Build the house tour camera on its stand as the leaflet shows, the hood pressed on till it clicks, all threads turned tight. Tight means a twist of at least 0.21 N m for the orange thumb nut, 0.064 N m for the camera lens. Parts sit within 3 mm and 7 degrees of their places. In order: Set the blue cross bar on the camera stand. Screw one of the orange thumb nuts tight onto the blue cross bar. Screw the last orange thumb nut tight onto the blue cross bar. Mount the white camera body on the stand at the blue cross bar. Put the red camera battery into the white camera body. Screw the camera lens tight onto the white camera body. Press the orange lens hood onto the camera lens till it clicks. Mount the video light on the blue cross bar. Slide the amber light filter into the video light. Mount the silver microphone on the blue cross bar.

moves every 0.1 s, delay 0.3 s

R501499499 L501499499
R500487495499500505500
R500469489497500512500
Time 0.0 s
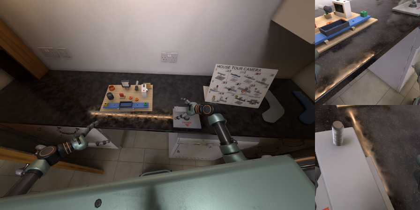C553 R542661360449570549539468586126t500425646i512574647m488574647e588629254 L415661316568536564565510425126t500575645i512426647m488426647e385604208 E493554

R501452491497497510500
R502441499497494501500
R501441505500497494500
R500447508504503491500
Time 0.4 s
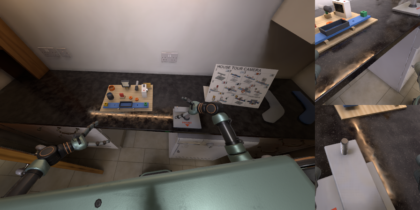C553 R542650358441566546541476588126t500425646i512574647m488574647e597625255 L415661316568536564565509425126t500575645i512426647m488426647e385604208 E493554

R499465505504505493500
R500484501
R501496499501501499500
hold
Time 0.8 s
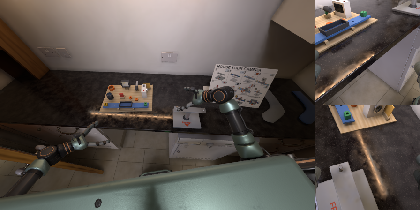C553 R542631360447570548539470587126t500425646i512574647m488574647e599622263 L415661316568536564565509425126t500575645i512426647m488426647e385605208 E493554

hold
hold
R500499499 B500500497
B499501490
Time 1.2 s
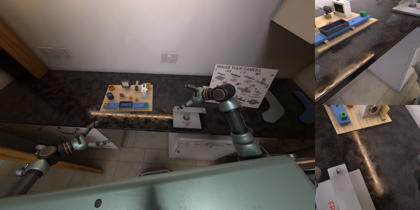C553 R542629361449570549540468586126t500425646i512574647m488574647e598622265 L415661316568536564565510425126t500575645i512426647m488426647e385604208 E493554

B497501479
B495502468
B494503457
B493504448
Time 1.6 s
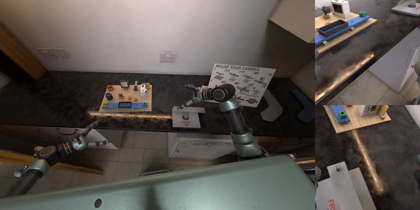C553 R542629360449570549540468586126t500425646i512574647m488574647e598622264 L415661316568536564565509425126t500575645i512426647m488426647e386604208 E493554

B492504441
B491504433
B490505427
B489505422
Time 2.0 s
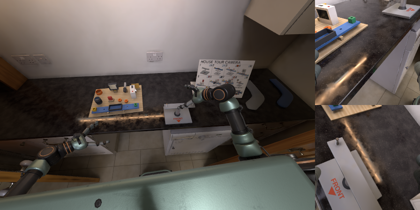C553 R542629360449570549540468586126t500425646i512574647m488574647e598622265 L415661316568536564565510425126t500575645i512426647m488426647e385604208 E493554

B489505419
B489505417
B489506418
B489506419
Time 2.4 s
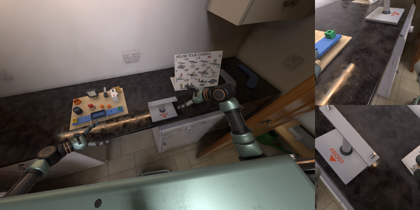C553 R542629360449570549540468586126t500425646i512574647m488574647e598622264 L415661316568536564565509425126t500575645i512426647m488426647e385604208 E493554

B490506421
B490505427
B490504430
L500499499 B491504436
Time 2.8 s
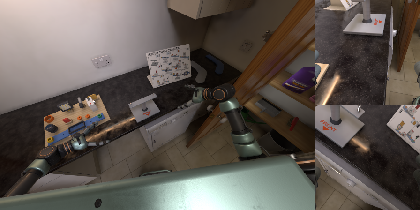C553 R542629361449570549540468586126t500425646i512574647m488574647e598622265 L415661316568536564565510425126t500575645i512426647m488426647e385604208 E493554

B493504446
B494503456
B495502465
B497501475
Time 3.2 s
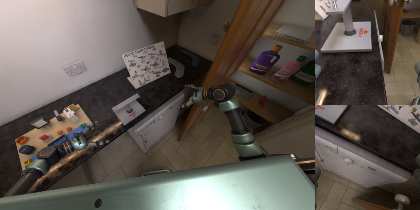C553 R542629361449570549540468586126t500425646i512574647m488574647e598622265 L415660316568536564565510425126t500575645i512426647m488426647e385604208 E493554

B499501486
hold
hold
hold
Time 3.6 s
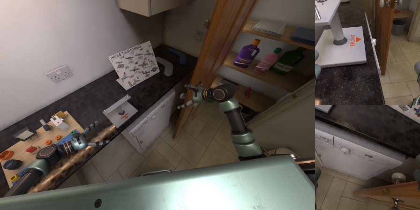C553 R542629361449570549540468586126t500425646i512574647m488574647e598622265 L415661316568536564565509425126t500575645i512426647m488426647e385604208 E493554

hold
hold
hold
hold
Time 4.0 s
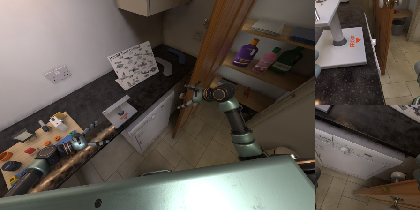C553 R542629360449570549540468586126t500425646i512574647m488574647e598622265 L415661316568536564565509425126t500575645i512426647m488426647e385604208 E493554

hold
E507499
E530497
E563493
E594490
E613488
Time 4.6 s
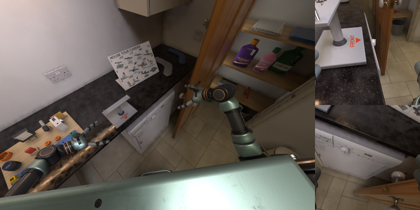C553 R543629360449570550540468586126t500425646i512574647m488574647e598622264 L416661316569536563565509425126t500575645i512426647m488426647e385604208 E493554

E614488
E593490
E558493
hold
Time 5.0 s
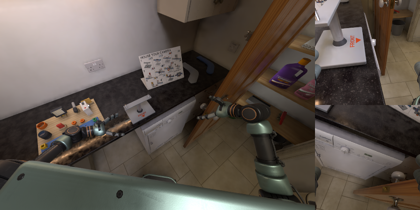C551 R586629336471570565569468565126t500425646i512574647m488574647e602623226 L452661342587536533532509406126t500575645i512426647m488426647e384605253 E515552

hold
hold
hold
hold
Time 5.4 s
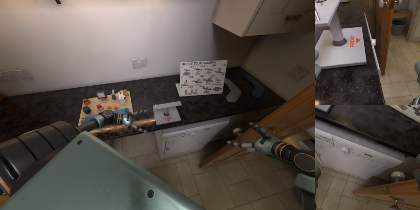C549 R609630311488570570583468545126t500425646i512574647m488574647e597623201 L480662351593536511508509401126t500575645i512426647m488426647e392605282 E529550

hold
L483504504503504505500t500495500i500505500m500505500
L465509509507508511500t500488500i500512500m500512500
L451508513514515517500t500488500i500512500m500512500
L446503514519520519500t500490500i500511500m500511500
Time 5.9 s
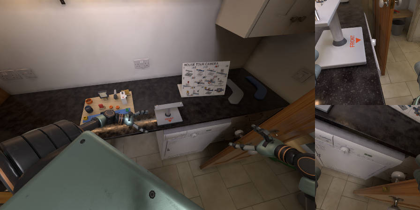C549 R610630310489570570584468545126t500425646i512574647m488574647e596623200 L479663352592538508505511401126t500574646i512427647m488427647e392604284 E530550

L444499515518521518500t500493500i500511500m500511500
L443497516515518514500t500494500i500511500m500511500
L444496515508510509500t500495500i500511500m500511500
L442496515503503505500t500494500i500511500m500511500
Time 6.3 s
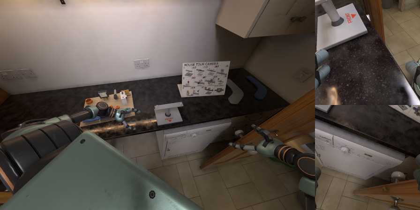C549 R610630310489570570584468545126t500425646i512574647m488574647e596623199 L461665357583556499479529407104t500562646i512440647m488440647e387594292 E530550

L441497514497493501500t500493500i500511500m500511500
L443498513493485498500t500492500i500504500m500504500
L443498512489478498500t500491500i500505500m500505500
L443498512486473497500t500491500
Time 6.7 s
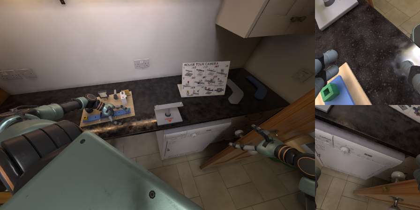C549 R610630310489570570584468545126t500425646i512574647m488574647e596623199 L433664364576565497467533412082t500554646i512455647m488455647e384582300 E530550

L444497512484470498500t500500499
L447497511483470499500t500488498i500513498m500513498
L459499510486476501500t500497500i500501500m500501500
L476504507491485501500t500488499i500507499m500507499
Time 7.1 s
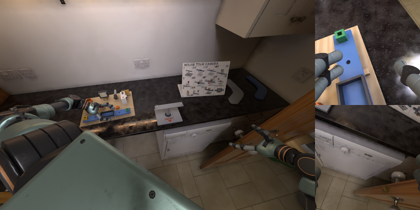C549 R610630310489570570584468545126t500425646i512574647m488574647e597623199 L412664369577563510497519402069t500545646i512459647m488459647e385582300 E530550

L491504504496493501500t500502501i500494501m500494501
Lt500502500i500496500m500496500
hold
hold
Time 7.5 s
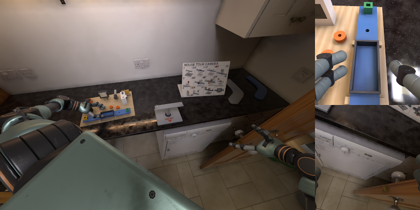C549 R610630310489570570584468545126t500425646i512574647m488574647e597623199 L397665374572566521527501404055t500537645i512465646m488465646e386585301 E530550

hold
hold
L500498498
L501497498
hold
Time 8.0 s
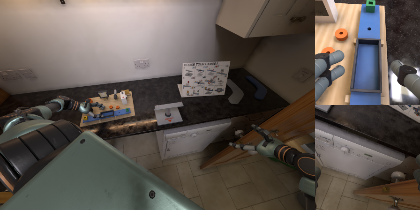C549 R610630310489570570584468545126t500425646i512574647m488574647e597623200 L397665374571567521527501404064t500541645i512460646m488460646e386585301 E530550

hold
hold
L504510499
L509521501
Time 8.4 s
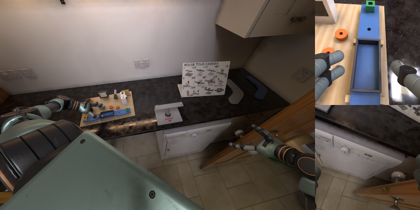C549 R610630310489570570584468545126t500425646i512574647m488574647e596623199 L397665374571567521527501404064t500541645i512460646m488460646e386584300 E530550

L511524502
L509520501
L505512500
L502504499
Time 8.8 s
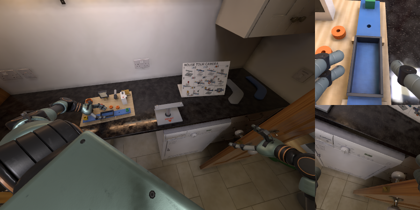C549 R610630310489570570584468545126t500425646i512574647m488574647e597623200 L400670375572566521527501404064t500541645i512460646m488460646e389590301 E530550

hold
hold
Lt500496500i500504500m500504500
Lt500488500i500512500m500512500
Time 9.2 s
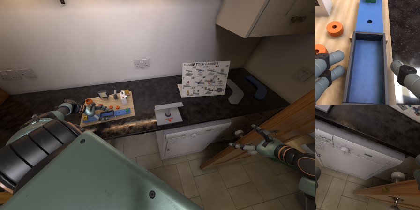C549 R610630310489570570584468545126t500425646i512574647m488574647e596623199 L401675375572567521527501404064t500541645i512460646m488460646e393595303 E530550

Lt500498500i500501500m500501500
Lt500490498i500508499m500508499
Lt500497500i500503500m500503500
Lt500495500i500505500m500505500
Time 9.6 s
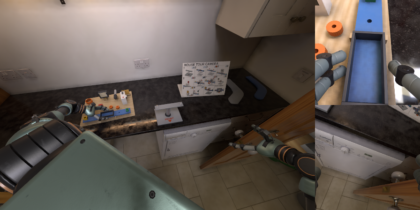C549 R610630310489570570584468545126t500425646i512574647m488574647e596623199 L401675375571567521527501404052t500535645i512466647m488466647e393595303 E530550

Lt500497500i500502500
Lt500482495i500513497m500513497
Lt500470488i500523493m500524493
Lt500466486i500527492m500527492
Lt500468487
Lt500470489i500525493m500525493
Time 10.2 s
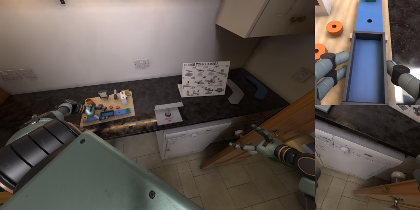C549 R610630310489570570584468545126t500425646i512574647m488574647e596623199 L401675375571567521527501404043t500529644i512470646m488469646e393595303 E530550

Lt500472489i500523493m500524493
Lt500473490i500522494m500523494
Lt500474491i500521494m500522494
L500496499m500521494
L500486499t500475492i500520495
L502475499
L515471498495500498500
L530473498489499495500
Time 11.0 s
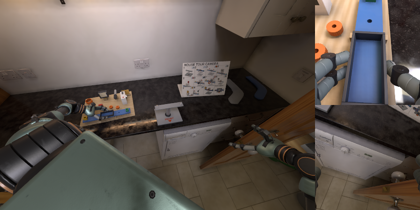C549 R610630309489570570584468545126t500425646i512574647m488574647e597623199 L401674375571567521527501404043t500530645i512470646m488469646e392594302 E530550

L544475501484497492500m500520495
L554474504481496492500
L558473507480496493500
L557472507481496495500
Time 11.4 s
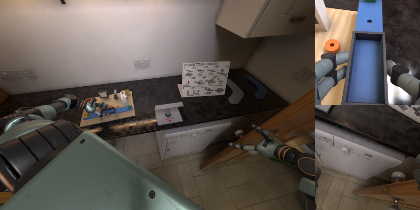C549 R610630310489570570584468545126t500425646i512574647m488574647e597623199 L412663375575565514529487405043t500530645i512470646m488469646e387585301 E530550

L556472506484497497500
L556471506487498499500
L556471506490499500500
L558471506493500501500
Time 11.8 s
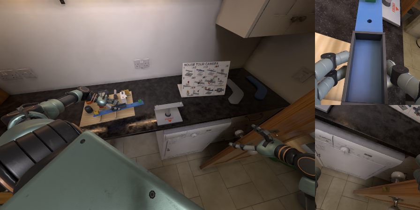C549 R610630309489570570584468545126t500425646i512574647m488574647e596623199 L436653378579561501532460414043t500529645i512469646m488469646e388585304 E530550

L558474505498501502500
L559475504502502502500t500477492i500520495
L558478502506502502500
L560480500509503502500
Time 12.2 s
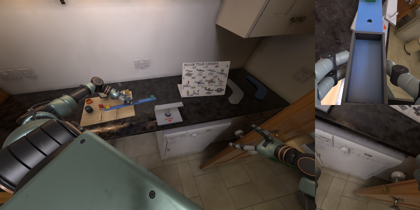C549 R610630309489570570584468545126t500425646i512574647m488574647e596623199 L460642381578562494532452418043t500529645i512469646m488469646e395592308 E530550

L561483498513505502500
L563485496516506502500
L562489494517506502500
L562492492519506501500
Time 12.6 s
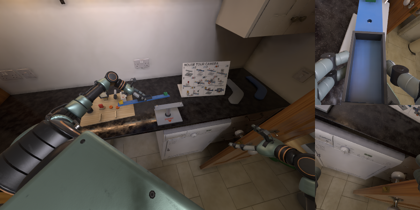C549 R610630309489570570584468544126t500425646i512574647m488574647e596623199 L485635382575566498530463412043t500529645i512469646m488469646e406603311 E530550

L560497489519505501500
L555502487518504502500
L539510490513502502500
L521517494507501501500
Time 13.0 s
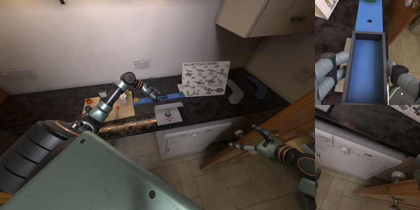C549 R610630309489570570584468545126t500425646i512574647m488574647e596623199 L510632380574567509522488403043t500529645i512469646m488469646e426617310 E530550

L507514497
hold
hold
L498499499
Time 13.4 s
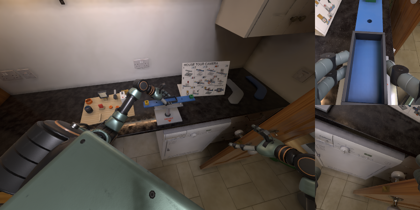C549 R609630309489570570584468544126t500425646i512574647m488574647e596623199 L521638378573567516520501402043t500530645i512469646m488469646e438625304 E530550

L499500499
L499506499
L498511500501499500500
L497512499
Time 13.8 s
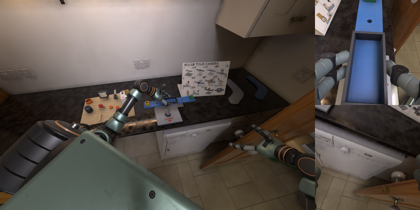C549 R610630309489570570584468545126t500425646i512574647m488574647e596623199 L521639378573567516520501402043t500530645i512469646m488469646e439625304 E530550

L498508499
hold
hold
L499498499
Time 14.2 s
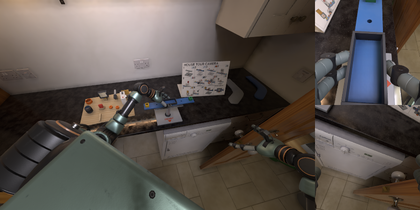C549 R610630309489570570584468545126t500425646i512574647m488574647e596623199 L521644378573567517521501402043t500530645i512469646m488469646e439626302 E530550

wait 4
L498498499
hold
hold
L499505499
L499511499
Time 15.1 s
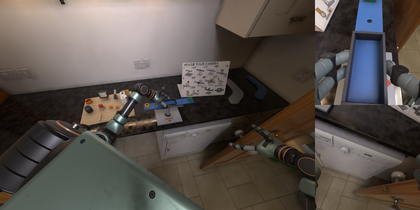C549 R610630309489570570584468545126t500425646i512574647m488574647e596623199 L521644378573567517521501402043t500530645i512469646m488469646e438625302 E530550

L499512498
L499507498
L499504499
hold
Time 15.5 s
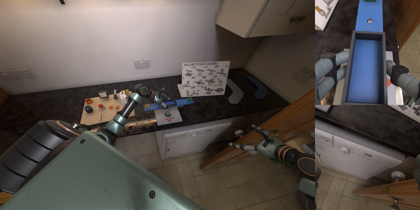C549 R610630309489570570584468545126t500425646i512574647m488574647e596623199 L521647378573567517521501402043t500530645i512469646m488469646e439626301 E530550

hold
hold
Lt500482495i500515497m500516497
Lt500494499i500505499m500505499
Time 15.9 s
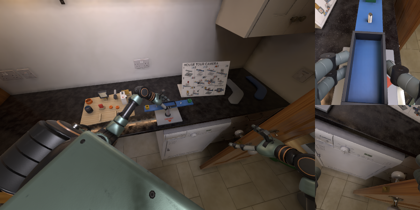C549 R610630309489570570584468544126t500425646i512574647m488574647e596623199 L521649378573566517521502402043t500530645i512469646m488469646e439626301 E530550

Lt500501500i500499500m500499500
L499500499t500502500i500498500m500498500
Lt500503500i500497500m500497500
Lt500504500i500496500m500496500
Lt500508500i500493500m500493500
Li500495500m500495500
hold
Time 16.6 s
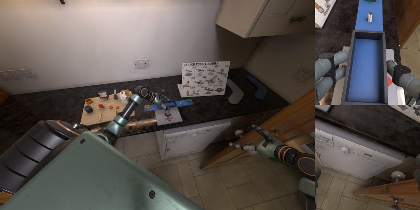C549 R610630309489570570584468545126t500425646i512574647m488574647e596623199 L521649378573567517521502402050t500533645i512466646m488466647e439626301 E530550

hold
L499497499
L496489498
L492480497
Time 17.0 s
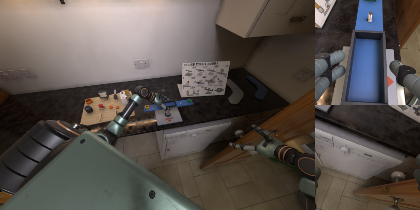C549 R610630309489570570584468544126t500425646i512574647m488574647e596623199 L521649378573567517521502402061t500540645i512461646m488461647e439626301 E530550

L490476497
L491478497
L494486498
hold
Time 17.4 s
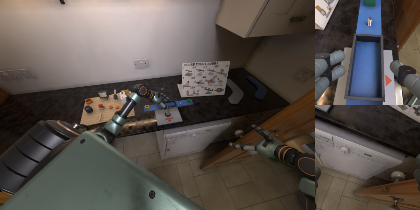C549 R610630309489570570584468545126t500425646i512574647m488574647e596623199 L519644378573567517521502402062t500540645i512461646m488461647e437625302 E530550

hold
hold
hold
L480499505488496498500t500496500i500504500m500504500
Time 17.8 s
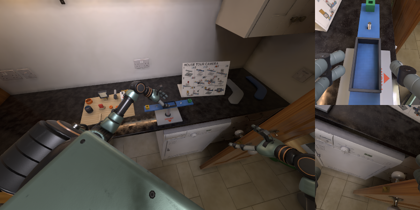C549 R610630309489570570584468545126t500425646i512574647m488574647e596623199 L517639377573567517521502402062t500540645i512461646m488461647e433624303 E530550

L460499510476492496500t500495500i500505500m500505500
L444501514467488496500i500505500m500505500
L437503514463485496500t500495500i500505500m500505500
L436502513462482498500i500503500m500503500
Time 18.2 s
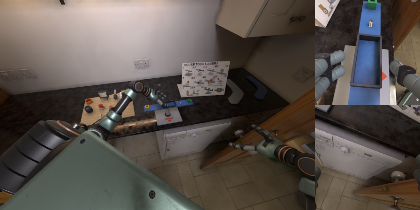C549 R609630310489570570584468544126t500425646i512574647m488574647e596623199 L509639379574567510526485405057t500538645i512464647m488463647e426619307 E530550

L438501510463481501500t500485497i500511498m500511498
L438501506464479506500t500496500i500504500m500504500
L438503504466477510500t500487497i500511498m500512498
L437506504467474515500t500506502i500496501m500497501
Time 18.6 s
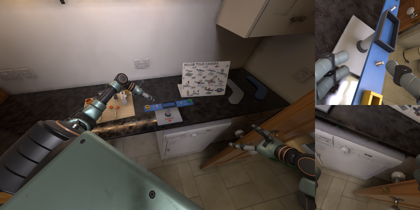C549 R610630309489570570584468545126t500425646i512574647m488574647e597623199 L487641384575565494543444430048t500533645i512468647m488467647e415609312 E530550

L439509503470473518500
L440513504473470522500
L441516505476468526500
L442518506481466528500i500499500
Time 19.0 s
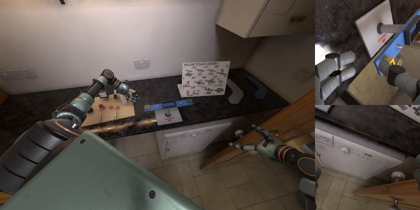C549 R610630309489570570584468545126t500425646i512574647m488574647e596623199 L458644386567573485572432489039t500528645i512472646m488473646e406598316 E530550

L443518507486466528500
L442518510491465529500
L445517512495466528500
L446519514499467527500
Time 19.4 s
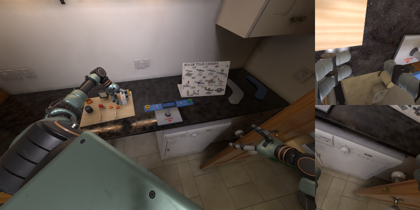C549 R610630309489570570584468545126t500425646i512574647m488574647e596623199 L432652389542590488583467544045t500532646i512469647m488470647e403594317 E530550

L448522514503469525500
L462526511504478518500
L478527505503487510500
L491518501
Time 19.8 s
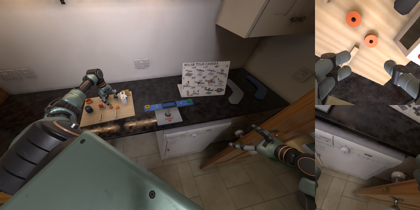C549 R610630309489570570584468545126t500425646i512574647m488574647e596623199 L408660396509600497560497580045t500532646i512469647m488470647e404594318 E530550

L498506500501499502500
hold
hold
hold
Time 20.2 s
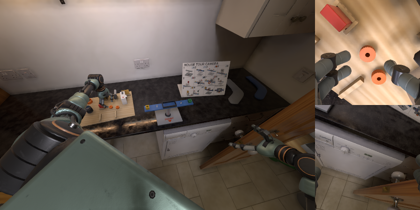C549 R610630309489570570584468545126t500425646i512574647m488574647e596623199 L402668397500600500550500587045t500532646i512469647m488470647e407597319 E530550

hold
L501499499
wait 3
L501510498
L502521499
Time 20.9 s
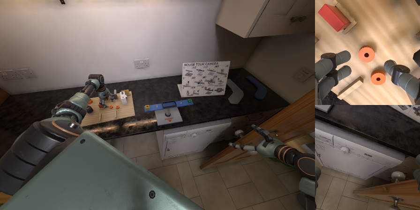C549 R610630309489570570584468545126t500425646i512574647m488574647e596623199 L402668397500600500550500586045t500532646i512469647m488470647e408597319 E530550

L502524499500499500500
L501519500
L500512498
hold
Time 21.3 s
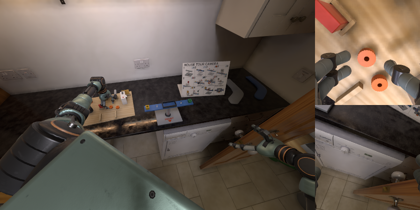C549 R610630309489570570584468545126t500425646i512574647m488574647e596623199 L403675398500600500550500587045t500532646i512469647m488470647e412599320 E530550

hold
hold
hold
hold
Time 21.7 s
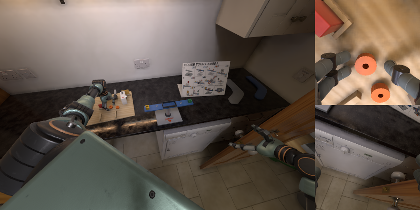C549 R610630309489570570584468545126t500425646i512574647m488574647e596623199 L403678397500600500550500587045t500532646i512469647m488470647e413600321 E530550

Lt500491500i500508500m500509500
L501499499t500488500i500512500m500512500
Lt500488500i500512500m500512500
Lt500495498i500504499m500504499
Lt500484494i500512496m500512496
Lt500479491i500516494m500516494
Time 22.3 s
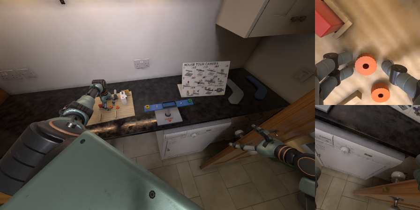C549 R610630309489570570584468545126t500425646i512574647m488574647e596623199 L403678397500600500550500587029t500523646i512477647m488477647e414600321 E530550

Lt500477490i500518494m500519493
Lt500476489i500519493m500521492
Lt500477489i500518493m500520492
Lt500479490i500517494m500519493
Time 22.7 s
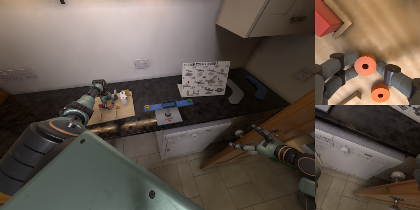C549 R610630309489570570584468545126t500425646i512574647m488574647e596623199 L403678397500600500550500587020t500518644i512481646m488481646e414600321 E530550

Lt500480491i500516494m500518493
L500491499i500515495m500517494
L501480499t500481492
L509469496500500497500
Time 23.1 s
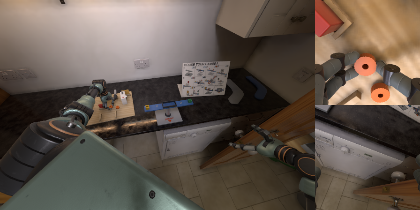C549 R610630309489570570584468545126t500425646i512574647m488574647e596623199 L403678397500600500550500587019t500518644i512482646m488481646e414600321 E530550

L523465493499500492500
L537466489497501486500t500482492i500515495m500516494
L548470487495502481500
L554475486495502479500t500482493i500514495
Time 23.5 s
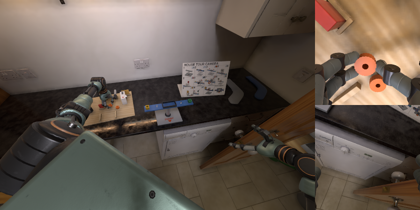C549 R610630309489570570584468545126t500425646i512574647m488574647e596623199 L405670397503600500550499587019t500518644i512481646m488481646e407598318 E530550

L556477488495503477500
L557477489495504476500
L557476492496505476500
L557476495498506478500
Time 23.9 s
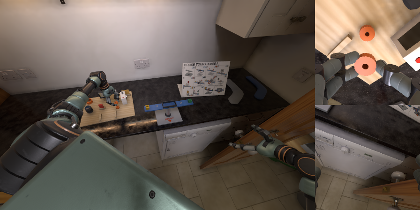C549 R610630309489570570584468545126t500425646i512574647m488574647e596623199 L426658392528596494550491586020t500518644i512481646m488481646e404596317 E530550

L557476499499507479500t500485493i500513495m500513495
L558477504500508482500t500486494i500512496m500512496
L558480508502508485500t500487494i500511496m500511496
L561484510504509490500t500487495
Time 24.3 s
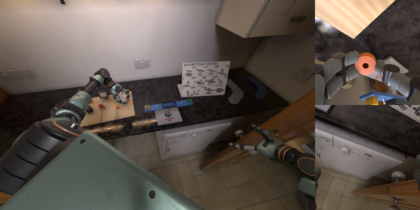C549 R610630309489570570584468545126t500425646i512574647m488574647e596623199 L447650390553584487552480583018t500517645i512482646m488482646e408598318 E530550

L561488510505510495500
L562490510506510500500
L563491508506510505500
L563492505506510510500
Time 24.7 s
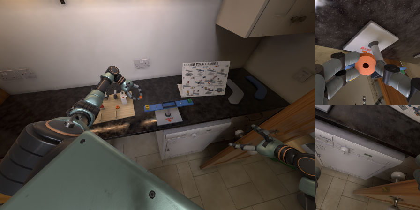C549 R610630309489570570584468544126t500425646i512574647m488574647e596623199 L475641393568570480557466575018t500518644i512482646m488482646e428603327 E530550

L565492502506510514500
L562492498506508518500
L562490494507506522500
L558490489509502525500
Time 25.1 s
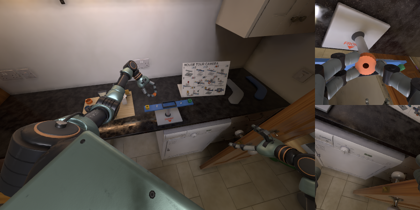C549 R610630309489570570584468544126t500425646i512574647m488574647e596623199 L501639397558578476570466562018t500518645i512482646m488483646e452600333 E530550

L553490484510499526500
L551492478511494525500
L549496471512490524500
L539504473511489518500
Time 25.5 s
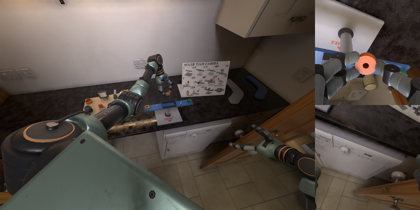C549 R609630309489570570584468544126t500425646i512574647m488574647e596623199 L523636395533592480582482555018t500518645i512482646m488483646e473595333 E530550

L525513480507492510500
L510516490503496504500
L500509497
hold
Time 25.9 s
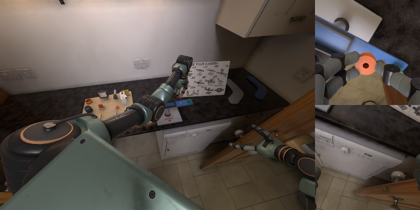C549 R609630309489570570584468544126t500425646i512574647m488574647e595623199 L542635385503600497578499562018t500518645i512482646m488483646e495593323 E530550

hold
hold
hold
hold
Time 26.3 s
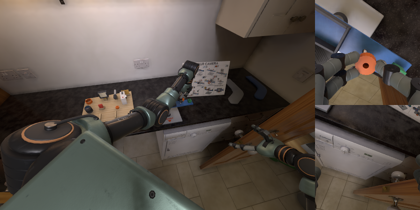C549 R609630309489570570584468545126t500425646i512574647m488574647e596623199 L546639383500600500576501565018t500518645i512482646m488483646e498594320 E530550

L497499499
hold
hold
hold
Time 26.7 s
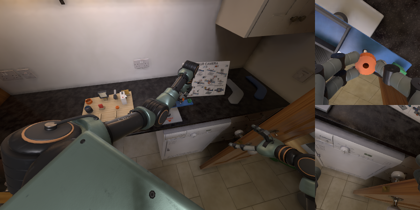C549 R609630309489570570584468544126t500425646i512574647m488574647e596623199 L545639383500600500576501565018t500518645i512482646m488483646e498594320 E530550

L498504500500500501500
L497508500
L497509499500500501500
L498506499
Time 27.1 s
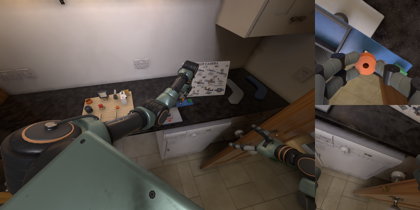C549 R609630309489570570584468544126t500425646i512574647m488574647e596623199 L545640383499600500576501565018t500518645i512482646m488483646e498594320 E530550

L499503499
hold
hold
hold
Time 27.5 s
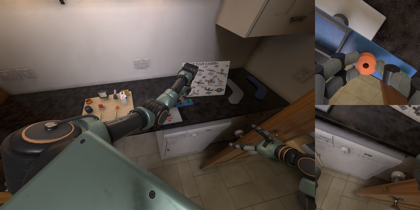C549 R609630309489570570584468545126t500425646i512574647m488574647e596623199 L545643383498600499576502565018t500518645i512482646m488483646e498594320 E530550

L498501499
L498503499501500500500
L498505499
L499504499
L499502499
L499500499500504500500
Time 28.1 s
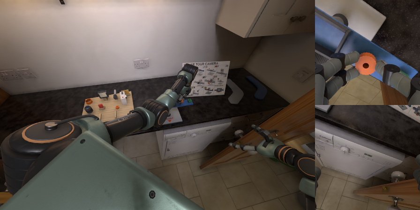C549 R609630309489570570584468545126t500425646i512574647m488574647e596623199 L544644383498600500576501565018t500518645i512482646m488483646e498595319 E530550

L499500499500522500500
L499500499500541500500
L499500498500551500500
L499500498500554500500
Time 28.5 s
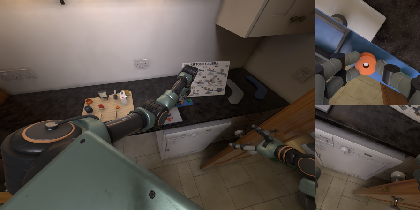C549 R609630309489570570584468544126t500425646i512574647m488574647e596623199 L545645383498600500579501561018t500518645i512482646m488483645e498595320 E530550

L499500498500555500500
L498500499500555500500
L498500499500554500500
L498500499500555500500
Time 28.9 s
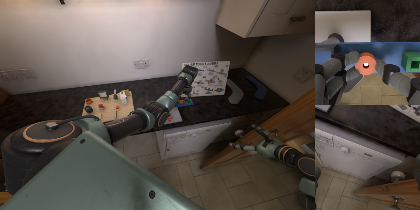C549 R610630309489570570584468545126t500425646i512574647m488574647e596623199 L545645383498600501600502493018t500518645i512482646m488483645e498597319 E530550

L498500499500554500500
L498500499500554500500
L498500499500554500500m500510497
L498500499499555500500
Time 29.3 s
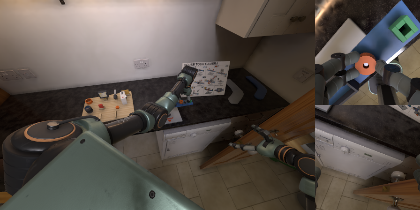C549 R610630309489570570584468544126t500425646i512574647m488574647e596623199 L544645383500600502566502425018t500518645i512482646m488483645e497598318 E530550

L498500500499555500500
L498500500500554500500
L498500500500554500500
L498500500500553500500
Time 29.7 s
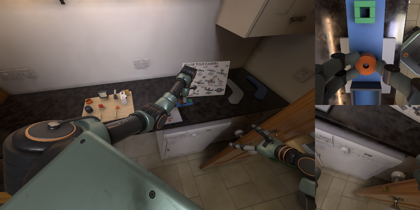C549 R610630309489570570584468544126t500425646i512574647m488574647e596623199 L544645382501600501494501400018t500518645i512482646m488483646e497598318 E530550

L498500500500554500500
L498500500500555500500
L499500500500555500500
L499500500500554501500
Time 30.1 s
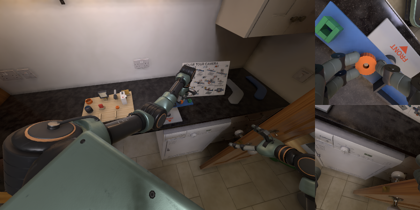C549 R609630309489570570584468544126t500425646i512574647m488574647e596623199 L544645383502600500427501432018t500518645i512482646m488483646e496598319 E530550

L499500500500554501500
L499500500500554500500
L499500500500555500500
L500500500500554500500
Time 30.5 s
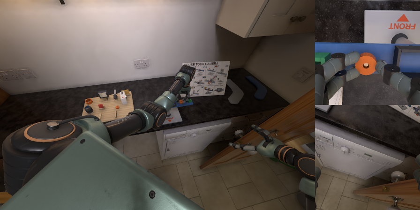C549 R610630309489570570584468544126t500425646i512574647m488574647e596623199 L544645383501600499400501494018t500518645i512482646m488483646e496597319 E530550

L500500500500554501500
L500500500500555500500
L500500500500555500500
L500500499500554500500
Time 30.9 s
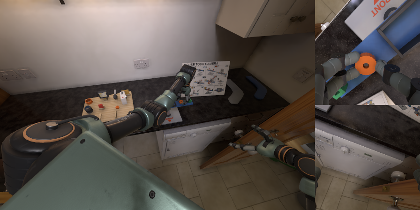C549 R609630309489570570584468544126t500425646i512574647m488574647e596623199 L544645383500600499424501565018t500518645i512482646m488483646e497596320 E530550

L500499499501555500500
L500500499501550500500
L499500499500532500500
L499499499500513500500
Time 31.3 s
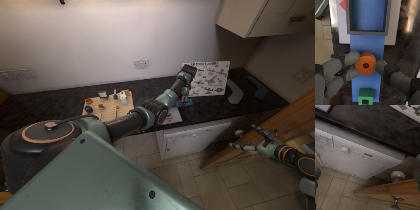C549 R610630309489570570584468544126t500425646i512574647m488574647e596623199 L544645384499600499502501600018t500518645i512482646m488483646e497595320 E530550

hold
hold
Lt500490496i500508497m500507498
Lt500497499i500503499m500502499
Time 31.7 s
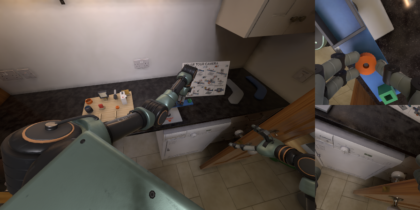C549 R609630309489570570584468544126t500425646i512574647m488574647e596623199 L545645383499600499540501592018t500518645i512482646m488483646e497595320 E530550

Lt500501500i500499500m500499500
Lt500502500i500498500m500498500
Lt500503500i500497500m500497500
Lt500504500i500496500m500496500
Lt500506500i500494500m500493500
Li500493501m500494501
Li500497501m500496501
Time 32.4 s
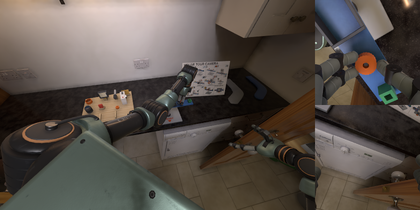C549 R609630309489570570584468545126t500425646i512574647m488574647e596623199 L545645383499600500540501592024t500521645i512479646m488480646e497595320 E530550

hold
L498499499500497500500
L498499500500479500500
L497499500500459500500
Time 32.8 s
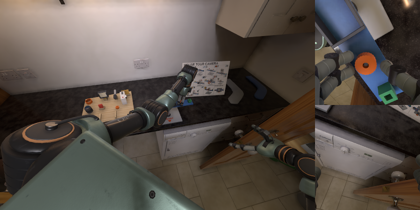C549 R609630309489570570584468544126t500425646i512574647m488574647e596623199 L545646383499600500540501592035t500526645i512473647m488474646e497595320 E530550

L497499500500448500500
L497499499500446499500
L498499499501446499500
L498499498500446500500
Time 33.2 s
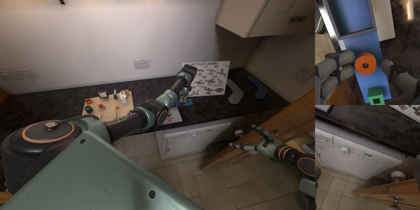C549 R609630309489570570584468545126t500425646i512574647m488574647e596623199 L544646383499600499492501600035t500527645i512474647m488474647e497595320 E530550

L498499498500446500500
L498499498500446500500
L498500498500445500500
L498499498500446499500
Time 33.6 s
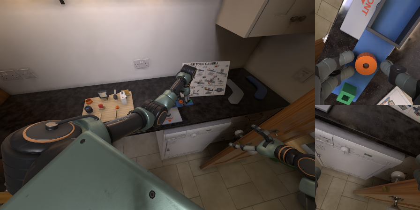C549 R609630309489570570584468544126t500425646i512574647m488574647e596623199 L544645383500600499425501566035t500527645i512474647m488474647e497596320 E530550

L498499498500446499500
L498499498500445500500
L499499498500446500500
L500499498500446500500
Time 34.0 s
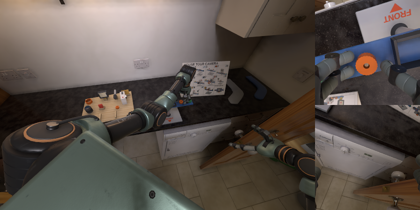C549 R609630309489570570584468545126t500425646i512574647m488574647e596623199 L544646383501600499400501494035t500527645i512474647m488474647e496597319 E530550

L500499498500446500500
L499499499500446500500
L499499499500446500500
L499499499500446500500
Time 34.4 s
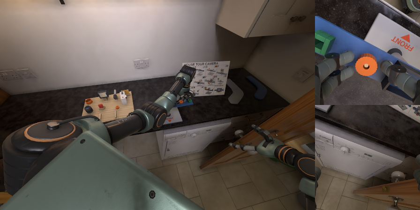C549 R609630309489570570584468545126t500425646i512574647m488574647e596623199 L544646382501600500433501425035t500527645i512474647m488474647e496598319 E530550

L499499499500445500500
L499499499500445500500
L500499499500446500500
L500499500500447500500
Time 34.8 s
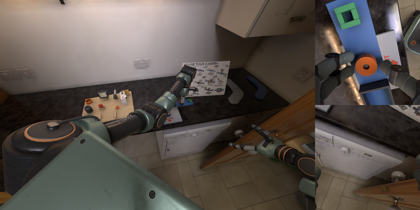C549 R609630309489570570584468544126t500425646i512574647m488574647e596623199 L544646382500600500504500400035t500527645i512474647m488474647e497598318 E530550

L499499500500445500500
L499499500500446500500
L499499500500446500500
L499499500500446500500
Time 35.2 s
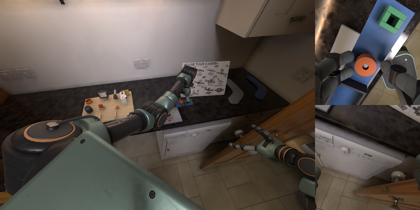C549 R609630309489570570584468544126t500425646i512574647m488574647e596623199 L545646383500600500574500432035t500527645i512474647m488474647e497597319 E530550

L498499500500446499500
L498499500501445499500
L498499500500445500500
L498499499500449500500
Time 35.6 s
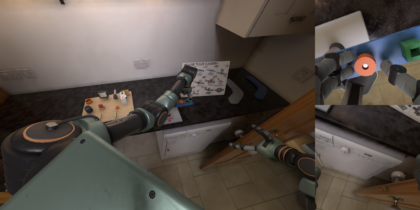C549 R609630309489570570584468544126t500425646i512574647m488574647e596623199 L545646383500600500600500503035t500527645i512474647m488474647e497596319 E530550

L498499500500468500500
hold
hold
hold
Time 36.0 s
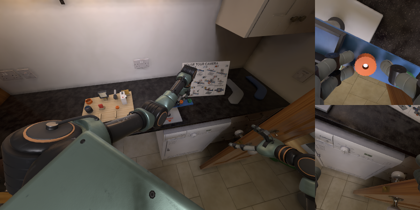C549 R609630309489570570584468545126t500425646i512574647m488574647e596623199 L545646383500600500579500562035t500527645i512474647m488474647e497596319 E530550

Lt500496501i500505500m500505500
hold
Lt500496500i500505500m500505500
Lt500495500i500505500m500505500
Lt500495498i500503499m500503499
Lt500486495i500511497m500510497
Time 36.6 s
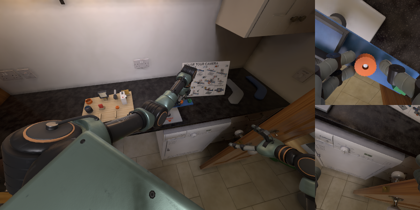C549 R609630309489570570584468544126t500425646i512574647m488574647e596623199 L545646383500600500576500565028t500523646i512478647m488478647e497596319 E530550

Lt500480491i500516494m500515494
Lt500480491i500516494m500516494
L499498499500511500500i500516494
L499498498500532500500t500480492i500517494m500516495
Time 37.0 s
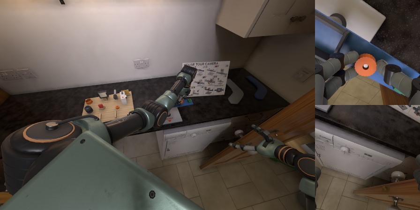C549 R609630309489570570584468545126t500425646i512574647m488574647e596623199 L545646383500600500576500565020t500519644i512481646m488481646e497596319 E530550

L499498498500548500500
L499498498500552499500
L499498498500555499500
L498498498500554500500t500483493i500516495m500514495
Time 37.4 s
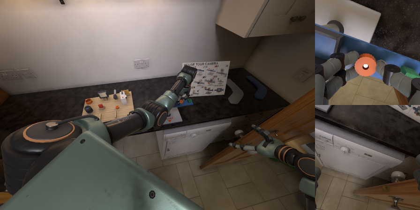C549 R609630309489570570584468544126t500425646i512574647m488574647e596623199 L545646383499600500595501532019t500518644i512481646m488482646e497596319 E530550

L498498498501555500500t500484493i500515495m500513495
L498499498500554500500t500485494i500514495m500512496
L498499499500554500500t500486494i500513495m500511496
L498498499500554500500t500487495i500512496m500510497
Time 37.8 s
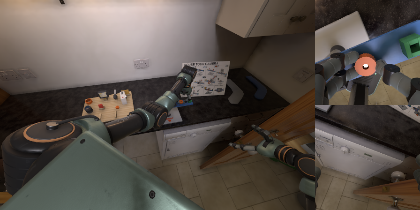C549 R609630309489570570584468545126t500425646i512574647m488574647e596623199 L545646382500600500590500456019t500518645i512481646m488482646e497597319 E530550

L498498499500555500500
L498499499500555500500
L498499499500554500500
L498498499500555500500
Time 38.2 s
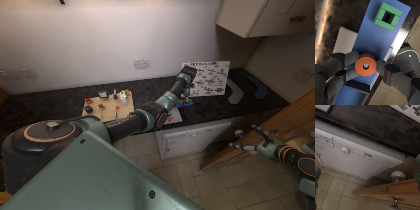C549 R609630309489570570584468545126t500425646i512574647m488574647e596623199 L544646382500600500533500406020t500519645i512481646m488482646e497597319 E530550

L498499499500553500500
L498499499500553500500
L498499499500554500500t500487495i500511496m500509496
L498499500500555500500
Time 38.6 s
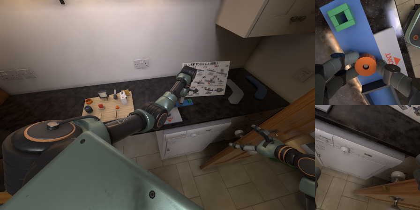C549 R609630309489570570584468545126t500425646i512574647m488574647e596623199 L544646382500600500457500410020t500519645i512481646m488482646e497598318 E530550

L498499500500554500500t500488495
L498498500500554500500t500487495m500509497
L499498500500554500500t500486495i500512496m500510497
L499498500500554500500t500485494i500513495m500511496
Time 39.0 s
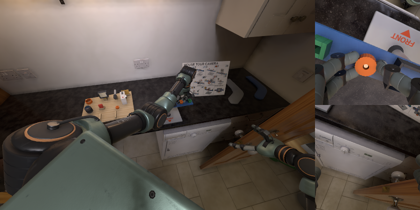C549 R609630309489570570584468544126t500425646i512574647m488574647e596623199 L544646383500600500406500465020t500519645i512481646m488482646e496598318 E530550

L499498500500554500500
L499498500500554500500
L499498500500555500500
L499499500501555500500
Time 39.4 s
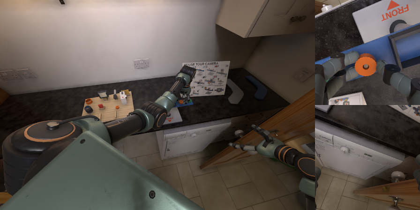C549 R609630309489570570584468545126t500425646i512574647m488574647e596623199 L544646383500600500409500540020t500519645i512481646m488482646e496597319 E530550

L499499499501554500500
L499498499500555500500
L500498499500555500500
L500499499500553500500
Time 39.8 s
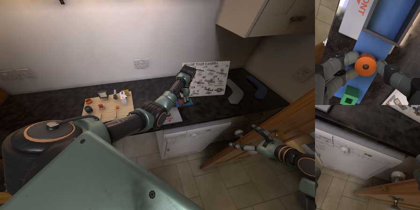C549 R609630309489570570584468544126t500425646i512574647m488574647e596623199 L544646383500600500454500589020t500519645i512481646m488482646e496597319 E530550

L499498499500542500500
L499498499500522500500
hold
hold
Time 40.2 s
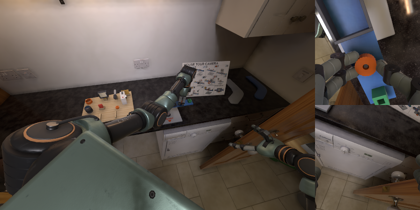C549 R609630309489570570584468545126t500425646i512574647m488574647e596623199 L544646383500600500528500596020t500519645i512481646m488482646e497597319 E530550

Lt500488496i500510497m500508498
Lt500496499i500503499m500503499
Lt500501500i500499500m500499500
Lt500502500i500498500m500498500
Lt500503500i500497500m500497500
Lt500504500i500496500m500496500
Lt500505500i500495500m500495500
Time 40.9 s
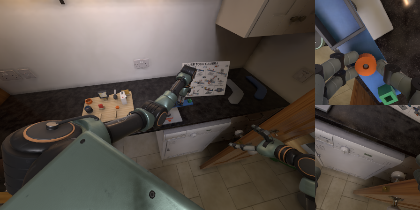C549 R609630309489570570584468545126t500425646i512574647m488574647e596623199 L544646383500600500539500592023t500520645i512479647m488480646e497596319 E530550

Li500497500
Lt500503500
hold
L498499499500496500500m500499500
L498499499500478500500t500501500
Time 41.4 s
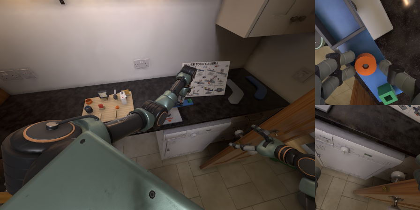C549 R609630309489570570584468544126t500425646i512574647m488574647e596623199 L544646383500600500539500592034t500526645i512474647m488475646e497596319 E530550

L498499499500459500500
L497499499500449500500
L497499499500447500500
L497499499500445500500
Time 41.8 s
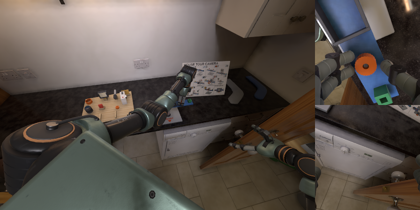C549 R609630309489570570584468544126t500425646i512574647m488574647e596623199 L544646383500600500519500598035t500527645i512474647m488474646e497596319 E530550

L498499498500446500500
L498499498500446500500
L499499498500446500500
L498499498500447499500
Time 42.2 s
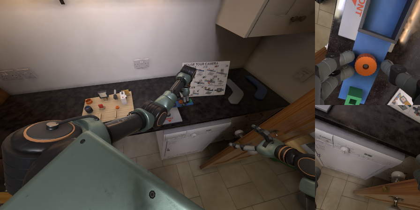C549 R609630309489570570584468545126t500425646i512574647m488574647e596623199 L544646383500600500446500584036t500527645i512474647m488474646e497597319 E530550

L498499498501445499500
L498499498500445500500
L499499498500445500500
L499499499500446500500
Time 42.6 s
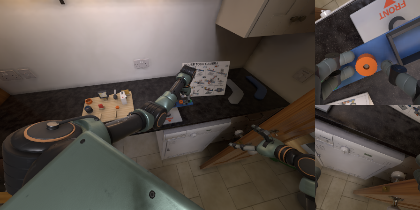C549 R609630309489570570584468545126t500425646i512574647m488574647e596623199 L544646383500600500403500523036t500527645i512474647m488474646e496597319 E530550

L500499499500445500500
L500498499500447500500
L499499498500447499500
L499499499501446499500
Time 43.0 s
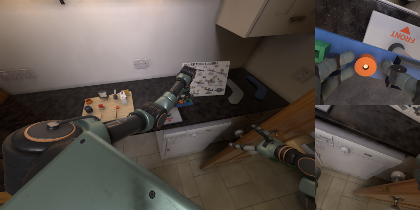C549 R609630309489570570584468545126t500425646i512574647m488574647e596623199 L544646382500600500421500439036t500527645i512474647m488474646e497597319 E530550

L499499499500446500500
L500499499500445500500
L499499499500446500500
L499499500500447500500
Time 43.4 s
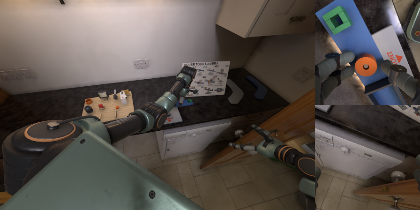C549 R609630309489570570584468544126t500425646i512574647m488574647e596623199 L544646382500600500485500401036t500527645i512474647m488474646e497597319 E530550

L499498500500446500500
L499498500500445499500
L499499499500446499500
L499500500500445500500
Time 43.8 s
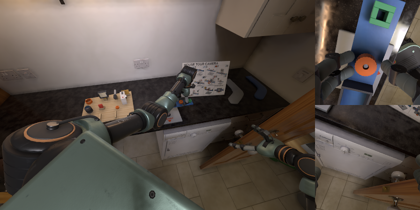C549 R609630309489570570584468545126t500425646i512574647m488574647e596623199 L544646382500600500551500414036t500527645i512474647m488474646e497597319 E530550

L499499500500446500500
L499499500500446500500
L498499500500445500500
L498499500500445500500
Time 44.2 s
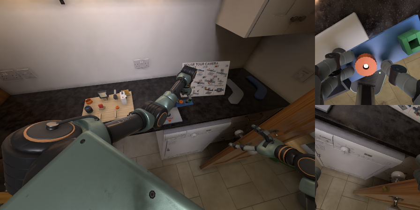C549 R609630309489570570584468544126t500425646i512574647m488574647e596623199 L545646383500600500599500483036t500527645i512474647m488474646e497596319 E530550

L498499500500449500500
L498499499500467500500
L498499499500487500500
hold
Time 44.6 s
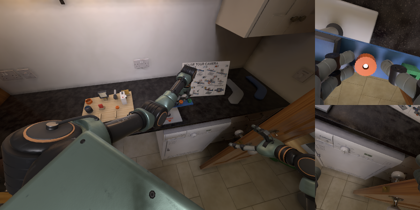C549 R609630309489570570584468544126t500425646i512574647m488574647e596623199 L545646383500600500583500556036t500527645i512474647m488474646e497596319 E530550

hold
Lt500496500i500504500m500504500
Lt500495500i500505500m500505500
Li500505500
Lt500495500i500505500m500505500
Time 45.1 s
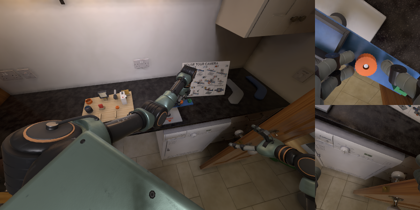C549 R609630309489570570584468545126t500425646i512574647m488574647e596623199 L544646383500600500576500565036t500527645i512474647m488474646e497596319 E530550

Lt500498500i500501500m500501500
Lt500492497i500507498m500507498
Lt500483493i500514495m500514495
Lt500477490i500518493m500519493
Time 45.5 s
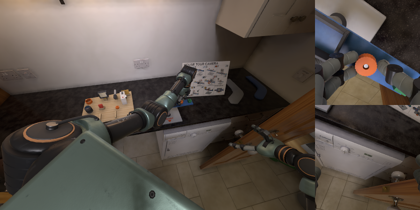C549 R609630309489570570584468545126t500425646i512574647m488574647e596623199 L544646383500600500576500565022t500520645i512481646m488480646e497596319 E530550

L499498499500503500500t500478490
L499498499501521500500t500478490i500517493m500518493
L499498498501542500500t500480491i500516494m500518494
L499498498500552500500m500517494
L499498498500554500500t500481492i500515494
L499498498500553500500t500482492i500515495m500516494
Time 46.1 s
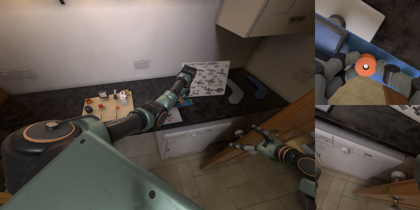C549 R609630309489570570584468545126t500425646i512574647m488574647e596623199 L545646383500600500587500549019t500518644i512483646m488481646e497597319 E530550

L498498498500554500500i500514495
L498498498500554500500t500482493
L498498498500555500500
L498498498500554500500t500483493m500515495
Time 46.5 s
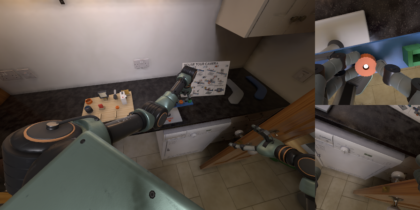C549 R609630309489570570584468545126t500425646i512574647m488574647e596623199 L545646383500600500599500484019t500518644i512483646m488481646e497597319 E530550

L498498499500554500500i500513495
L498498499500554500500t500484493m500514495
L498498499500555500500t500485494i500512496
L498498499500554500500m500513495
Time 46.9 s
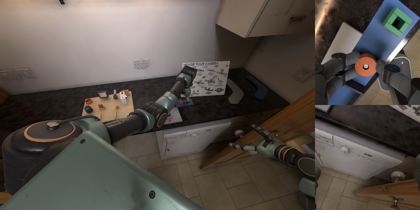C549 R609630309489570570584468545126t500425646i512574647m488574647e596623199 L544646382500600500551500414019t500518645i512483646m488481646e497597318 E530550

L498498499500554500500
L498498499500553500500
L498498499500554500500m500513496
L498499500500555500500
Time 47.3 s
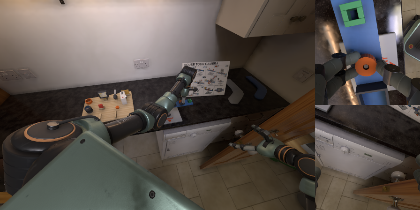C549 R609630309489570570584468545126t500425646i512574647m488574647e596623199 L544646382500600500476500403019t500518645i512483646m488481646e497598318 E530550

L498499500500554500500
L498498500500554500500
L499499500500554500500t500486495i500511497m500512496
L499499500500554500500
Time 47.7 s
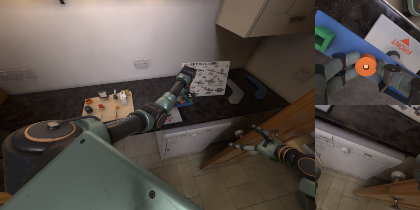C549 R609630309489570570584468545126t500425646i512574647m488574647e596623199 L544646382500600500420500440019t500518645i512483646m488481646e497598318 E530550

L499498500500554500500t500487495
L499499500500554500500i500510496m500511496
L499499500500555500500t500488495i500509496
L499499500500555500500t500489496i500508497m500510497
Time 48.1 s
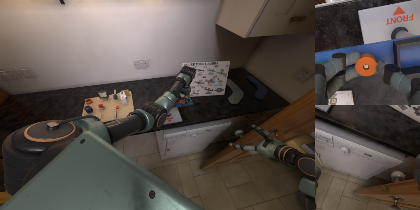C549 R609630309489570570584468545126t500425646i512574647m488574647e596623199 L544646383500600500403500522019t500519645i512483646m488481646e496597319 E530550

L499499500501555500500
L499499499501555500500t500488496i500509497
L500499499500554500500
L500499499500554501500
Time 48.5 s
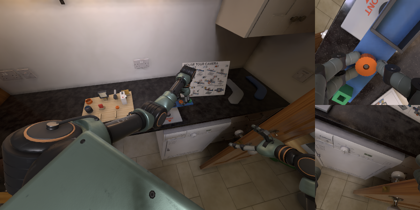C549 R609630309489570570584468544126t500425646i512574647m488574647e596623199 L544646383500600500447500585020t500519645i512482646m488481646e496597319 E530550

L499499499500550500500
L499499499500534500500
Lt500489496i500508497
Lm500510497
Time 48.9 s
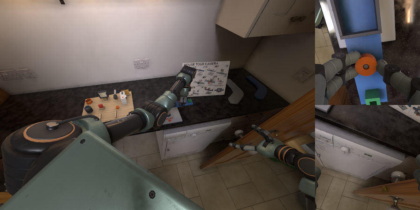C549 R609630309489570570584468544126t500425646i512574647m488574647e596623199 L544646383500600500520500598020t500519645i512482646m488481646e497597319 E530550

Lt500490496
Lt500492497i500506498m500507498
Lt500497499i500502499m500502499
Lt500501500i500499500m500499500
Lt500502500i500498500m500498500
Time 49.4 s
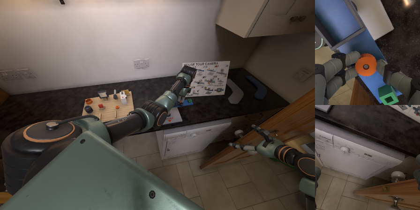C549 R609630309489570570584468545126t500425646i512574647m488574647e596623199 L544646383500600500539500592023t500520645i512481646m488479647e497596319 E530550

Lt500503500i500497500m500497500
Lt500504500i500496500m500496500
Lt500506500i500494500m500495500
hold
Lm500498500
hold
L499499499500497500500
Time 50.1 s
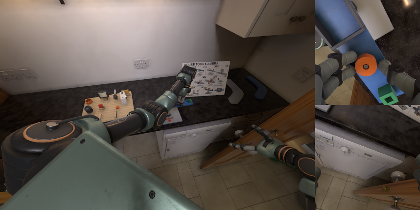C549 R609630309489570570584468544126t500425646i512574647m488574647e596623199 L544647383500600500539500592033t500526645i512476646m488475647e497596319 E530550

L498499499500479500500
L498498499500459500500
L497499499500448500500
L498499499500445499500
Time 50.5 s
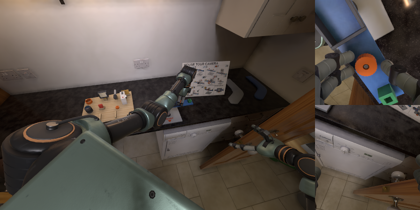C549 R609630309489570570584468545126t500425646i512574647m488574647e596623199 L544646383500600500528500596036t500527645i512474646m488474647e497596319 E530550

L498499499500445499500
L498499498500445500500
L498499498500445500500
L498499498500445500500
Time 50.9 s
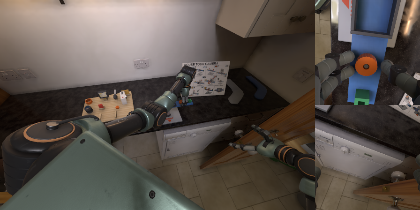C549 R609630309489570570584468545126t500425646i512574647m488574647e596623199 L544646383500600500463500593036t500527645i512474646m488474647e497597319 E530550

L498498499500446500500
L498498499500446500500
L499499498500446500500
L499499498500445500500
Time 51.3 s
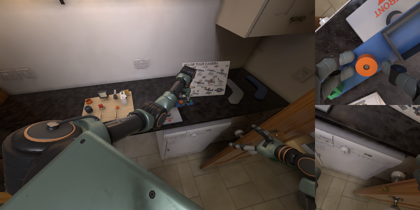C549 R609630309489570570584468545126t500425646i512574647m488574647e596623199 L544646383500600500405500530036t500527645i512474646m488474647e496597319 E530550

L499499498500446500500
L499499499501446500500
L499499499501446499500
L499499499500445499500
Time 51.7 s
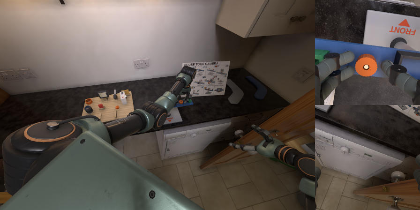C549 R609630309489570570584468544126t500425646i512574647m488574647e596623199 L544646382500600500411500454036t500527645i512474646m488474647e497597319 E530550

L499499499500445499500
L499499499500445500500
L500499499500445500500
L500499499500450500500
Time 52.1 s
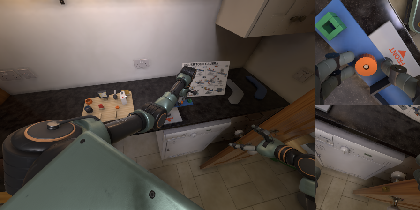C549 R609630309489570570584468544126t500425646i512574647m488574647e596623199 L544646382500600500468500405036t500527645i512474646m488474647e497598319 E530550

L499499499500468500500
L498499499500486500500
hold
hold
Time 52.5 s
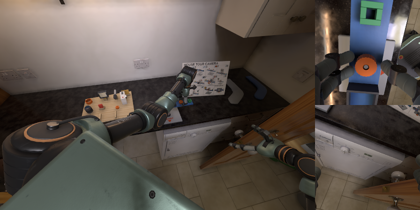C549 R609630309489570570584468544126t500425646i512574647m488574647e596623199 L544647382500600500534500406036t500527645i512474646m488474647e497597319 E530550

Lt500496500i500504500m500504500
Lt500490500i500510500m500505500
Li500505500m500505500
Lt500496500i500505500m500505500
Lt500501500i500501500m500505500
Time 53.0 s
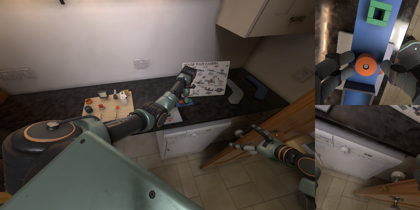C549 R609630309489570570584468545126t500425646i512574647m488574647e596623199 L544647382500600500536500407030t500524645i512477646m488476647e497597319 E530550

Lt500499500m500501500
Lt500486495i500510497m500509497
Lt500474489i500519493m500518493
L499499499500504500500t500477490i500516494m500516494
L498498499500521500500i500516494m500516494
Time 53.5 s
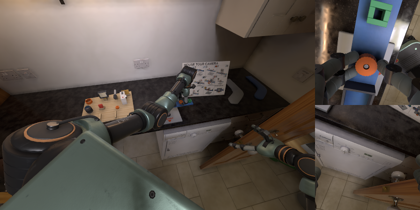C549 R609630309489570570584468545126t500425646i512574647m488574647e596623199 L544646382500600500536500407022t500520646i512481647m488480647e497597319 E530550

L498498499500541499500t500481492i500515495
L498498500500552499500t500482492i500514495m500515495
L498498500500554500500m500514495
L498498500501553500500
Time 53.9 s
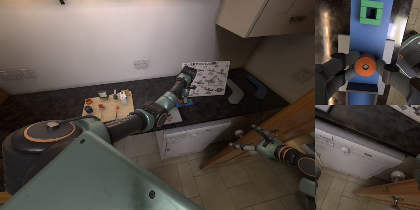C549 R609630309489570570584468545126t500425646i512574647m488574647e596623199 L544647382500600500508500400019t500518645i512482646m488480646e497597318 E530550

L498498500500554500500t500480491i500515494m500515494
L498498500500554500500m500516494
L498498500500553500500
L498498500500554500500
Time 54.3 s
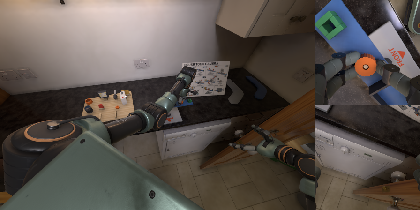C549 R609630309489570570584468545126t500425646i512574647m488574647e596623199 L544647382500600500436500423019t500518645i512482646m488481646e497598319 E530550

L499498500500554500500
L499498500500553500500
L499498500500554500500
L499498500500554500500
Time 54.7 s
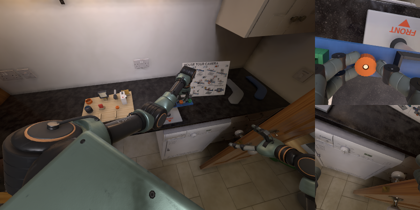C549 R609630309489570570584468544126t500425646i512574647m488574647e596623199 L544647383500600500401500488019t500518645i512482646m488481646e496598319 E530550

L499498500501550500500
L499498499501533500500
L499498499500514500500
hold
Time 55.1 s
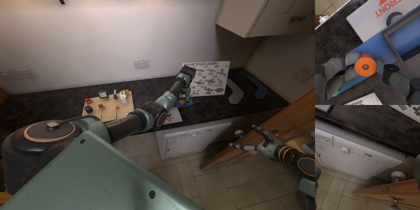C549 R609630309489570570584468545126t500425646i512574647m488574647e596623199 L544647383500600500419500559019t500518645i512482646m488481646e496597319 E530550

hold
L500498499500520500500
L500498499500537500500
L500498499500530500500
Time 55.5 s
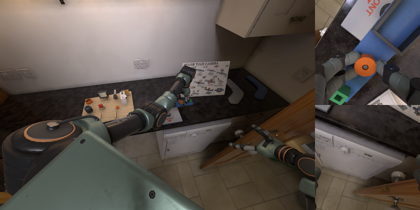C549 R609630309489570570584468545126t500425646i512574647m488574647e596623199 L544647383500600500427500568019t500518645i512482646m488481646e496597319 E530550

hold
Lt500479491i500519493m500513495
hold
L498499498500503500500
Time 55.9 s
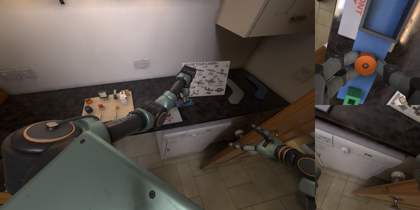C549 R609630309489570570584469545126t500425646i512574647m488574647e596623198 L544647383500600500454500589019t500518645i512480646m488483646e496597319 E530550

L498499498500515500500
L498498498500527500500t500480491i500518493m500512495
L498499498500534500500t500481491m500510496
L497499498500533500500
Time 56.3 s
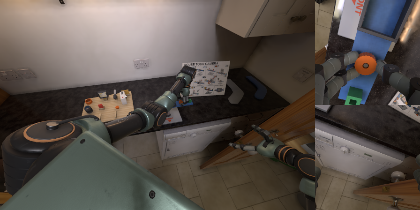C549 R609630309489570570584468545126t500425646i512574647m488574647e596623198 L544647383500600500462500592018t500518645i512480647m488484646e497597319 E530550

L496498498500523500500t500481492i500520493m500506498
hold
hold
hold
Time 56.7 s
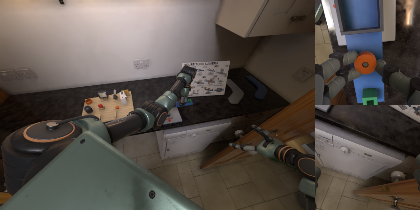C549 R609630309489570570584469545126t500425646i512574647m488574647e595623198 L544647383500600500501500600018t500517645i512479647m488486645e496596319 E530550

Lt500490497i500511497m500503499
Lt500499500i500501500m500500499
Lt500501500i500499500m500498500
Lt500502500i500497500m500497500
Lt500503499i500496499m500496500
Lt500506499i500494499m500491500
Lt500507499i500497499m500490500
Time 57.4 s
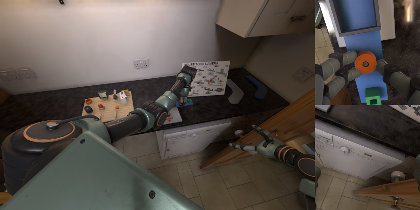C549 R609630309489570570584468545126t500425646i512574647m488574647e595623198 L544646383500600500503500600022t500520646i512478647m488484646e496597319 E530550

Lt500505500i500499500m500490501
Lm500496501
hold
L499494499m500501500
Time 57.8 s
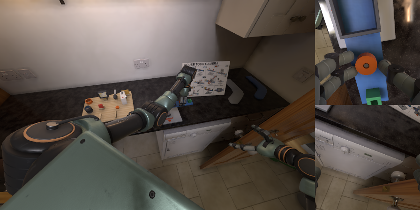C549 R609630309489570570584468545126t500425646i512574647m488574647e596623199 L544646383500600500504500600034t500526645i512473646m488476646e497597319 E530550

L499483499
L499475499
L498474499
L498481499
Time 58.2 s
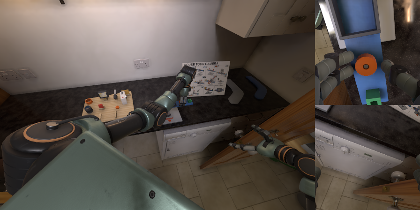C549 R609630309489570570584468545126t500425646i512574647m488574647e596623199 L544645383500600500504500600037t500527645i512474646m488473647e497596319 E530550

L499489499
hold
hold
hold
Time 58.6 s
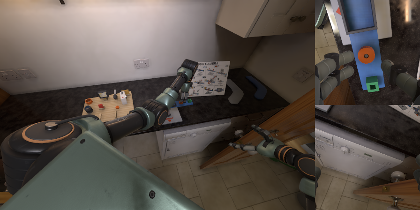C549 R609630309489570570584468544126t500425646i512574647m488574647e596623199 L544636383500600500504500600037t500527645i512474646m488473646e498594320 E530550

hold
L486500507499488496500t500505500i500495500m500496500
L475498516497475492500
L468484524494469485500i500496500m500496500
L466469528492467478500
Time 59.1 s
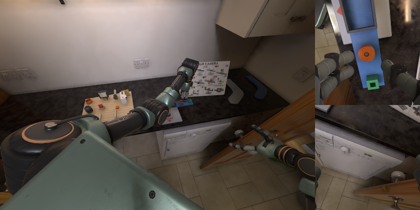C549 R609630309489570570584468545126t500425646i512574647m488574647e596623199 L544636383500600500504500600037t500527645i512474646m488473646e498594320 E530550

L463466525491468475500
L460472519489469475500
L455482513485467477500
L449492509480464479500
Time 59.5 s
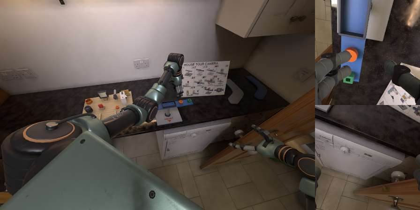C549 R609630309489570570584468545126t500425646i512574647m488574647e596623199 L532628393525597497460514591045t500532645i512469646m488469647e479598329 E530550

L446502504476462483500
L442509501473460486500
L440515497470459489500
L442518495469460492500
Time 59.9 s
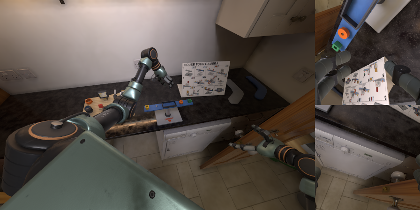C549 R609630309489570570584468545126t500425646i512574647m488574647e596623199 L514622399555583496432548556046t500532645i512469646m488469647e451603331 E530550

L443520494467459496500
L444520494467460498500
L445521494468460501500
L445521494470460503500
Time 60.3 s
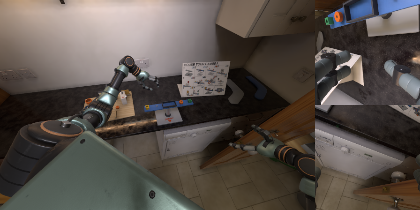C549 R610630309489570570584468545126t500425646i512574647m488574647e596623199 L490629399567574500427567486046t500532645i512469646m488469647e424604324 E530550

L446520493471461505500
L445521493472461508500
L445521493474461511500
L446520493477462513500
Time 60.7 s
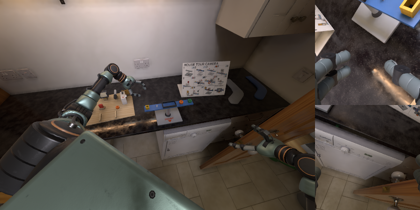C549 R610630309489570570584468545126t500425646i512574647m488574647e596623199 L466638397565576505453545424046t500532645i512469646m488469647e406598316 E530550

L446519494480464516500
L446518495483466519500
L449517497486470522500
L453516499489475524500
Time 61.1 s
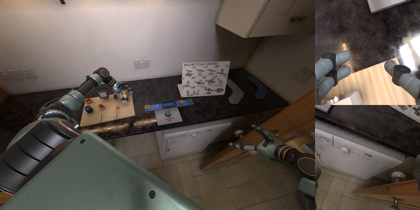C549 R610630309489570570584468545126t500425646i512574647m488574647e596623199 L443647395548587507500508400046t500532645i512469646m488469647e397591313 E530550

L464520503492481523500
L476525506495486520500
L490530505497492513500
L497530502499496506500
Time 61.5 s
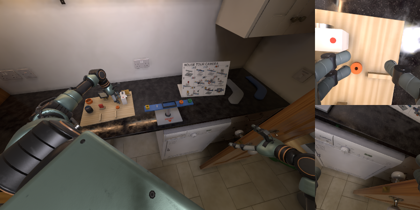C549 R610630310489570570584468545126t500425646i512574647m488574647e596623199 L421655394516599503540496408046t500532645i512469646m488469647e401594315 E530550

L500519499
hold
hold
L501499498
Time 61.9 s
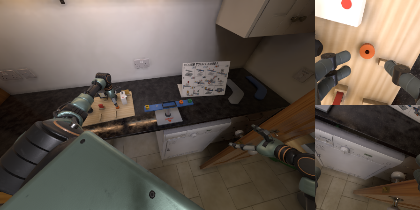C549 R610630309489570570584468545126t500425646i512574647m488574647e596623199 L416668396501600500550499413046t500532645i512469646m488469647e409601317 E530550

L501499499500500501500
hold
L501505499
L502516498
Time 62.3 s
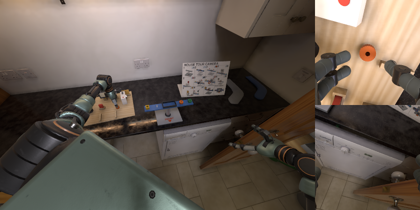C549 R610630309489570570584468545126t500425646i512574647m488574647e596623199 L416668396500600500550500413046t500532645i512469646m488469647e410601317 E530550

L502522498
L501522498
L500516499
hold
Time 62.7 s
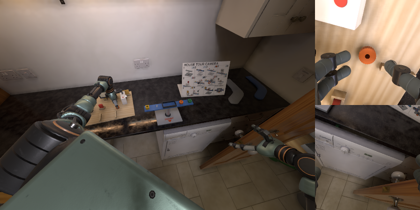C549 R610630309489570570584468545126t500425646i512574647m488574647e596623199 L417673396500600500550500413046t500532645i512469646m488469647e413603317 E530550

L500500499
hold
hold
hold
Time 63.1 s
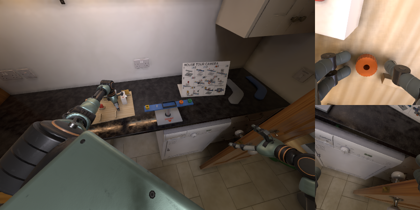C549 R610630309489570570584468545126t500425646i512574647m488574647e596623199 L417679396500600500550500413046t500532645i512469646m488469647e415605318 E530550

hold
L501499499
hold
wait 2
Lt500492500i500508500m500508500
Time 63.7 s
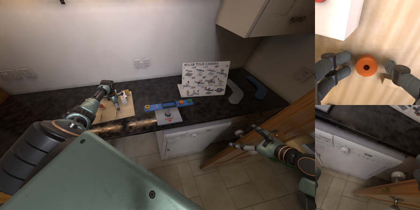C549 R610630309489570570584468545126t500425646i512574647m488574647e596623199 L417679396500600500550500413046t500532645i512469646m488469647e415605318 E530550

Lt500489500i500512500m500512500
Lt500489500i500512500m500512500
Lt500497499i500503499m500503499
Lt500485495i500511496m500511496
Lt500498500i500502500m500502500
Lt500487496i500510497m500511497
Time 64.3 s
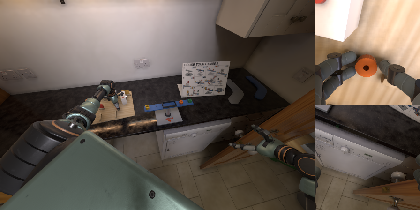C549 R610630309489570570584468545126t500425646i512574647m488574647e596623199 L417679396500600500550500413027t500523645i512478647m488478647e415605318 E530550

Lt500477489i500519493m500521492
Lt500470484i500524490m500526489
Lt500474486i500520492m500524490
Lt500475488i500518493m500522491
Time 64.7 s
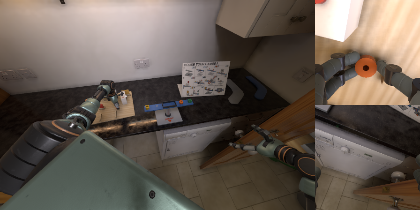C549 R610630309489570570584468545126t500425646i512574647m488574647e596623199 L417679396500600500550500413021t500520645i512482646m488480646e415605318 E530550

Lt500477490i500517494m500521492
Lt500478490i500516494
Lt500479491m500520492
Lt500480491i500515494m500519493
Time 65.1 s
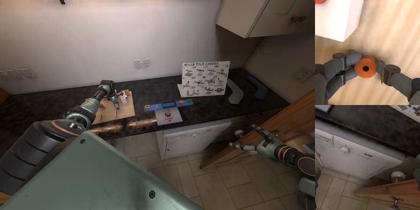C549 R610630309489570570584468545126t500425646i512574647m488574647e596623199 L417679396500600500550500413018t500518644i512484645m488481646e415605318 E530550

L500491499t500481492i500514494
L501479499i500514495m500518494
L503465495499499497500t500482493
L507455488497499491500i500513495
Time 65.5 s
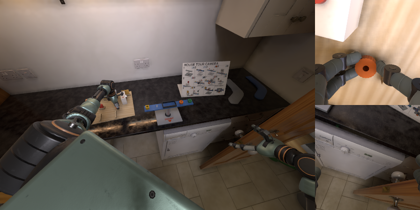C549 R610630309489570570584468545126t500425646i512574647m488574647e596623199 L417678396500600500550500413018t500518644i512484646m488481646e415604318 E530550

L517454485497502483500t500483493m500517494
L531463486498507476500i500512496m500516494
L544472491503510471500t500484493i500511496m500515494
L553479498508511470500t500485494i500510496
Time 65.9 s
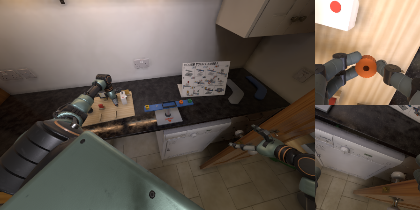C549 R610630309489570570584468545126t500425646i512574647m488574647e596623199 L421662393512599497549492413019t500519644i512484646m488481646e404597315 E530550

L559482504514510471500m500514495
L562483508518507474500
L561484509519501479500
L562486510518494484500
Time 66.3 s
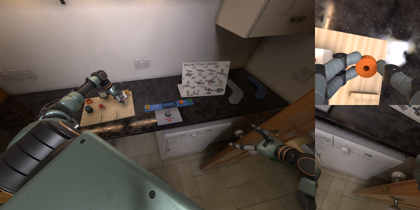C549 R610630309489570570584468545126t500425646i512574647m488574647e596623199 L443652392549587502530485406019t500519644i512484646m488481646e399594312 E530550

L557485506514489487500
L548481498507487489500
L532483494502489492500
L516490495
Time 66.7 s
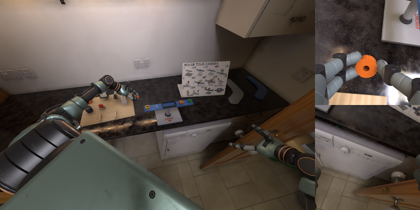C549 R610630309489570570584468545126t500425646i512574647m488574647e596623199 L468646397567570525534501406019t500519644i512484646m488481646e399599308 E530550

hold
hold
hold
hold
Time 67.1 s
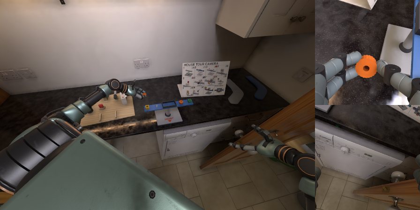C549 R610630310489570570584468545126t500425646i512574647m488574647e596623199 L476641396569565533543500410019t500519644i512484646m488481646e399600306 E530550

B499501500
B493506501
L499499499 B482514502
B469524504
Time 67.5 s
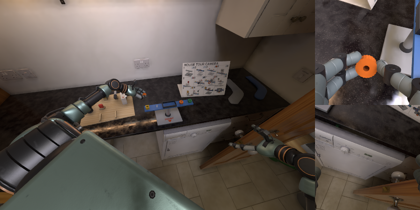C549 R610630309489570570584468545126t500425646i512574647m488574647e596623199 L476642396569564533543500410019t500519644i512484646m488481646e399600306 E530550

B460532505
B455536505
B457534505
B465528504
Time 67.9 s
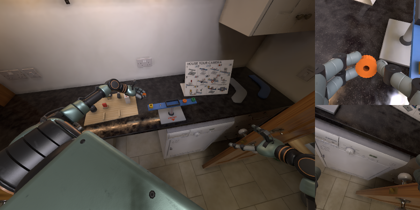C549 R608630309489570570584469545126t500425646i512574647m488574647e594623197 L475642395569565533543500410019t500519644i512484646m488481646e395599305 E530550

B475520503
B489509501
hold
hold
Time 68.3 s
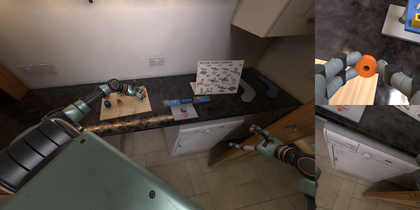C549 R611629310490570570584468544126t500425646i512574647m488574647e599623201 L478642396570564533543500410019t500519644i512484646m488481646e402601307 E530550

hold
hold
hold
hold
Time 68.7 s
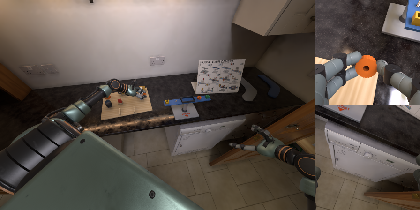C549 R610631309489571570584469545126t500425646i512574647m488574647e595623199 L476642396569565532543500410019t500519644i512484646m488481646e398600306 E530550

hold
hold
hold
hold
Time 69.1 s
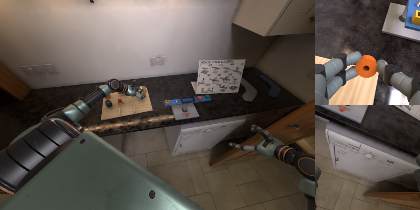C549 R610630309489570570584468544126t500425646i512574647m488574647e597623199 L476642396569564533543500410019t500519644i512484646m488481646e400600306 E530550

L507504506490490498500
L517508513480481495500
L537500514472476494500
L554489512468474494500
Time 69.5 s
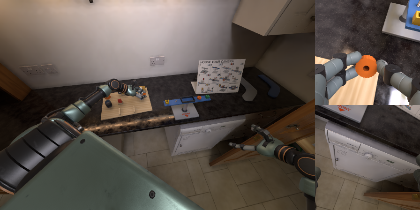C549 R610630310489570570584468545126t500425646i512574647m488574647e596623199 L477643397568566533547495412019t500519644i512484646m488481646e401602307 E530550

L561483508466472498500
L559485503465469502500
L556486498466465507500
L554488494466460512500
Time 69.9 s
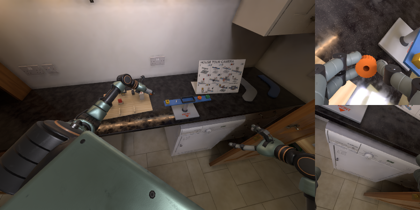C549 R610630309489570570584468544126t500425646i512574647m488574647e596623199 L496641402562574526572458445019t500519644i512484646m488481646e428614316 E530550

L551490487469458516500
L550492480472457520500
L546494472479459523500
L541497468485462525500
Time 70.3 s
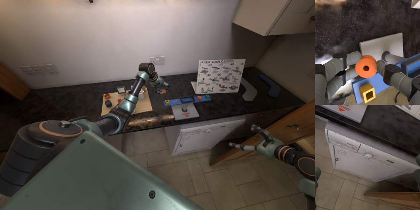C549 R610630309489570570584468544126t500425646i512574647m488574647e596623199 L519637400539591513591459513019t500519644i512484646m488481646e464610324 E530550

L528505473492473520500
L516511482496483513500
L504511492499492506500
L499505498
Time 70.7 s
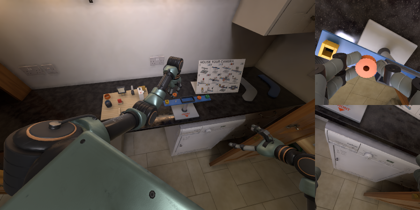C549 R609630309489570570584468544126t500425646i512574647m488574647e595623199 L535636389504600502577496563019t500519644i512484646m488481646e490599323 E530550

Lt500486495i500510497m500515494
hold
hold
hold
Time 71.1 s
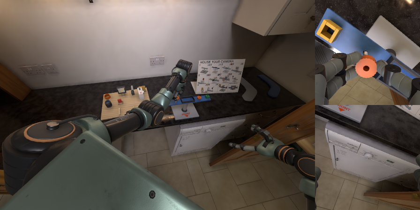C549 R609630309489570570584468545126t500425646i512574647m488574647e596623199 L536640387498600501573500569019t500519644i512484646m488481646e493597321 E530550

L498499500
L497499500t500486495i500508497m500513495
hold
Lt500487495
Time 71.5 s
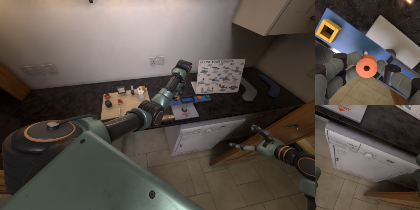C549 R609630309489570570584468544126t500425646i512574647m488574647e596623199 L536640387499600501573500568019t500519645i512484646m488482646e493598321 E530550

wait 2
L497504499500500501500
L496509499501500501500
L497510499
L498507499
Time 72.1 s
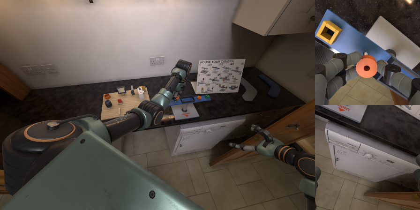C549 R609630309489570570584468544126t500425646i512574647m488574647e596623199 L536640387499600501573500568019t500520645i512484646m488482646e493598321 E530550

L499504499
hold
hold
hold
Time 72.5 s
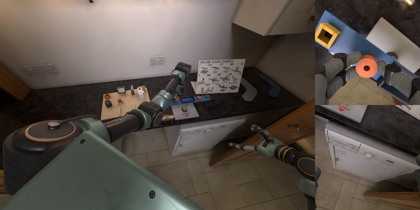C549 R609630309489570570584468545126t500425646i512574647m488574647e596623199 L535643387498600502573500568019t500520645i512484646m488482646e493599320 E530550

L499501499
L499503499
L499505499
L499505499501500500500
L499503499
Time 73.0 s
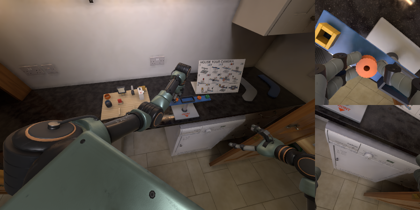C549 R609630309489570570584468545126t500425646i512574647m488574647e596623199 L536644387498600502573500568019t500520645i512484646m488482646e493599320 E530550

L499501499500504500500
L500501499500521500500
L500501499500541500500t500485494
L500501499500552500500
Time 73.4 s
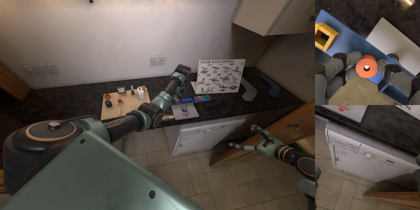C549 R610630309489570570584468544126t500425646i512574647m488574647e596623199 L536646387498600503573500568019t500520645i512484645m488482646e493600320 E530550

L500501499500554500500
L500501498500555500500
L500501498500555500500t500485494i500509497m500514495
L499501498500555500500i500510497
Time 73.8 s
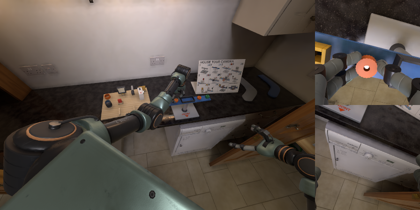C549 R610630309489570570584468544126t500425646i512574647m488574647e596623199 L536646387499600503598500518019t500519645i512484646m488482646e492601320 E530550

L499501498500556500500t500484494m500515495
L499500498499556500500
L499500498499556500500
L499501498500554500500
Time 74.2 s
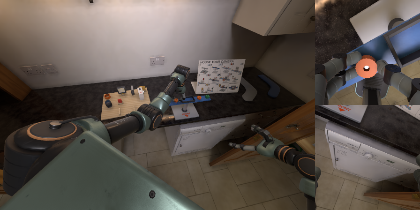C549 R610630309489570570584468544126t500425646i512574647m488574647e596623199 L536646387501600504588501453019t500519645i512484646m488482646e492602319 E530550

L499500498500554500500
L498500498500554500500
L498501498499554500500t500486495i500509497m500514495
L498501499500553500500
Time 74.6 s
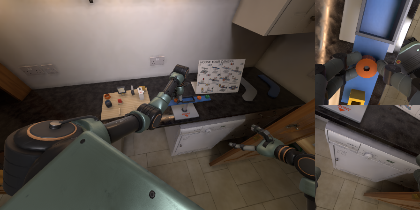C549 R610630309489570570584468544126t500425646i512574647m488574647e596623199 L536646386503600501519501402019t500519645i512484646m488482646e491601320 E530550

L498500499500553500500
L498500499500555500500
L498500499499555500500
L498500499500555500500
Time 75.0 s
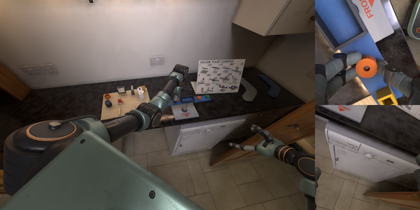C549 R609630309489570570584468544126t500425646i512574647m488574647e596623199 L536646386503600499446501416019t500519645i512484646m488482646e491600321 E530550

L498500499500555500500
L498500499500554500500
L498500500500554500500
L499500500500554500500
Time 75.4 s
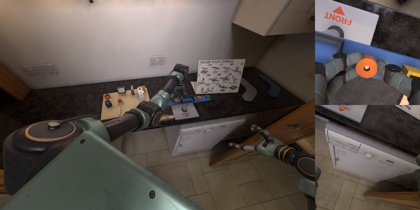C549 R610630309489570570584468545126t500425646i512574647m488574647e596623199 L535646386501600497402500480019t500520645i512484646m488482646e491599322 E530550

L499500500500553500500
L499500500500554500500
L499500500501554500500
L499500500501555500500
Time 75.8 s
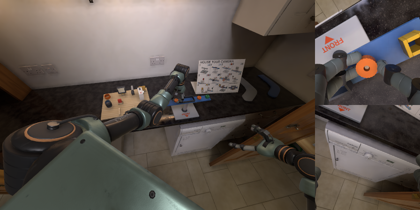C549 R609630309489570570584468544126t500425646i512574647m488574647e596623199 L535646386498600497416500554019t500520645i512484646m488482646e492598322 E530550

L499500500500554500500
L500500500500554500500
L500500500500551500500
L500500499501532500500
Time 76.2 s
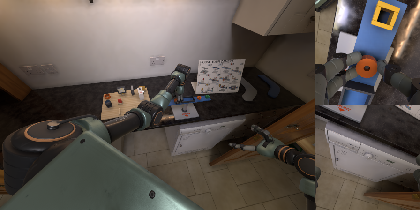C549 R610630309489570570584468545126t500425646i512574647m488574647e596623199 L535646386497600499468500595019t500520645i512484646m488482646e493598321 E530550

L499500499501514500500
hold
Li500508497m500513495
Lt500489496i500506498m500510497
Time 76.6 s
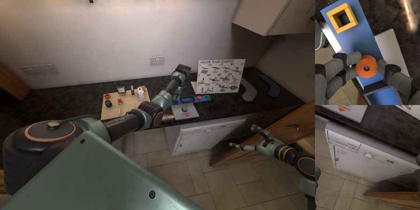C549 R610630309489570570584468544126t500425646i512574647m488574647e596623199 L535646387497600501533500594019t500520645i512484646m488482646e493599321 E530550

Lt500496499i500502499m500503499
Lt500501500i500499500m500499500
Lt500502500i500498500m500498500
Lt500503500i500497500m500497500
Lt500504500i500496500m500496500
Lt500506500i500493500m500495500
Lt500504500i500494501
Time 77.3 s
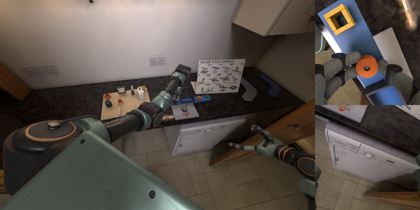C549 R609630309489570570584468544126t500425646i512574647m488574647e596623199 L535646387497600501535500594024t500522645i512482646m488480646e493599320 E530550

Lt500502500i500495501
hold
L499499499500496500500m500499500
L499499499500478500500
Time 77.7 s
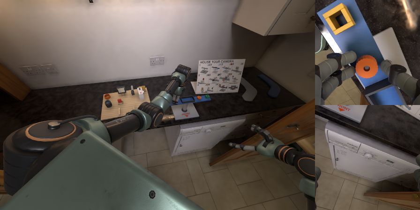C549 R609630309489570570584468544126t500425646i512574647m488574647e596623199 L535646387497600501535500594034t500527645i512476646m488475646e493599320 E530550

L499499499500459499500
L498499499500449499500
L498499499500446499500
L498498499500445500500
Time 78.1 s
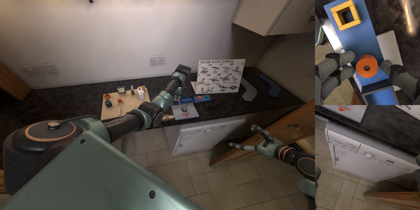C549 R609630309489570570584468545126t500425646i512574647m488574647e596623199 L535646386497600500506500600035t500527645i512475647m488474646e493599321 E530550

L498498498500445500500
L498499498500446499500
L499499498500447499500
L499499499500447500500
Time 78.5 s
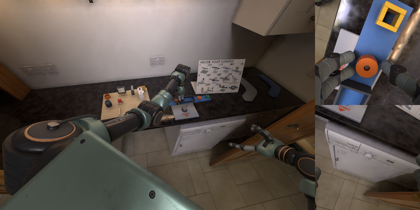C549 R609630309489570570584468544126t500425646i512574647m488574647e596623199 L535646386498600498434500575035t500527645i512475647m488474646e492598321 E530550

L499499499500445500500
L500500499501446500500
L500500498501445500500m500498501
L500499498500445500500
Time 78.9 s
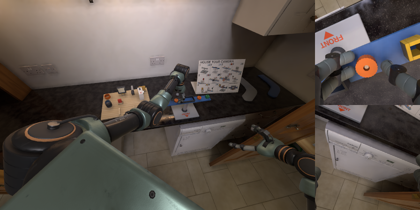C549 R610630309489570570584468544126t500425646i512574647m488574647e596623199 L535646386500600497400500508035t500527645i512475647m488475646e492599322 E530550

L499499499500445500500
L499499500500446500500i500497501
L500499499500446500500
L500499499500446500500i500499500
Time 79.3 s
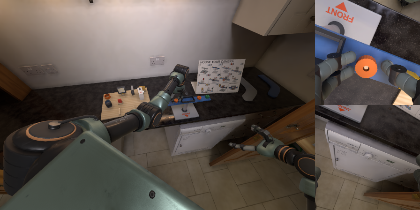C549 R610630309489570570584468544126t500425646i512574647m488574647e596623199 L536646386501600499424500436035t500527645i512476646m488474647e491600321 E530550

L499499499500445501500
L499499499500445501500m500501500
L499498499500447500500
L499499499500447500500
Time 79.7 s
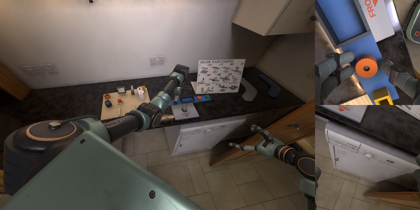C549 R609630309489570570584468545126t500425646i512574647m488574647e596623199 L536646386501600500491500400036t500527645i512474647m488473647e491601320 E530550

L499499500500446500500
L500499500500445500500
L499498500500445500500
L499499500500445500500
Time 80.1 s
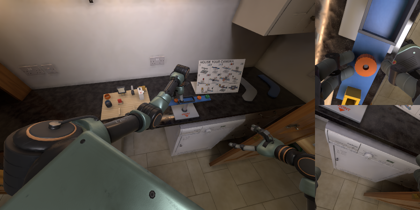C549 R609630309489570570584468545126t500425646i512574647m488574647e596623199 L536646386501600500562500422036t500527645i512474647m488474647e492600320 E530550

L499499500500447500500
L499499500500446500500
L498498500500446500500
L498499500500446500500
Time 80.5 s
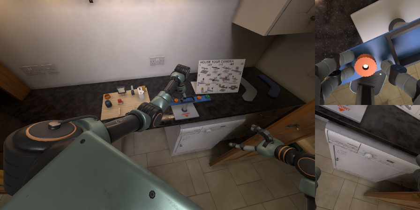C549 R609630309489570570584468544126t500425646i512574647m488574647e596623199 L536646386500600500599500488036t500527645i512474647m488474647e492600320 E530550

L498499500500450500500
L499499499500468500500
L499499499500487500500
hold
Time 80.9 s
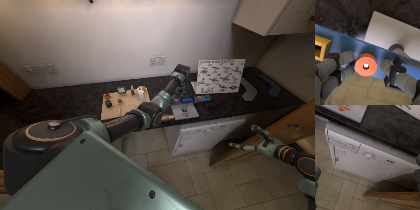C549 R609630309489570570584468545126t500425646i512574647m488574647e596623199 L536646386500600500584500554035t500527645i512474647m488474647e492599321 E530550

hold
Lt500496500i500504500m500505500
Li500505500
Lt500496500i500505500m500505500
Lt500496500i500505500m500505500
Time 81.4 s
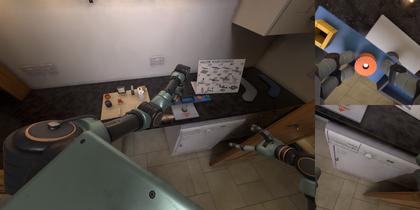C549 R609630309489570570584468544126t500425646i512574647m488574647e596623199 L536646387500600500572500569034t500526645i512474647m488475647e492599321 E530550

Lt500496500i500505500
Lt500497499i500503499m500503499
Lt500489496i500509497m500509497
Lt500486494i500512495m500512495
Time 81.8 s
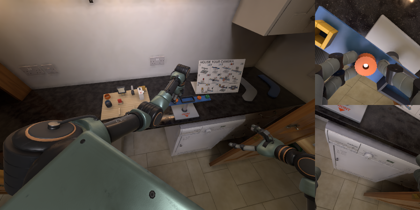C549 R609630309489570570584468545126t500425646i512574647m488574647e596623199 L536646386500600500572500569024t500521645i512479647m488480647e492599321 E530550

L499498499500504499500
L499498499500522499500t500490496i500509497m500508497
L499498499500541500500i500509497m500509497
L499498498500551500500t500489496i500510497
L499498498500554500500t500487495i500512496m500511496
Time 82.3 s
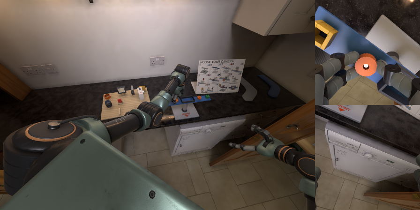C549 R609630309489570570584468545126t500425646i512574647m488574647e596623199 L536646386500600500574500568019t500518644i512481646m488483646e492599321 E530550

L499498498500554500500
L499498498500554500500
L499498498500554499500
L499498498500555499500
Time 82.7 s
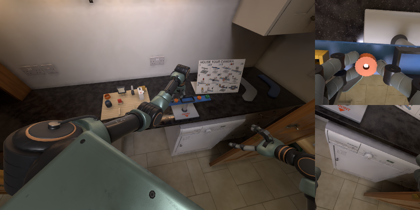C549 R609630309489570570584468545126t500425646i512574647m488574647e596623199 L536646386500600500600500498019t500518644i512481646m488483646e492600320 E530550

L498498498500554500500
L498498498501554500500
L498498499500555500500
L498498499500555500500
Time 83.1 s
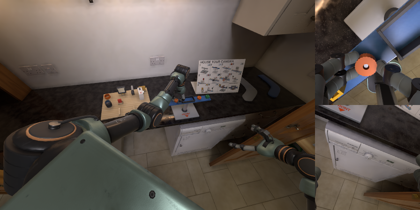C549 R609630309489570570584468545126t500425646i512574647m488574647e596623199 L536646386500600500570500429019t500518644i512481646m488483646e492600320 E530550

L498498499500555500500
L498498499500553500500t500488496i500511497m500510497
L498498499500555500500
L498498499500555500500
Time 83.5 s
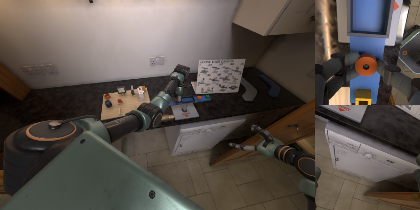C549 R609630309489570570584468545126t500425646i512574647m488574647e596623199 L535646386500600500500500400019t500518644i512481646m488483646e492601320 E530550

L498498499500554500500
L498498499500554500500t500489496i500510497m500509497
L499498499500554500500t500490496i500509497
L499498499500554500500m500508497
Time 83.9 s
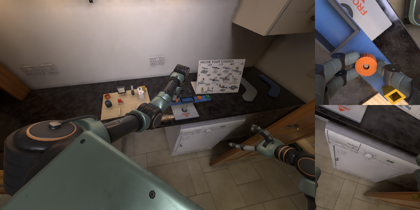C549 R609630309489570570584468545126t500425646i512574647m488574647e596623199 L535646386500600500430500429019t500518645i512481646m488483646e491601320 E530550

L499499500500554500500t500491497
L499499500500554500500i500508498m500507498
L499498499500554500500i500508497
L499498499500554500500t500491497
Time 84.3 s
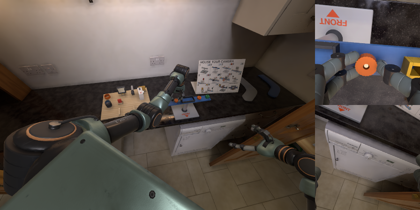C549 R609630309489570570584468545126t500425646i512574647m488574647e596623198 L535646386500600500400500499019t500519645i512481646m488483646e491600320 E530550

L499499500500555500500
L499498499500555500500t500492497i500507498
L499498499500555500500
L499499499500553500500
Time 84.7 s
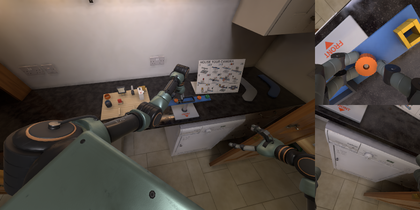C549 R609630309489570570584468545126t500425646i512574647m488574647e596623199 L535646386500600500421500561020t500519645i512481646m488482646e491600321 E530550

L499499499500554500500t500490496i500508497m500508497
L499499499500551499500t500492497i500507498m500507498
L499498499500533499500
L499498499500513500500
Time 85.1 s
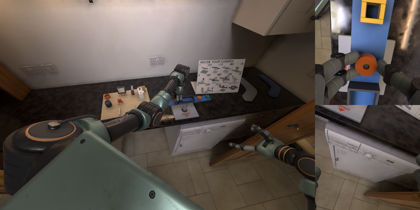C549 R609630309489570570584468545126t500425646i512574647m488574647e596623199 L536646387500600500496500600020t500519645i512481646m488482646e492599321 E530550

hold
hold
hold
hold
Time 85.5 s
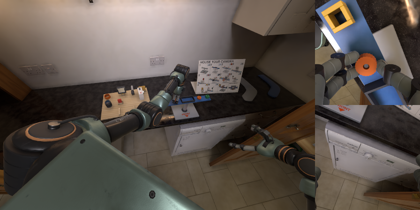C549 R609630309489570570584468545126t500425646i512574647m488574647e596623199 L536646387500600499535501594020t500519645i512481646m488482646e492599321 E530550

Lt500496499i500504499m500503499
Lt500499500i500501500m500501500
Lt500502500i500498500m500498500
Lt500503500i500497500m500497500
Lt500504500i500496500m500496500
Lt500505500i500495500m500493500
hold
Lt500503500m500496500
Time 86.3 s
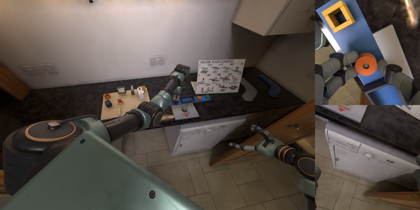C549 R609630309489570570584468545126t500425646i512574647m488574647e596623199 L536646387500600500535500594026t500522645i512478647m488479647e492599321 E530550

hold
hold
L498499499500489500500
L498499499500468500500
L498499499500452500500
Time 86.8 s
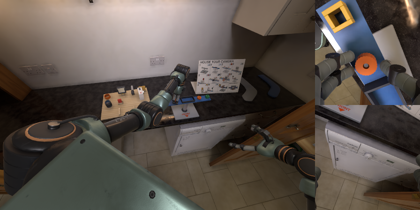C549 R609630309489570570584468545126t500425646i512574647m488574647e596623199 L536646387500600500535501594035t500526645i512474647m488474647e492599321 E530550

L498499499501446500500
L497499499501446500500
L498499499500446500500
L498499499500446499500
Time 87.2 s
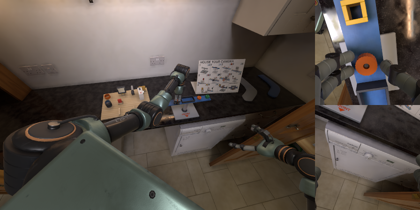C549 R609630309489570570584468545126t500425646i512574647m488574647e596623199 L536646387500600500488500599035t500526645i512474647m488474647e492599321 E530550

L498499499500445499500
L498499498500446500500
L498498498500445500500
L499499498500446500500
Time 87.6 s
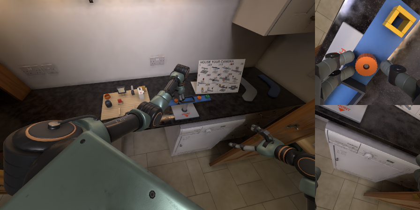C549 R609630309489570570584468545126t500425646i512574647m488574647e596623199 L535646387500600500422500562035t500526645i512474647m488474647e491600321 E530550

L499500498500446500500t500501500
L500499498500446500500
L499499498500446500500
L499499499500447500500
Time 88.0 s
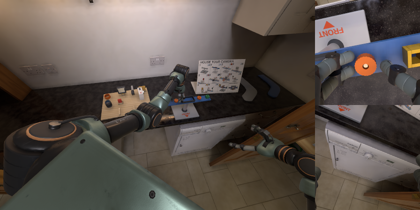C549 R609630309489570570584468545126t500425646i512574647m488574647e596623199 L535646386500600500401500489035t500526645i512474647m488474647e491600320 E530550

L499500499500446500500i500498500
L500499499500445500500i500499500
L500499498500446500500
L500498499500446499500
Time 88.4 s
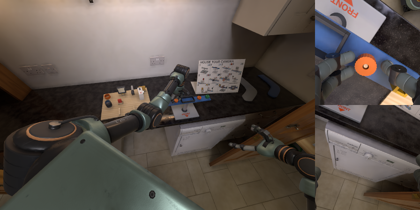C549 R609630309489570570584468544126t500425646i512574647m488574647e596623199 L535646386500600500437500422035t500527645i512475647m488474647e492600320 E530550

L499499499500446499500
L499499500500445500500
L499499499500445500500
L500499500500446500500
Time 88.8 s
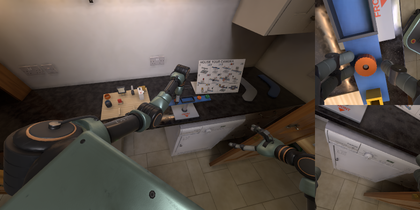C549 R609630309489570570584468544126t500425646i512574647m488574647e596623199 L536646386500600500509500400036t500527645i512474647m488474647e492600320 E530550

L500499500500447500500
L499499500500446500500
L499499500500445500500
L498499500500445500500
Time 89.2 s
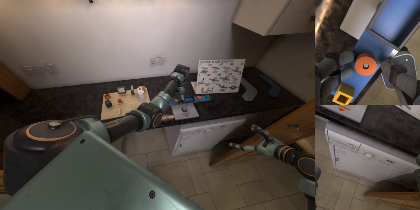C549 R609630309489570570584468545126t500425646i512574647m488574647e596623199 L536646386500600500576500435036t500527645i512474647m488474647e492600320 E530550

L499498500500446500500
L499499500500446500500
L499499500500445500500
L498499500500458500500
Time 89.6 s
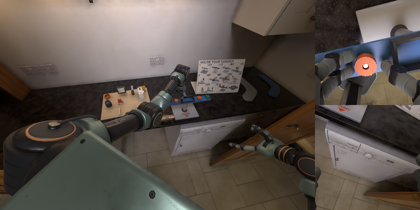C549 R609630309489570570584468544126t500425646i512574647m488574647e596623199 L536646386500600500600500507036t500527645i512474647m488474647e492599321 E530550

L498499499500477500500
hold
hold
hold
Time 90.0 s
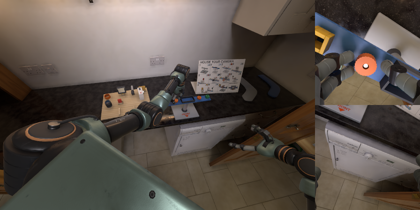C549 R609630309489570570584468545126t500425646i512574647m488574647e596623199 L536646387500600500574500567036t500527645i512474647m488474647e492599321 E530550

Lt500496500i500505500m500505500
hold
Li500505500m500505500
Lt500496501i500505500m500505500
Lt500496501i500504500m500504500
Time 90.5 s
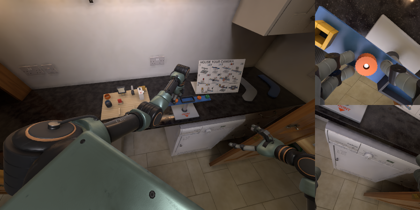C549 R609630309489570570584468545126t500425646i512574647m488574647e596623199 L536646386500600500572500569030t500524645i512477647m488477647e492599321 E530550

Lt500496500
Lt500494497i500505498m500505498
Lt500487494i500511496m500511496
L499499499500512500500t500485493i500513495m500513495
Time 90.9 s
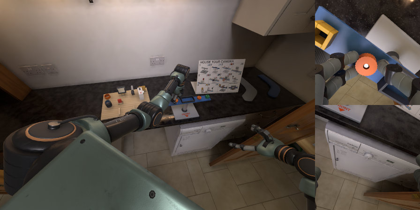C549 R609630309489570570584468545126t500425646i512574647m488574647e596623199 L536646386500600500572500569023t500521646i512480647m488481647e492599321 E530550

L499498499500532500500t500485494
L499498499501548500500t500484493i500514495m500513495
L499498499501554500500t500486495i500513496m500511496
L499498499500554500500t500489496i500510497m500508497
L499498499500553500500
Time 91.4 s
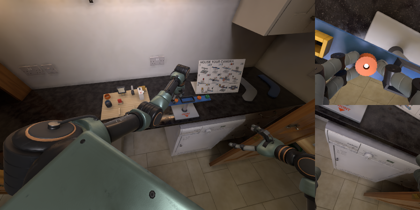C549 R609630309489570570584468544126t500425646i512574647m488574647e596623199 L536646386500600500593500536020t500519644i512481646m488483646e492599321 E530550

L499498499500554499500
L499498499500554499500t500488496i500511496m500509497
L499498499500555500500t500486494i500513495m500511496
L499498499500555500500t500484494i500514495m500513496
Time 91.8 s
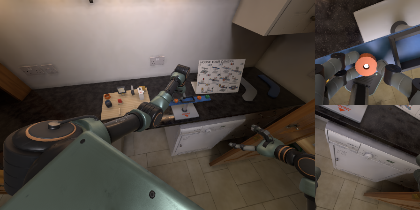C549 R609630309489570570584468545126t500425646i512574647m488574647e596623199 L536646386500600500592500461020t500519645i512481646m488483646e492600320 E530550

L499498499500555500500t500483493i500515495m500513495
L499498499500554499500
L499498498500555499500i500514495
L499498498500554500500
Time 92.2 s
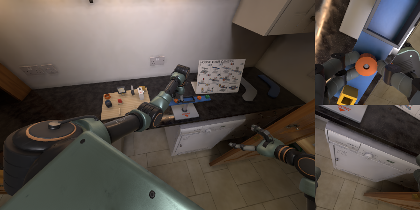C549 R610630309489570570584468545126t500425646i512574647m488574647e596623199 L536646386499600500538500408020t500519645i512482646m488483646e492600320 E530550

L499498499500554500500t500484494m500511496
L499498499500554500500t500487495i500511496m500509497
L499498499500554500500t500485494i500512495m500510496
L499498499500555500500i500513495m500511496
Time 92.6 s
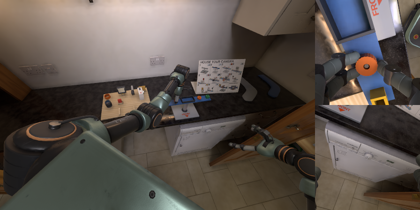C549 R609630309489570570584468545126t500425646i512574647m488574647e596623199 L535647386500600500462500408020t500520645i512482646m488483646e492600320 E530550

L498498499500554500500
L498498499500554500500t500487495i500511496m500509497
L499498499500554500500t500490496i500509497m500507497
L499498499500555500500
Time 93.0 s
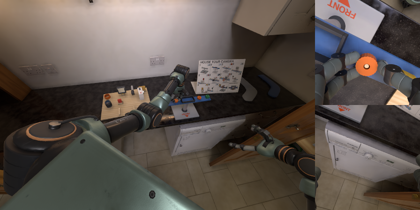C549 R609630309489570570584468545126t500425646i512574647m488574647e596623198 L535647386500600500408500461020t500520645i512482646m488483646e492600320 E530550

L499498499500555500500
L499498499500555500500t500488496
L499498499500554500500i500510496m500508497
L499498499500554500500t500487495i500511496m500509497
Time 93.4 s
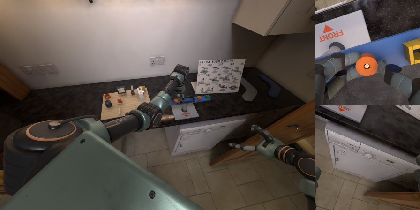C549 R609630309489570570584468545126t500425646i512574647m488574647e596623198 L535647386500600500404500527020t500520645i512482646m488483646e491600320 E530550

L499498500500554500500
L499498500500554500500
L499498499500554499500
L499498499501555499500
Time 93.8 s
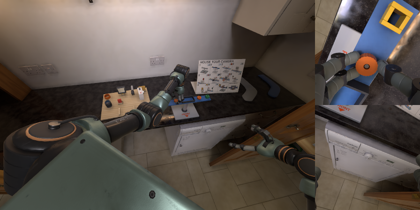C549 R609630309489570570584468545126t500425646i512574647m488574647e596623199 L535647386500600500459500591020t500520645i512482646m488483646e492600321 E530550

L499498500501543500500
L499498500500523500500
Lt500486495i500512496m500510497
Lt500484494i500514495m500512496
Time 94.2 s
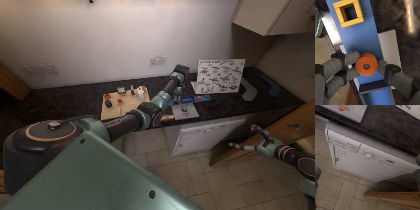C549 R609630309489570570584468545126t500425646i512574647m488574647e596623199 L536647386500600500530500596020t500520645i512482646m488483646e492600321 E530550

Lt500482493i500516494m500514495
Lt500491497i500508498m500507498
Lt500501500i500501500m500501500
Lt500502500i500499500m500499500
Lt500503500i500498500m500497500
Lt500504500i500497500m500496500
Lt500505500i500495499m500494499
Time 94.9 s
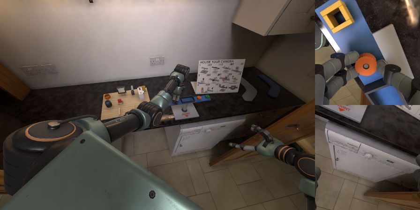C549 R609630309489570570584468544126t500425646i512574647m488574647e596623199 L536647387500600499535500594022t500520645i512480647m488482647e492599321 E530550

Lm500494499
Li500497500m500496500
hold
Lt500501501
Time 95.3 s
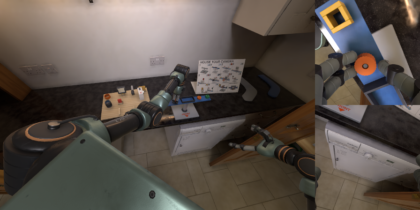C549 R609630309489570570584468545126t500425646i512574647m488574647e596623199 L536646387500600500535500594031t500525645i512476646m488477646e492599321 E530550

L498499498500488500500
L498499498500468500500
L498499499500452500500
L498499499500447500500
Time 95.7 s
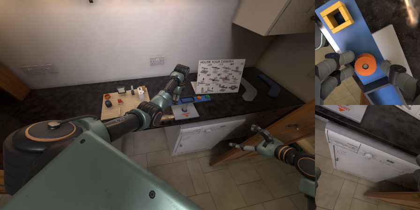C549 R609630309489570570584468544126t500425646i512574647m488574647e596623199 L536646387500600500534500594035t500527645i512474647m488474646e492599321 E530550

L498499499500445500500
L498499499500445500500
L498499499500445500500
L498499499500446500500
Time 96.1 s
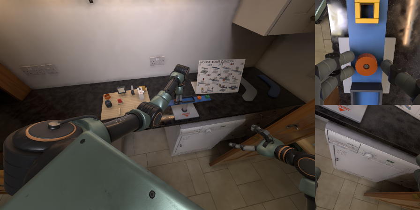C549 R609630309489570570584468545126t500425646i512574647m488574647e596623199 L535647387500600500468500595036t500527646i512474647m488474646e491600321 E530550

L498499498500446500500
L499499498500446500500
L499499498500445500500
L500499499500444500500
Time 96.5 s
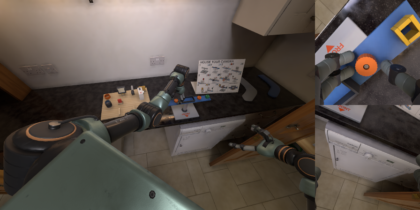C549 R609630309489570570584468545126t500425646i512574647m488574647e596623199 L535646386500600500410500545035t500527646i512474647m488475646e491600321 E530550

L499500499500445500500
L499499498500447500500
L499500498500445500500i500497500
L500500499500445500500
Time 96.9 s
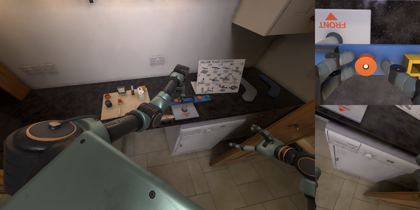C549 R610630309489570570584468545126t500425646i512574647m488574647e596623199 L535646386500600500405500468034t500527646i512476646m488475646e491600320 E530550

L500499499500445500500
L500498499500446500500
L499499499500445500500i500501500
L499499499500445500500i500501500
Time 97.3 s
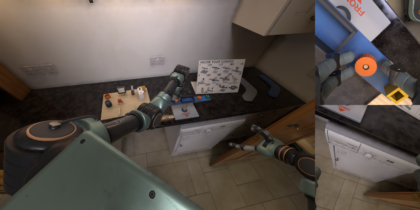C549 R609630309489570570584468544126t500425646i512574647m488574647e596623199 L535647386500600500455500411036t500527646i512474646m488474646e492600320 E530550

L499499499500456500500
L499498499500478500500
hold
L499499499501499499500
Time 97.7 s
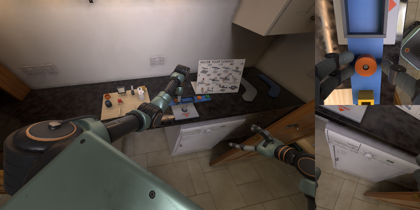C549 R609630309489570570584468544126t500425646i512574647m488574647e596623199 L536647386500600500530500405035t500527646i512474646m488474646e492600320 E530550

hold
L499499499500500500500
hold
hold
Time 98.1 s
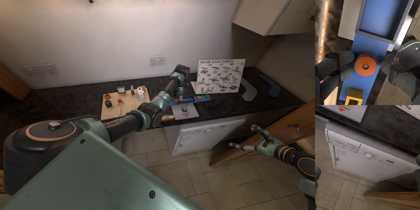C549 R609630309489570570584468545126t500425646i512574647m488574647e596623199 L536646386500600500541500409035t500527646i512474646m488474646e492601320 E530550

hold
Lt500494499i500508500m500508500
L498499499i500510500m500510500
Li500504500m500505500
Lt500495500
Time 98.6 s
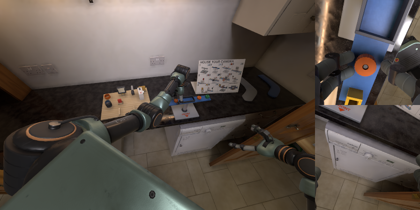C549 R609630309489570570584468545126t500425646i512574647m488574647e596623199 L536646386500600500540500409035t500527646i512474646m488475646e492600320 E530550

Li500498500m500499500
Lt500501500i500501500m500501500
Lt500488495i500512496m500512496
Lt500476488i500523491m500523491
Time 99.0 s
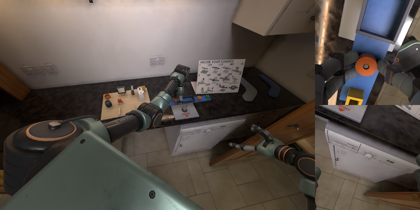C549 R609630309489570570584468544126t500425646i512574647m488574647e596623199 L536646386500600500540500409024t500520645i512479646m488480647e492600320 E530550

Lt500468482i500528488m500528487
Li500526489m500525489
L499499499500512500500
L499498499500532500500t500470484
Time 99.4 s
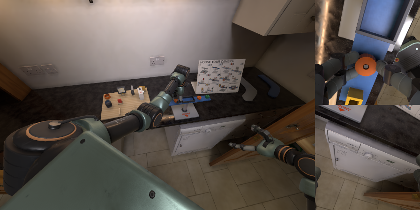C549 R609630309489570570584468545126t500425646i512574647m488574647e596623199 L536647386500600500540500409019t500519644i512482646m488483646e492600320 E530550

L498498499500547500500
L498499499500553500500
L498499499500554500500
L498498499500554500500
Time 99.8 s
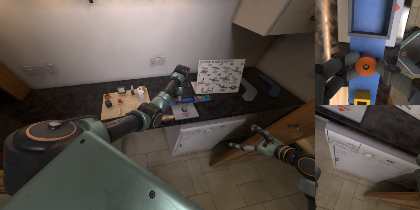C549 R609630309489570570584468545126t500425646i512574647m488574647e596623199 L536647386500600500503500400018t500518644i512482646m488483646e492600320 E530550

L498498499500554500500
L498499499500553500500t500471485i500525490
L498498500500554500500
L498498500500554500500
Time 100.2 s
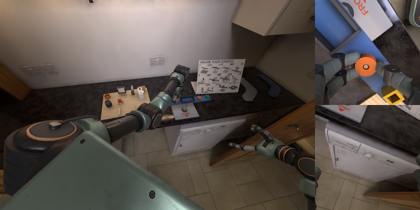C549 R609630309489570570584468545126t500425646i512574647m488574647e596623199 L535647386500600500433500426018t500518644i512482646m488483646e492601320 E530550

L498499500500553500500
L498499500500553500500
L498498500500553501500t500472485i500524489m500523490
L499499500500554501500
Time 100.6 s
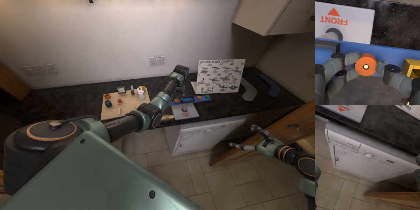C549 R609630309489570570584468544126t500425646i512574647m488574647e596623199 L535647386501600500400501494018t500518644i512482646m488483646e491601320 E530550

L499499500500542500500
L498498499500522500500
L498498499
Lt500473487i500524490
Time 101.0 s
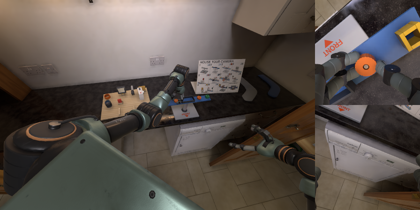C549 R609630309489570570584468545126t500425646i512574647m488574647e596623199 L535647387500600500420500560018t500518644i512482646m488484646e491600321 E530550

Lm500522491
L498498499501508500500
L498499499500522500500
L499499499500533500500
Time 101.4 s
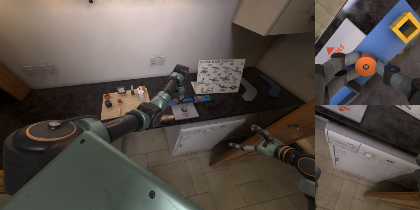C549 R609630309489570570584468545126t500425646i512574647m488574647e596623199 L535647386500600500424500565018t500518644i512482646m488484646e491600320 E530550

L498499499500537500500t500475487i500523490m500520491
L498499499500529500500
L497499499500516500500t500476489i500522491m500517493
L497499499500506500500t500477489
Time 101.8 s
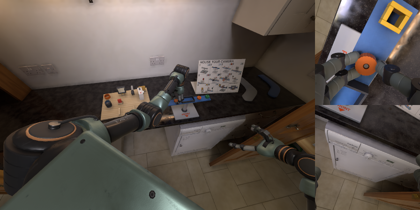C549 R609630309489570570584468545126t500425646i512574647m488574647e596623199 L535647387500600500453500588017t500518644i512482646m488485646e491600320 E530550

Li500522491
Lm500516493
Lt500488495i500511496m500508497
Lt500499500i500501500m500501500
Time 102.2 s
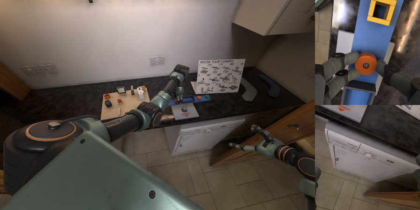C549 R609630309489570570584468545126t500425646i512574647m488574647e595623199 L535647387501600500466500594018t500518644i512481646m488485646e491600321 E530550

Lt500502500i500499500m500499500
Lt500503500i500498500m500497500
Lt500503500i500497500m500496500
Lt500506500i500495500m500491500
Lt500505501i500495500m500490500
Li500497500m500490500
Lt500502501i500499500m500495500
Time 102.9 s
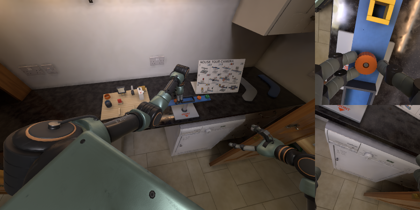C549 R609630309489570570584468545126t500425646i512574647m488574647e596623199 L535647387500600500467500594025t500522644i512477647m488482646e491600321 E530550

Lm500499500
L499493499m500502500
L499483499
L499475499
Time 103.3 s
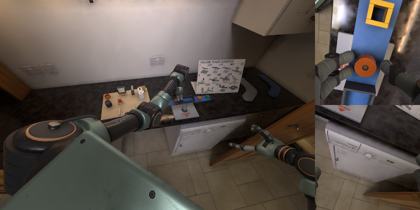C549 R609630309489570570584468545126t500425646i512574647m488574647e596623199 L535647387500600500467500594036t500526645i512474647m488472646e491600321 E530550

L499473499
L498480498
L499490499
L499497499
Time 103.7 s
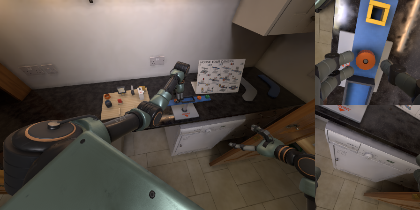C549 R609630309489570570584468544126t500425646i512574647m488574647e596623199 L535640387500600500467500594035t500527646i512474647m488474646e492598322 E530550

hold
hold
hold
L495500503502487500500t500505500i500496500m500496501
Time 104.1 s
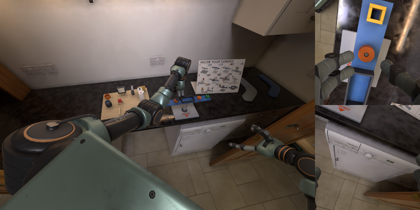C549 R609630309489570570584468545126t500425646i512574647m488574647e596623199 L535636387500600500467500594035t500527646i512474647m488474646e492597322 E530550

L493499507505473500500t500513500i500488500m500487501
L494492510508461500500t500513500i500488500
L498484510510454499500
L500478510511450497500
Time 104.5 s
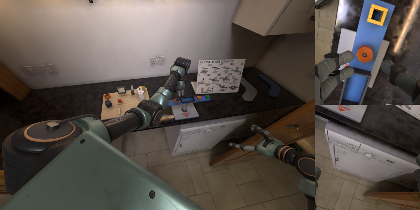C549 R609630309489570570584468544126t500425646i512574647m488574647e596623199 L534636388500600503450497587043t500531646i512471647m488470647e492598322 E530550

L500478509512450495500i500498500
L498480510513449493500
L495486510513450491500
L490492512513450488500
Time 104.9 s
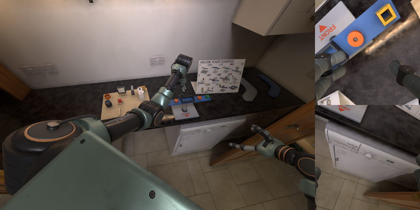C549 R609630309489570570584468545126t500425646i512574647m488574647e596623199 L534629393496598517406491534061t500540646i512462647m488462647e494598321 E530550

L486497513514451486500
L481502514514451484500
L478506514514452483500
L474511514515454481500
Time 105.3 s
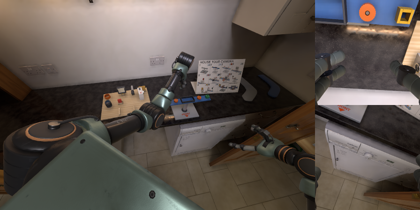C549 R609630309489570570584468545126t500425646i512574647m488574647e596623199 L531625399494594532407506464061t500540646i512462647m488461647e494601318 E530550

L471514514516454479500
L466517514516455478500
L463518513516456476500
L460520512517456474500
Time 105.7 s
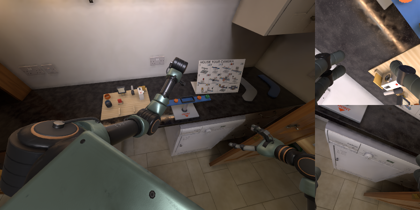C549 R609630309489570570584468545126t500425646i512574647m488574647e596623199 L521629405491588547455539420061t500540646i512461647m488461647e487609315 E530550

L458520510517458473500
L457520507517461473500
L456520505517463471500
L456518503517465470500
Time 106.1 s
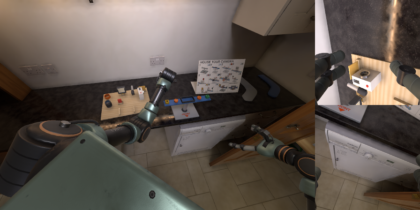C549 R609630309489570570584468545126t500425646i512574647m488574647e596623199 L505637411488579561525562425061t500540646i512461647m488461647e475618310 E530550

L456516501517466469500
L457515500516468468500
L458514501514468468500
L460512504512467469500
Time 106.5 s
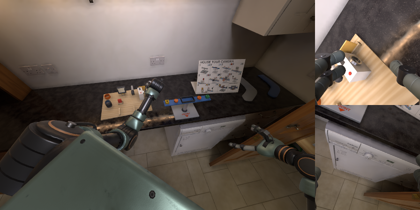C549 R610630309489570570584468545126t500425646i512574647m488574647e596623199 L487645413485568571579552467061t500540646i512461647m488461647e459626304 E530550

L464511508509468471500
L475514512505475478500
L486517513503483486500
L494511508501492494500
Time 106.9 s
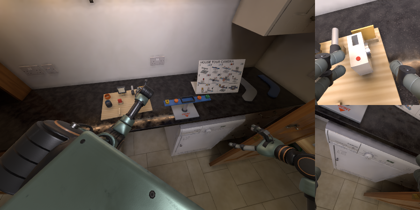C549 R610630309489570570584468545126t500425646i512574647m488574647e596623199 L473650415481563575598519509061t500540646i512461647m488461647e448627302 E530550

hold
hold
hold
hold
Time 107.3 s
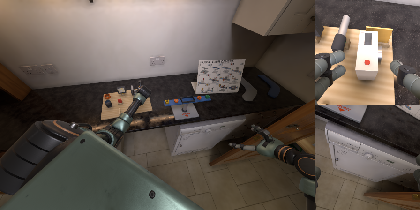C549 R610630309489570570584468545126t500425646i512574647m488574647e596623199 L467655419476564573595501530061t500540646i512461647m488461647e445625305 E530550

L498513503
L497526508
L497530510
L497523509
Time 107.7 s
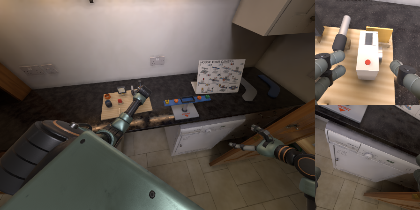C549 R610630309489570570584468544126t500425646i512574647m488574647e596623199 L467657419476564573595501530061t500540646i512461647m488461647e446625305 E530550

L498513504
L499504500
hold
hold
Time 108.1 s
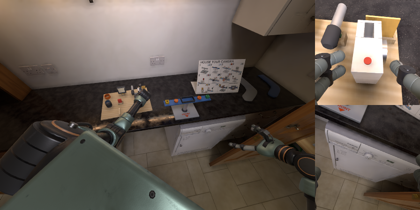C549 R610630309489570570584468545126t500425646i512574647m488574647e596623199 L466667423476564573595501530061t500540646i512461647m488461647e448624307 E530550

Lt500496500i500504500m500504500
Lt500488500i500512500m500512500
Lt500488500i500512500
Lt500488500i500512500m500512500
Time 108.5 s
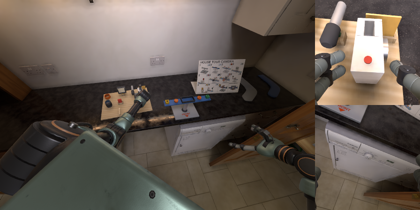C549 R610630309489570570584468545126t500425646i512574647m488574647e596623199 L466667423476564573595501530061t500540646i512462647m488462647e448624307 E530550

Lt500495499i500504499m500505499
Lt500484495i500512497m500513496
Lt500474489i500520493m500521493
Lt500472488i500522493m500522492
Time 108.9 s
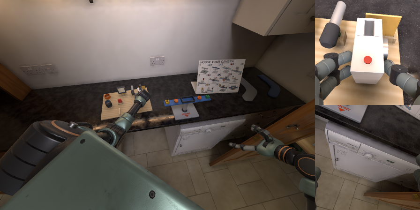C549 R610630309489570570584468545126t500425646i512574647m488574647e596623199 L466668423476564573595501530036t500527645i512474646m488474647e448624307 E530550

L499498499t500472488i500522492m500523492
Li500522493
Lt500473489
hold
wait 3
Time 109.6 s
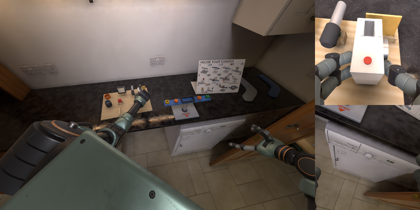C549 R610630309489570570584468545126t500425646i512574647m488574647e596623199 L465668423476564573595501530033t500526645i512475646m488475646e448624307 E530550

L500497499
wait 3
L501487499t500474489m500522493
L504475497500501500500
L516466493500508501500
L529466486499515503500
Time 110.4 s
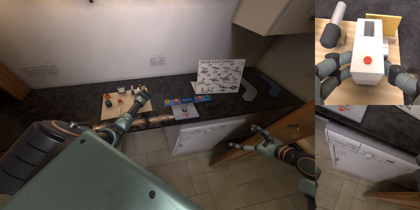C549 R610630309489570570584468545126t500425646i512574647m488574647e596623199 L466667423476564573595501530034t500526645i512475646m488475646e448624307 E530550

L540466480500522505500
L544468478500526505500
L546470477500530505500
L547471478501533506500
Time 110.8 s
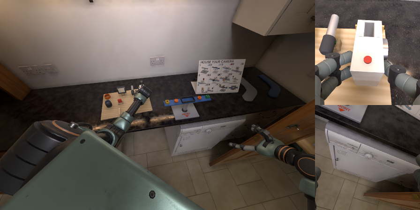C549 R610630309489570570584468545126t500425646i512574647m488574647e596623199 L474655419485565575599504516034t500526645i512475646m488475646e448626304 E530550

L545473479502535505500
L547473479502536504500
L547473480502536502500
L548474481501535501500
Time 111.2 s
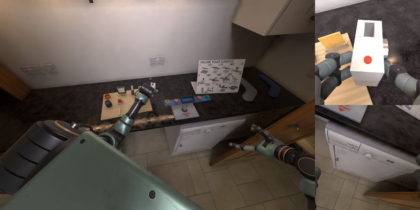C549 R610630309489570570584468545126t500425646i512574647m488574647e596623199 L494643411513565575595513473034t500526645i512475646m488475646e447627301 E530550

L549475482500534499500
L551475482499533498500
L550476483497530496500t500474490m500521493
L551477482494528496500
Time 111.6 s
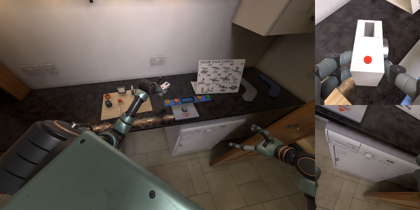C549 R610630309489570570584468545126t500425646i512574647m488574647e596623199 L515633402546565561569517430034t500526645i512475646m488475646e451625305 E530550

L549482480492524496500
L546488479492520497500
L532501483494513498500
L518511489497507498500
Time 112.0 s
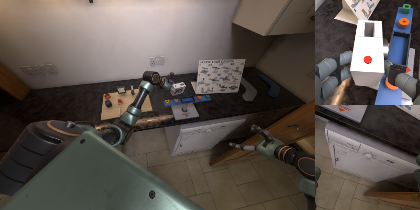C549 R610630309489570570584468544126t500425646i512574647m488574647e596623199 L534625396567565536539511408034t500526645i512475646m488475646e459621312 E530550

L505512494499503499500
L499503498
hold
hold
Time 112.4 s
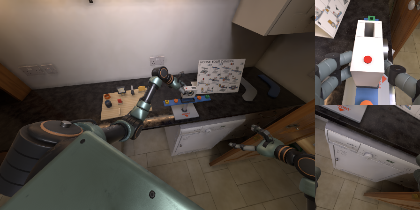C549 R609630309489570570584468544126t500425646i512574647m488574647e595623199 L549626389575565515519501402034t500526645i512475646m488475646e469617314 E530550

L498505499501499496500t500475491i500521493m500520494
L498511499502499493500
L497513499501499494500
L497508500501500497500
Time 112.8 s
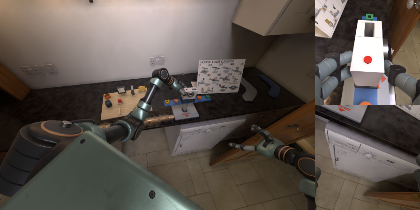C549 R610630309489570570584468545126t500425646i512574647m488574647e596623199 L549627389575565515518501402034t500526645i512475646m488475646e470617314 E530550

L498503499t500476491i500520493
Lm500519494
L499500499
hold
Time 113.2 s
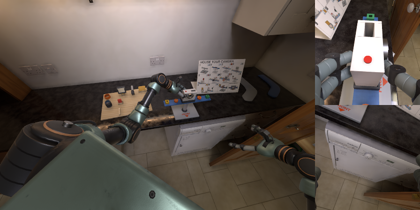C549 R610630309489570570584468545126t500425646i512574647m488574647e596623199 L549632389579559516519502402034t500526645i512475646m488475646e466620312 E530550

L499499499
L499505499500500500500
L500511499500500501500
L500509499
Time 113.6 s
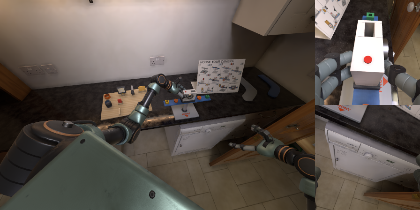C549 R609630309489570570584468545126t500425646i512574647m488574647e596623199 L549632389579560516519502402034t500526645i512475646m488475646e466620312 E530550

hold
hold
Lt500482494i500515495m500514496
Lt500494499i500505499m500505499
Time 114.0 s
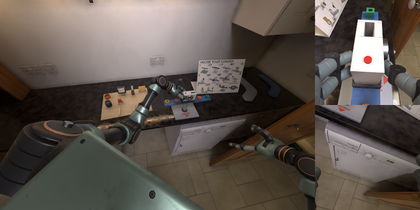C549 R610630309489570570584468545126t500425646i512574647m488574647e596623199 L549636389578560516519502402034t500526645i512475646m488475646e467620311 E530550

Lt500501500i500499500m500499500
Lt500502500i500498500m500498500
L499500499t500503500i500497500m500497500
Lt500504500i500496500m500496500
Lt500509500i500492500m500492500
L499499499t500507500
hold
Lt500502500
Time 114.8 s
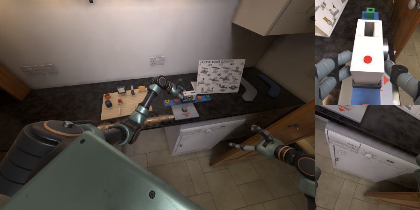C549 R610630309489570570584468545126t500425646i512574647m488574647e596623199 L549636389578560516519502402041t500530645i512471647m488471647e467620311 E530550

L498497499
L494487498m500499500
L490476497
L487470496
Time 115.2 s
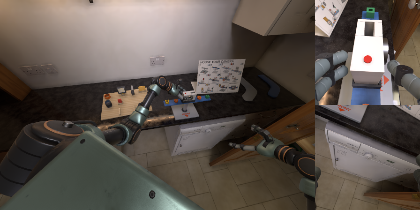C549 R610630309489570570584468545126t500425646i512574647m488574647e596623199 L549636389578560516519502402054t500536645i512465647m488465646e467620311 E530550

L488473497
L492482498
hold
hold
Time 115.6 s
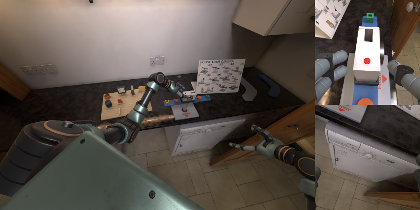C549 R610630309489570570584468545126t500425646i512574647m488574647e596623199 L545627388578560516519502402055t500537645i512465647m488464646e463619313 E530550

hold
L499499499
hold
L498499499
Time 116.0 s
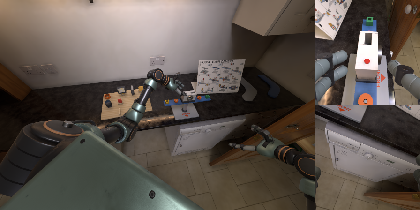C549 R610630309489570570584468545126t500425646i512574647m488574647e596623199 L544624388578560516519502402055t500537645i512465647m488464646e463619314 E530550

hold
hold
hold
L481503505501500502500t500492500i500508500m500508500
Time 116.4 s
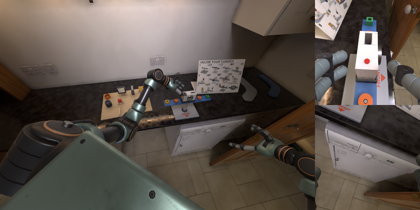C549 R610630309489570570584468544126t500425646i512574647m488574647e596623199 L544624388578560516519502402055t500537645i512465647m488464646e463619314 E530550

L462506512503500503500t500497500i500503500m500503500
L446511515503501504500t500485497i500512498m500512498
L442514514502502503500t500495500i500505500m500505500
L439518512500504502500i500505500
L440518510498505501500t500500501
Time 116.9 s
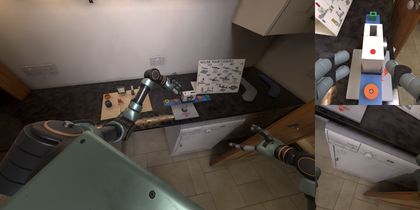C549 R609630309489570570584469545126t500425646i512574647m488574647e595623199 L536625390577562517519504402047t500533645i512468647m488468647e456619315 E530550

L440518509496505500500t500486496i500511497m500511497
L441516508496504499500t500499500i500501500m500502500
L440515508496503499500t500493499i500507499m500507499
L438513509496502499500t500506503i500496502m500497502
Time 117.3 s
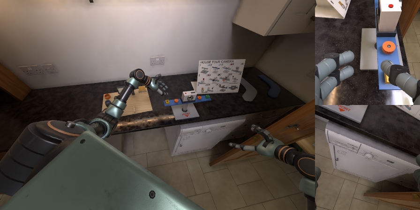C549 R610630309489570570584468545126t500425646i512574647m488574647e596623199 L513633395575564514514505401036t500527645i512474646m488473646e436615317 E530550

L440512509496500500500t500504501i500497501
L440512510497499502500t500505501
L441513509498498505500m500498500
L443513508498497508500
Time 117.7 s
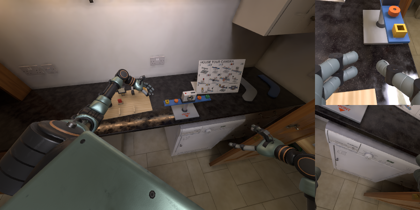C549 R610630309489570570584468545126t500425646i512574647m488574647e596623199 L485640400577564506509498400026t500522645i512479646m488478646e419606319 E530550

L441515506498496513500
L441515506499496517500
L441514505499496520500
L442513505499495522500
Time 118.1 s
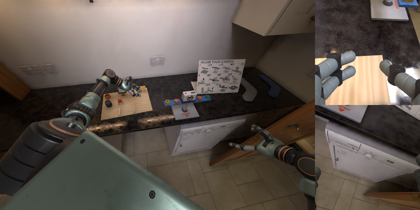C549 R610630309489570570584468545126t500425646i512574647m488574647e596623199 L463645404573568506512495401032t500525645i512476647m488476647e414601321 E530550

L442511505500495524500
L446509505500495523500
L457511504501496519500
L472515502501497512500
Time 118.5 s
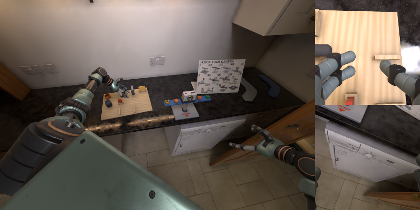C549 R610630309489570570584468545126t500425646i512574647m488574647e596623199 L435653407548587508520498402033t500526645i512476647m488476646e410595322 E530550

L488511500500498506500
L497503500
hold
hold
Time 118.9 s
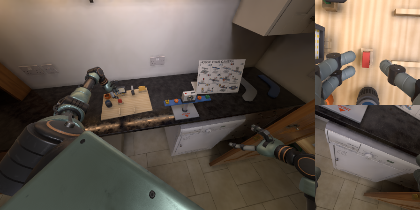C549 R610630309489570570584468545126t500425646i512574647m488574647e596623199 L418659409527596511525504403033t500526645i512476647m488475646e411594324 E530550

hold
hold
L501498498
L502498498
hold
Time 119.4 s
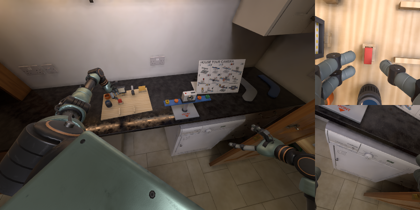C549 R610630309489570570584468545126t500425646i512574647m488574647e596623199 L418659409526596511525504403033t500526645i512476647m488475646e411594324 E530550

hold
hold
L502510499
L504521500
L505524500
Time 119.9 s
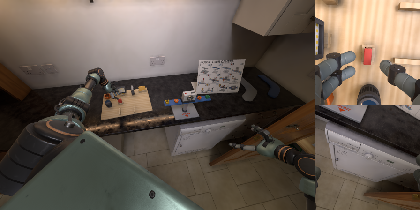C549 R610630309489570570584468545126t500425646i512574647m488574647e596623199 L418659409526596511525504403033t500526645i512476647m488475646e411594324 E530550

L504521500501500501500
L502512499
hold
hold
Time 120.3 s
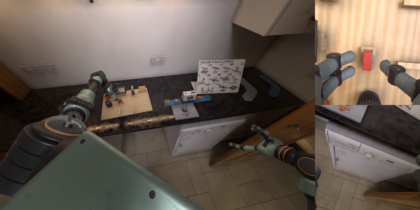C549 R610630309489570570584468545126t500425646i512574647m488574647e596623199 L420667409526596511525504403033t500526645i512476647m488475646e417597325 E530550

hold
hold
hold
Lt500492500i500508500m500508500
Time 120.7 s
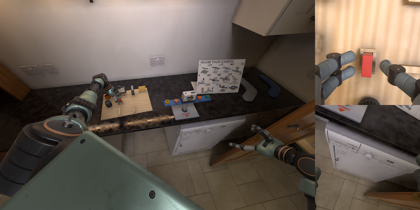C549 R610630309489570570584468545126t500425646i512574647m488574647e596623199 L420670409525596511525505403033t500526645i512476647m488475646e417597325 E530550

Lt500489500i500512500m500512500
Lt500488500i500512500m500512500
Lt500496499i500504499m500504499
Lt500485493i500512495m500512495
Lt500476488i500519492m500518492
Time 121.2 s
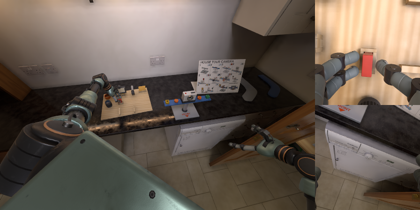C549 R610630309489570570584468545126t500425646i512574647m488574647e596623199 L420669409525596511525505403014t500516645i512485647m488485647e417597325 E530550

Lt500474486i500521491m500521491
Lt500472484i500523489m500523489
Lt500474485
Lt500475486i500521490m500521490
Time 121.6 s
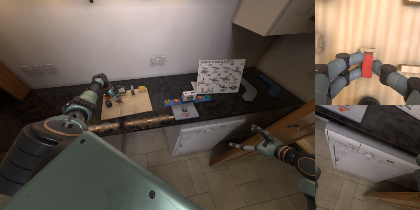C549 R610630309489570570584468545126t500425646i512574647m488574647e596623199 L420670409525596511525505403008t500512644i512487646m488487646e417597325 E530550

Lt500476486
L500492499t500477487i500520490m500519491
L500480499i500520491
L508472498499499496500t500477488
L523470497499497489500
L538473496498494482500i500519491
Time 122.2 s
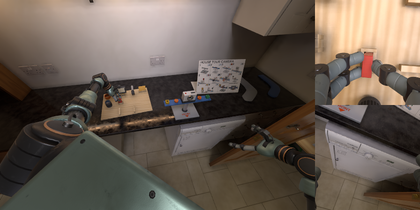C549 R610630309489570570584468545126t500425646i512574647m488574647e596623199 L420668410525596511525505403007t500512644i512488646m488487646e417597325 E530550

L550476496496493476500
L555476496495495474500
L555476497495497475500
L555474497495499477500
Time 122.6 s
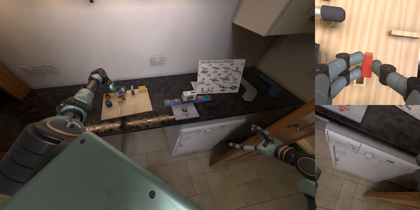C549 R610630309489570570584468545126t500425646i512574647m488574647e596623199 L432656409542590511531497405007t500512644i512488646m488487646e412596323 E530550

L556473496495502480500
L555472495496505484500
L556473495497508488500
L556474494498510492500
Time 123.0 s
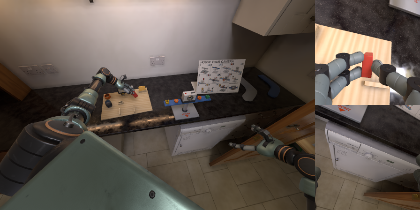C549 R610630309489570570584468545126t500425646i512574647m488574647e596623199 L458645408572569506529477407007t500512644i512488646m488487646e417598325 E530550

L558474493498512496500
L559475492499512500500
L559476492501513503500
L559476492502512507500
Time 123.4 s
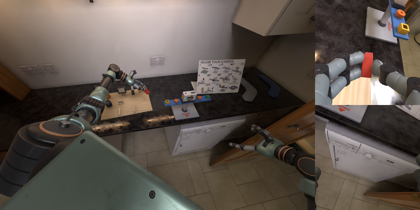C549 R610630309489570570584468544126t500425646i512574647m488574647e596623199 L482634406580560493513471405007t500512644i512488646m488487646e430599330 E530550

L559477492502511511500
L560476491503509515500
L559476491505506517500t500478489m500519492
L560475491507503518500
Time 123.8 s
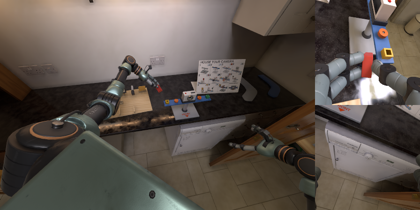C549 R610630309489570570584468544126t500425646i512574647m488574647e596623199 L507625403571567480499473404007t500512644i512488646m488487646e450595336 E530550

L559476490508500519500
L560477488509496520500
L560480486511493519500
L558486484512492516500
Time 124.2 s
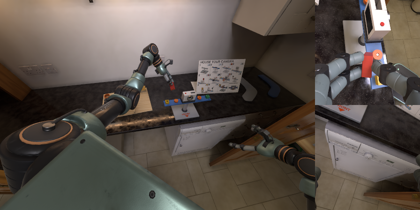C549 R609630309489570570584468544126t500425646i512574647m488574647e596623199 L528617400554582482499479402008t500513644i512488646m488488646e467590338 E530550

L557492481512491512500t500479489i500518492m500517492
L546503482510492508500t500480490
L527514488506495504500
L511516494503497502500
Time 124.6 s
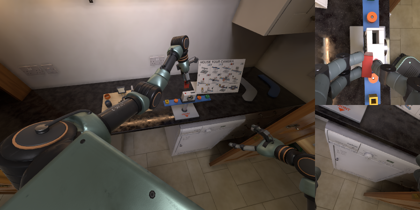C549 R609630309489570570584468544126t500425646i512574647m488574647e596623199 L556610394530595502514498401008t500513644i512488646m488488646e496580330 E530550

L501509498501499500500
hold
hold
hold
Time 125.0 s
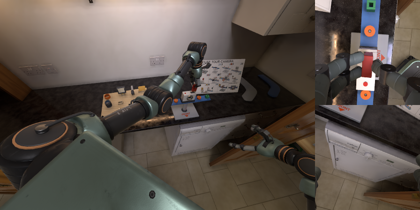C549 R609630309489570570584468545126t500425646i512574647m488574647e595623199 L564616391526596509519504402008t500513644i512488646m488488646e501581325 E530550

hold
L498499499
L496500500
hold
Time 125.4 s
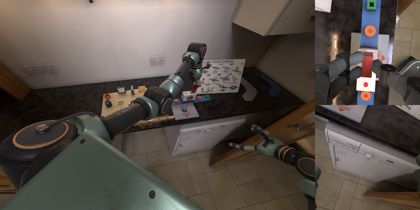C549 R609630309489570570584468544126t500425646i512574647m488574647e596623199 L564616391526596509518504402008t500513644i512488646m488488646e501582325 E530550

L497499499
hold
hold
L499504499501499501500
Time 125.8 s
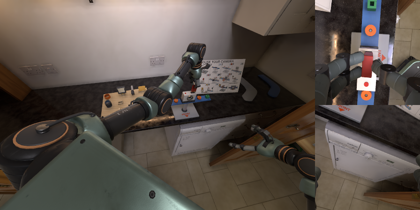C549 R609630309489570570584468545126t500425646i512574647m488574647e596623199 L563616391526596509518504402008t500513644i512488646m488488646e501582325 E530550

L499509499502499501500
L498510498502499501500
L498507499
hold
hold
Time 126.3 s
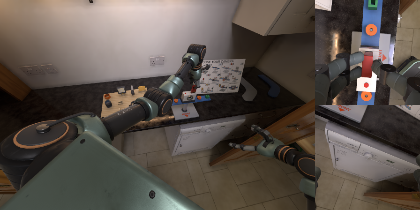C549 R609630309489570570584468545126t500425646i512574647m488574647e596623199 L563618391525596511519506402008t500513644i512488646m488488646e501584324 E530550

hold
L498511499
L499521499
L498524499
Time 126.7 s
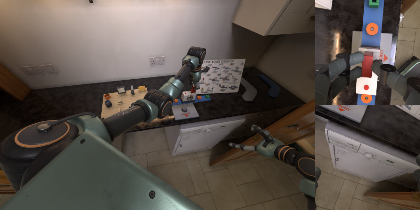C549 R609630309489570570584468544126t500425646i512574647m488574647e596623199 L563620391525596511520507402008t500513644i512488646m488488646e501584324 E530550

L498519499
L498512499
hold
hold
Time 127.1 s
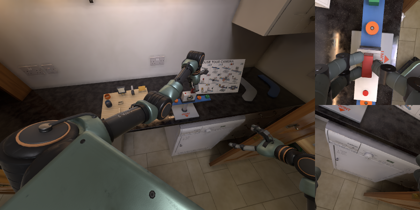C549 R609630309489570570584468544126t500425646i512574647m488574647e596623199 L563626392525596512520507402008t500513644i512488646m488488646e501587323 E530550

hold
Lt500490496i500509497m500509497
Lt500501500i500501500m500501500
Lt500502500i500499500m500499500
Lt500502500i500497500m500497500
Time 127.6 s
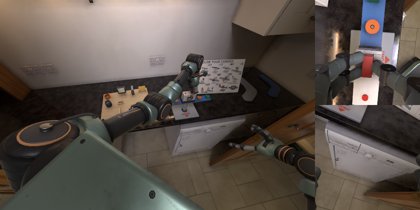C549 R609630309489570570584468544126t500425646i512574647m488574647e596623199 L563628391525596512520507402009t500513644i512487646m488487646e501587323 E530550

Lt500503500i500496500m500496500
Lt500506500i500493500m500492500
Lt500507501m500491501
Lt500506501i500495500m500490501
Lt500504501m500491502
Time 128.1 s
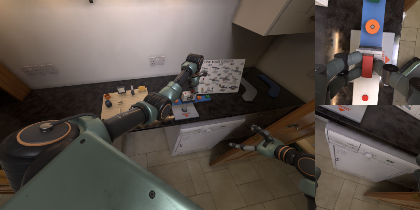C549 R609630309489570570584468544126t500425646i512574647m488574647e596623199 L563628391525596512520507402016t500517644i512483646m488485645e500587323 E530550

hold
L498495499m500494502
L497484499m500501500
L496475498m500503500
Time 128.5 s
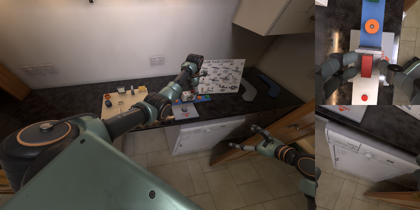C549 R609630309489570570584468544126t500425646i512574647m488574647e596623199 L563628391525596512520507402027t500523645i512479646m488477646e500587323 E530550

L495473497m500504499
L496479497
hold
L499497499m500501500
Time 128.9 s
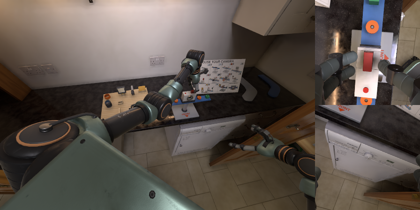C549 R609630309489570570584468545126t500425646i512574647m488574647e596623199 L562621391525596511520507402029t500523645i512478646m488476647e501586323 E530550

hold
hold
L481504502495495498500t500509500i500491500m500491500
L464507503490491496500t500517500i500482500m500483500
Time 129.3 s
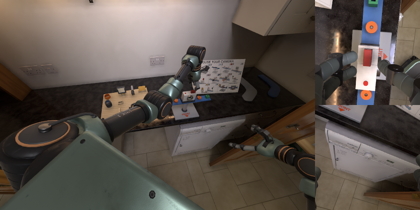C549 R609630309489570570584468545126t500425646i512574647m488574647e596623199 L562618391525596511520507402028t500523645i512478646m488478646e501585323 E530550

L452505499487497490500t500519500i500481500m500481500
L449500492487506483500t500513500
L445506492488507480500
L442514495490502481500
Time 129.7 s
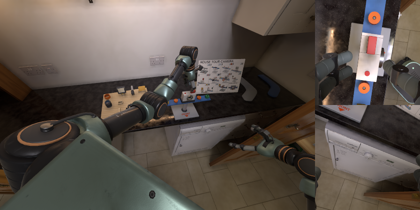C549 R609630309489570570584469545126t500425646i512574647m488574647e595623199 L551620391531595502526494404054t500537646i512465647m488465647e492592326 E530550

L440520499490495484500
L439522501489489487500
L440520502487484490500
L440519502486481493500
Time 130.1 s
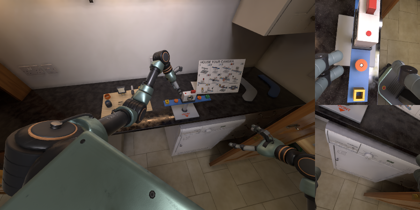C549 R609630309489570570584468545126t500425646i512574647m488574647e596623199 L529625388554583488519474405067t500543646i512459646m488458646e466605328 E530550

L440516503485479495500
L441513504484477497500
L440511506482474500500
L440509508482472502500
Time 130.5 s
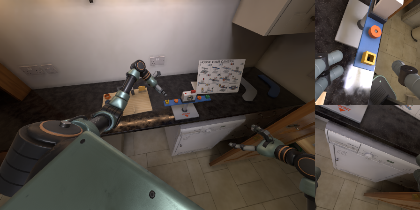C549 R610630309489570570584468545126t500425646i512574647m488574647e596623199 L508632390565575489536456417067t500543646i512458646m488458646e445610325 E530550

L441508510482470503500
L440507512481468504500
L441505513482467505500
L442503513483467506500
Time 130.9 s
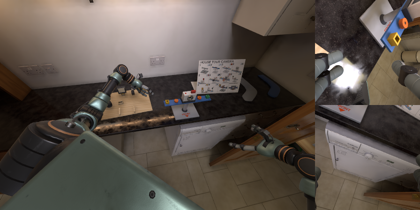C549 R610630309489570570584468545126t500425646i512574647m488574647e596623199 L483637393568573496562440450067t500543646i512458646m488458646e422606321 E530550

L442503513483466507500
L442503514483465508500
L441503513484464509500
L442503512485464510500
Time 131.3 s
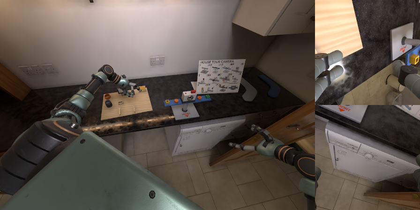C549 R610630309489570570584468545126t500425646i512574647m488574647e596623199 L455640400560579509579439508067t500543646i512458646m488458646e404595317 E530550

L442505510485464511500
L441507507485463512500
L444510502485462513500
L444513498485460515500
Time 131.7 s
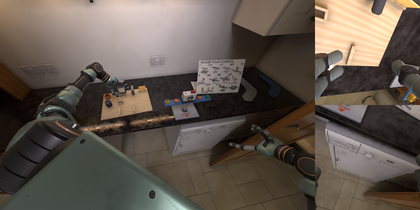C549 R610630309489570570584468545126t500425646i512574647m488574647e596623199 L429642406542589516568458560067t500543646i512458646m488458646e400589317 E530550

L449520493484460517500
L456527489484461517500
L473531488487472513500
L487530491492484508500
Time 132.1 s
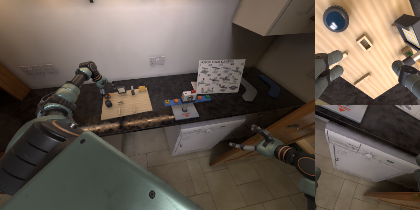C549 R610630309489570570584468545126t500425646i512574647m488574647e597623199 L405648406515598511529485594067t500543646i512458646m488458646e403588320 E530550

L497519495
L500506497
hold
hold
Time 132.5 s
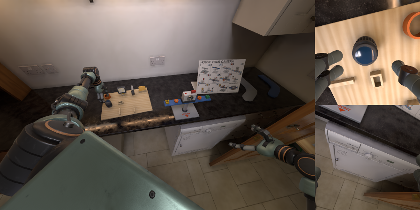C549 R610630309489570570584468545126t500425646i512574647m488574647e596623199 L397660403501600500502500600067t500543646i512458646m488458646e410592324 E530550

hold
hold
L502499499
L502499499
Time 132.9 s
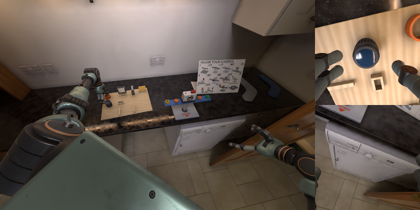C549 R610630309489570570584468545126t500425646i512574647m488574647e596623199 L397660403500600500503500600067t500543646i512458646m488458646e411592325 E530550

hold
L501498499
hold
hold
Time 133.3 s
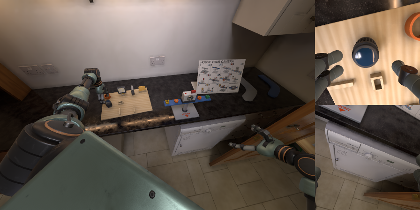C549 R610630309489570570584468545126t500425646i512574647m488574647e596623199 L397660403500600500503500600067t500543646i512458646m488458646e411592325 E530550

L501511497500499500500
L501523496
L501527497
L500522498
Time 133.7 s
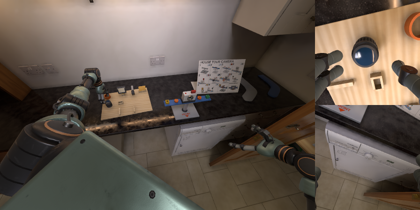C549 R610630309489570570584468545126t500425646i512574647m488574647e596623199 L398662403500600500502500600067t500543646i512458646m488458646e412593325 E530550

L500513498
hold
hold
hold
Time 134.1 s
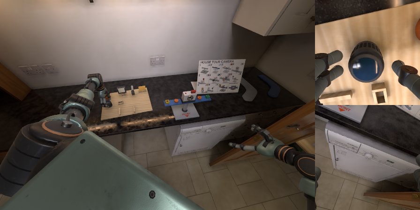C549 R610630309489570570584468545126t500425646i512574647m488574647e596623199 L398672402501600500502500600067t500543646i512458646m488458646e416594327 E530550

hold
hold
hold
L500498498
hold
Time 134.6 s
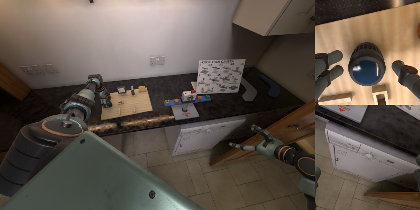C549 R610630309489570570584468545126t500425646i512574647m488574647e596623199 L398672402500600500502500600067t500543646i512458646m488458646e416594327 E530550

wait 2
Lt500492500i500508500m500508500
Lt500488500i500512500m500512500
Lt500488500i500512500m500512500
Lt500499500i500501500m500501500
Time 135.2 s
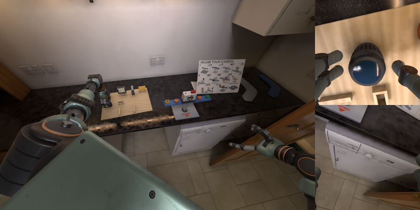C549 R610630309489570570584468545126t500425646i512574647m488574647e596623199 L397672402500600500502500600065t500542646i512459646m488459647e416594327 E530550

Lt500490498i500508499m500508499
Lt500477493i500517496m500518496
Lt500464485i500528491m500528491
hold
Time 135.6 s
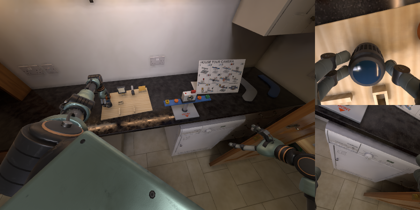C549 R610630309489570570584468545126t500425646i512574647m488574647e596623199 L397672402500600500502500600047t500532646i512468646m488468647e416594327 E530550

Lt500473489i500522493m500522493
Lt500476491i500520494m500521494
Lt500477492i500520495m500520495
Li500519495m500519495
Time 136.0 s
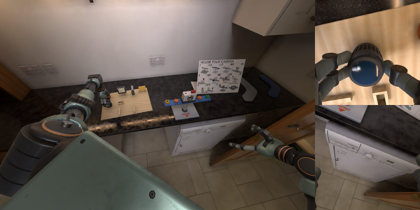C549 R610630309489570570584468545126t500425646i512574647m488574647e596623199 L397672402500600500502500600039t500528644i512471646m488471646e416594327 E530550

Lt500478493
L500492498500501501500i500519495
L501482499500502501500t500479493
L508475499499510505500i500518495m500518495
L520475500496524512500
L533477503494536519500
L544474507493544524500t500480494i500517496m500517496
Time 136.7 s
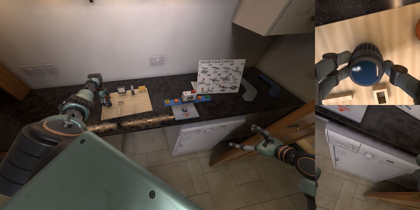C549 R610630309489570570584468545126t500425646i512574647m488574647e596623199 L398668402499600500504501600039t500528645i512472646m488471646e413595325 E530550

L550471510494545527500
L553469512496543528500
L552468511498538527500i500516496
L554467510499534527500t500480494m500516496
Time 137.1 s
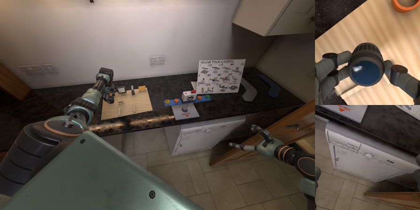C549 R610630309489570570584468545126t500425646i512574647m488574647e597623199 L412658405470595500553517583040t500528645i512471646m488471646e425603325 E530550

L554467508501529527500t500481494i500515496m500515496
L554468506502525527500
L555468505504522528500
L553469504507518528500i500514496
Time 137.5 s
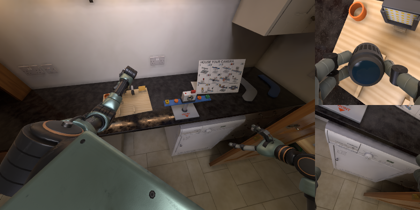C549 R610630309489570570584468544126t500425646i512574647m488574647e596623199 L433645410441578521576545547040t500529645i512472646m488472646e445612322 E530550

L552469502509514527500
L553469501511513527500
L551466499513511525500
L548462495513509523500
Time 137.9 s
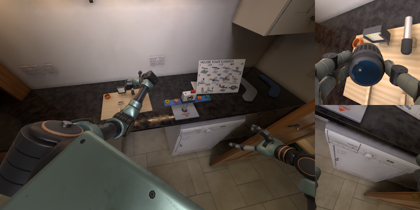C549 R610630309489570570584468544126t500425646i512574647m488574647e596623199 L452633413427553543567568530040t500529645i512472646m488472646e461617317 E530550

L541459492511506520500
L530462489508504516500
L520471490505502511500
L507486494
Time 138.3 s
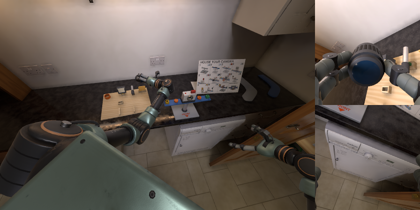C549 R609630309489570570584468544126t500425646i512574647m488574647e596623199 L477616413423513562542584534040t500529645i512472646m488472646e482617308 E530550

hold
hold
hold
hold
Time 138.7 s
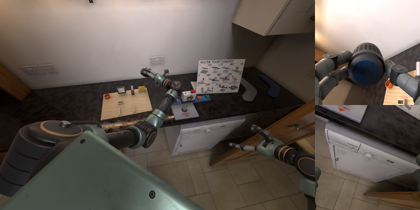C549 R609630309489570570584468544126t500425646i512574647m488574647e596623199 L484607410423500564532587538040t500529645i512472646m488472646e485616306 E530550

hold
L498500499
L497500500
hold
hold
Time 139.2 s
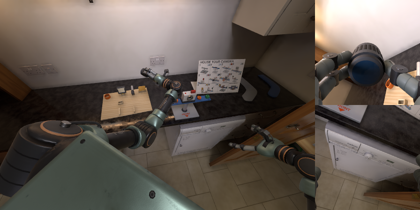C549 R609630309489570570584468544126t500425646i512574647m488574647e596623199 L484607410423500564532587538040t500529645i512472646m488472646e485617306 E530550

hold
B499501499
B494506493
B483515481
B472526468
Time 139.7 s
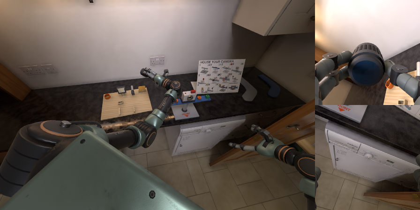C549 R610630309489570570584468545126t500425646i512574647m488574647e596623199 L483607410423500564532587538040t500529645i512472646m488472646e485617306 E530550

B463534457
B457540451
B457540450
B460538453
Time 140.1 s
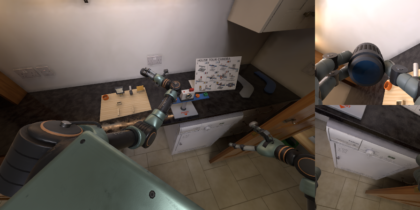C549 R608631308489570570584469545126t500425646i512574647m488574647e590623194 L482607410423500564532587538040t500529645i512472646m488472646e481617304 E530550

B468530462
B478521473
B489511486
B498502491
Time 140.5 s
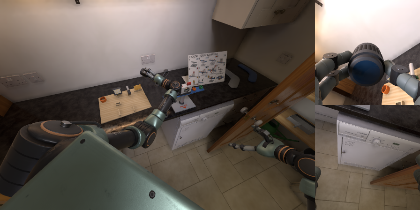C549 R610629310489570571584468544126t500425646i512574647m488574647e596623199 L484607411423500564532586539040t500529645i512472646m488472646e486616308 E530550

B500500482
B499501465
B497503450
B496504438
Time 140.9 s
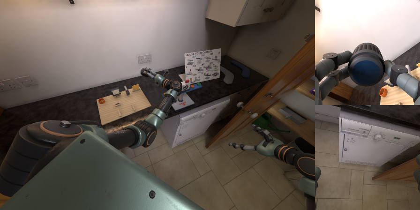C549 R610630310490570570584468544126t500425646i512574647m488574647e597623200 L484607411423500564532587538040t500529645i512472646m488472646e487616307 E530550

B495505430
B495506426
B496505428
B496504433
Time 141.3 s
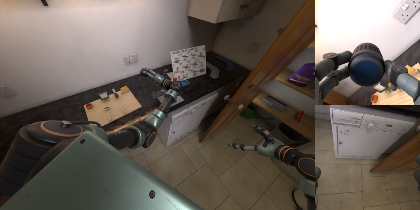C549 R609630309489570570584468545126t500425646i512574647m488574647e595623195 L483607410423500564532587538040t500529645i512472646m488472646e487617306 E530550

B497504438
B497503450
B498502465
Lt500482495 B499501482
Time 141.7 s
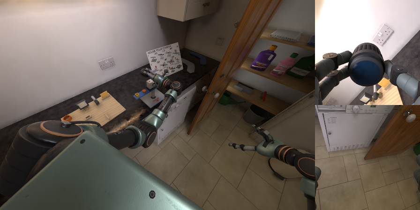C549 R610630309489570570584469545126t500425646i512574647m488574647e595623197 L484607410423500564532587538040t500529645i512472646m488472646e487616306 E530550

hold
hold
hold
hold
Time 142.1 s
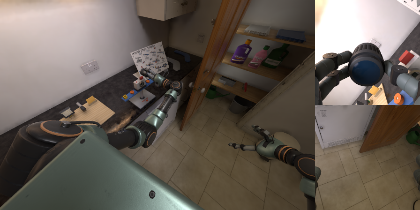C549 R609630310489570570584468544126t500425646i512574647m488574647e596623200 L483607411423500564532587538040t500529645i512472646m488472646e485617307 E530550

hold
hold
hold
hold
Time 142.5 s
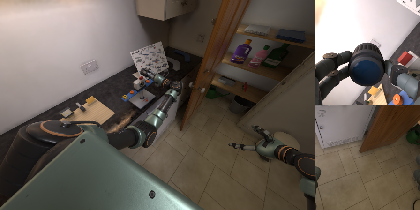C549 R609630309489570570584468545126t500425646i512574647m488574647e596623199 L483607410423500564532587538040t500529645i512472646m488472646e485617306 E530550

L499502500499500499500
L501514500496497496500
L504530501493495493500
L505543501494494491500
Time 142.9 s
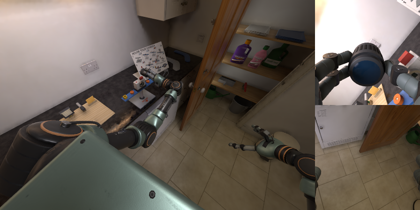C549 R610630309489570570584468545126t500425646i512574647m488574647e596623199 L483607411423500564532587538040t500529645i512472646m488472646e485616306 E530550

L503551499499495493500
L500552495504500501500
L498550494507506509500
L491534500506506509500
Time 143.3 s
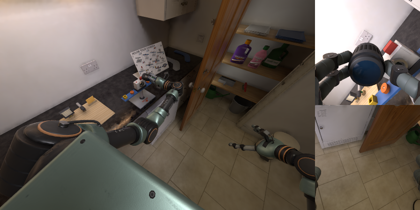C549 R610630309489570570584468544126t500425646i512574647m488574647e596623199 L485619411420511559537586534040t500529645i512472646m488472646e487613310 E530550

L485518506503504506500
L488503507
L495501502
hold
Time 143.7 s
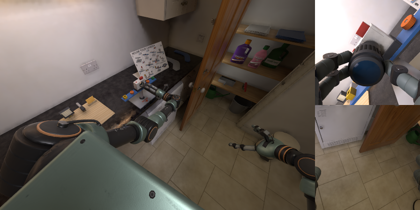C549 R609630309489570570584468544126t500425646i512574647m488574647e596623199 L483639411422499563531586540040t500529645i512472646m488472646e485612312 E530550

hold
hold
hold
L499498499
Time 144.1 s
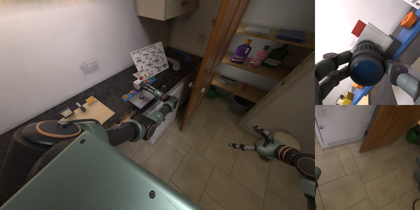C549 R609630309489570570584468545126t500425646i512574647m488574647e596623199 L482640412423499564531587539040t500529645i512472646m488472646e485612313 E530550

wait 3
L495498502
L491497505500501500500
L490497506
L492499503
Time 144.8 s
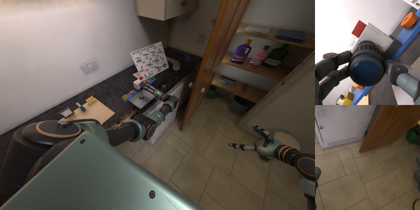C549 R609630309489570570584468545126t500425646i512574647m488574647e596623199 L482640412423499564531587539040t500529645i512472646m488472646e485612313 E530550

L496499501
hold
hold
hold
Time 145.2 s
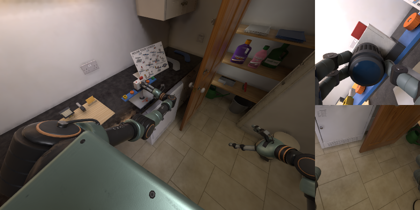C549 R610630309489570570584468545126t500425646i512574647m488574647e596623199 L479639415423499564531587539040t500529645i512472646m488472646e483612314 E530550

L497498500
L496499501
hold
L497498500497500502500
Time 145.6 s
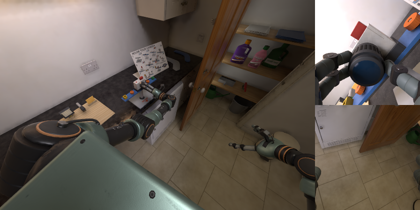C549 R609630309489570570584468545126t500425646i512574647m488574647e596623199 L479639415423499564531587539040t500529645i512472646m488472646e483612314 E530550

L497498500484500513500
L497499500470500526500
L497499499462500533500
L497499499459500535500
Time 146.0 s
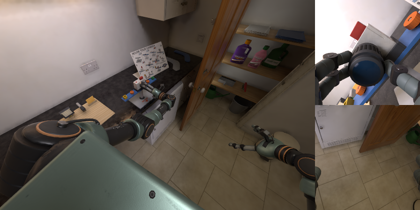C549 R609630309489570570584468544126t500425646i512574647m488574647e596623199 L478639415424499564525592531040t500529645i512472646m488472646e483612314 E530550

L497498499459500535500
L498498499460500535500
L498498499460500535500
L498498499460500534500
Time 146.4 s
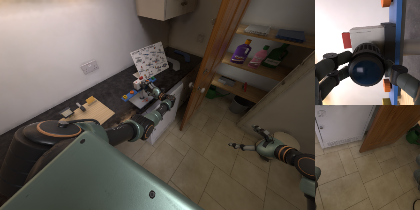C549 R609630309489570570584468545126t500425646i512574647m488574647e596623199 L478639415424499565479595476040t500529645i512472646m488472646e482613313 E530550

L498498499460500534500
L498498499461500534500
L498498499460500535500
L498498500460500534500
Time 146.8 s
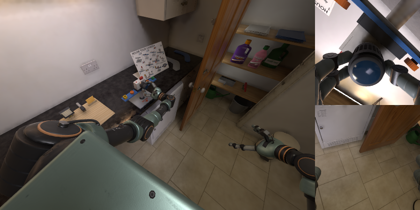C549 R609630309489570570584468544126t500425646i512574647m488574647e596623199 L478639415424500565445555437040t500529645i512472646m488472646e482614312 E530550

L498498500459500535500
L498498499459500535500
L499498500461500534500
L499498500463500531500
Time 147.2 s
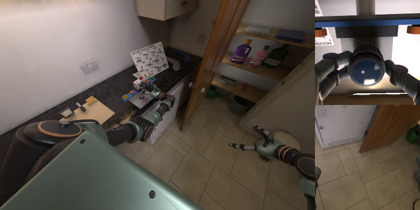C549 R609630309489570570584468544126t500425646i512574647m488574647e596623199 L478639415424500565437472427040t500529645i512472646m488472646e482614312 E530550

L499498499476500521500
hold
L499499499498500501500
hold
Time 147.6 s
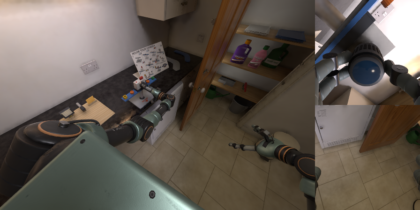C549 R610630309489570570584468545126t500425646i512574647m488574647e596623199 L478639415424500565460420455040t500529645i512472646m488472646e482614312 E530550

L498498499500500500500
L498499499499500501500
L499499499493500507500
L499499499487500512500
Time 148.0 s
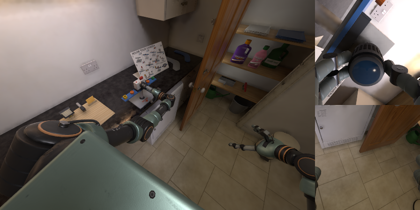C549 R610630309489570570584468544126t500425646i512574647m488574647e596623199 L478639415424501565461419456040t500529645i512472646m488472646e482614312 E530550

L499498500489500509500
L499498499495500504500
L498499499
hold
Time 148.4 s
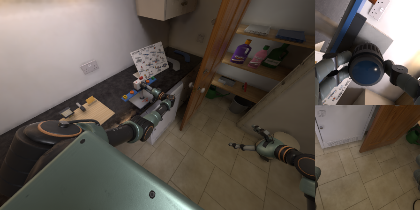C549 R609630309489570570584468544126t500425646i512574647m488574647e596623199 L478639415424500565471411466040t500529645i512472646m488472646e482614312 E530550

hold
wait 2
L497500499
hold
hold
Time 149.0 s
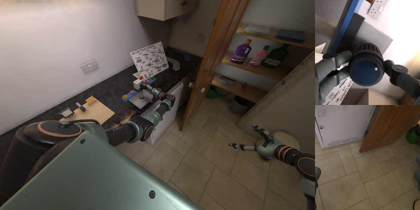C549 R609630309489570570584468545126t500425646i512574647m488574647e596623199 L478639415424500565471410467040t500529645i512472646m488472646e482614312 E530550

hold
Lt500491498i500507499m500507499
Lt500499500i500500501m500501500
Lt500502500i500498500m500498500
Lt500503500i500497500m500497500
L498499500t500503500i500496500m500496500
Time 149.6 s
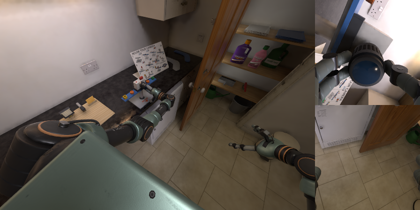C549 R609630309489570570584468544126t500425646i512574647m488574647e596623199 L478639415424500565471410467040t500529645i512472646m488472646e481614312 E530550

Lt500506500i500494500m500494500
Li500496500
Li500497500
hold
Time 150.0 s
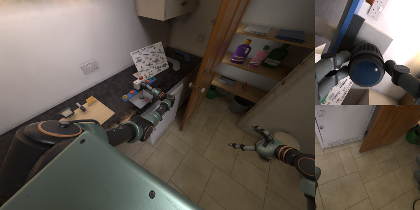C549 R610630309489570570584468545126t500425646i512574647m488574647e596623199 L478639415424500565471410467047t500532645i512468647m488468647e482614312 E530550

hold
L503499495
L511499489
L517499483
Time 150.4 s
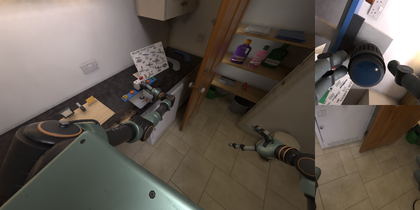C549 R609630309489570570584468544126t500425646i512574647m488574647e596623199 L478639415424500565472410467055t500537645i512465647m488464646e482614312 E530550

L518498482
L513498486
L506499493
L500499498
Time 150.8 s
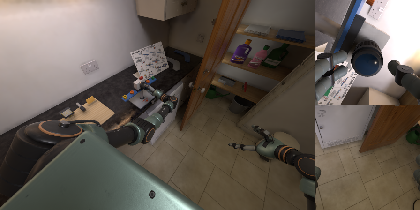C549 R610630309489570570584468545126t500425646i512574647m488574647e596623199 L484639410424500565471410467055t500537645i512465647m488464646e485615309 E530550

hold
hold
hold
hold
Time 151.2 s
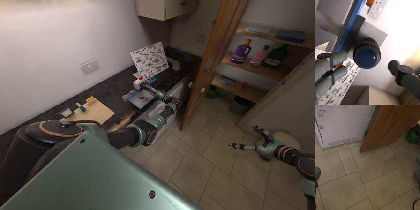C549 R610630309489570570584468545126t500425646i512574647m488574647e596623199 L486639408424500565472410467055t500537645i512465647m488464646e486615308 E530550

L500498498
hold
L499499499
hold
hold
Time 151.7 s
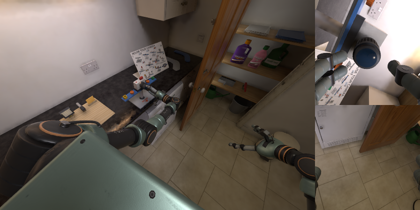C549 R609630309489570570584468544126t500425646i512574647m488574647e596623199 L486639408424500565471410467055t500537645i512465647m488464646e486615308 E530550

L496513486495496496500
L493527472490491493500
L489539463484486490500
L484541462482484489500
L482545460480483489500
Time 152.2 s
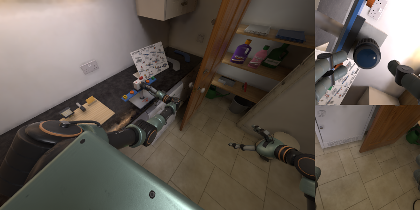C549 R610630309489570570584468545126t500425646i512574647m488574647e596623199 L485643405422506562470409470055t500537645i512465647m488464646e486617305 E530550

L484544459481484489500
L486542457481486490500
L487542455480487490500
L489540454481488491500
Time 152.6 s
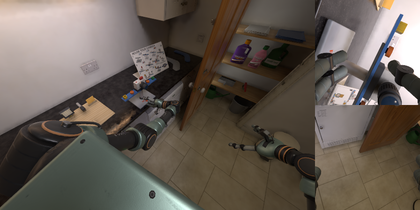C549 R609630309489570570584468544126t500425646i512574647m488574647e596623199 L480659391414528542462409484055t500537645i512465647m488464646e485618304 E530550

L489539453482488491500
L489538452483489492500
L487538451484490493500
L486537450485491494500
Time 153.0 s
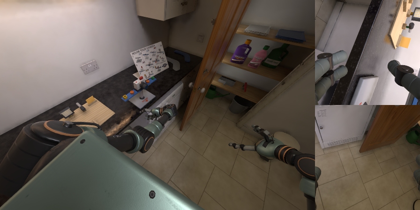C549 R610630309489570570584468545126t500425646i512574647m488574647e596623199 L475677371414548515451413501055t500537645i512465647m488464646e482621302 E530550

L485536450487492494500
L483536449488493494500
L482534450490494494500
L479533451491494495500
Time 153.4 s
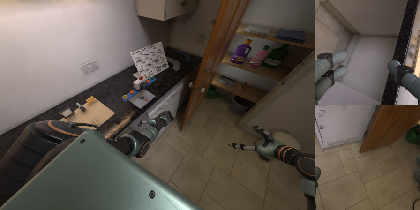C549 R610630309489570570584468545126t500425646i512574647m488574647e596623199 L470695348419558488441421514055t500537645i512465647m488464646e476626295 E530550

L477533451493494495500
L474533450495495496500
L473532451496496496500
L471530452497496495500
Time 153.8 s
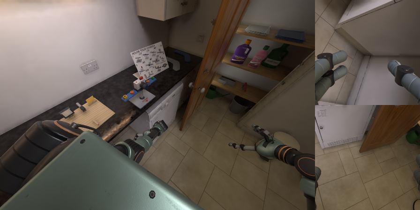C549 R610630309489570570584468545126t500425646i512574647m488574647e596623199 L462710327426561472434428519055t500537645i512465647m488464646e468631286 E530550

L469529452498496495500
L466528452500496495500
L465526453501497494500
L463524452502497494500
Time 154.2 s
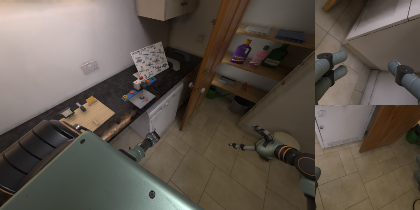C549 R610630310489570570584468545126t500425646i512574647m488574647e596623199 L451724306431564464428433519055t500537645i512465647m488464646e458634274 E530550

L462521452503498493500
L460518451503497492500
L459514450503497491500
L462509448503496490500
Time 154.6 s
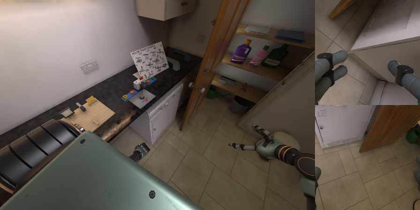C549 R610630310489570570584468545126t500425646i512574647m488574647e596623200 L437735287438569462422439514055t500537645i512465647m488464646e446634261 E530550

L465504445502495489500
L474498451500493491500
L482495458497493493500
L491496475
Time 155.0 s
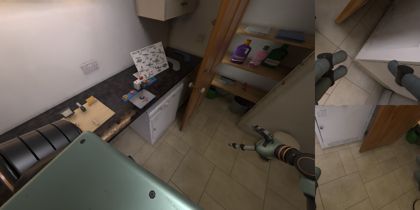C549 R610630310489570570584468545126t500425646i512574647m488574647e596623200 L421740265450578463414449508055t500537645i512465647m488464646e429628245 E530550

hold
hold
hold
hold
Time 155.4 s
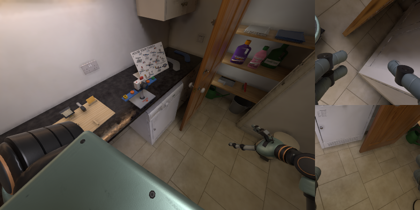C549 R610630310489570570584468544126t500425646i512574647m488574647e596623200 L415739251459581458410456503055t500537645i512465647m488464646e423623239 E530550

hold
hold
L500501500
hold
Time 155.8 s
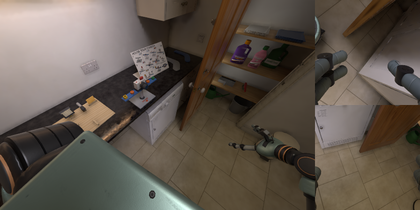C549 R610630310489570570584468544126t500425646i512574647m488574647e596623200 L415739251459581458410456503055t500537645i512465647m488464646e423623239 E530550

hold
hold
B500500501
B500500505
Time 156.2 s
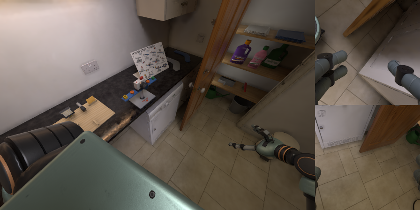C549 R610630310489570570584468544126t500425646i512574647m488574647e596623200 L415739251459581458410456503055t500537645i512465647m488464646e423623239 E530550

B500499511
B500498517
B500498523
B500498528
B500497533
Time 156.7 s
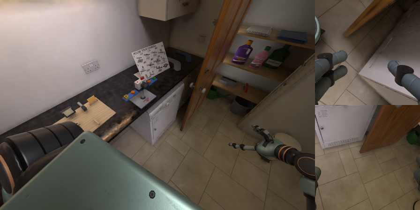C549 R610630310489570570584468544126t500425646i512574647m488574647e596623200 L415739251459581458410456503055t500537645i512465647m488464646e423623239 E530550

B500497539
B499497543
B499496549
B500495554
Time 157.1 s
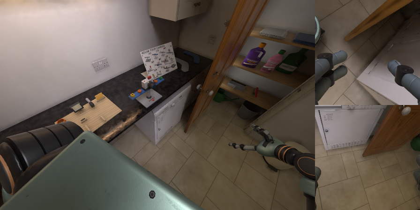C549 R610630310489570570584468545126t500425646i512574647m488574647e597623202 L415739251459581458410456503055t500537645i512465647m488464646e423623238 E530550

B500495558
B500495562
B499495567
B500494571
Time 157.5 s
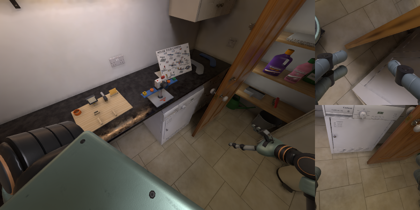C549 R610630310489570570584468544126t500425646i512574647m488574647e597623202 L415739251459581458410456503055t500537645i512465647m488464646e423623238 E530550

B500494575
B500494577
B499494579
B500493583
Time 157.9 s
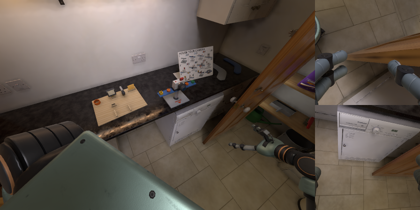C549 R610630310489570570584468545126t500425646i512574647m488574647e597623203 L415739251459581458410456503055t500537645i512465647m488464646e423623237 E530550

B500493584
B500493586
B499493589
B500493591
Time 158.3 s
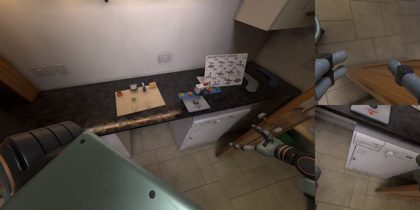C549 R610630310489570570584468545126t500425646i512574647m488574647e597623203 L415739251459581458410456503055t500537645i512465647m488464646e423623237 E530550

B500493590
B500493588
B499492589
B499492590
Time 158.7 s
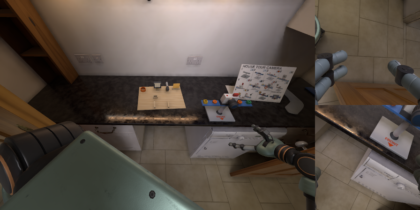C549 R610630310489570570584468545126t500425646i512574647m488574647e597623203 L415739251459581458410456503055t500537645i512465647m488464646e423623237 E530550

B500493588
B500493586
B500493585
B500493584
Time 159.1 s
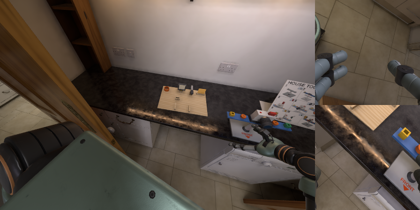C549 R610630310489570570584468545126t500425646i512574647m488574647e597623203 L415739251459581458410456503055t500537645i512465647m488464646e423623237 E530550

B500494582
B500494579
B499494575
B499494570
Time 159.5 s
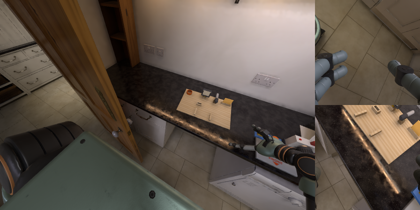C549 R610630310489570570584468545126t500425646i512574647m488574647e597623203 L415739251459581458410456503055t500537645i512465647m488464646e423623237 E530550

B500495568
B500495563
B500495560
B499495554
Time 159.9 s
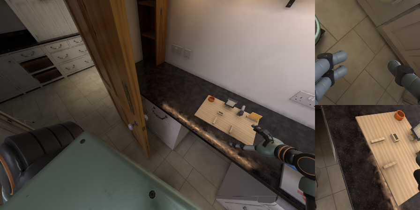C549 R610630310489570570584468545126t500425646i512574647m488574647e597623202 L415739251459581458410456503055t500537645i512465647m488464646e423623238 E530550

B500496551
B500496545
B500497539
B500497535
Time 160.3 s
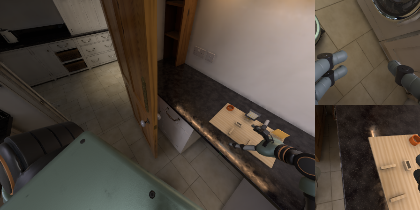C549 R610630310489570570584468545126t500425646i512574647m488574647e597623202 L415739251459581458410456503055t500537645i512465647m488464646e423623238 E530550

B500498529
B500498524
B499499518
B500499512
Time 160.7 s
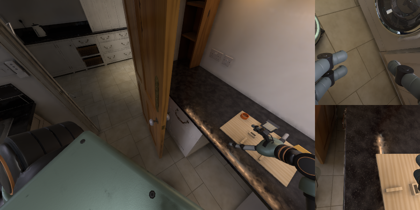C549 R610630310489570570584468545126t500425646i512574647m488574647e596623201 L415739251459581458410456503055t500537645i512465647m488464646e423623239 E530550

B500499506
B504500507
B512501519
B524502538
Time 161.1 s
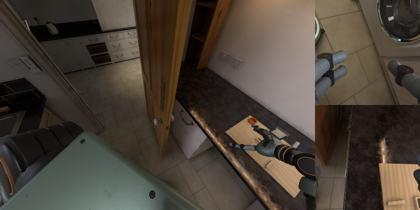C549 R610630310489570570584468544126t500425646i512574647m488574647e596623200 L415739251459581458410456503055t500537645i512465647m488464646e423623239 E530550

B534503553
B541504563
B542504563
B537503557
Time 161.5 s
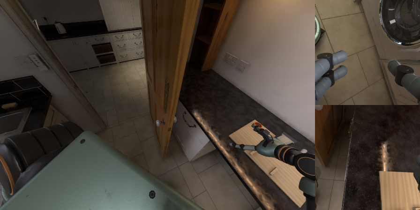C549 R610629311489570571584468544126t500425646i512574647m488574647e597623202 L416740253459581458410456502055t500537645i512465647m488464646e424624242 E530550

B528502544
B515501526
hold
hold
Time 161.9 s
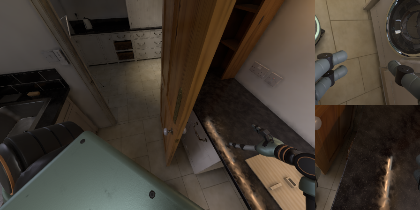C549 R609631309489571570584469545126t500425646i512574647m488574647e596623201 L414739250459581457410456503055t500537645i512465647m488464646e422623238 E530550

hold
hold
hold
hold
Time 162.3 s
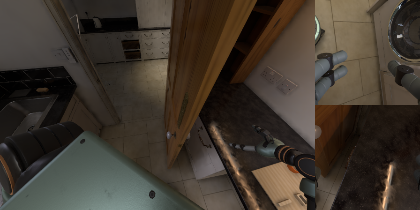C549 R610630309489570570584468544126t500425646i512574647m488574647e597623200 L415739251459581458410456503055t500537645i512465647m488464646e423623240 E530550

hold
hold
hold
hold
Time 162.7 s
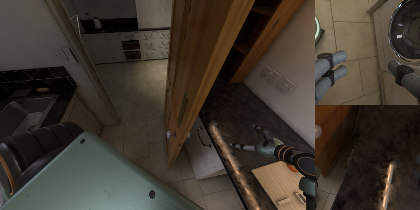C549 R610630310489570570584469545126t500425646i512574647m488574647e596623200 L415739251459581457410456503055t500537645i512465647m488464646e423623239 E530550

E498500
E482500
E453500
E419500
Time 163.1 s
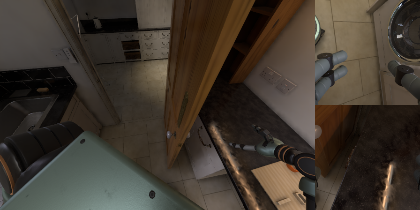C549 R610630310489570570584468544126t500425646i512574647m488574647e596623200 L415739251459581458410456503055t500537645i512465647m488464646e423623240 E530550

E394500
E389500
E404500
E436500
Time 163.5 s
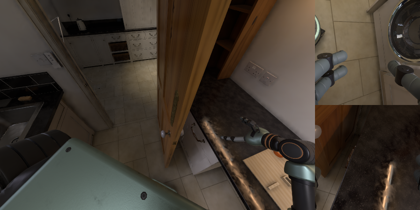C549 R597630325479570568576468556126t500425646i512574647m488574647e600623214 L414739238466581452411456489055t500537645i512465647m488464646e423623228 E521550

hold
hold
hold
hold
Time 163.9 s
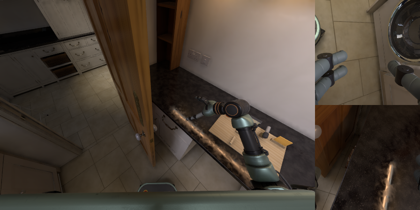C549 R551630357452570553545468583126t500425646i512574647m488574647e599623258 L420739201489581442424456453055t500537645i512465647m488464646e433623195 E497550

hold
hold
R513507509499507501500t500503500i500497500m500497500
R527514519498514501500t500512500i500489500m500489500
R539521523500519501500i500488500m500488500
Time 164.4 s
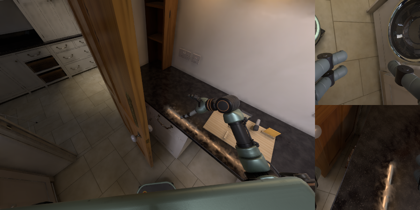C549 R547630358451570551543468584126t500425646i512574647m488574647e599623260 L421739199491581442425456451055t500537645i512465647m488464646e435623193 E495550

R545522522504520502500t500510499i500489499m500489499
R550523519506521502500t500507499i500490499m500490499
R551521517506520503500t500506500i500489500m500489500
R550521515504521504500t500506500i500488500m500488500
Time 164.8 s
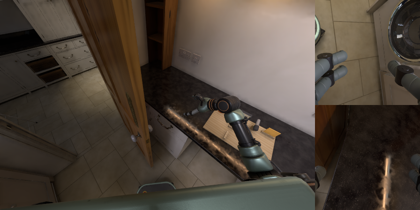C549 R559637366461570560560470574110t500436646i512563647m488563647e605620258 L421739198491581442425456451055t500537645i512465647m488464646e435623193 E495550

R551521516501523506500t500506500i500488500m500488500
R549520517498524508500t500507500i500495500m500495500
R550520518496526509500t500508500i500495500m500495500
R550520518493528510500t500509500
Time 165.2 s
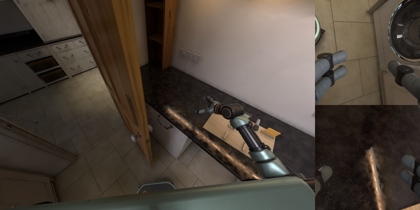C549 R578645373475564572578469554093t500442646i512552647m488552647e610617254 L421739199491581442425456451055t500537645i512465647m488464646e434623194 E495550

R550520518490530511500t500501500i500496500m500496500
R549518517487532512500t500513500i500486499m500486499
R551517515486535511500t500503500i500499500m500499500
R553515511485536509500t500503500
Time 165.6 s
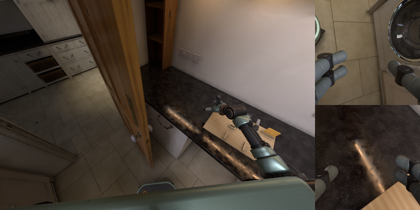C549 R603655381496568573597485519075t500452646i512544647m488544647e609616261 L421739199491581442425456451055t500537645i512465647m488464646e434623193 E495550

R551514507485534507500
R540514504489526504500
R526516501494516501500
R512511499
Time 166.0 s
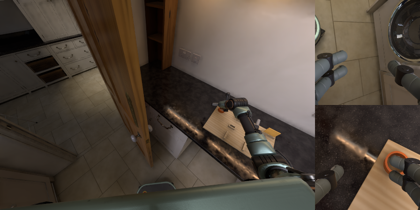C549 R622662386514580558598499478065t500457646i512540646m488540646e605614273 L421739198491581442425456451055t500537645i512465647m488464646e434623193 E495550

hold
R499498499500500499500
R499498499
hold
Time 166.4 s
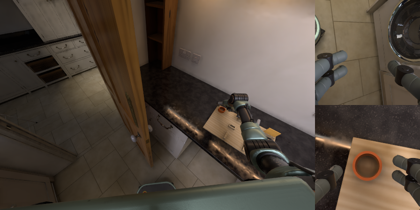C549 R635668387524587544589499454069t500456646i512542647m488542647e601611284 L421739198491581442425456451055t500537645i512465647m488464646e434623193 E495550

hold
hold
R499498498
R499497497
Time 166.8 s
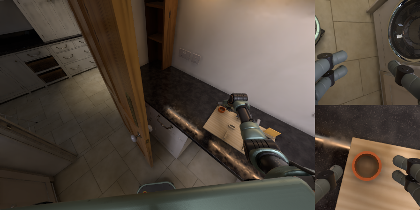C549 R635668387525587544589498454069t500456646i512542647m488542647e601611285 L421739198491581442425456451055t500537645i512465647m488464646e434623193 E495550

hold
hold
hold
R500510502
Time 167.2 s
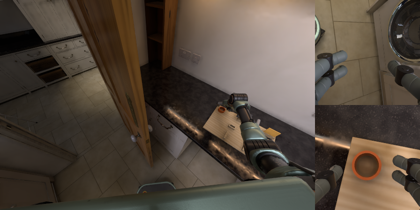C549 R635668387525587544589498454069t500456646i512542647m488542647e601611284 L421739198491581442425456451055t500537645i512465647m488464646e434623193 E495550

R500521505
R500525505
R500521504
R500512502
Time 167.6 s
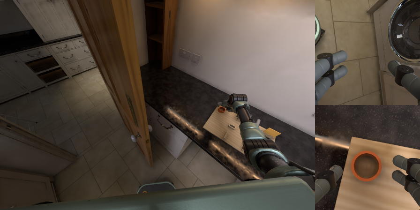C549 R635672388524587544589498454069t500456646i512542647m488542647e599611287 L421739199491581442425456451055t500537645i512465647m488464646e434623193 E495550

hold
hold
R500500498
Rt500504500i500496500m500496500
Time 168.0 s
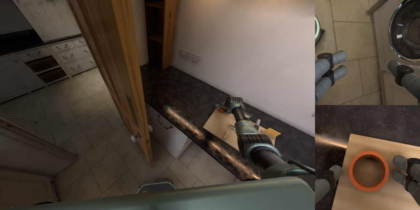C549 R635678390525586544589498454069t500456646i512542647m488543646e597609290 L421739198491581442425456451055t500537645i512465647m488464646e435623193 E495550

R500500499500500501500t500512500i500488500m500488500
Ri500488500
Rt500512500i500488500m500488500
Rt500505500i500495500m500490500
Rt500500499i500501500m500495500
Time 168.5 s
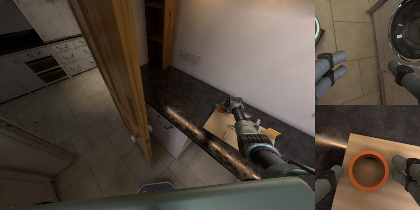C549 R635678390525587544589498454064t500460646i512539647m488542646e597609290 L421739199491581442425456451055t500537645i512465647m488464646e435623193 E495550

Rm500495500
Rt500509498i500494499m500495499
Rt500524493i500482495m500484496
Rt500536486i500472491m500474492
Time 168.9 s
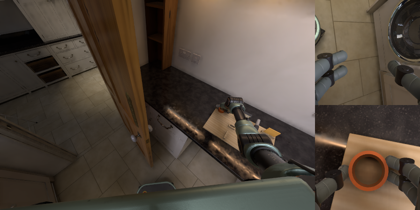C549 R635678390524587544589498454048t500467646i512532647m488533647e597609291 L421739199491581442425456451055t500537645i512465647m488464646e435623194 E495550

Rt500537484i500469490m500471491
Rt500535485i500470491
Rt500533486i500471491m500472492
Rt500531487i500473491m500474492
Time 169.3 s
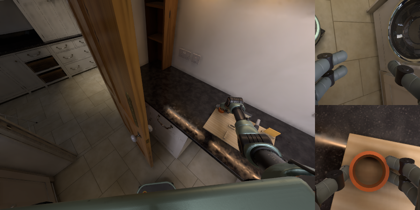C549 R635678390524587544589498454043t500471645i512531646m488532646e597609291 L421739199491581442425456451055t500537645i512465647m488464646e435623193 E495550

Rt500530488i500474492m500475493
R499498499t500529488 L502499502500499499500
R498488499500499500500t500529489m500476494 L512498514500494496500
R495478500501497499500 L522497528499487491500
R483476505503486494500 L529491539496483486500
R469480508506473488500t500528489i500475492 L530483544493482482500
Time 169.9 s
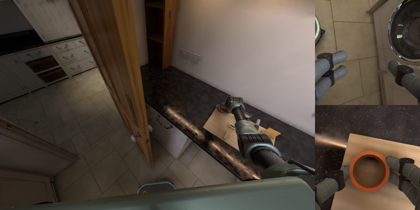C549 R635678389524587543589499454043t500471645i512531646m488532646e597610290 L422739199493581442425457450055t500537645i512465647m488464646e434624194 E495550

R456483508508463483500i500475493 L528478545495484478500
R448481506510459480500 L527476545500485476500
R444479502510459480500 L525475545507486476500
R445477498508461480500 L525475545513487477500
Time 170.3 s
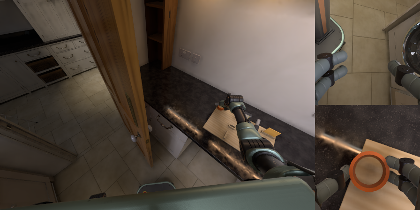C549 R626669392521581554597489479043t500471645i512531646m488532646e598615281 L435734216523575439431468435055t500537645i512465647m488464646e430628204 E495550

R445475496507461480500 L526474545518487479500
R446474495507462480500 L526475544521486483500
R448474494506462481500 L527476542523484487500
R448473494505461481500 L529476543523483491500
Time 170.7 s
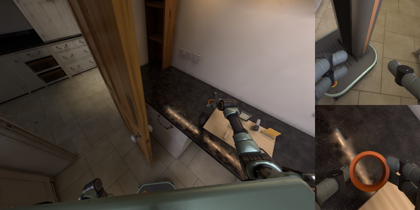C549 R603660393506569572586460531043t500471645i512531646m488532646e597621271 L447724236558568455439500421055t500537645i512465647m488464646e424628206 E495550

R448471494505460481500 L531475543521481495500
R449472494505460481500 L530475544517479497500
R448471494507459482500 L529474544514478498500
R447470494508457483500 L528473545511479497500
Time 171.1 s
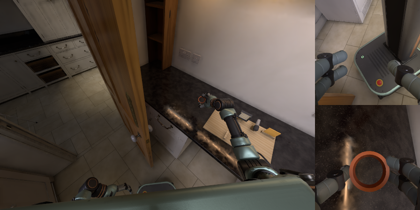C549 R583651392487565575551440561043t500471645i512531646m488532646e595623269 L457715253574566487457531415055t500537645i512465647m488464646e423625200 E495550

R448471494509457485500 L521473538508484495500
R449471495511458486500 L515475529506489494500
R448472495514459488500 L507484516503494496500
R448473494517461490500 L502494504501498498500
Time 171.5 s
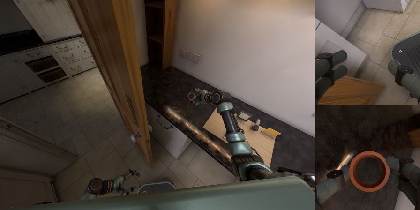C549 R561639389462565566494427568043t500471645i512531646m488532646e590623275 L469704272574563522483550415055t500537645i512465647m488464646e431623194 E495550

R447473493520463492500
R447474492522465493500
R447475492525468494500
R447475491527470495500
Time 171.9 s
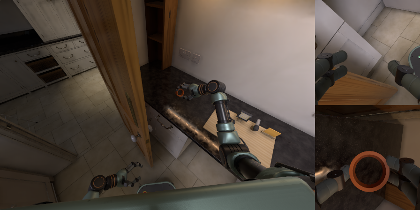C549 R538628387439563548448422535043t500471645i512531646m488532646e580621285 L473697281575557533495555416055t500537645i512465647m488464646e434623193 E495550

R449474489530471496500 L500499499
R451472487532472497500
R462474485530477498500
R474478486524483499500
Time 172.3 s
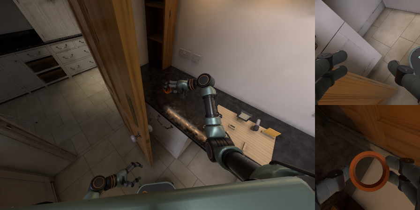C549 R513616383423553535438427472043t500471645i512531646m488532646e563619291 L473697281575557533495555416055t500537645i512465647m488464646e434623193 E495550

R488487491514490500500
hold
R501499499
hold
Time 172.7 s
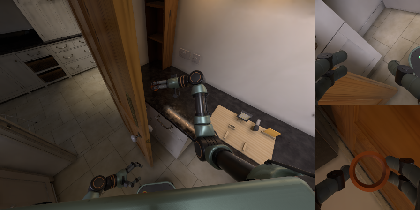C549 R499607378415543529450446433043t500471645i512531646m488532646e556619291 L474697281575557533495555416055t500537645i512465647m488464646e435623193 E495550

hold
Rt500527490 B499500495
B498499486
B496499476
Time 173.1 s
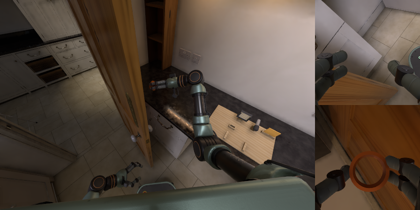C549 R498606377414542528452449428043t500471645i512531646m488532646e555619291 L473697281575557533495555416055t500537645i512465647m488464646e434623193 E495550

B494498467
B492497457
B490497448
B489497439
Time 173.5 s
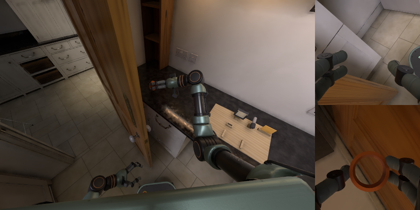C549 R498606377414542528452449429043t500471645i512531646m488532646e556619290 L474697280575557533495555416055t500537645i512465647m488464646e435623193 E495550

B488497433
B487496429
B486496425
B485496419
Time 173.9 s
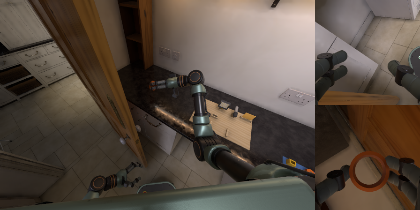C549 R498605377414542528452449429043t500471645i512531646m488532646e557619289 L473697280575557533495555416055t500537645i512465647m488464646e434623194 E495550

B485496416
B485496416
B485496416
B485496418
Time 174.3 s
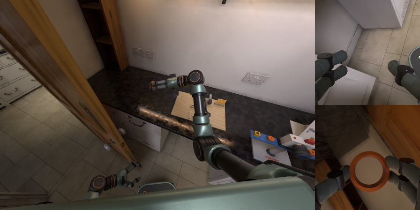C549 R498606377414542528452449429043t500471645i512531646m488532646e557619289 L473697280575557533495555416055t500537645i512465647m488464646e434623194 E495550

B485496421
B486496423
B487496430
B488497434
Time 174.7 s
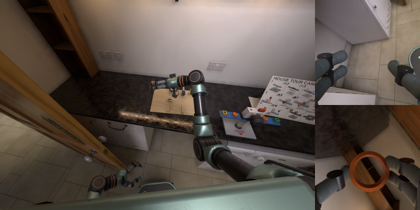C549 R498606377414542528452449429043t500471645i512531646m488532646e557619289 L473697280575557533495555416055t500537645i512465647m488464646e434623194 E495550

B490497443
B491497450
B493497459
B494498469
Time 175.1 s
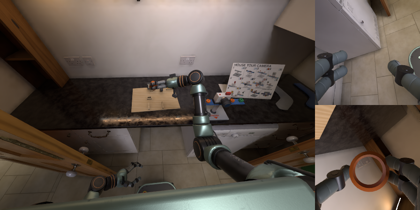C549 R498606377413542528452449429043t500471645i512531646m488532646e556619290 L473697281575557533495555416055t500537645i512465647m488464646e434623194 E495550

B496499478
B498500488
B500501494
B503502490
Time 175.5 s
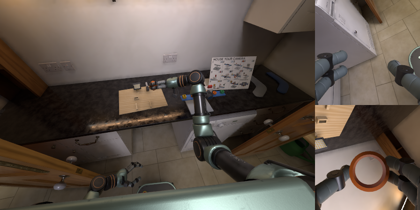C549 R498605378414542528452449429043t500471645i512531646m488532646e555619292 L473697281575557533495555416055t500537645i512465647m488464646e434623193 E495550

B507505478
B512507465
B516510453
B519511445
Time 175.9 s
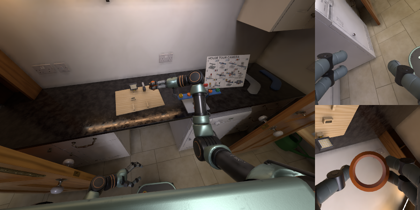C549 R498605378414542528452449429043t500471645i512531646m488532646e555619292 L473697281575557533495555416055t500537645i512465647m488464646e435623193 E495550

B522513437
B524514430
B526515423
B526516421
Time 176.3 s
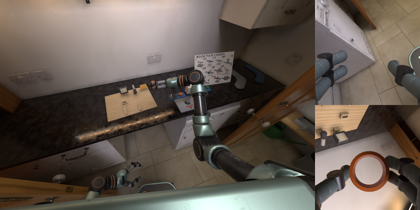C549 R498606378414542528452449429043t500471645i512531646m488532646e556619292 L473697281575557533495555416055t500537645i512465647m488464646e433623196 E495550

B527516420
B526515421
B526515423
B524514428
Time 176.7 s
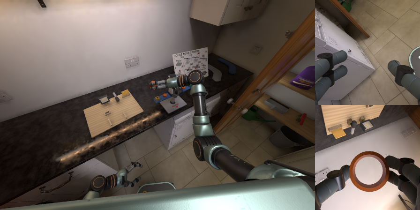C549 R498606378414542528452449429043t500471645i512531646m488532646e556619291 L473697281575557533495555416055t500537645i512465647m488464646e433623196 E495550

B523513433
B520512442
B516510451
B512508461
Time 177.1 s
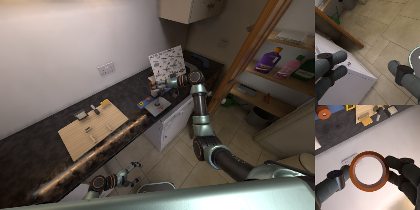C549 R498606377414542528452449429043t500471645i512531646m488532646e556619291 L473697281575557533495555416055t500537645i512465647m488464646e433623195 E495550

B509505472
B505503485
hold
hold
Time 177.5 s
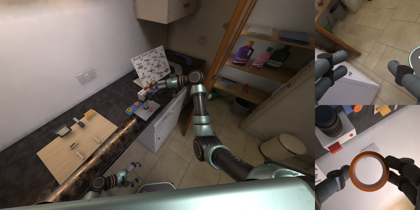C549 R498606377414542528452449429043t500471645i512531646m488532646e556619291 L474697280575557533495555416055t500537645i512465647m488464646e434623193 E495550

hold
hold
hold
Rt500526491i500475492m500476493
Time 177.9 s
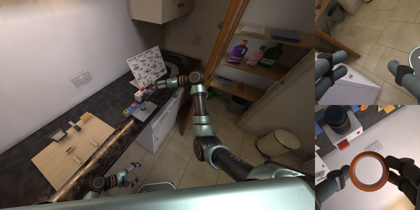C549 R498605377414542528452449429043t500471645i512531646m488532646e555619291 L473697280575557533495555416055t500537645i512465647m488464646e434623193 E495550

hold
hold
hold
R500515498502497493500 L498496517503501502500
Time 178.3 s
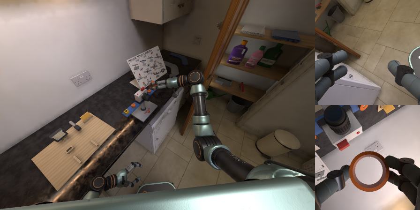C549 R498606377414542528452449429043t500471645i512531646m488532646e555619291 L473697281575557533495555416055t500537645i512465647m488464646e435623193 E495550

R499532498505495486500 L496491536506503503500
R499546498507493485500 L495482550508504504500
R500551498507494491500 L495475551509505505500
R502554496502500505500 L496467550510505505500
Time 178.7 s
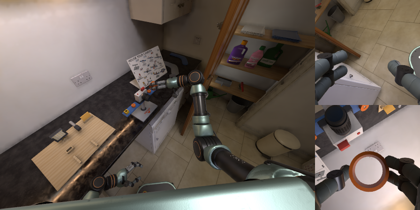C549 R498610378416547527451454426043t500471645i512531646m488531646e553619292 L473696286575557534493557418055t500537645i512465647m488464646e434626198 E495550

R502550495496507517500 L497463547509505505500
R497536499494508516500 L497459544509504505500
R491519505496505510500 L496456543509504505500
R490505506 L495455540507503505500
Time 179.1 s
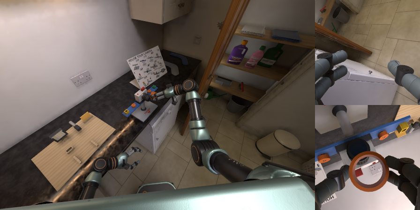C549 R498631376416548526452459422043t500471645i512531646m488531646e555624282 L471685306573558536484566427055t500537645i512465647m488464646e434631210 E495550

L494454540507503505500
L494453537506502505500
L494451536505501506500
L493451536504500506500
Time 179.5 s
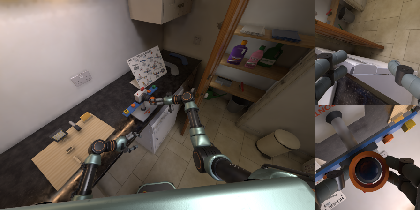C549 R495639378413539529453449427043t500471645i512531646m488531646e554625282 L469667324571559539475572435055t500537645i512465647m488464646e432633224 E495550

R501499499 L492453537503499506500
L489457540502498505500
L488461544501496505500
L488467547501496504500
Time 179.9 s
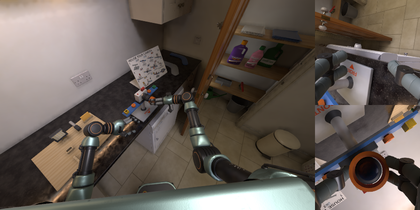C549 R495639378413539529453450427043t500471645i512531646m488531646e554625282 L466648340567562542468574441055t500537645i512465647m488464646e430633242 E495550

L489471551501495504500
L489479554502496503500
L490485556503496503500
L492496555504497504500
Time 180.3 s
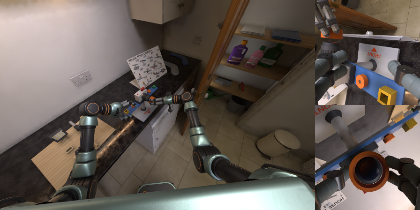C549 R495639378413539529453450427043t500471645i512531646m488531646e554625282 L461633359560566545466573440055t500537645i512465647m488464646e430628263 E495550

L495505555505498505500
L499519545505499505500
L501530533505499505500
L503533516
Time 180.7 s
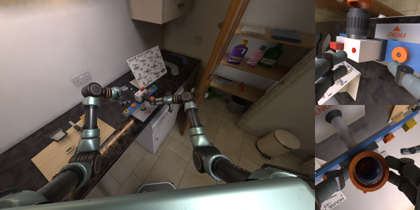C549 R495639378413539529453450427043t500471645i512531646m488531646e554625282 L457628380556566550466573441055t500537645i512465647m488464646e431620277 E495550

L503529502502500502500
L503517496
L501506497501500500500
hold
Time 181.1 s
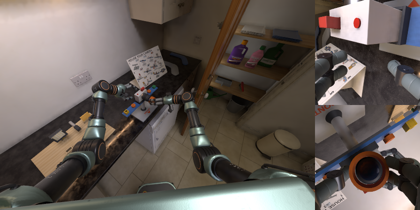C549 R495639378413539529453450427043t500471645i512531646m488531646e554625281 L457640395551567554462574445055t500537645i512465647m488464646e435615284 E495550

hold
hold
hold
L501498498
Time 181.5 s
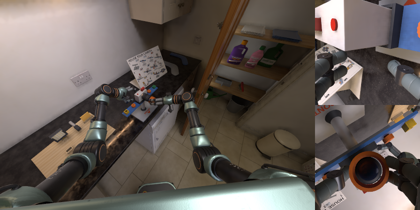C549 R495639378413539529453450427043t500471645i512531646m488531646e554625281 L457643395551566555461575446055t500537645i512465647m488464646e435616284 E495550

R501499498
L501498498
hold
hold
hold
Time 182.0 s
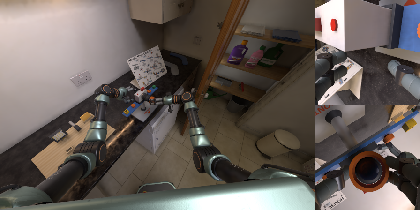C549 R495639378413539529453450427043t500471645i512531646m488531646e554625281 L457643394551566555461574446055t500537645i512465647m488464646e435616284 E495550

R496498502500501500500
R492498505
R492498505500501500500
R494499503
hold
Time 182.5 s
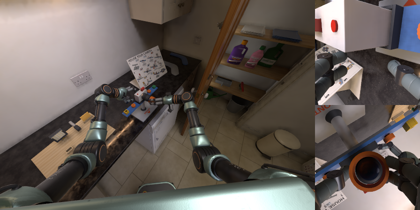C549 R493639379413539530453449428043t500471645i512531646m488531646e553624282 L457643394551566554461574446055t500537645i512465647m488464646e435616284 E495550

hold
R500499500
hold
L501499498
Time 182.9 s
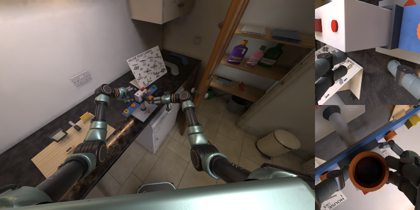C549 R492639380413539530452449428043t500471645i512530646m488531646e552624283 L457643394551566555461574446055t500537645i512465647m488464646e435616284 E495550

R498499501500501501500 L502500497
R495499503 L504500496
R496499502501501501500 L505500496500499500500
R497499502501501500500 L505500496
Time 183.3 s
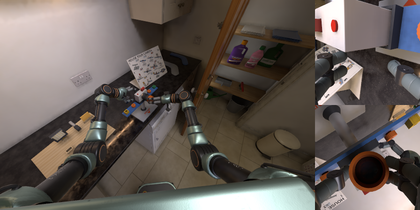C549 R492639380413539530452449428043t500471645i512530646m488531646e552624283 L457643394551566555461574446055t500537645i512465647m488464646e436616284 E495550

R494500504 L504501497
R492499506 L504500497
R489499507t500529489i500477494m500478495 L505500496
R487498508 L506501496
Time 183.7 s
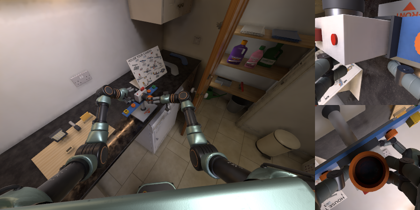C549 R490639381413538531452449428043t500471645i512530646m488531646e550623284 L459643393550566555462574445055t500537645i512464647m488464646e437618283 E495550

R487498508 Li500499500
Rt500530488i500474493m500475494
Rt500531487i500472492m500473493
Rt500532487i500471492m500472493
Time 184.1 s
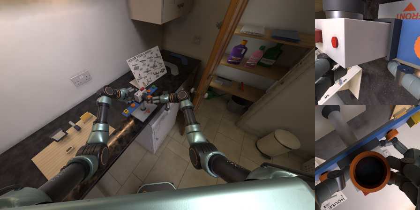C549 R490639382413539531452449428043t500472644i512532646m488533646e549623286 L459643393549567556463574444055t500537645i512465647m488464646e437618283 E495550

R489498506t500532486
R494498503m500472492 L502500499
R498498500 L499500501
R498498499 L498500501
hold
R498499500
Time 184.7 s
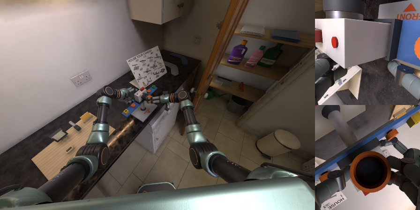C549 R490639382413538531452449428043t500473644i512532646m488533646e550623285 L459643393550566555463574444055t500537645i512464647m488464646e437618283 E495550

hold
Rt500525491i500478495m500478495 L498498499
Rt500509498i500492499m500492499 L495493502
R500498499t500499500i500501500m500501500 L491486505
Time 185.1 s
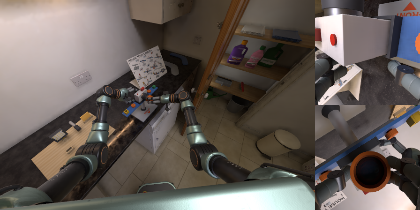C549 R491639381413538531452449428043t500473644i512532646m488533646e551623284 L459643393551566555462574445056t500537645i512464647m488464646e437618283 E495550

R507495497t500498500i500502500m500502500 L490479506
R516492494t500497500i500503500m500503500 L493476504
R522489491t500497500i500504500m500504500 L498483500
R523489489t500490500i500507500m500506500 L501491498
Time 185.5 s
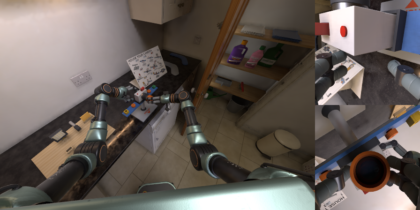C549 R491638381413538531452449428047t500470645i512533646m488534646e551623284 L457640395551566555462574445056t500537645i512464647m488464646e436616284 E495550

R514493492i500504500m500504500
R505497497t500493500
Rt500497501
hold
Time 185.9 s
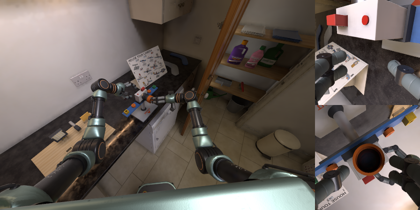C549 R499635378413538532452450429060t500462645i512540646m488539646e557626281 L456634395551566555462574445056t500537645i512464647m488464646e434614286 E495550

hold
hold
hold
L501498498
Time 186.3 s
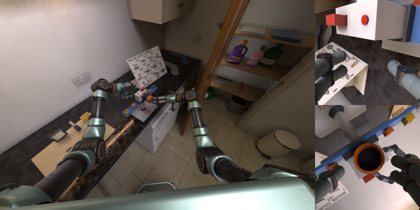C549 R500635378413538532452449429064t500459645i512540646m488540646e558625281 L456635395551566555462574445056t500537645i512464647m488464646e435614286 E495550

hold
hold
L484501489497497496500t500496500i500504500m500504500
L467503478494495491500t500495500i500505500m500505500
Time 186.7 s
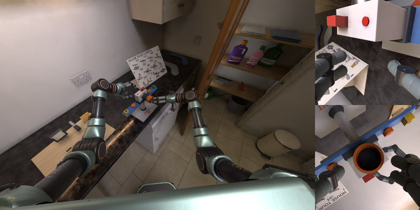C549 R499635378413538532452449429064t500459646i512540646m488540646e557625281 L456634395551566555462574445056t500537645i512464647m488464646e434614286 E495550

L454505470492493489500t500495500i500505500
L449505467492493489500t500495500i500505500m500505500
L448505466493494490500t500499500i500501500m500501500
L449505466493496492500t500491498i500507499m500507499
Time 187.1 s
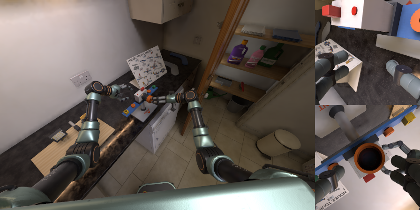C549 R499635378413538532452449428064t500459646i512540646m488540646e557625281 L445636388554565553473573438048t500533645i512468647m488468647e424617280 E495550

L451504467494496494500t500498500i500503500m500503500
L451504466494496495500t500491498i500507499m500507499
L449504465494496495500t500502501i500500501m500500501
L450504466494496495500i500499500
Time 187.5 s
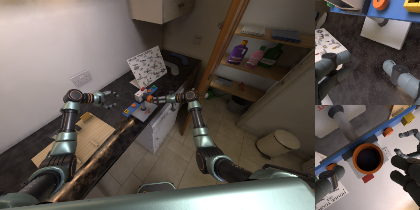C549 R500635378413538532452449428064t500459646i512540646m488540646e558625281 L424638375557564551486569429037t500527645i512472646m488473646e406617268 E495550

L450505467494495495500
L450506467493493495500m500499500
L450506467492491494500
L450506467492488493500
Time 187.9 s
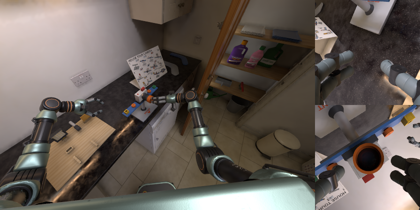C549 R500635378413538532452449428064t500459646i512540646m488540646e558625281 L403640361559564549496563423038t500528645i512473647m488473647e389610255 E495550

L450506466491485492500
L450506466490483490500
L451506466489481489500
L451506467489478488500
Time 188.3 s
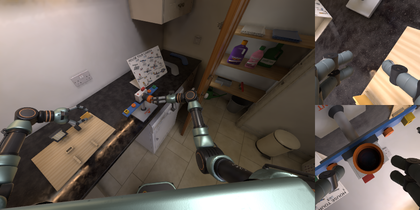C549 R500635378413538532452449428064t500459646i512540646m488540646e558625281 L381643347557564552516553417039t500529646i512472646m488473647e378601243 E495550

L451505467488475487500
L450505467487472485500
L451504468487470484500
L454504471488469484500
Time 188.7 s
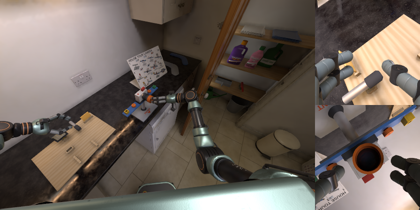C549 R500635378413538532452449428064t500459646i512540646m488540646e558625281 L360646334551564558550533420039t500529646i512472646m488473647e371590234 E495550

L464507479490474487500
L479511489494483491500
L492508496497491495500
L499503499
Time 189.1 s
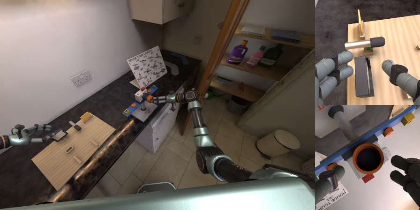C549 R500635378413538532452450428064t500459646i512540646m488540646e558625282 L340649323539564566583507444039t500529646i512472646m488473647e368583229 E495550

hold
hold
hold
hold
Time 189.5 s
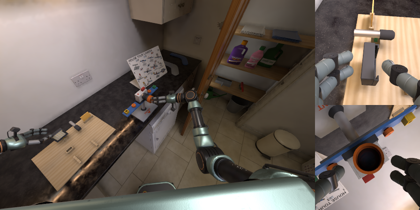C549 R500635378413538532452449429064t500459646i512540646m488540646e558625281 L338652322537564567587501451039t500529646i512472646m488473647e369586230 E495550

L502498499
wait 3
L505511504
L508523508
L510528511
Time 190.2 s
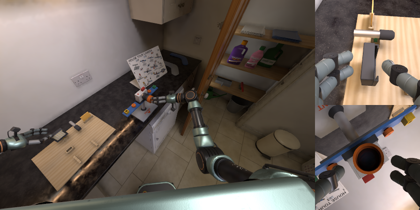C549 R500635378413538532452449429064t500459646i512540646m488540646e558625281 L338652322537564567587501451039t500529646i512472646m488473647e369586230 E495550

L507524509
L505514505
L503504500
hold
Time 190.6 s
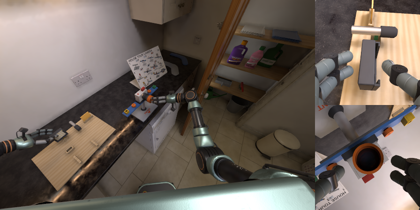C549 R500635378413538532452450429064t500459646i512540646m488540646e558625281 L340661326537564567587501451039t500529646i512472646m488473647e374596237 E495550

hold
Lt500496500i500504500m500505500
Lt500488500i500512500m500512500
Lt500488500m500512500
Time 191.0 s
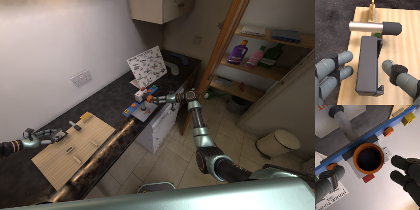C549 R500635378413538532452450428064t500459646i512540646m488540646e558625281 L341664327537564567587501451039t500529646i512472646m488473647e375597238 E495550

Lt500497499i500502499m500503499
Lt500485495i500511497m500512496
Lt500476488i500518493m500519492
Lt500469483i500525490m500525489
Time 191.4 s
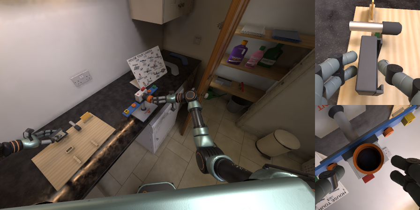C549 R500635378413538532452449429064t500459646i512540646m488540646e558625281 L341664327537565567587501451020t500519646i512482647m488482647e375597238 E495550

Lt500470483i500524489m500526488
Lt500471484m500525489
Lt500472485i500523490
Lm500524489
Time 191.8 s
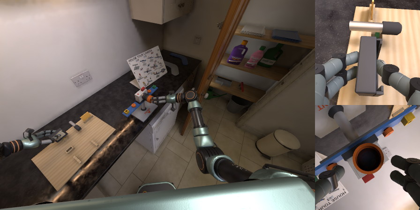C549 R500635378413538532452450428064t500459646i512540646m488540646e558625281 L341664327537564567587501451016t500516644i512483646m488483646e375597238 E495550

L501496499
L501486499
L503476499t500473486i500522491m500524490
L513470501499502498500
L525471504498504495500
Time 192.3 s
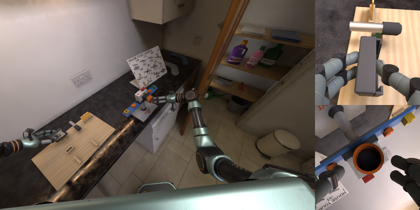C549 R500635378413538532452449429064t500459646i512540646m488540646e558625281 L341662327537565567587501451015t500516644i512483646m488484646e374596237 E495550

L539473509496506492500
L549477513495508490500t500474487m500523490
L555478515496510491500t500475487i500521491
L557478516497512493500m500522490
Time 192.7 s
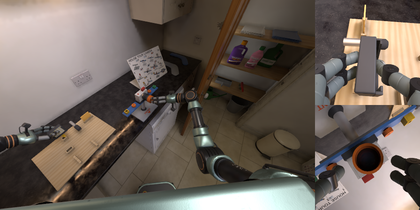C549 R500635378413538532452450428064t500459646i512540646m488540646e558625282 L347652329542564564585496448015t500516644i512483646m488484646e371590232 E495550

L554479515498513497500
L554478516499514500500
L554477517500515503500
L555477518502515505500
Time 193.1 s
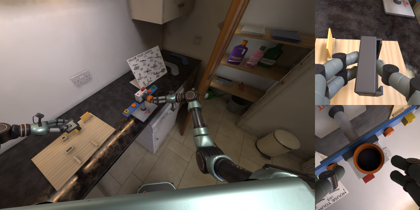C549 R500635378413538532452450429064t500459646i512540646m488540646e558625281 L373643336559562551574484435015t500516644i512483646m488484646e372592235 E495550

L556479520504513507500
L555480520505511509500
L555481520505508510500
L555482519506505510500
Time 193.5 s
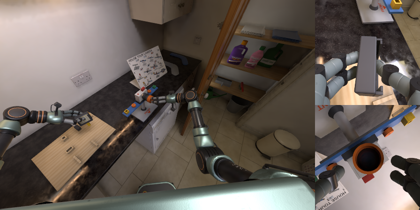C549 R500635378413538532452449429064t500459646i512540646m488540646e558625281 L395634344564566540560490420015t500516644i512483646m488484646e377600243 E495550

L555483519506500508500
L555483518506495506500
L557482516505490503500
L557482514504485500500
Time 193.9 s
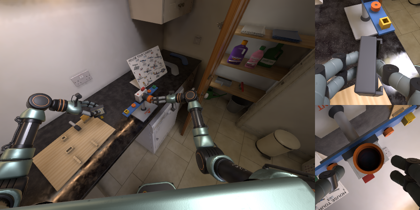C549 R500635378413538532452449429064t500459646i512540646m488540646e558625281 L418627352557571540554504416015t500516644i512483646m488484646e389610253 E495550

L554484509503479495500
L545489505502477491500
L531501501501481491500
L516512499500488494500
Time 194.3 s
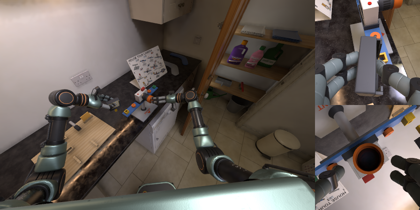C549 R499635378413538532452449429064t500459646i512540646m488540646e557625281 L440621359547569555570508429015t500516644i512483646m488484646e410623259 E495550

L506512499
hold
L499500499500500500500
Lt500476488
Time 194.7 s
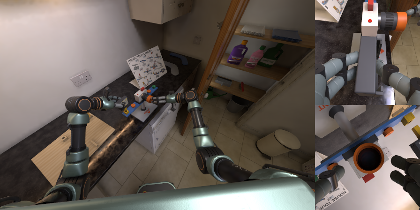C549 R499635378413538532452449428064t500459646i512540646m488540646e557625281 L449623360542564564583502445015t500516644i512483646m488484646e424629256 E495550

L500500498
L500504499501500502500
L499509499501499503500
L500509500501499503500
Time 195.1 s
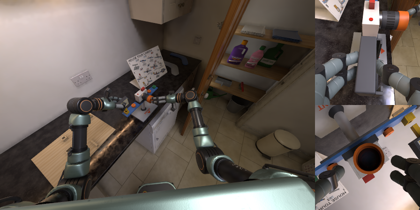C549 R499635378413538532452449429064t500459646i512540646m488540646e557625281 L449624360542564564583501445015t500516644i512483646m488484646e425629256 E495550

L500507499
L500504499
hold
hold
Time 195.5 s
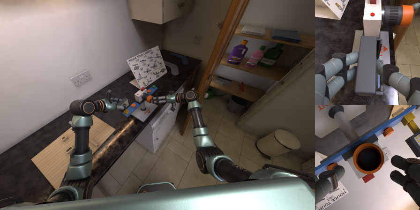C549 R499635378413538532452449429064t500459646i512540646m488540646e557625281 L448627360539565565584505445015t500516644i512483646m488484646e427630254 E495550

hold
hold
hold
L499499499
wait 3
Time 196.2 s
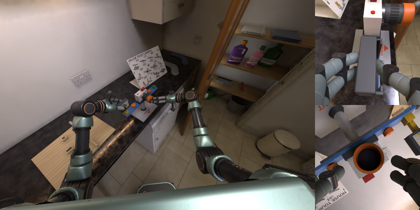C549 R499635378413538532452449429064t500459646i512540646m488540646e557625281 L448628360539565565584505445015t500516644i512483646m488484646e427630254 E495550

L500504499
L500510499
L500511499
L500507498
hold
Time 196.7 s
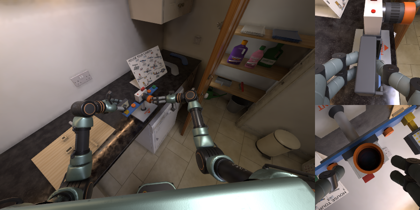C549 R499635378413538532452449429064t500459646i512540646m488540646e557625281 L448630360539565565584505445015t500516644i512483646m488484646e427631253 E495550

hold
hold
Lt500482492i500517493m500517493
L500501499t500494498i500506498m500506498
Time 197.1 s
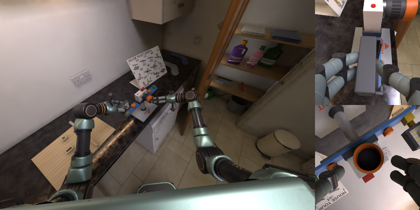C549 R499635378413538532452449428064t500459646i512540646m488540646e557625281 L448632360539565566584505445015t500516644i512483646m488484646e427631252 E495550

Lt500501500i500499500m500499500
Lt500502500i500498500m500498500
Lt500503500i500497500m500497500
Lt500504500i500496500m500496500
Lt500507500i500494500m500493500
hold
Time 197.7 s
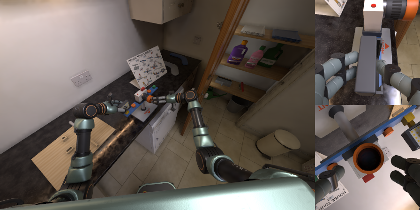C549 R499635378413538532452449429064t500459646i512540646m488540646e557625281 L448632360539565565584505445021t500519645i512481646m488481646e427631252 E495550

hold
Lt500502501i500498501
L500497499
L498489496
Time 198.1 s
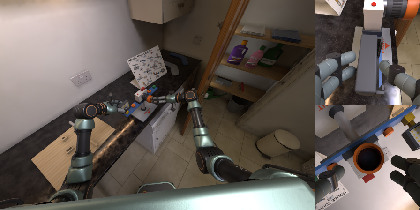C549 R499635378413538532452449429064t500459646i512540646m488540646e557625281 L448632360539565565584505445033t500526645i512475646m488475646e427631251 E495550

L496480493
L496476491
L496478491
L498486494
L499493497
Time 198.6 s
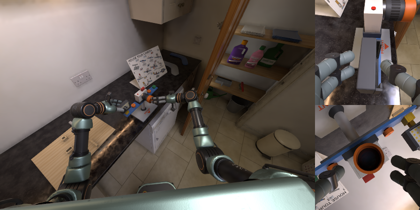C549 R499635378413538532452449429064t500459646i512540646m488540646e557625281 L447627359539565565584505446035t500527646i512474647m488475646e424630252 E495550

R501499499
hold
L498498499501501502500t500496500i500505500m500504500
L484492501504507510500t500495500i500506500
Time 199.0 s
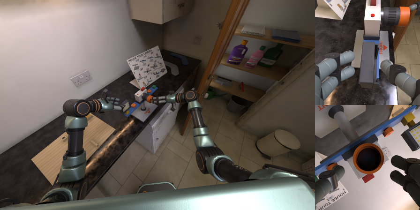C549 R499635378413538532452449429064t500459646i512540646m488540646e557625281 L446622357539565565584505446035t500527646i512474647m488475646e421629253 E495550

L467488503508515519500t500495500m500504500
L451495504510524524500t500496500i500504500m500504500
L444507503510530525500t500493498i500506498m500505499
L442518497510532522500t500498500i500502500m500502500
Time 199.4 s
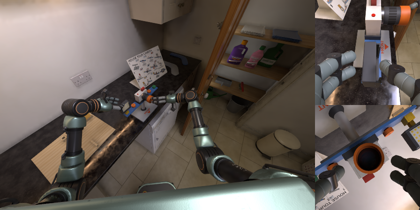C549 R499635378413538532452449429064t500459646i512540646m488540646e557625281 L441621358537566565579515440028t500523646i512478647m488478646e412626254 E495550

L444523490509531516500t500494498i500505498m500504499
L446524483509529511500t500502501i500499501m500500501
L447522479510526508500
L445521477513523508500t500503501
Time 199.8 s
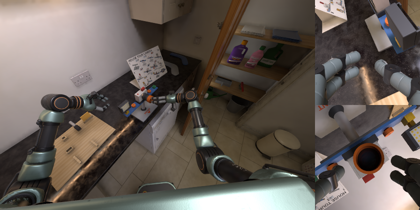C549 R500635378413538532452449429064t500459646i512540646m488540646e558625281 L419625358541570559538545419019t500518645i512483646m488481646e389612248 E495550

L445519478515520508500
L445518478516518511500i500499500
L445517478517518514500
L446517478518518519500
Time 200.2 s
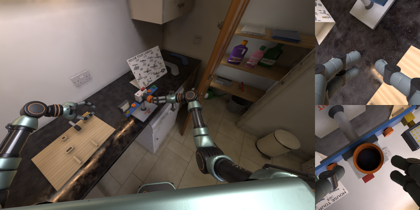C549 R500635378413538532452449428064t500459646i512540646m488540646e558625281 L399634351551568553507558419020t500519645i512482647m488481647e378602241 E495550

L447518477519519523500
L449519476518522528500
L449519475516525533500
L450519475514528536500
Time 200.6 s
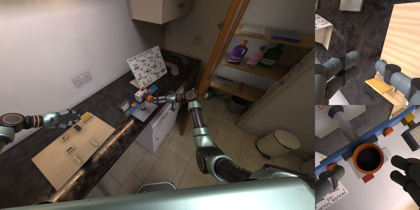C549 R500635378413538532452449428064t500459646i512540646m488540646e558625281 L375641342552565555475574437021t500520645i512482647m488481647e373593236 E495550

L450517474512531538500
L449510475510532538500
L449503475509531536500
L454495478507525530500
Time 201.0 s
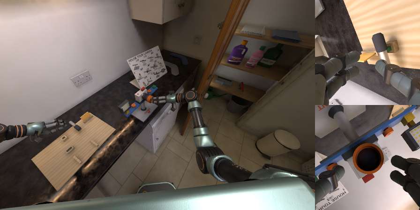C549 R500635378413538532452450428064t500459646i512540646m488540646e558625281 L350651331540574554422559477021t500520645i512482647m488481647e371589235 E495550

L463490483506518522500
L479491490503510512500
hold
L501498499500500501500
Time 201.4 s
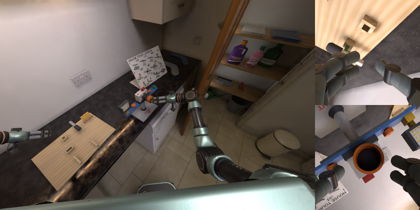C549 R500635378413538532452449429064t500459646i512540646m488540646e558625281 L330652322524583551403517517021t500520645i512482647m488481647e368585235 E495550

hold
hold
hold
hold
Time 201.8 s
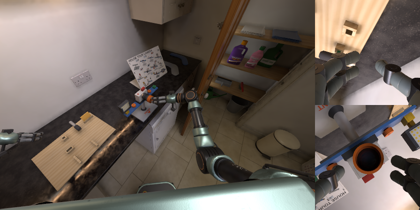C549 R500635378413538532452449429064t500459646i512540646m488540646e558625281 L326651321521583551403510523021t500520645i512482647m488481647e368584235 E495550

hold
L503499498
hold
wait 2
L502498499 B499500496
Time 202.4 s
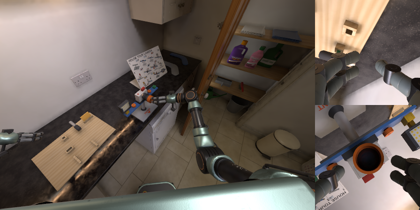C549 R500635378413538532452449429064t500459646i512540646m488540646e558625281 L326651320521583551403510522021t500520645i512482647m488481647e368584235 E495550

B496502484
B493504466
B489507449
B487508439
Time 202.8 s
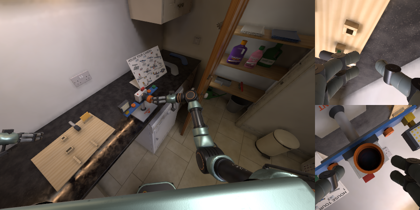C549 R500635378413538532452449429063t500459646i512540646m488540646e558625281 L326651320521583551403510522021t500520645i512482647m488481647e368584234 E495550

B485509433
B486509432
B487508439
B490506451
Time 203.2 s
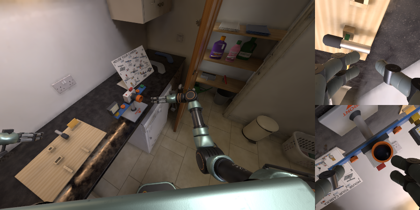C549 R500635378413538532452449428063t500459646i512540646m488540646e558625281 L326651320521583551403510523021t500520645i512482647m488481647e368584234 E495550

B493504467
B497502484
hold
hold
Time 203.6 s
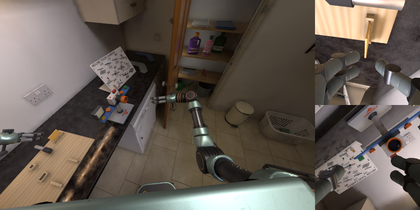C549 R500635378413538532452450428063t500459646i512540646m488540646e558625282 L326651321521583551403510522021t500520645i512482647m488481647e368584235 E495550

hold
hold
hold
L502498498503501499500
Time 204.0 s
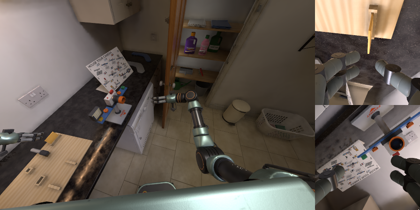C549 R500635378413538532452449429063t500459646i512540646m488540646e558625281 L326651321521583551403510522021t500520645i512482647m488481647e368584235 E495550

L502498499504502498500
L501498499502501499500
L501498499499499500500
L501502500498499501500
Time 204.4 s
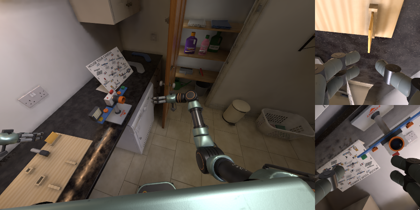C549 R500635378413538532452450428063t500459646i512540646m488540646e558625281 L326651321523582553404511524021t500520645i512482647m488481647e368584235 E495550

L502506501498500502500
L503506501
hold
hold
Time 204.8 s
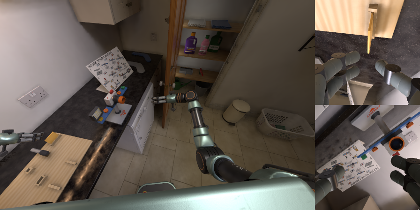C549 R500635378413538532452449429063t500459646i512540646m488540646e558625281 L326653321521583552403510524021t500520645i512482647m488481647e369586236 E495550

hold
L503511501
L505524505
L506529507
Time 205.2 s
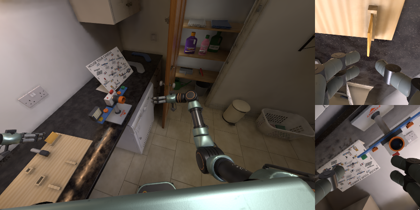C549 R500635378413538532452450428063t500459646i512540646m488540646e558625281 L326654321521583551403510524021t500520645i512482647m488481647e369586236 E495550

L505525506
L503513503
L502503500
hold
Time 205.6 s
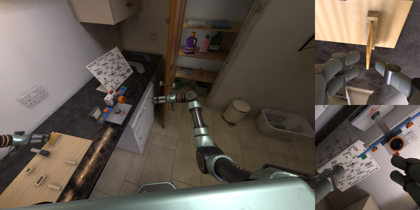C549 R500635378413538532452449429063t500459646i512540646m488540646e558625281 L327663324521583551403510524021t500520645i512482647m488481647e373592242 E495550

hold
Lt500496500i500505500m500505500
Lt500495500m500506500
Li500506500
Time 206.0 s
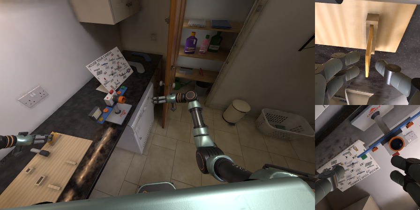C549 R500635378413538532452450428063t500459646i512540646m488540646e558625281 L328666324521583551403510524021t500520645i512482647m488481647e374594245 E495550

Lt500495500i500506500m500506500
Lt500495500i500506500m500506500
Lt500495500i500506500m500506500
Lt500495500i500506499m500506499
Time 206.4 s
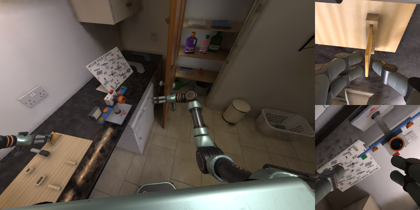C549 R500635378413538532452449429063t500459646i512540646m488540646e558625281 L328666324521583551403510524011t500515645i512487647m488486647e374594245 E495550

Lt500495500i500505499m500505499
Lt500496498i500504498m500504498
Lt500487493i500510495m500510495
Lt500480488i500516492m500516492
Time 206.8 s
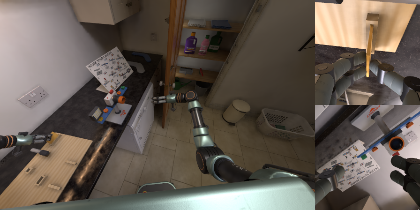C549 R500635378413538532452449429063t500459646i512540646m488540646e558625281 L328666324521583551403510524001t500510646i512492647m488492647e374594245 E495550

Lt500478487i500517491m500517491
Lt500479488m500517491
hold
Li500517492
Lm500517492
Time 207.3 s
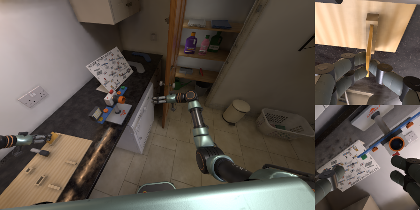C549 R500635378413538532452449429063t500459646i512540646m488540646e558625281 L328666324521583551403510524000t500508645i512494646m488493646e374594245 E495550

hold
L501496499
L501486499
L505475499501500499500
L518468502503501494500
L533467506506502487500
L544466510509502482500
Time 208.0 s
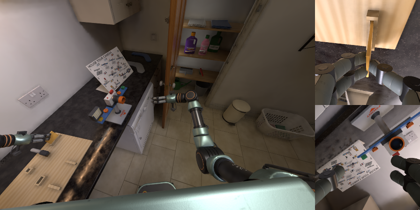C549 R500635378413538532452449429063t500459646i512540646m488540646e558625281 L328661324521583552403510524000t500508645i512494646m488493646e372592241 E495550

L548466512510502480500
L549464516509504483500
L548461519507506488500
L548461520503508494500
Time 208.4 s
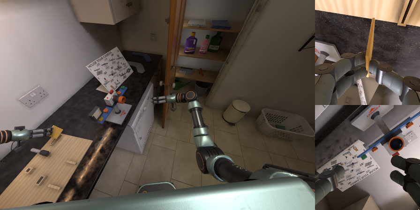C549 R500635378413538532452449428063t500459646i512540646m488540646e558625281 L344647329540570559408528528000t500508645i512494646m488493646e369586234 E495550

L548463519500509499500
L549462519499510505500
L551462517497510511500
L551461515496508516500
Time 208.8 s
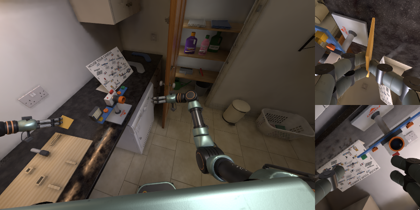C549 R500635378413538532452450429063t500459646i512540646m488540646e558625281 L364632338553563558415536538000t500508645i512494646m488493646e367582233 E495550

L550460514497504518500
L550459512498498518500
L551460510498493516500
L553467503498489509500
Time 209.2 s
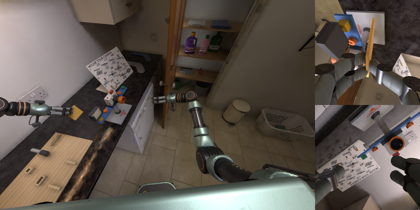C549 R500635378413538532452449429063t500459646i512540646m488540646e558625281 L384617345545575548414521547000t500508645i512494646m488493646e367581237 E495550

L553478496497487503500
L540497493497490500500
L524511494498495498500
L509512495
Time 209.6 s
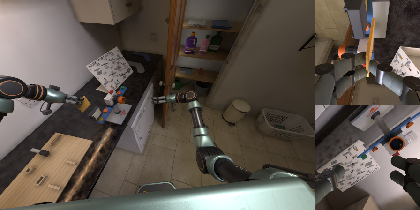C549 R500635378413538532452449429063t500459646i512540646m488540646e558625281 L403604347527582550407508536000t500508645i512494646m488493646e372591246 E495550

hold
L500500498
hold
L501500499499500501500
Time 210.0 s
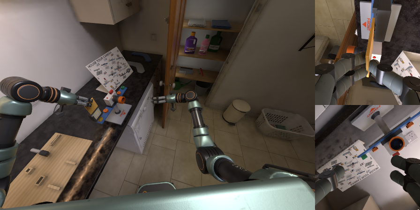C549 R500635378413538532452449428063t500459646i512540646m488540646e558625281 L411607345525583550405511529000t500508645i512494646m488493646e379600251 E495550

L502502501496501501500
L503505502492502501500
L503506501
L502505500497500501500
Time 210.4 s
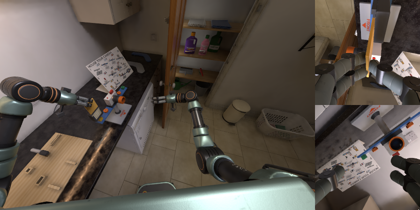C549 R500635378413538532452450428063t500459646i512540646m488540646e558625281 L411608346524584548405511530000t500508645i512494646m488493646e381602253 E495550

L499502498
L498500498
L498501498
L500503499
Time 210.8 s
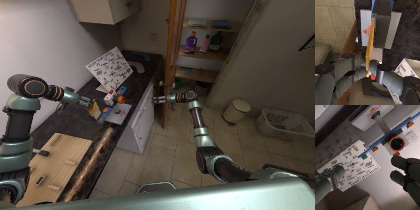C549 R500635378413538532452449429063t500459646i512540646m488540646e558625281 L412610346524587542405512530000t500508645i512494646m488493646e385605257 E495550

L502502501
L502501502501500500500
L501500500504500500500
L500501495506500499500
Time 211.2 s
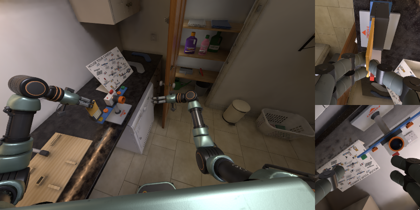C549 R500635378413538532452450428063t500459646i512540646m488540646e558625281 L411612346524587542405512530000t500508645i512494646m488493646e386606257 E495550

L500502493506500498500
L500503494505500498500
L500503497
hold
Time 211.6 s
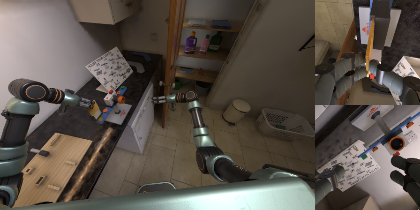C549 R500635378413538532452449429063t500459646i512540646m488540646e557625281 L411612346525585547405511530000t500508645i512494646m488493646e383604253 E495550

hold
L501500499
hold
hold
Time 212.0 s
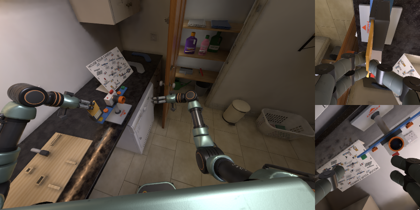C549 R500635378413538532452450428063t500459646i512540646m488540646e558625282 L411613346526583550406511531000t500508645i512494646m488493646e379601248 E495550

L501510499500501501500
L502520499
L502525500499500502500
L501524500
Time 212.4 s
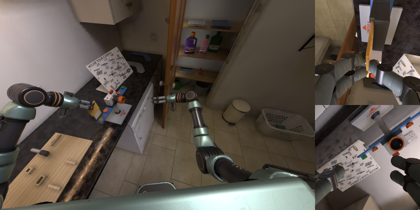C549 R500635378413538532452450428063t500459646i512540646m488540646e558625281 L411613346526583550406511531000t500508644i512494646m488493646e379601248 E495550

L500519500
L500514499
L500507499
L500506498
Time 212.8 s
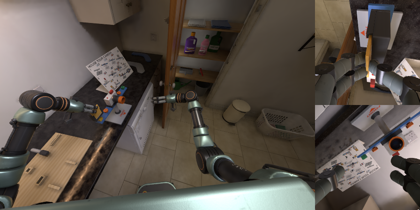C549 R499635378413538532452449429063t500459646i512540646m488540646e557625281 L411623346525583549406510531000t500508644i512494646m488493646e383607246 E495550

hold
hold
Lt500485493i500514494m500513494
Lt500495498i500505498m500505498
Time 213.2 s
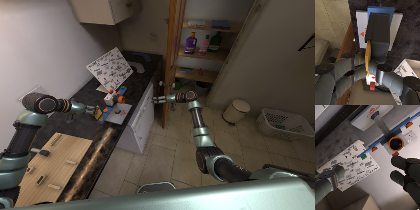C549 R499635379413538532452450428063t500459646i512540646m488540646e557625282 L411624346525583550406509531000t500508644i512493646m488493646e383607246 E495550

Lt500501500i500499500m500499500
Lt500502500i500498500m500498500
Lt500504500i500497500m500497500
Lt500506501i500497500m500497500
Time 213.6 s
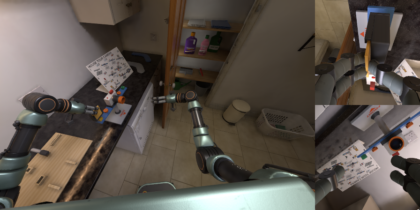C549 R499635379413538532452449428063t500459646i512540646m488540646e557625282 L411624346525583550406509531000t500508644i512492647m488492647e383607246 E495550

Lt500511502i500493499m500493499
Lt500514504
Lt500516505m500496500
Lt500516505
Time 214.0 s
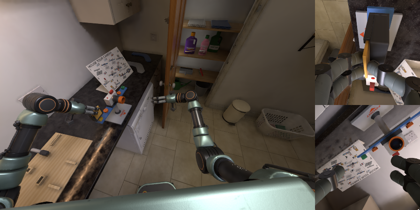C549 R499635378413538532452449428063t500459646i512540646m488540646e557625282 L411624346525583550405509531004t500509642i512488647m488488647e383607245 E495550

L499503499t500516505i500500501
L497495498t500515505
L496486496t500514504
L496478494t500507502
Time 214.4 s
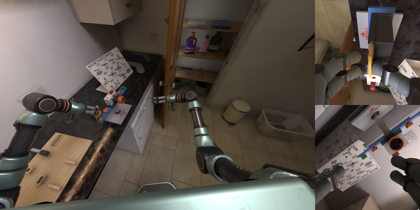C549 R499635379413538532452449428063t500459646i512540646m488540646e557625282 L411623346524583550406509532016t500516643i512483646m488483647e382607246 E495550

L498476493t500493499
L500483494t500489498
hold
hold
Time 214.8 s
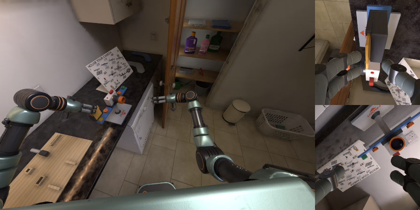C549 R500635378413538532452449429063t500459646i512540646m488540646e558625281 L410616343525584549405510531027t500528647i512484647m488483647e378600244 E495550

hold
hold
hold
hold
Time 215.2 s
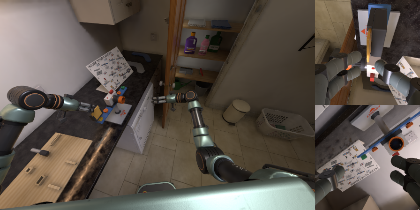C549 R500635378413538532452449429063t500459646i512540646m488540646e558625281 L410615343525584549405510531017t500518646i512484647m488483647e377599245 E495550

L500499498
hold
L500499499
hold
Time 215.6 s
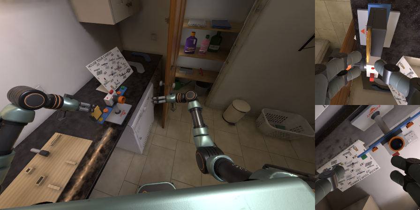C549 R500635378413538532452450428063t500459646i512540646m488540646e558625281 L410615343525584549405510531017t500518646i512484647m488483647e377599245 E495550

hold
L505498500501501500500
L510497500501503500500
L511498500500508503500
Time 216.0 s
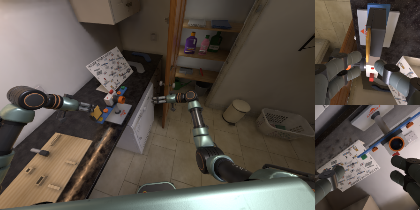C549 R500635378413538532452449429063t500459646i512540646m488540646e558625281 L410615343525584549405510531017t500518646i512484647m488483647e377599245 E495550

L510502499500513507500
L509506498499515508500
L507509497499513507500
L504506497500508505500
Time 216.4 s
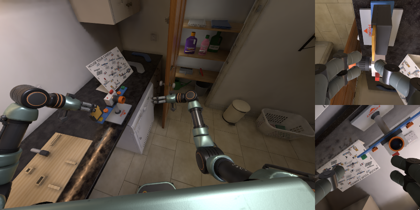C549 R500635378413538532452450428063t500459646i512540646m488540646e558625281 L413615344526584547408507539017t500518646i512484647m488483647e380602247 E495550

L502502497500503502500
hold
hold
L501502500
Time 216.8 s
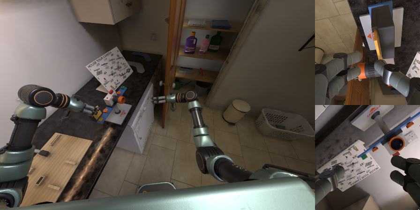C549 R500635378413538532452449429063t500459646i512540646m488540646e558625281 L415618343526587543415500552017t500518646i512484647m488483647e385608251 E495550

L501505500
L501506499
L501505498
L501504498
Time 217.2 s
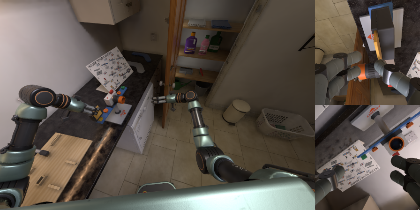C549 R500635378413538532452449429063t500459646i512540646m488540646e558625281 L415619343526587543415500552017t500518646i512484647m488483647e386609251 E495550

hold
hold
hold
L500490499
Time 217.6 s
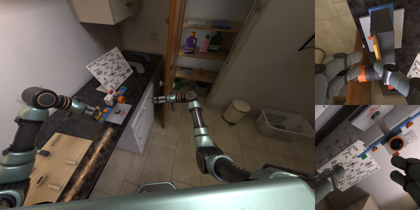C549 R500635378413538532452450428063t500459646i512540646m488540646e557625281 L415621344526587543415500552016t500517645i512484647m488483647e386609251 E495550

L500479498t500501501
L500473498
L501475498
L501483499
L501493499
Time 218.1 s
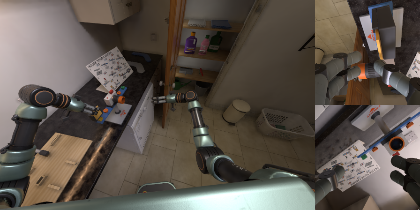C549 R500635378413538532452449429063t500459646i512540646m488540646e558625281 L415616343526587543415500552017t500518646i512484647m488483647e385607253 E495550

hold
hold
E502500
E518499
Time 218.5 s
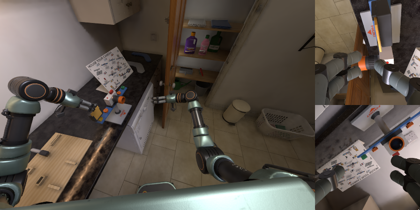C549 R500635378413538532452449429063t500459646i512540646m488540646e558625281 L415610343526587543415500552017t500518646i512484647m488483647e384605255 E495550

E546496
E582492
E612489
E630487
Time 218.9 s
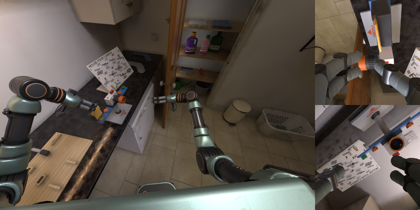C549 R504635378414538535449449430063t500459646i512540646m488540646e559625279 L419610346527587542417500555017t500518646i512484647m488483647e385605259 E497550

E632487
E619488
E590491
E553494
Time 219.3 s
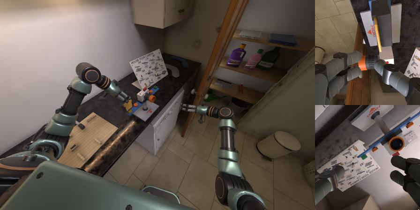C547 R557635367433538564427449454063t500459646i512540646m488540646e572626254 L466611369541587529443500582017t500518646i512484647m488483647e402606300 E519548

hold
hold
hold
hold
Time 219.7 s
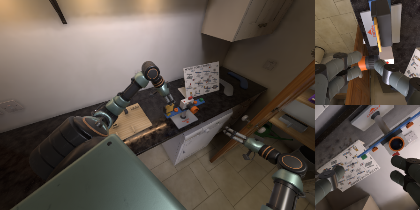C544 R609636330467538586414449490063t500459646i512540646m488540646e574627222 L527612370549587508484500599017t500518646i512484647m488483647e440607336 E544545

hold
hold
L496503506496486500500t500505500i500494500m500495500
L492506514492471500500t500510500i500490500m500490500
L488506519491459498500
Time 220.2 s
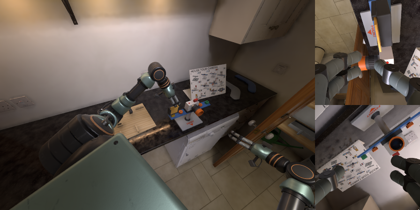C544 R610636328468538587414449491063t500459646i512540646m488540646e573627221 L530612370549587507485500599017t500518646i512484647m488483647e442607337 E545545

L486502521494451496500
L484499521497447492500
L482498518500446489500
L477498515502447486500
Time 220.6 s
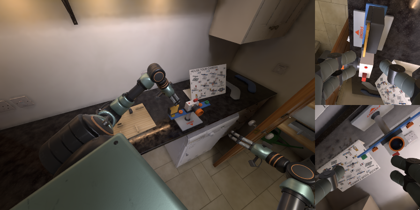C544 R610636328468538587414449491063t500459646i512540646m488540646e573627221 L526614377545587519445510583034t500527646i512475647m488475647e440606336 E545545

L474500513503448483500
L471503511504449481500
L468506510504450479500
L464509510505450477500
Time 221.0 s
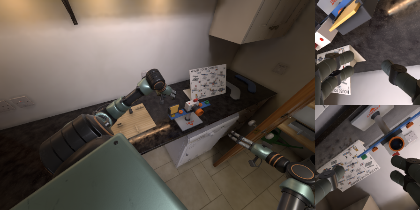C544 R610636328468538587414449491063t500459646i512540646m488540646e573627221 L516614386530579554405527513037t500528646i512474647m488474647e434607332 E545545

L461512510506450475500
L460516509506452475500
L457520510507451474500
L455523511508452474500
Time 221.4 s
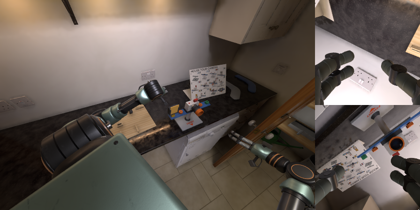C544 R611636328468538587414449491063t500459646i512540646m488540646e574627221 L501618392508568572431556455037t500528646i512474647m488474647e428610326 E545545

R500499499 L453526513509452473500
L452529515510452474500
L451531516510452474500
L452533516510452475500
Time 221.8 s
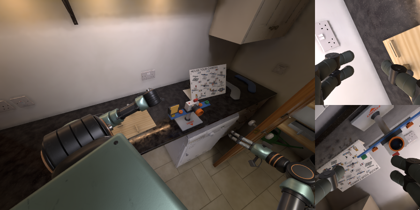C544 R611636328468538587414449491063t500459646i512540646m488540646e574627221 L483627397480563575496576436037t500528646i512474647m488474647e424611322 E545545

L452532518511451475500
L455531518511451476500
L459528519510452476500
L465526518509453476500
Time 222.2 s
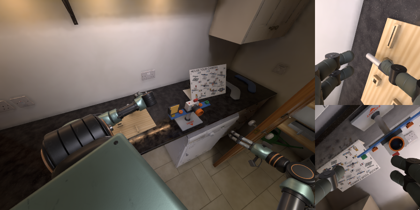C544 R611636328468538587414450491063t500459646i512540646m488540646e574627221 L462641404454565561560573468037t500528646i512474647m488474647e424610322 E545545

L471523517508456477500
L480521512507467483500
L487518507505479490500
L493512502503490495500
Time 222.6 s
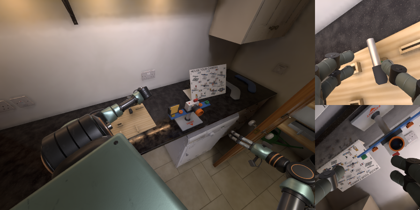C544 R611636328469538587414450491063t500459646i512540646m488540646e574627221 L446653412445576535583548527037t500528646i512474647m488474647e429608329 E545545

hold
hold
L500498498500500500500
hold
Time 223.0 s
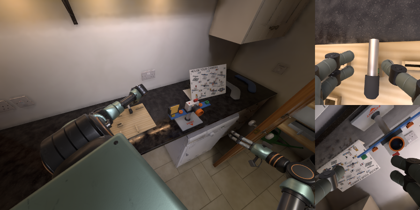C544 R611636328468538587414449491063t500459646i512540646m488540646e574627221 L443659414446580528580538545037t500528646i512474647m488474647e431608330 E545545

L499501499
L497511501
L494523502
L493527502
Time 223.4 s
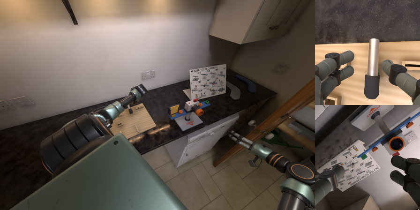C544 R611636328468538587414449491063t500459646i512540646m488540646e574627221 L443659414446580528580538545037t500528646i512474647m488474647e431608330 E545545

L494523502
L496513501
hold
hold
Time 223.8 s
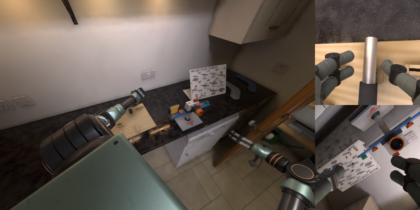C544 R611636328468538587414450491063t500459646i512540646m488540646e574627221 L440669415446580527580539545037t500528646i512474647m488474647e435611329 E545545

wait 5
Lt500491500i500509500m500509500
Lt500487500i500513500m500512500
L500498498m500512500
Lt500490497i500508498m500508498
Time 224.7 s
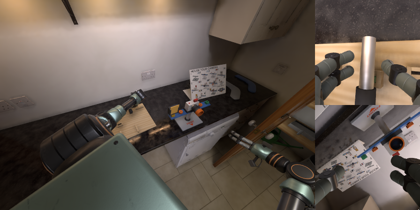C544 R611636328468538587414449491063t500459646i512540646m488540646e574627221 L440671415446580528580538545037t500528646i512474647m488474647e435611329 E545545

Lt500480491i500516493m500515494
L500498499t500479490i500516493m500515494
Lt500482492i500515494m500514495
Lt500482492m500513495
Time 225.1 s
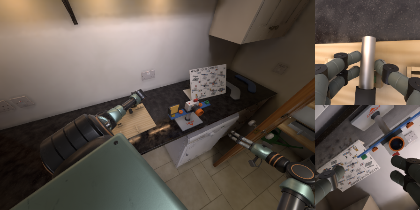C544 R611636328468538587414449491063t500459646i512540646m488540646e574627221 L440671415446580528580538545015t500517646i512484647m488484647e435611329 E545545

hold
hold
L500488498
L499477499500501501500
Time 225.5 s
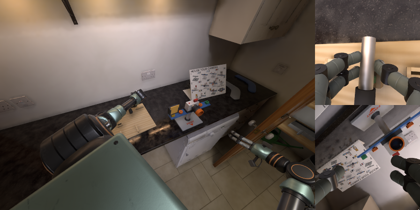C544 R611636328468538587414449491063t500459646i512540646m488540646e574627221 L440671415446580528580538545013t500516645i512485646m488485646e435611329 E545545

L495472504503502504500
L490473509505502506500
L482473516506499505500
L477473522504496501500
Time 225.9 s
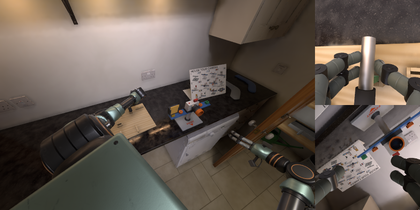C544 R611636328468538587414449491063t500459646i512540646m488540646e574627221 L439664416445578529580540545013t500516645i512485646m488485646e432609330 E545545

L475474523499497497500
L479478519494500494500
L487486510494502495500
L496493502
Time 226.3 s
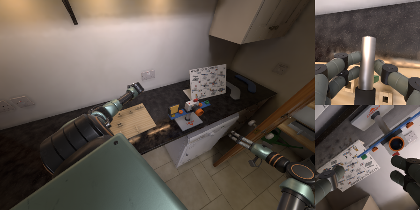C544 R611636328468538587414449491063t500459646i512540646m488540646e574627221 L431654425442576531578540549013t500516645i512485646m488485646e430603335 E545545

hold
hold
hold
hold
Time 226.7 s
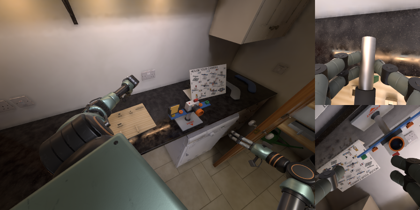C544 R611636328468538587414450491063t500459646i512540646m488540646e574627221 L428650428446580528581538545013t500516645i512485646m488485646e430599337 E545545

L499500498
hold
L500499498
hold
hold
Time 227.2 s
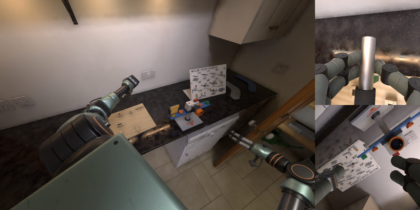C544 R611636328468538587414449491063t500459646i512540646m488540646e574627221 L428651428446580528581539545013t500516645i512485646m488485646e430599337 E545545

hold
B503498500
B510493500
L501498498 B521484499
B533476499
B542469499
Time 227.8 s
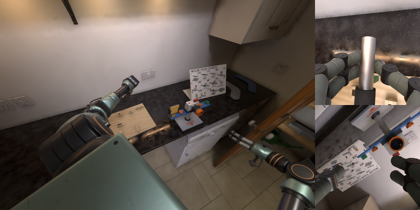C544 R611636328469538587414450491063t500459646i512540646m488540646e576627221 L428651428446580528581538545013t500516645i512485646m488485646e432599338 E545545

B548465499
B551463498
B553462498
B550464499
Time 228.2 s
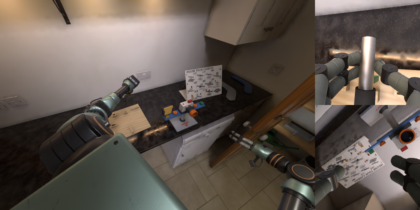C544 R612636328469538587414450491063t500459646i512540646m488540646e578627221 L429651428446580528581538545013t500516645i512485646m488485646e434599338 E545545

B543469499
B536474499
B526481499
B516488500
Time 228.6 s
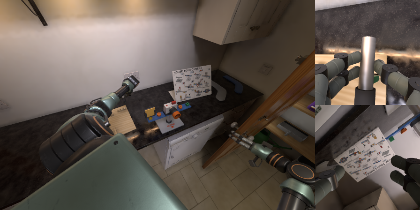C544 R610636328468538587414449491064t500459646i512540646m488540646e573627220 L427651428446580528580539545013t500516645i512485646m488485646e429599337 E545545

hold
hold
hold
hold
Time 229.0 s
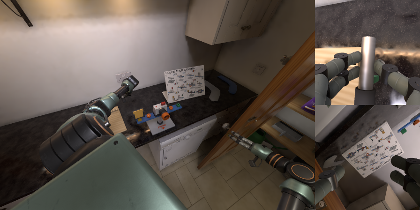C544 R609636327468538587414449491064t500459646i512540646m488540646e571627220 L426650427446579528580539545013t500516645i512485646m488485646e427598337 E545545

hold
hold
hold
hold
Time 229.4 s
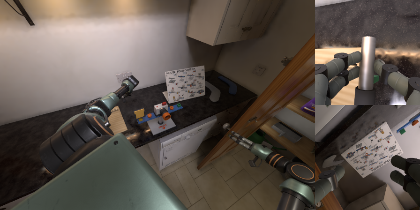C544 R611636328469538587414450491064t500459646i512540646m488540646e575627221 L428651428446580528581538545013t500516645i512485646m488485646e431599337 E545545

hold
hold
L519501498500498499500
L541502497499495499500t500483492i500514495
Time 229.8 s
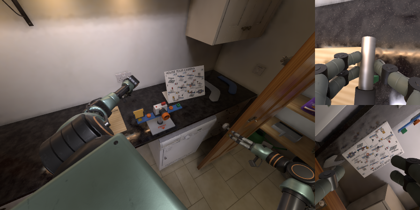C544 R611636328468538587414449491064t500459646i512540646m488540646e573627221 L427651428446580528580539545013t500516645i512485646m488485646e429599337 E545545

L558497497499493501500
L562488498500492503500
L562482496502491505500
L560479493504491507500
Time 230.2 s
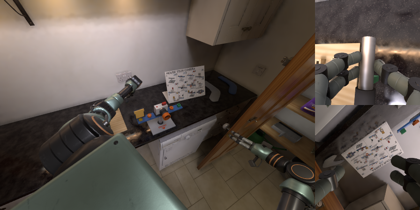C544 R611636328469538587414450491064t500459646i512540646m488540646e575627221 L439652428446580525579538548013t500516645i512485646m488485646e444604340 E545545

L558478490506491509500
L559477487507492509500
L559478485507494509500
L560480484507496508500
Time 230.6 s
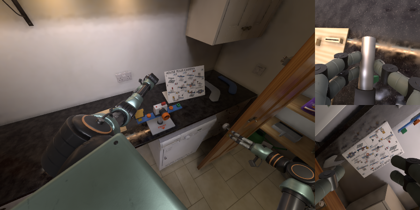C544 R610636327469538587414449491064t500459646i512540646m488540646e573627220 L463645426437575520569542559013t500516645i512485646m488485646e469604342 E545545

L561482482507499505500
L560483481506502503500
L558485480502505500500
L557486480499507497500
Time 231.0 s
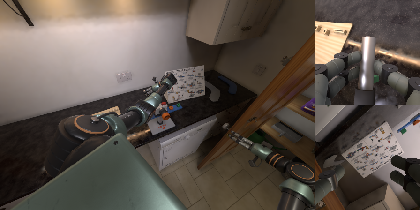C544 R610636328469538587414449491064t500459646i512540646m488540646e573627221 L488637421427565521559543568013t500516645i512485646m488485646e491599339 E545545

L556487480496509494500
L557487480493511492500
L557487480491514490500
L553489481490515489500
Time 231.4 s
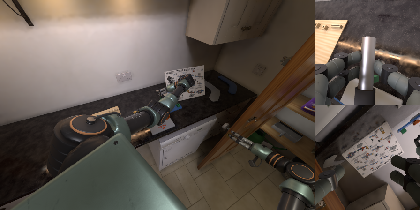C544 R610636328468538587414449491064t500459646i512540646m488540646e573627221 L513631413430566528565541564013t500516645i512485646m488485646e505595334 E545545

L539500485492511491500
L522510490495507495500
L507511495
hold
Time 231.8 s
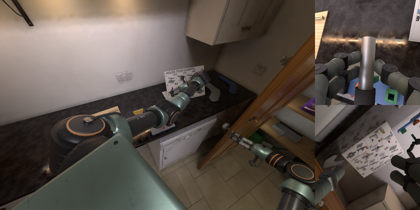C544 R610636328468538587414449491064t500459646i512540646m488540646e573627221 L536627406446578531581538545013t500516645i512485646m488485646e513590330 E545545

hold
hold
hold
hold
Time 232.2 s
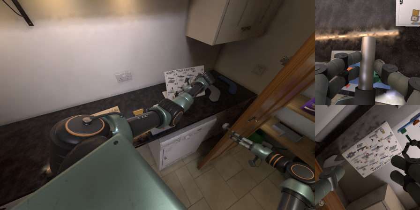C544 R610636327468538587414449491064t500459646i512540646m488540646e573627220 L540631405449580531583537541013t500516645i512485646m488485646e514590330 E545545

hold
L497498499
hold
hold
hold
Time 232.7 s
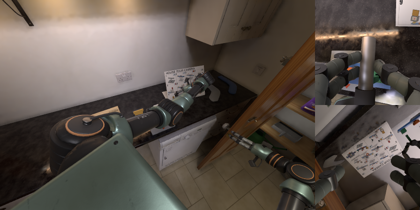C544 R610636328468538587414449491064t500459646i512540646m488540646e573627221 L540631405449580531583537541013t500516645i512485646m488485646e514590330 E545545

L500506498500500501500
L500512498500500502500
L500510499
L500502499
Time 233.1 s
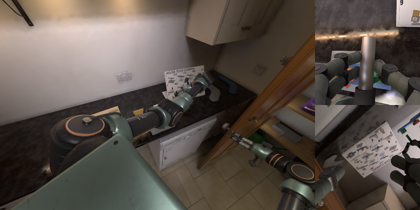C544 R610636328468538587414449491064t500459646i512540646m488540646e573627221 L540631405449580531583537541013t500516645i512485646m488485646e514590330 E545545

L499498499500500500500
L498498499
hold
L497499498
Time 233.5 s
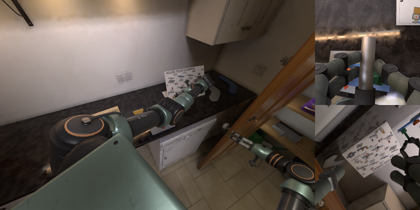C544 R610636327468538587414449491064t500459646i512540646m488540646e573627221 L540634405447579531582539541013t500516645i512485646m488485646e514588330 E545545

L498500497
hold
L499500498
hold
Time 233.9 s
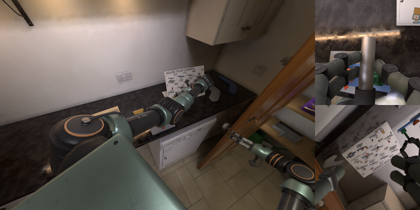C544 R610636328468538587414449491064t500459646i512540646m488540646e573627221 L540634405447579531582539541013t500515645i512485646m488485646e514588330 E545545

L499499498
hold
hold
L499504499
L499510499
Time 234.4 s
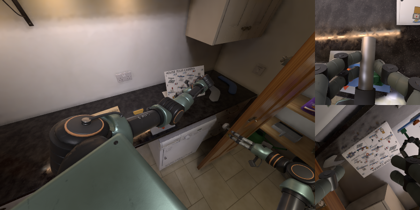C544 R610636328468538587414449491064t500459646i512540646m488540646e573627221 L540635405447579531582539541013t500515645i512485646m488485646e515588330 E545545

L498510498500500501500
L498506498
L498502498500500500500
L498500498
hold
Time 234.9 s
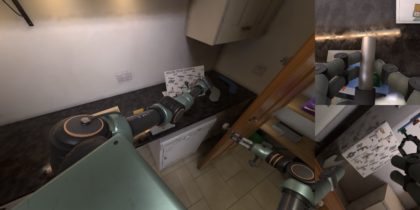C544 R610636328468538587414449491064t500459646i512540646m488540646e573627221 L540639405446579531582540541013t500515645i512485646m488485646e515586331 E545545

hold
Lt500487495i500511496m500510496
Lt500496499i500504499m500504499
Lt500501500i500499500m500499500
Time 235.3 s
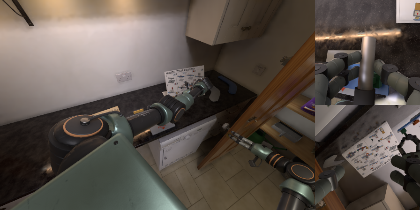C544 R610636328468538587414449491064t500459646i512540646m488540646e573627221 L540639405447579531582540541013t500515645i512485647m488485646e515585331 E545545

Lt500502500i500498500m500498500
Lt500503500i500497500m500497500
Lt500504500i500496500m500496500
Lt500508500i500492500m500493500
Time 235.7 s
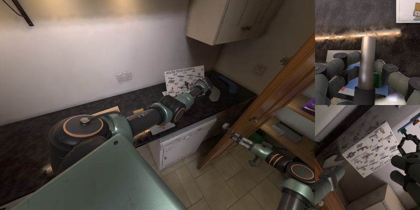C544 R610636328468538587414449491064t500459646i512540646m488540646e573627221 L540639405447579531582540541016t500517645i512483647m488484646e515585331 E545545

Lt500506500i500494500
hold
Lt500502500
L499496497m500499500
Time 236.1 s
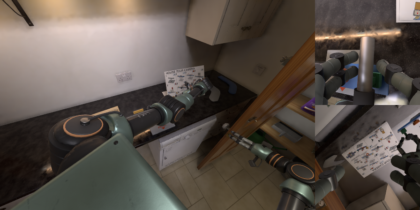C544 R610636328468538587414449491064t500459646i512540646m488540646e573627221 L540640405447579531582540541029t500524645i512477647m488478646e515585331 E545545

L502485496
L505473494
L506466493
L506464492
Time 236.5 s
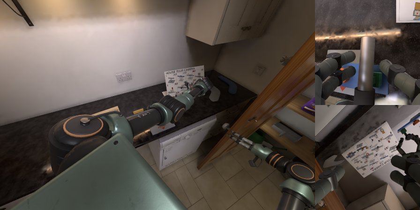C544 R610636328468538587414449491064t500459646i512540646m488540646e573627221 L541639405447579531582540541032t500525645i512476647m488476646e515586331 E545545

L506466493
L506470493
L503480495
hold
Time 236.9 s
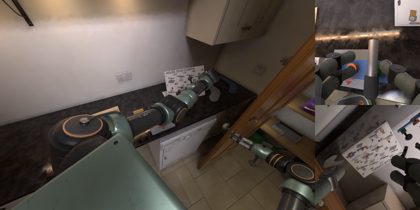C544 R610636328468538587414449491064t500459646i512540646m488540646e573627221 L544624403447579531582539541032t500526645i512475647m488476646e517583330 E545545

hold
L498499499
hold
hold
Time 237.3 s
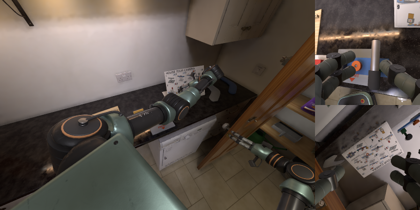C544 R610636328468538587414449491064t500459646i512540646m488540646e573627221 L546619402447579531582540541032t500526645i512475647m488476646e518581330 E545545

hold
hold
hold
hold
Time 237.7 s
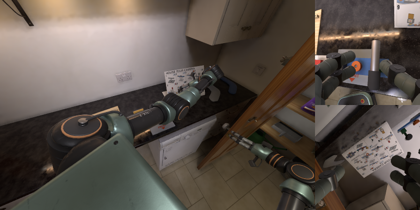C544 R610636328468538587414449491064t500459646i512540646m488540646e573627221 L546619402447579531582540541032t500526645i512475647m488476646e519581330 E545545

hold
hold
hold
hold
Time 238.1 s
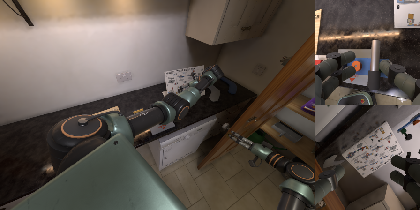C544 R610636328468538587414449491064t500459646i512540646m488540646e573627221 L546619402447579531582540541032t500526645i512475647m488476646e519581330 E545545

hold
hold
hold
hold
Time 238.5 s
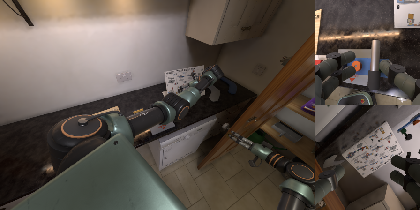C544 R610636328468538587414449491064t500459646i512540646m488540646e573627221 L546619402447579531582540541032t500526645i512475647m488476646e519581330 E545545

done
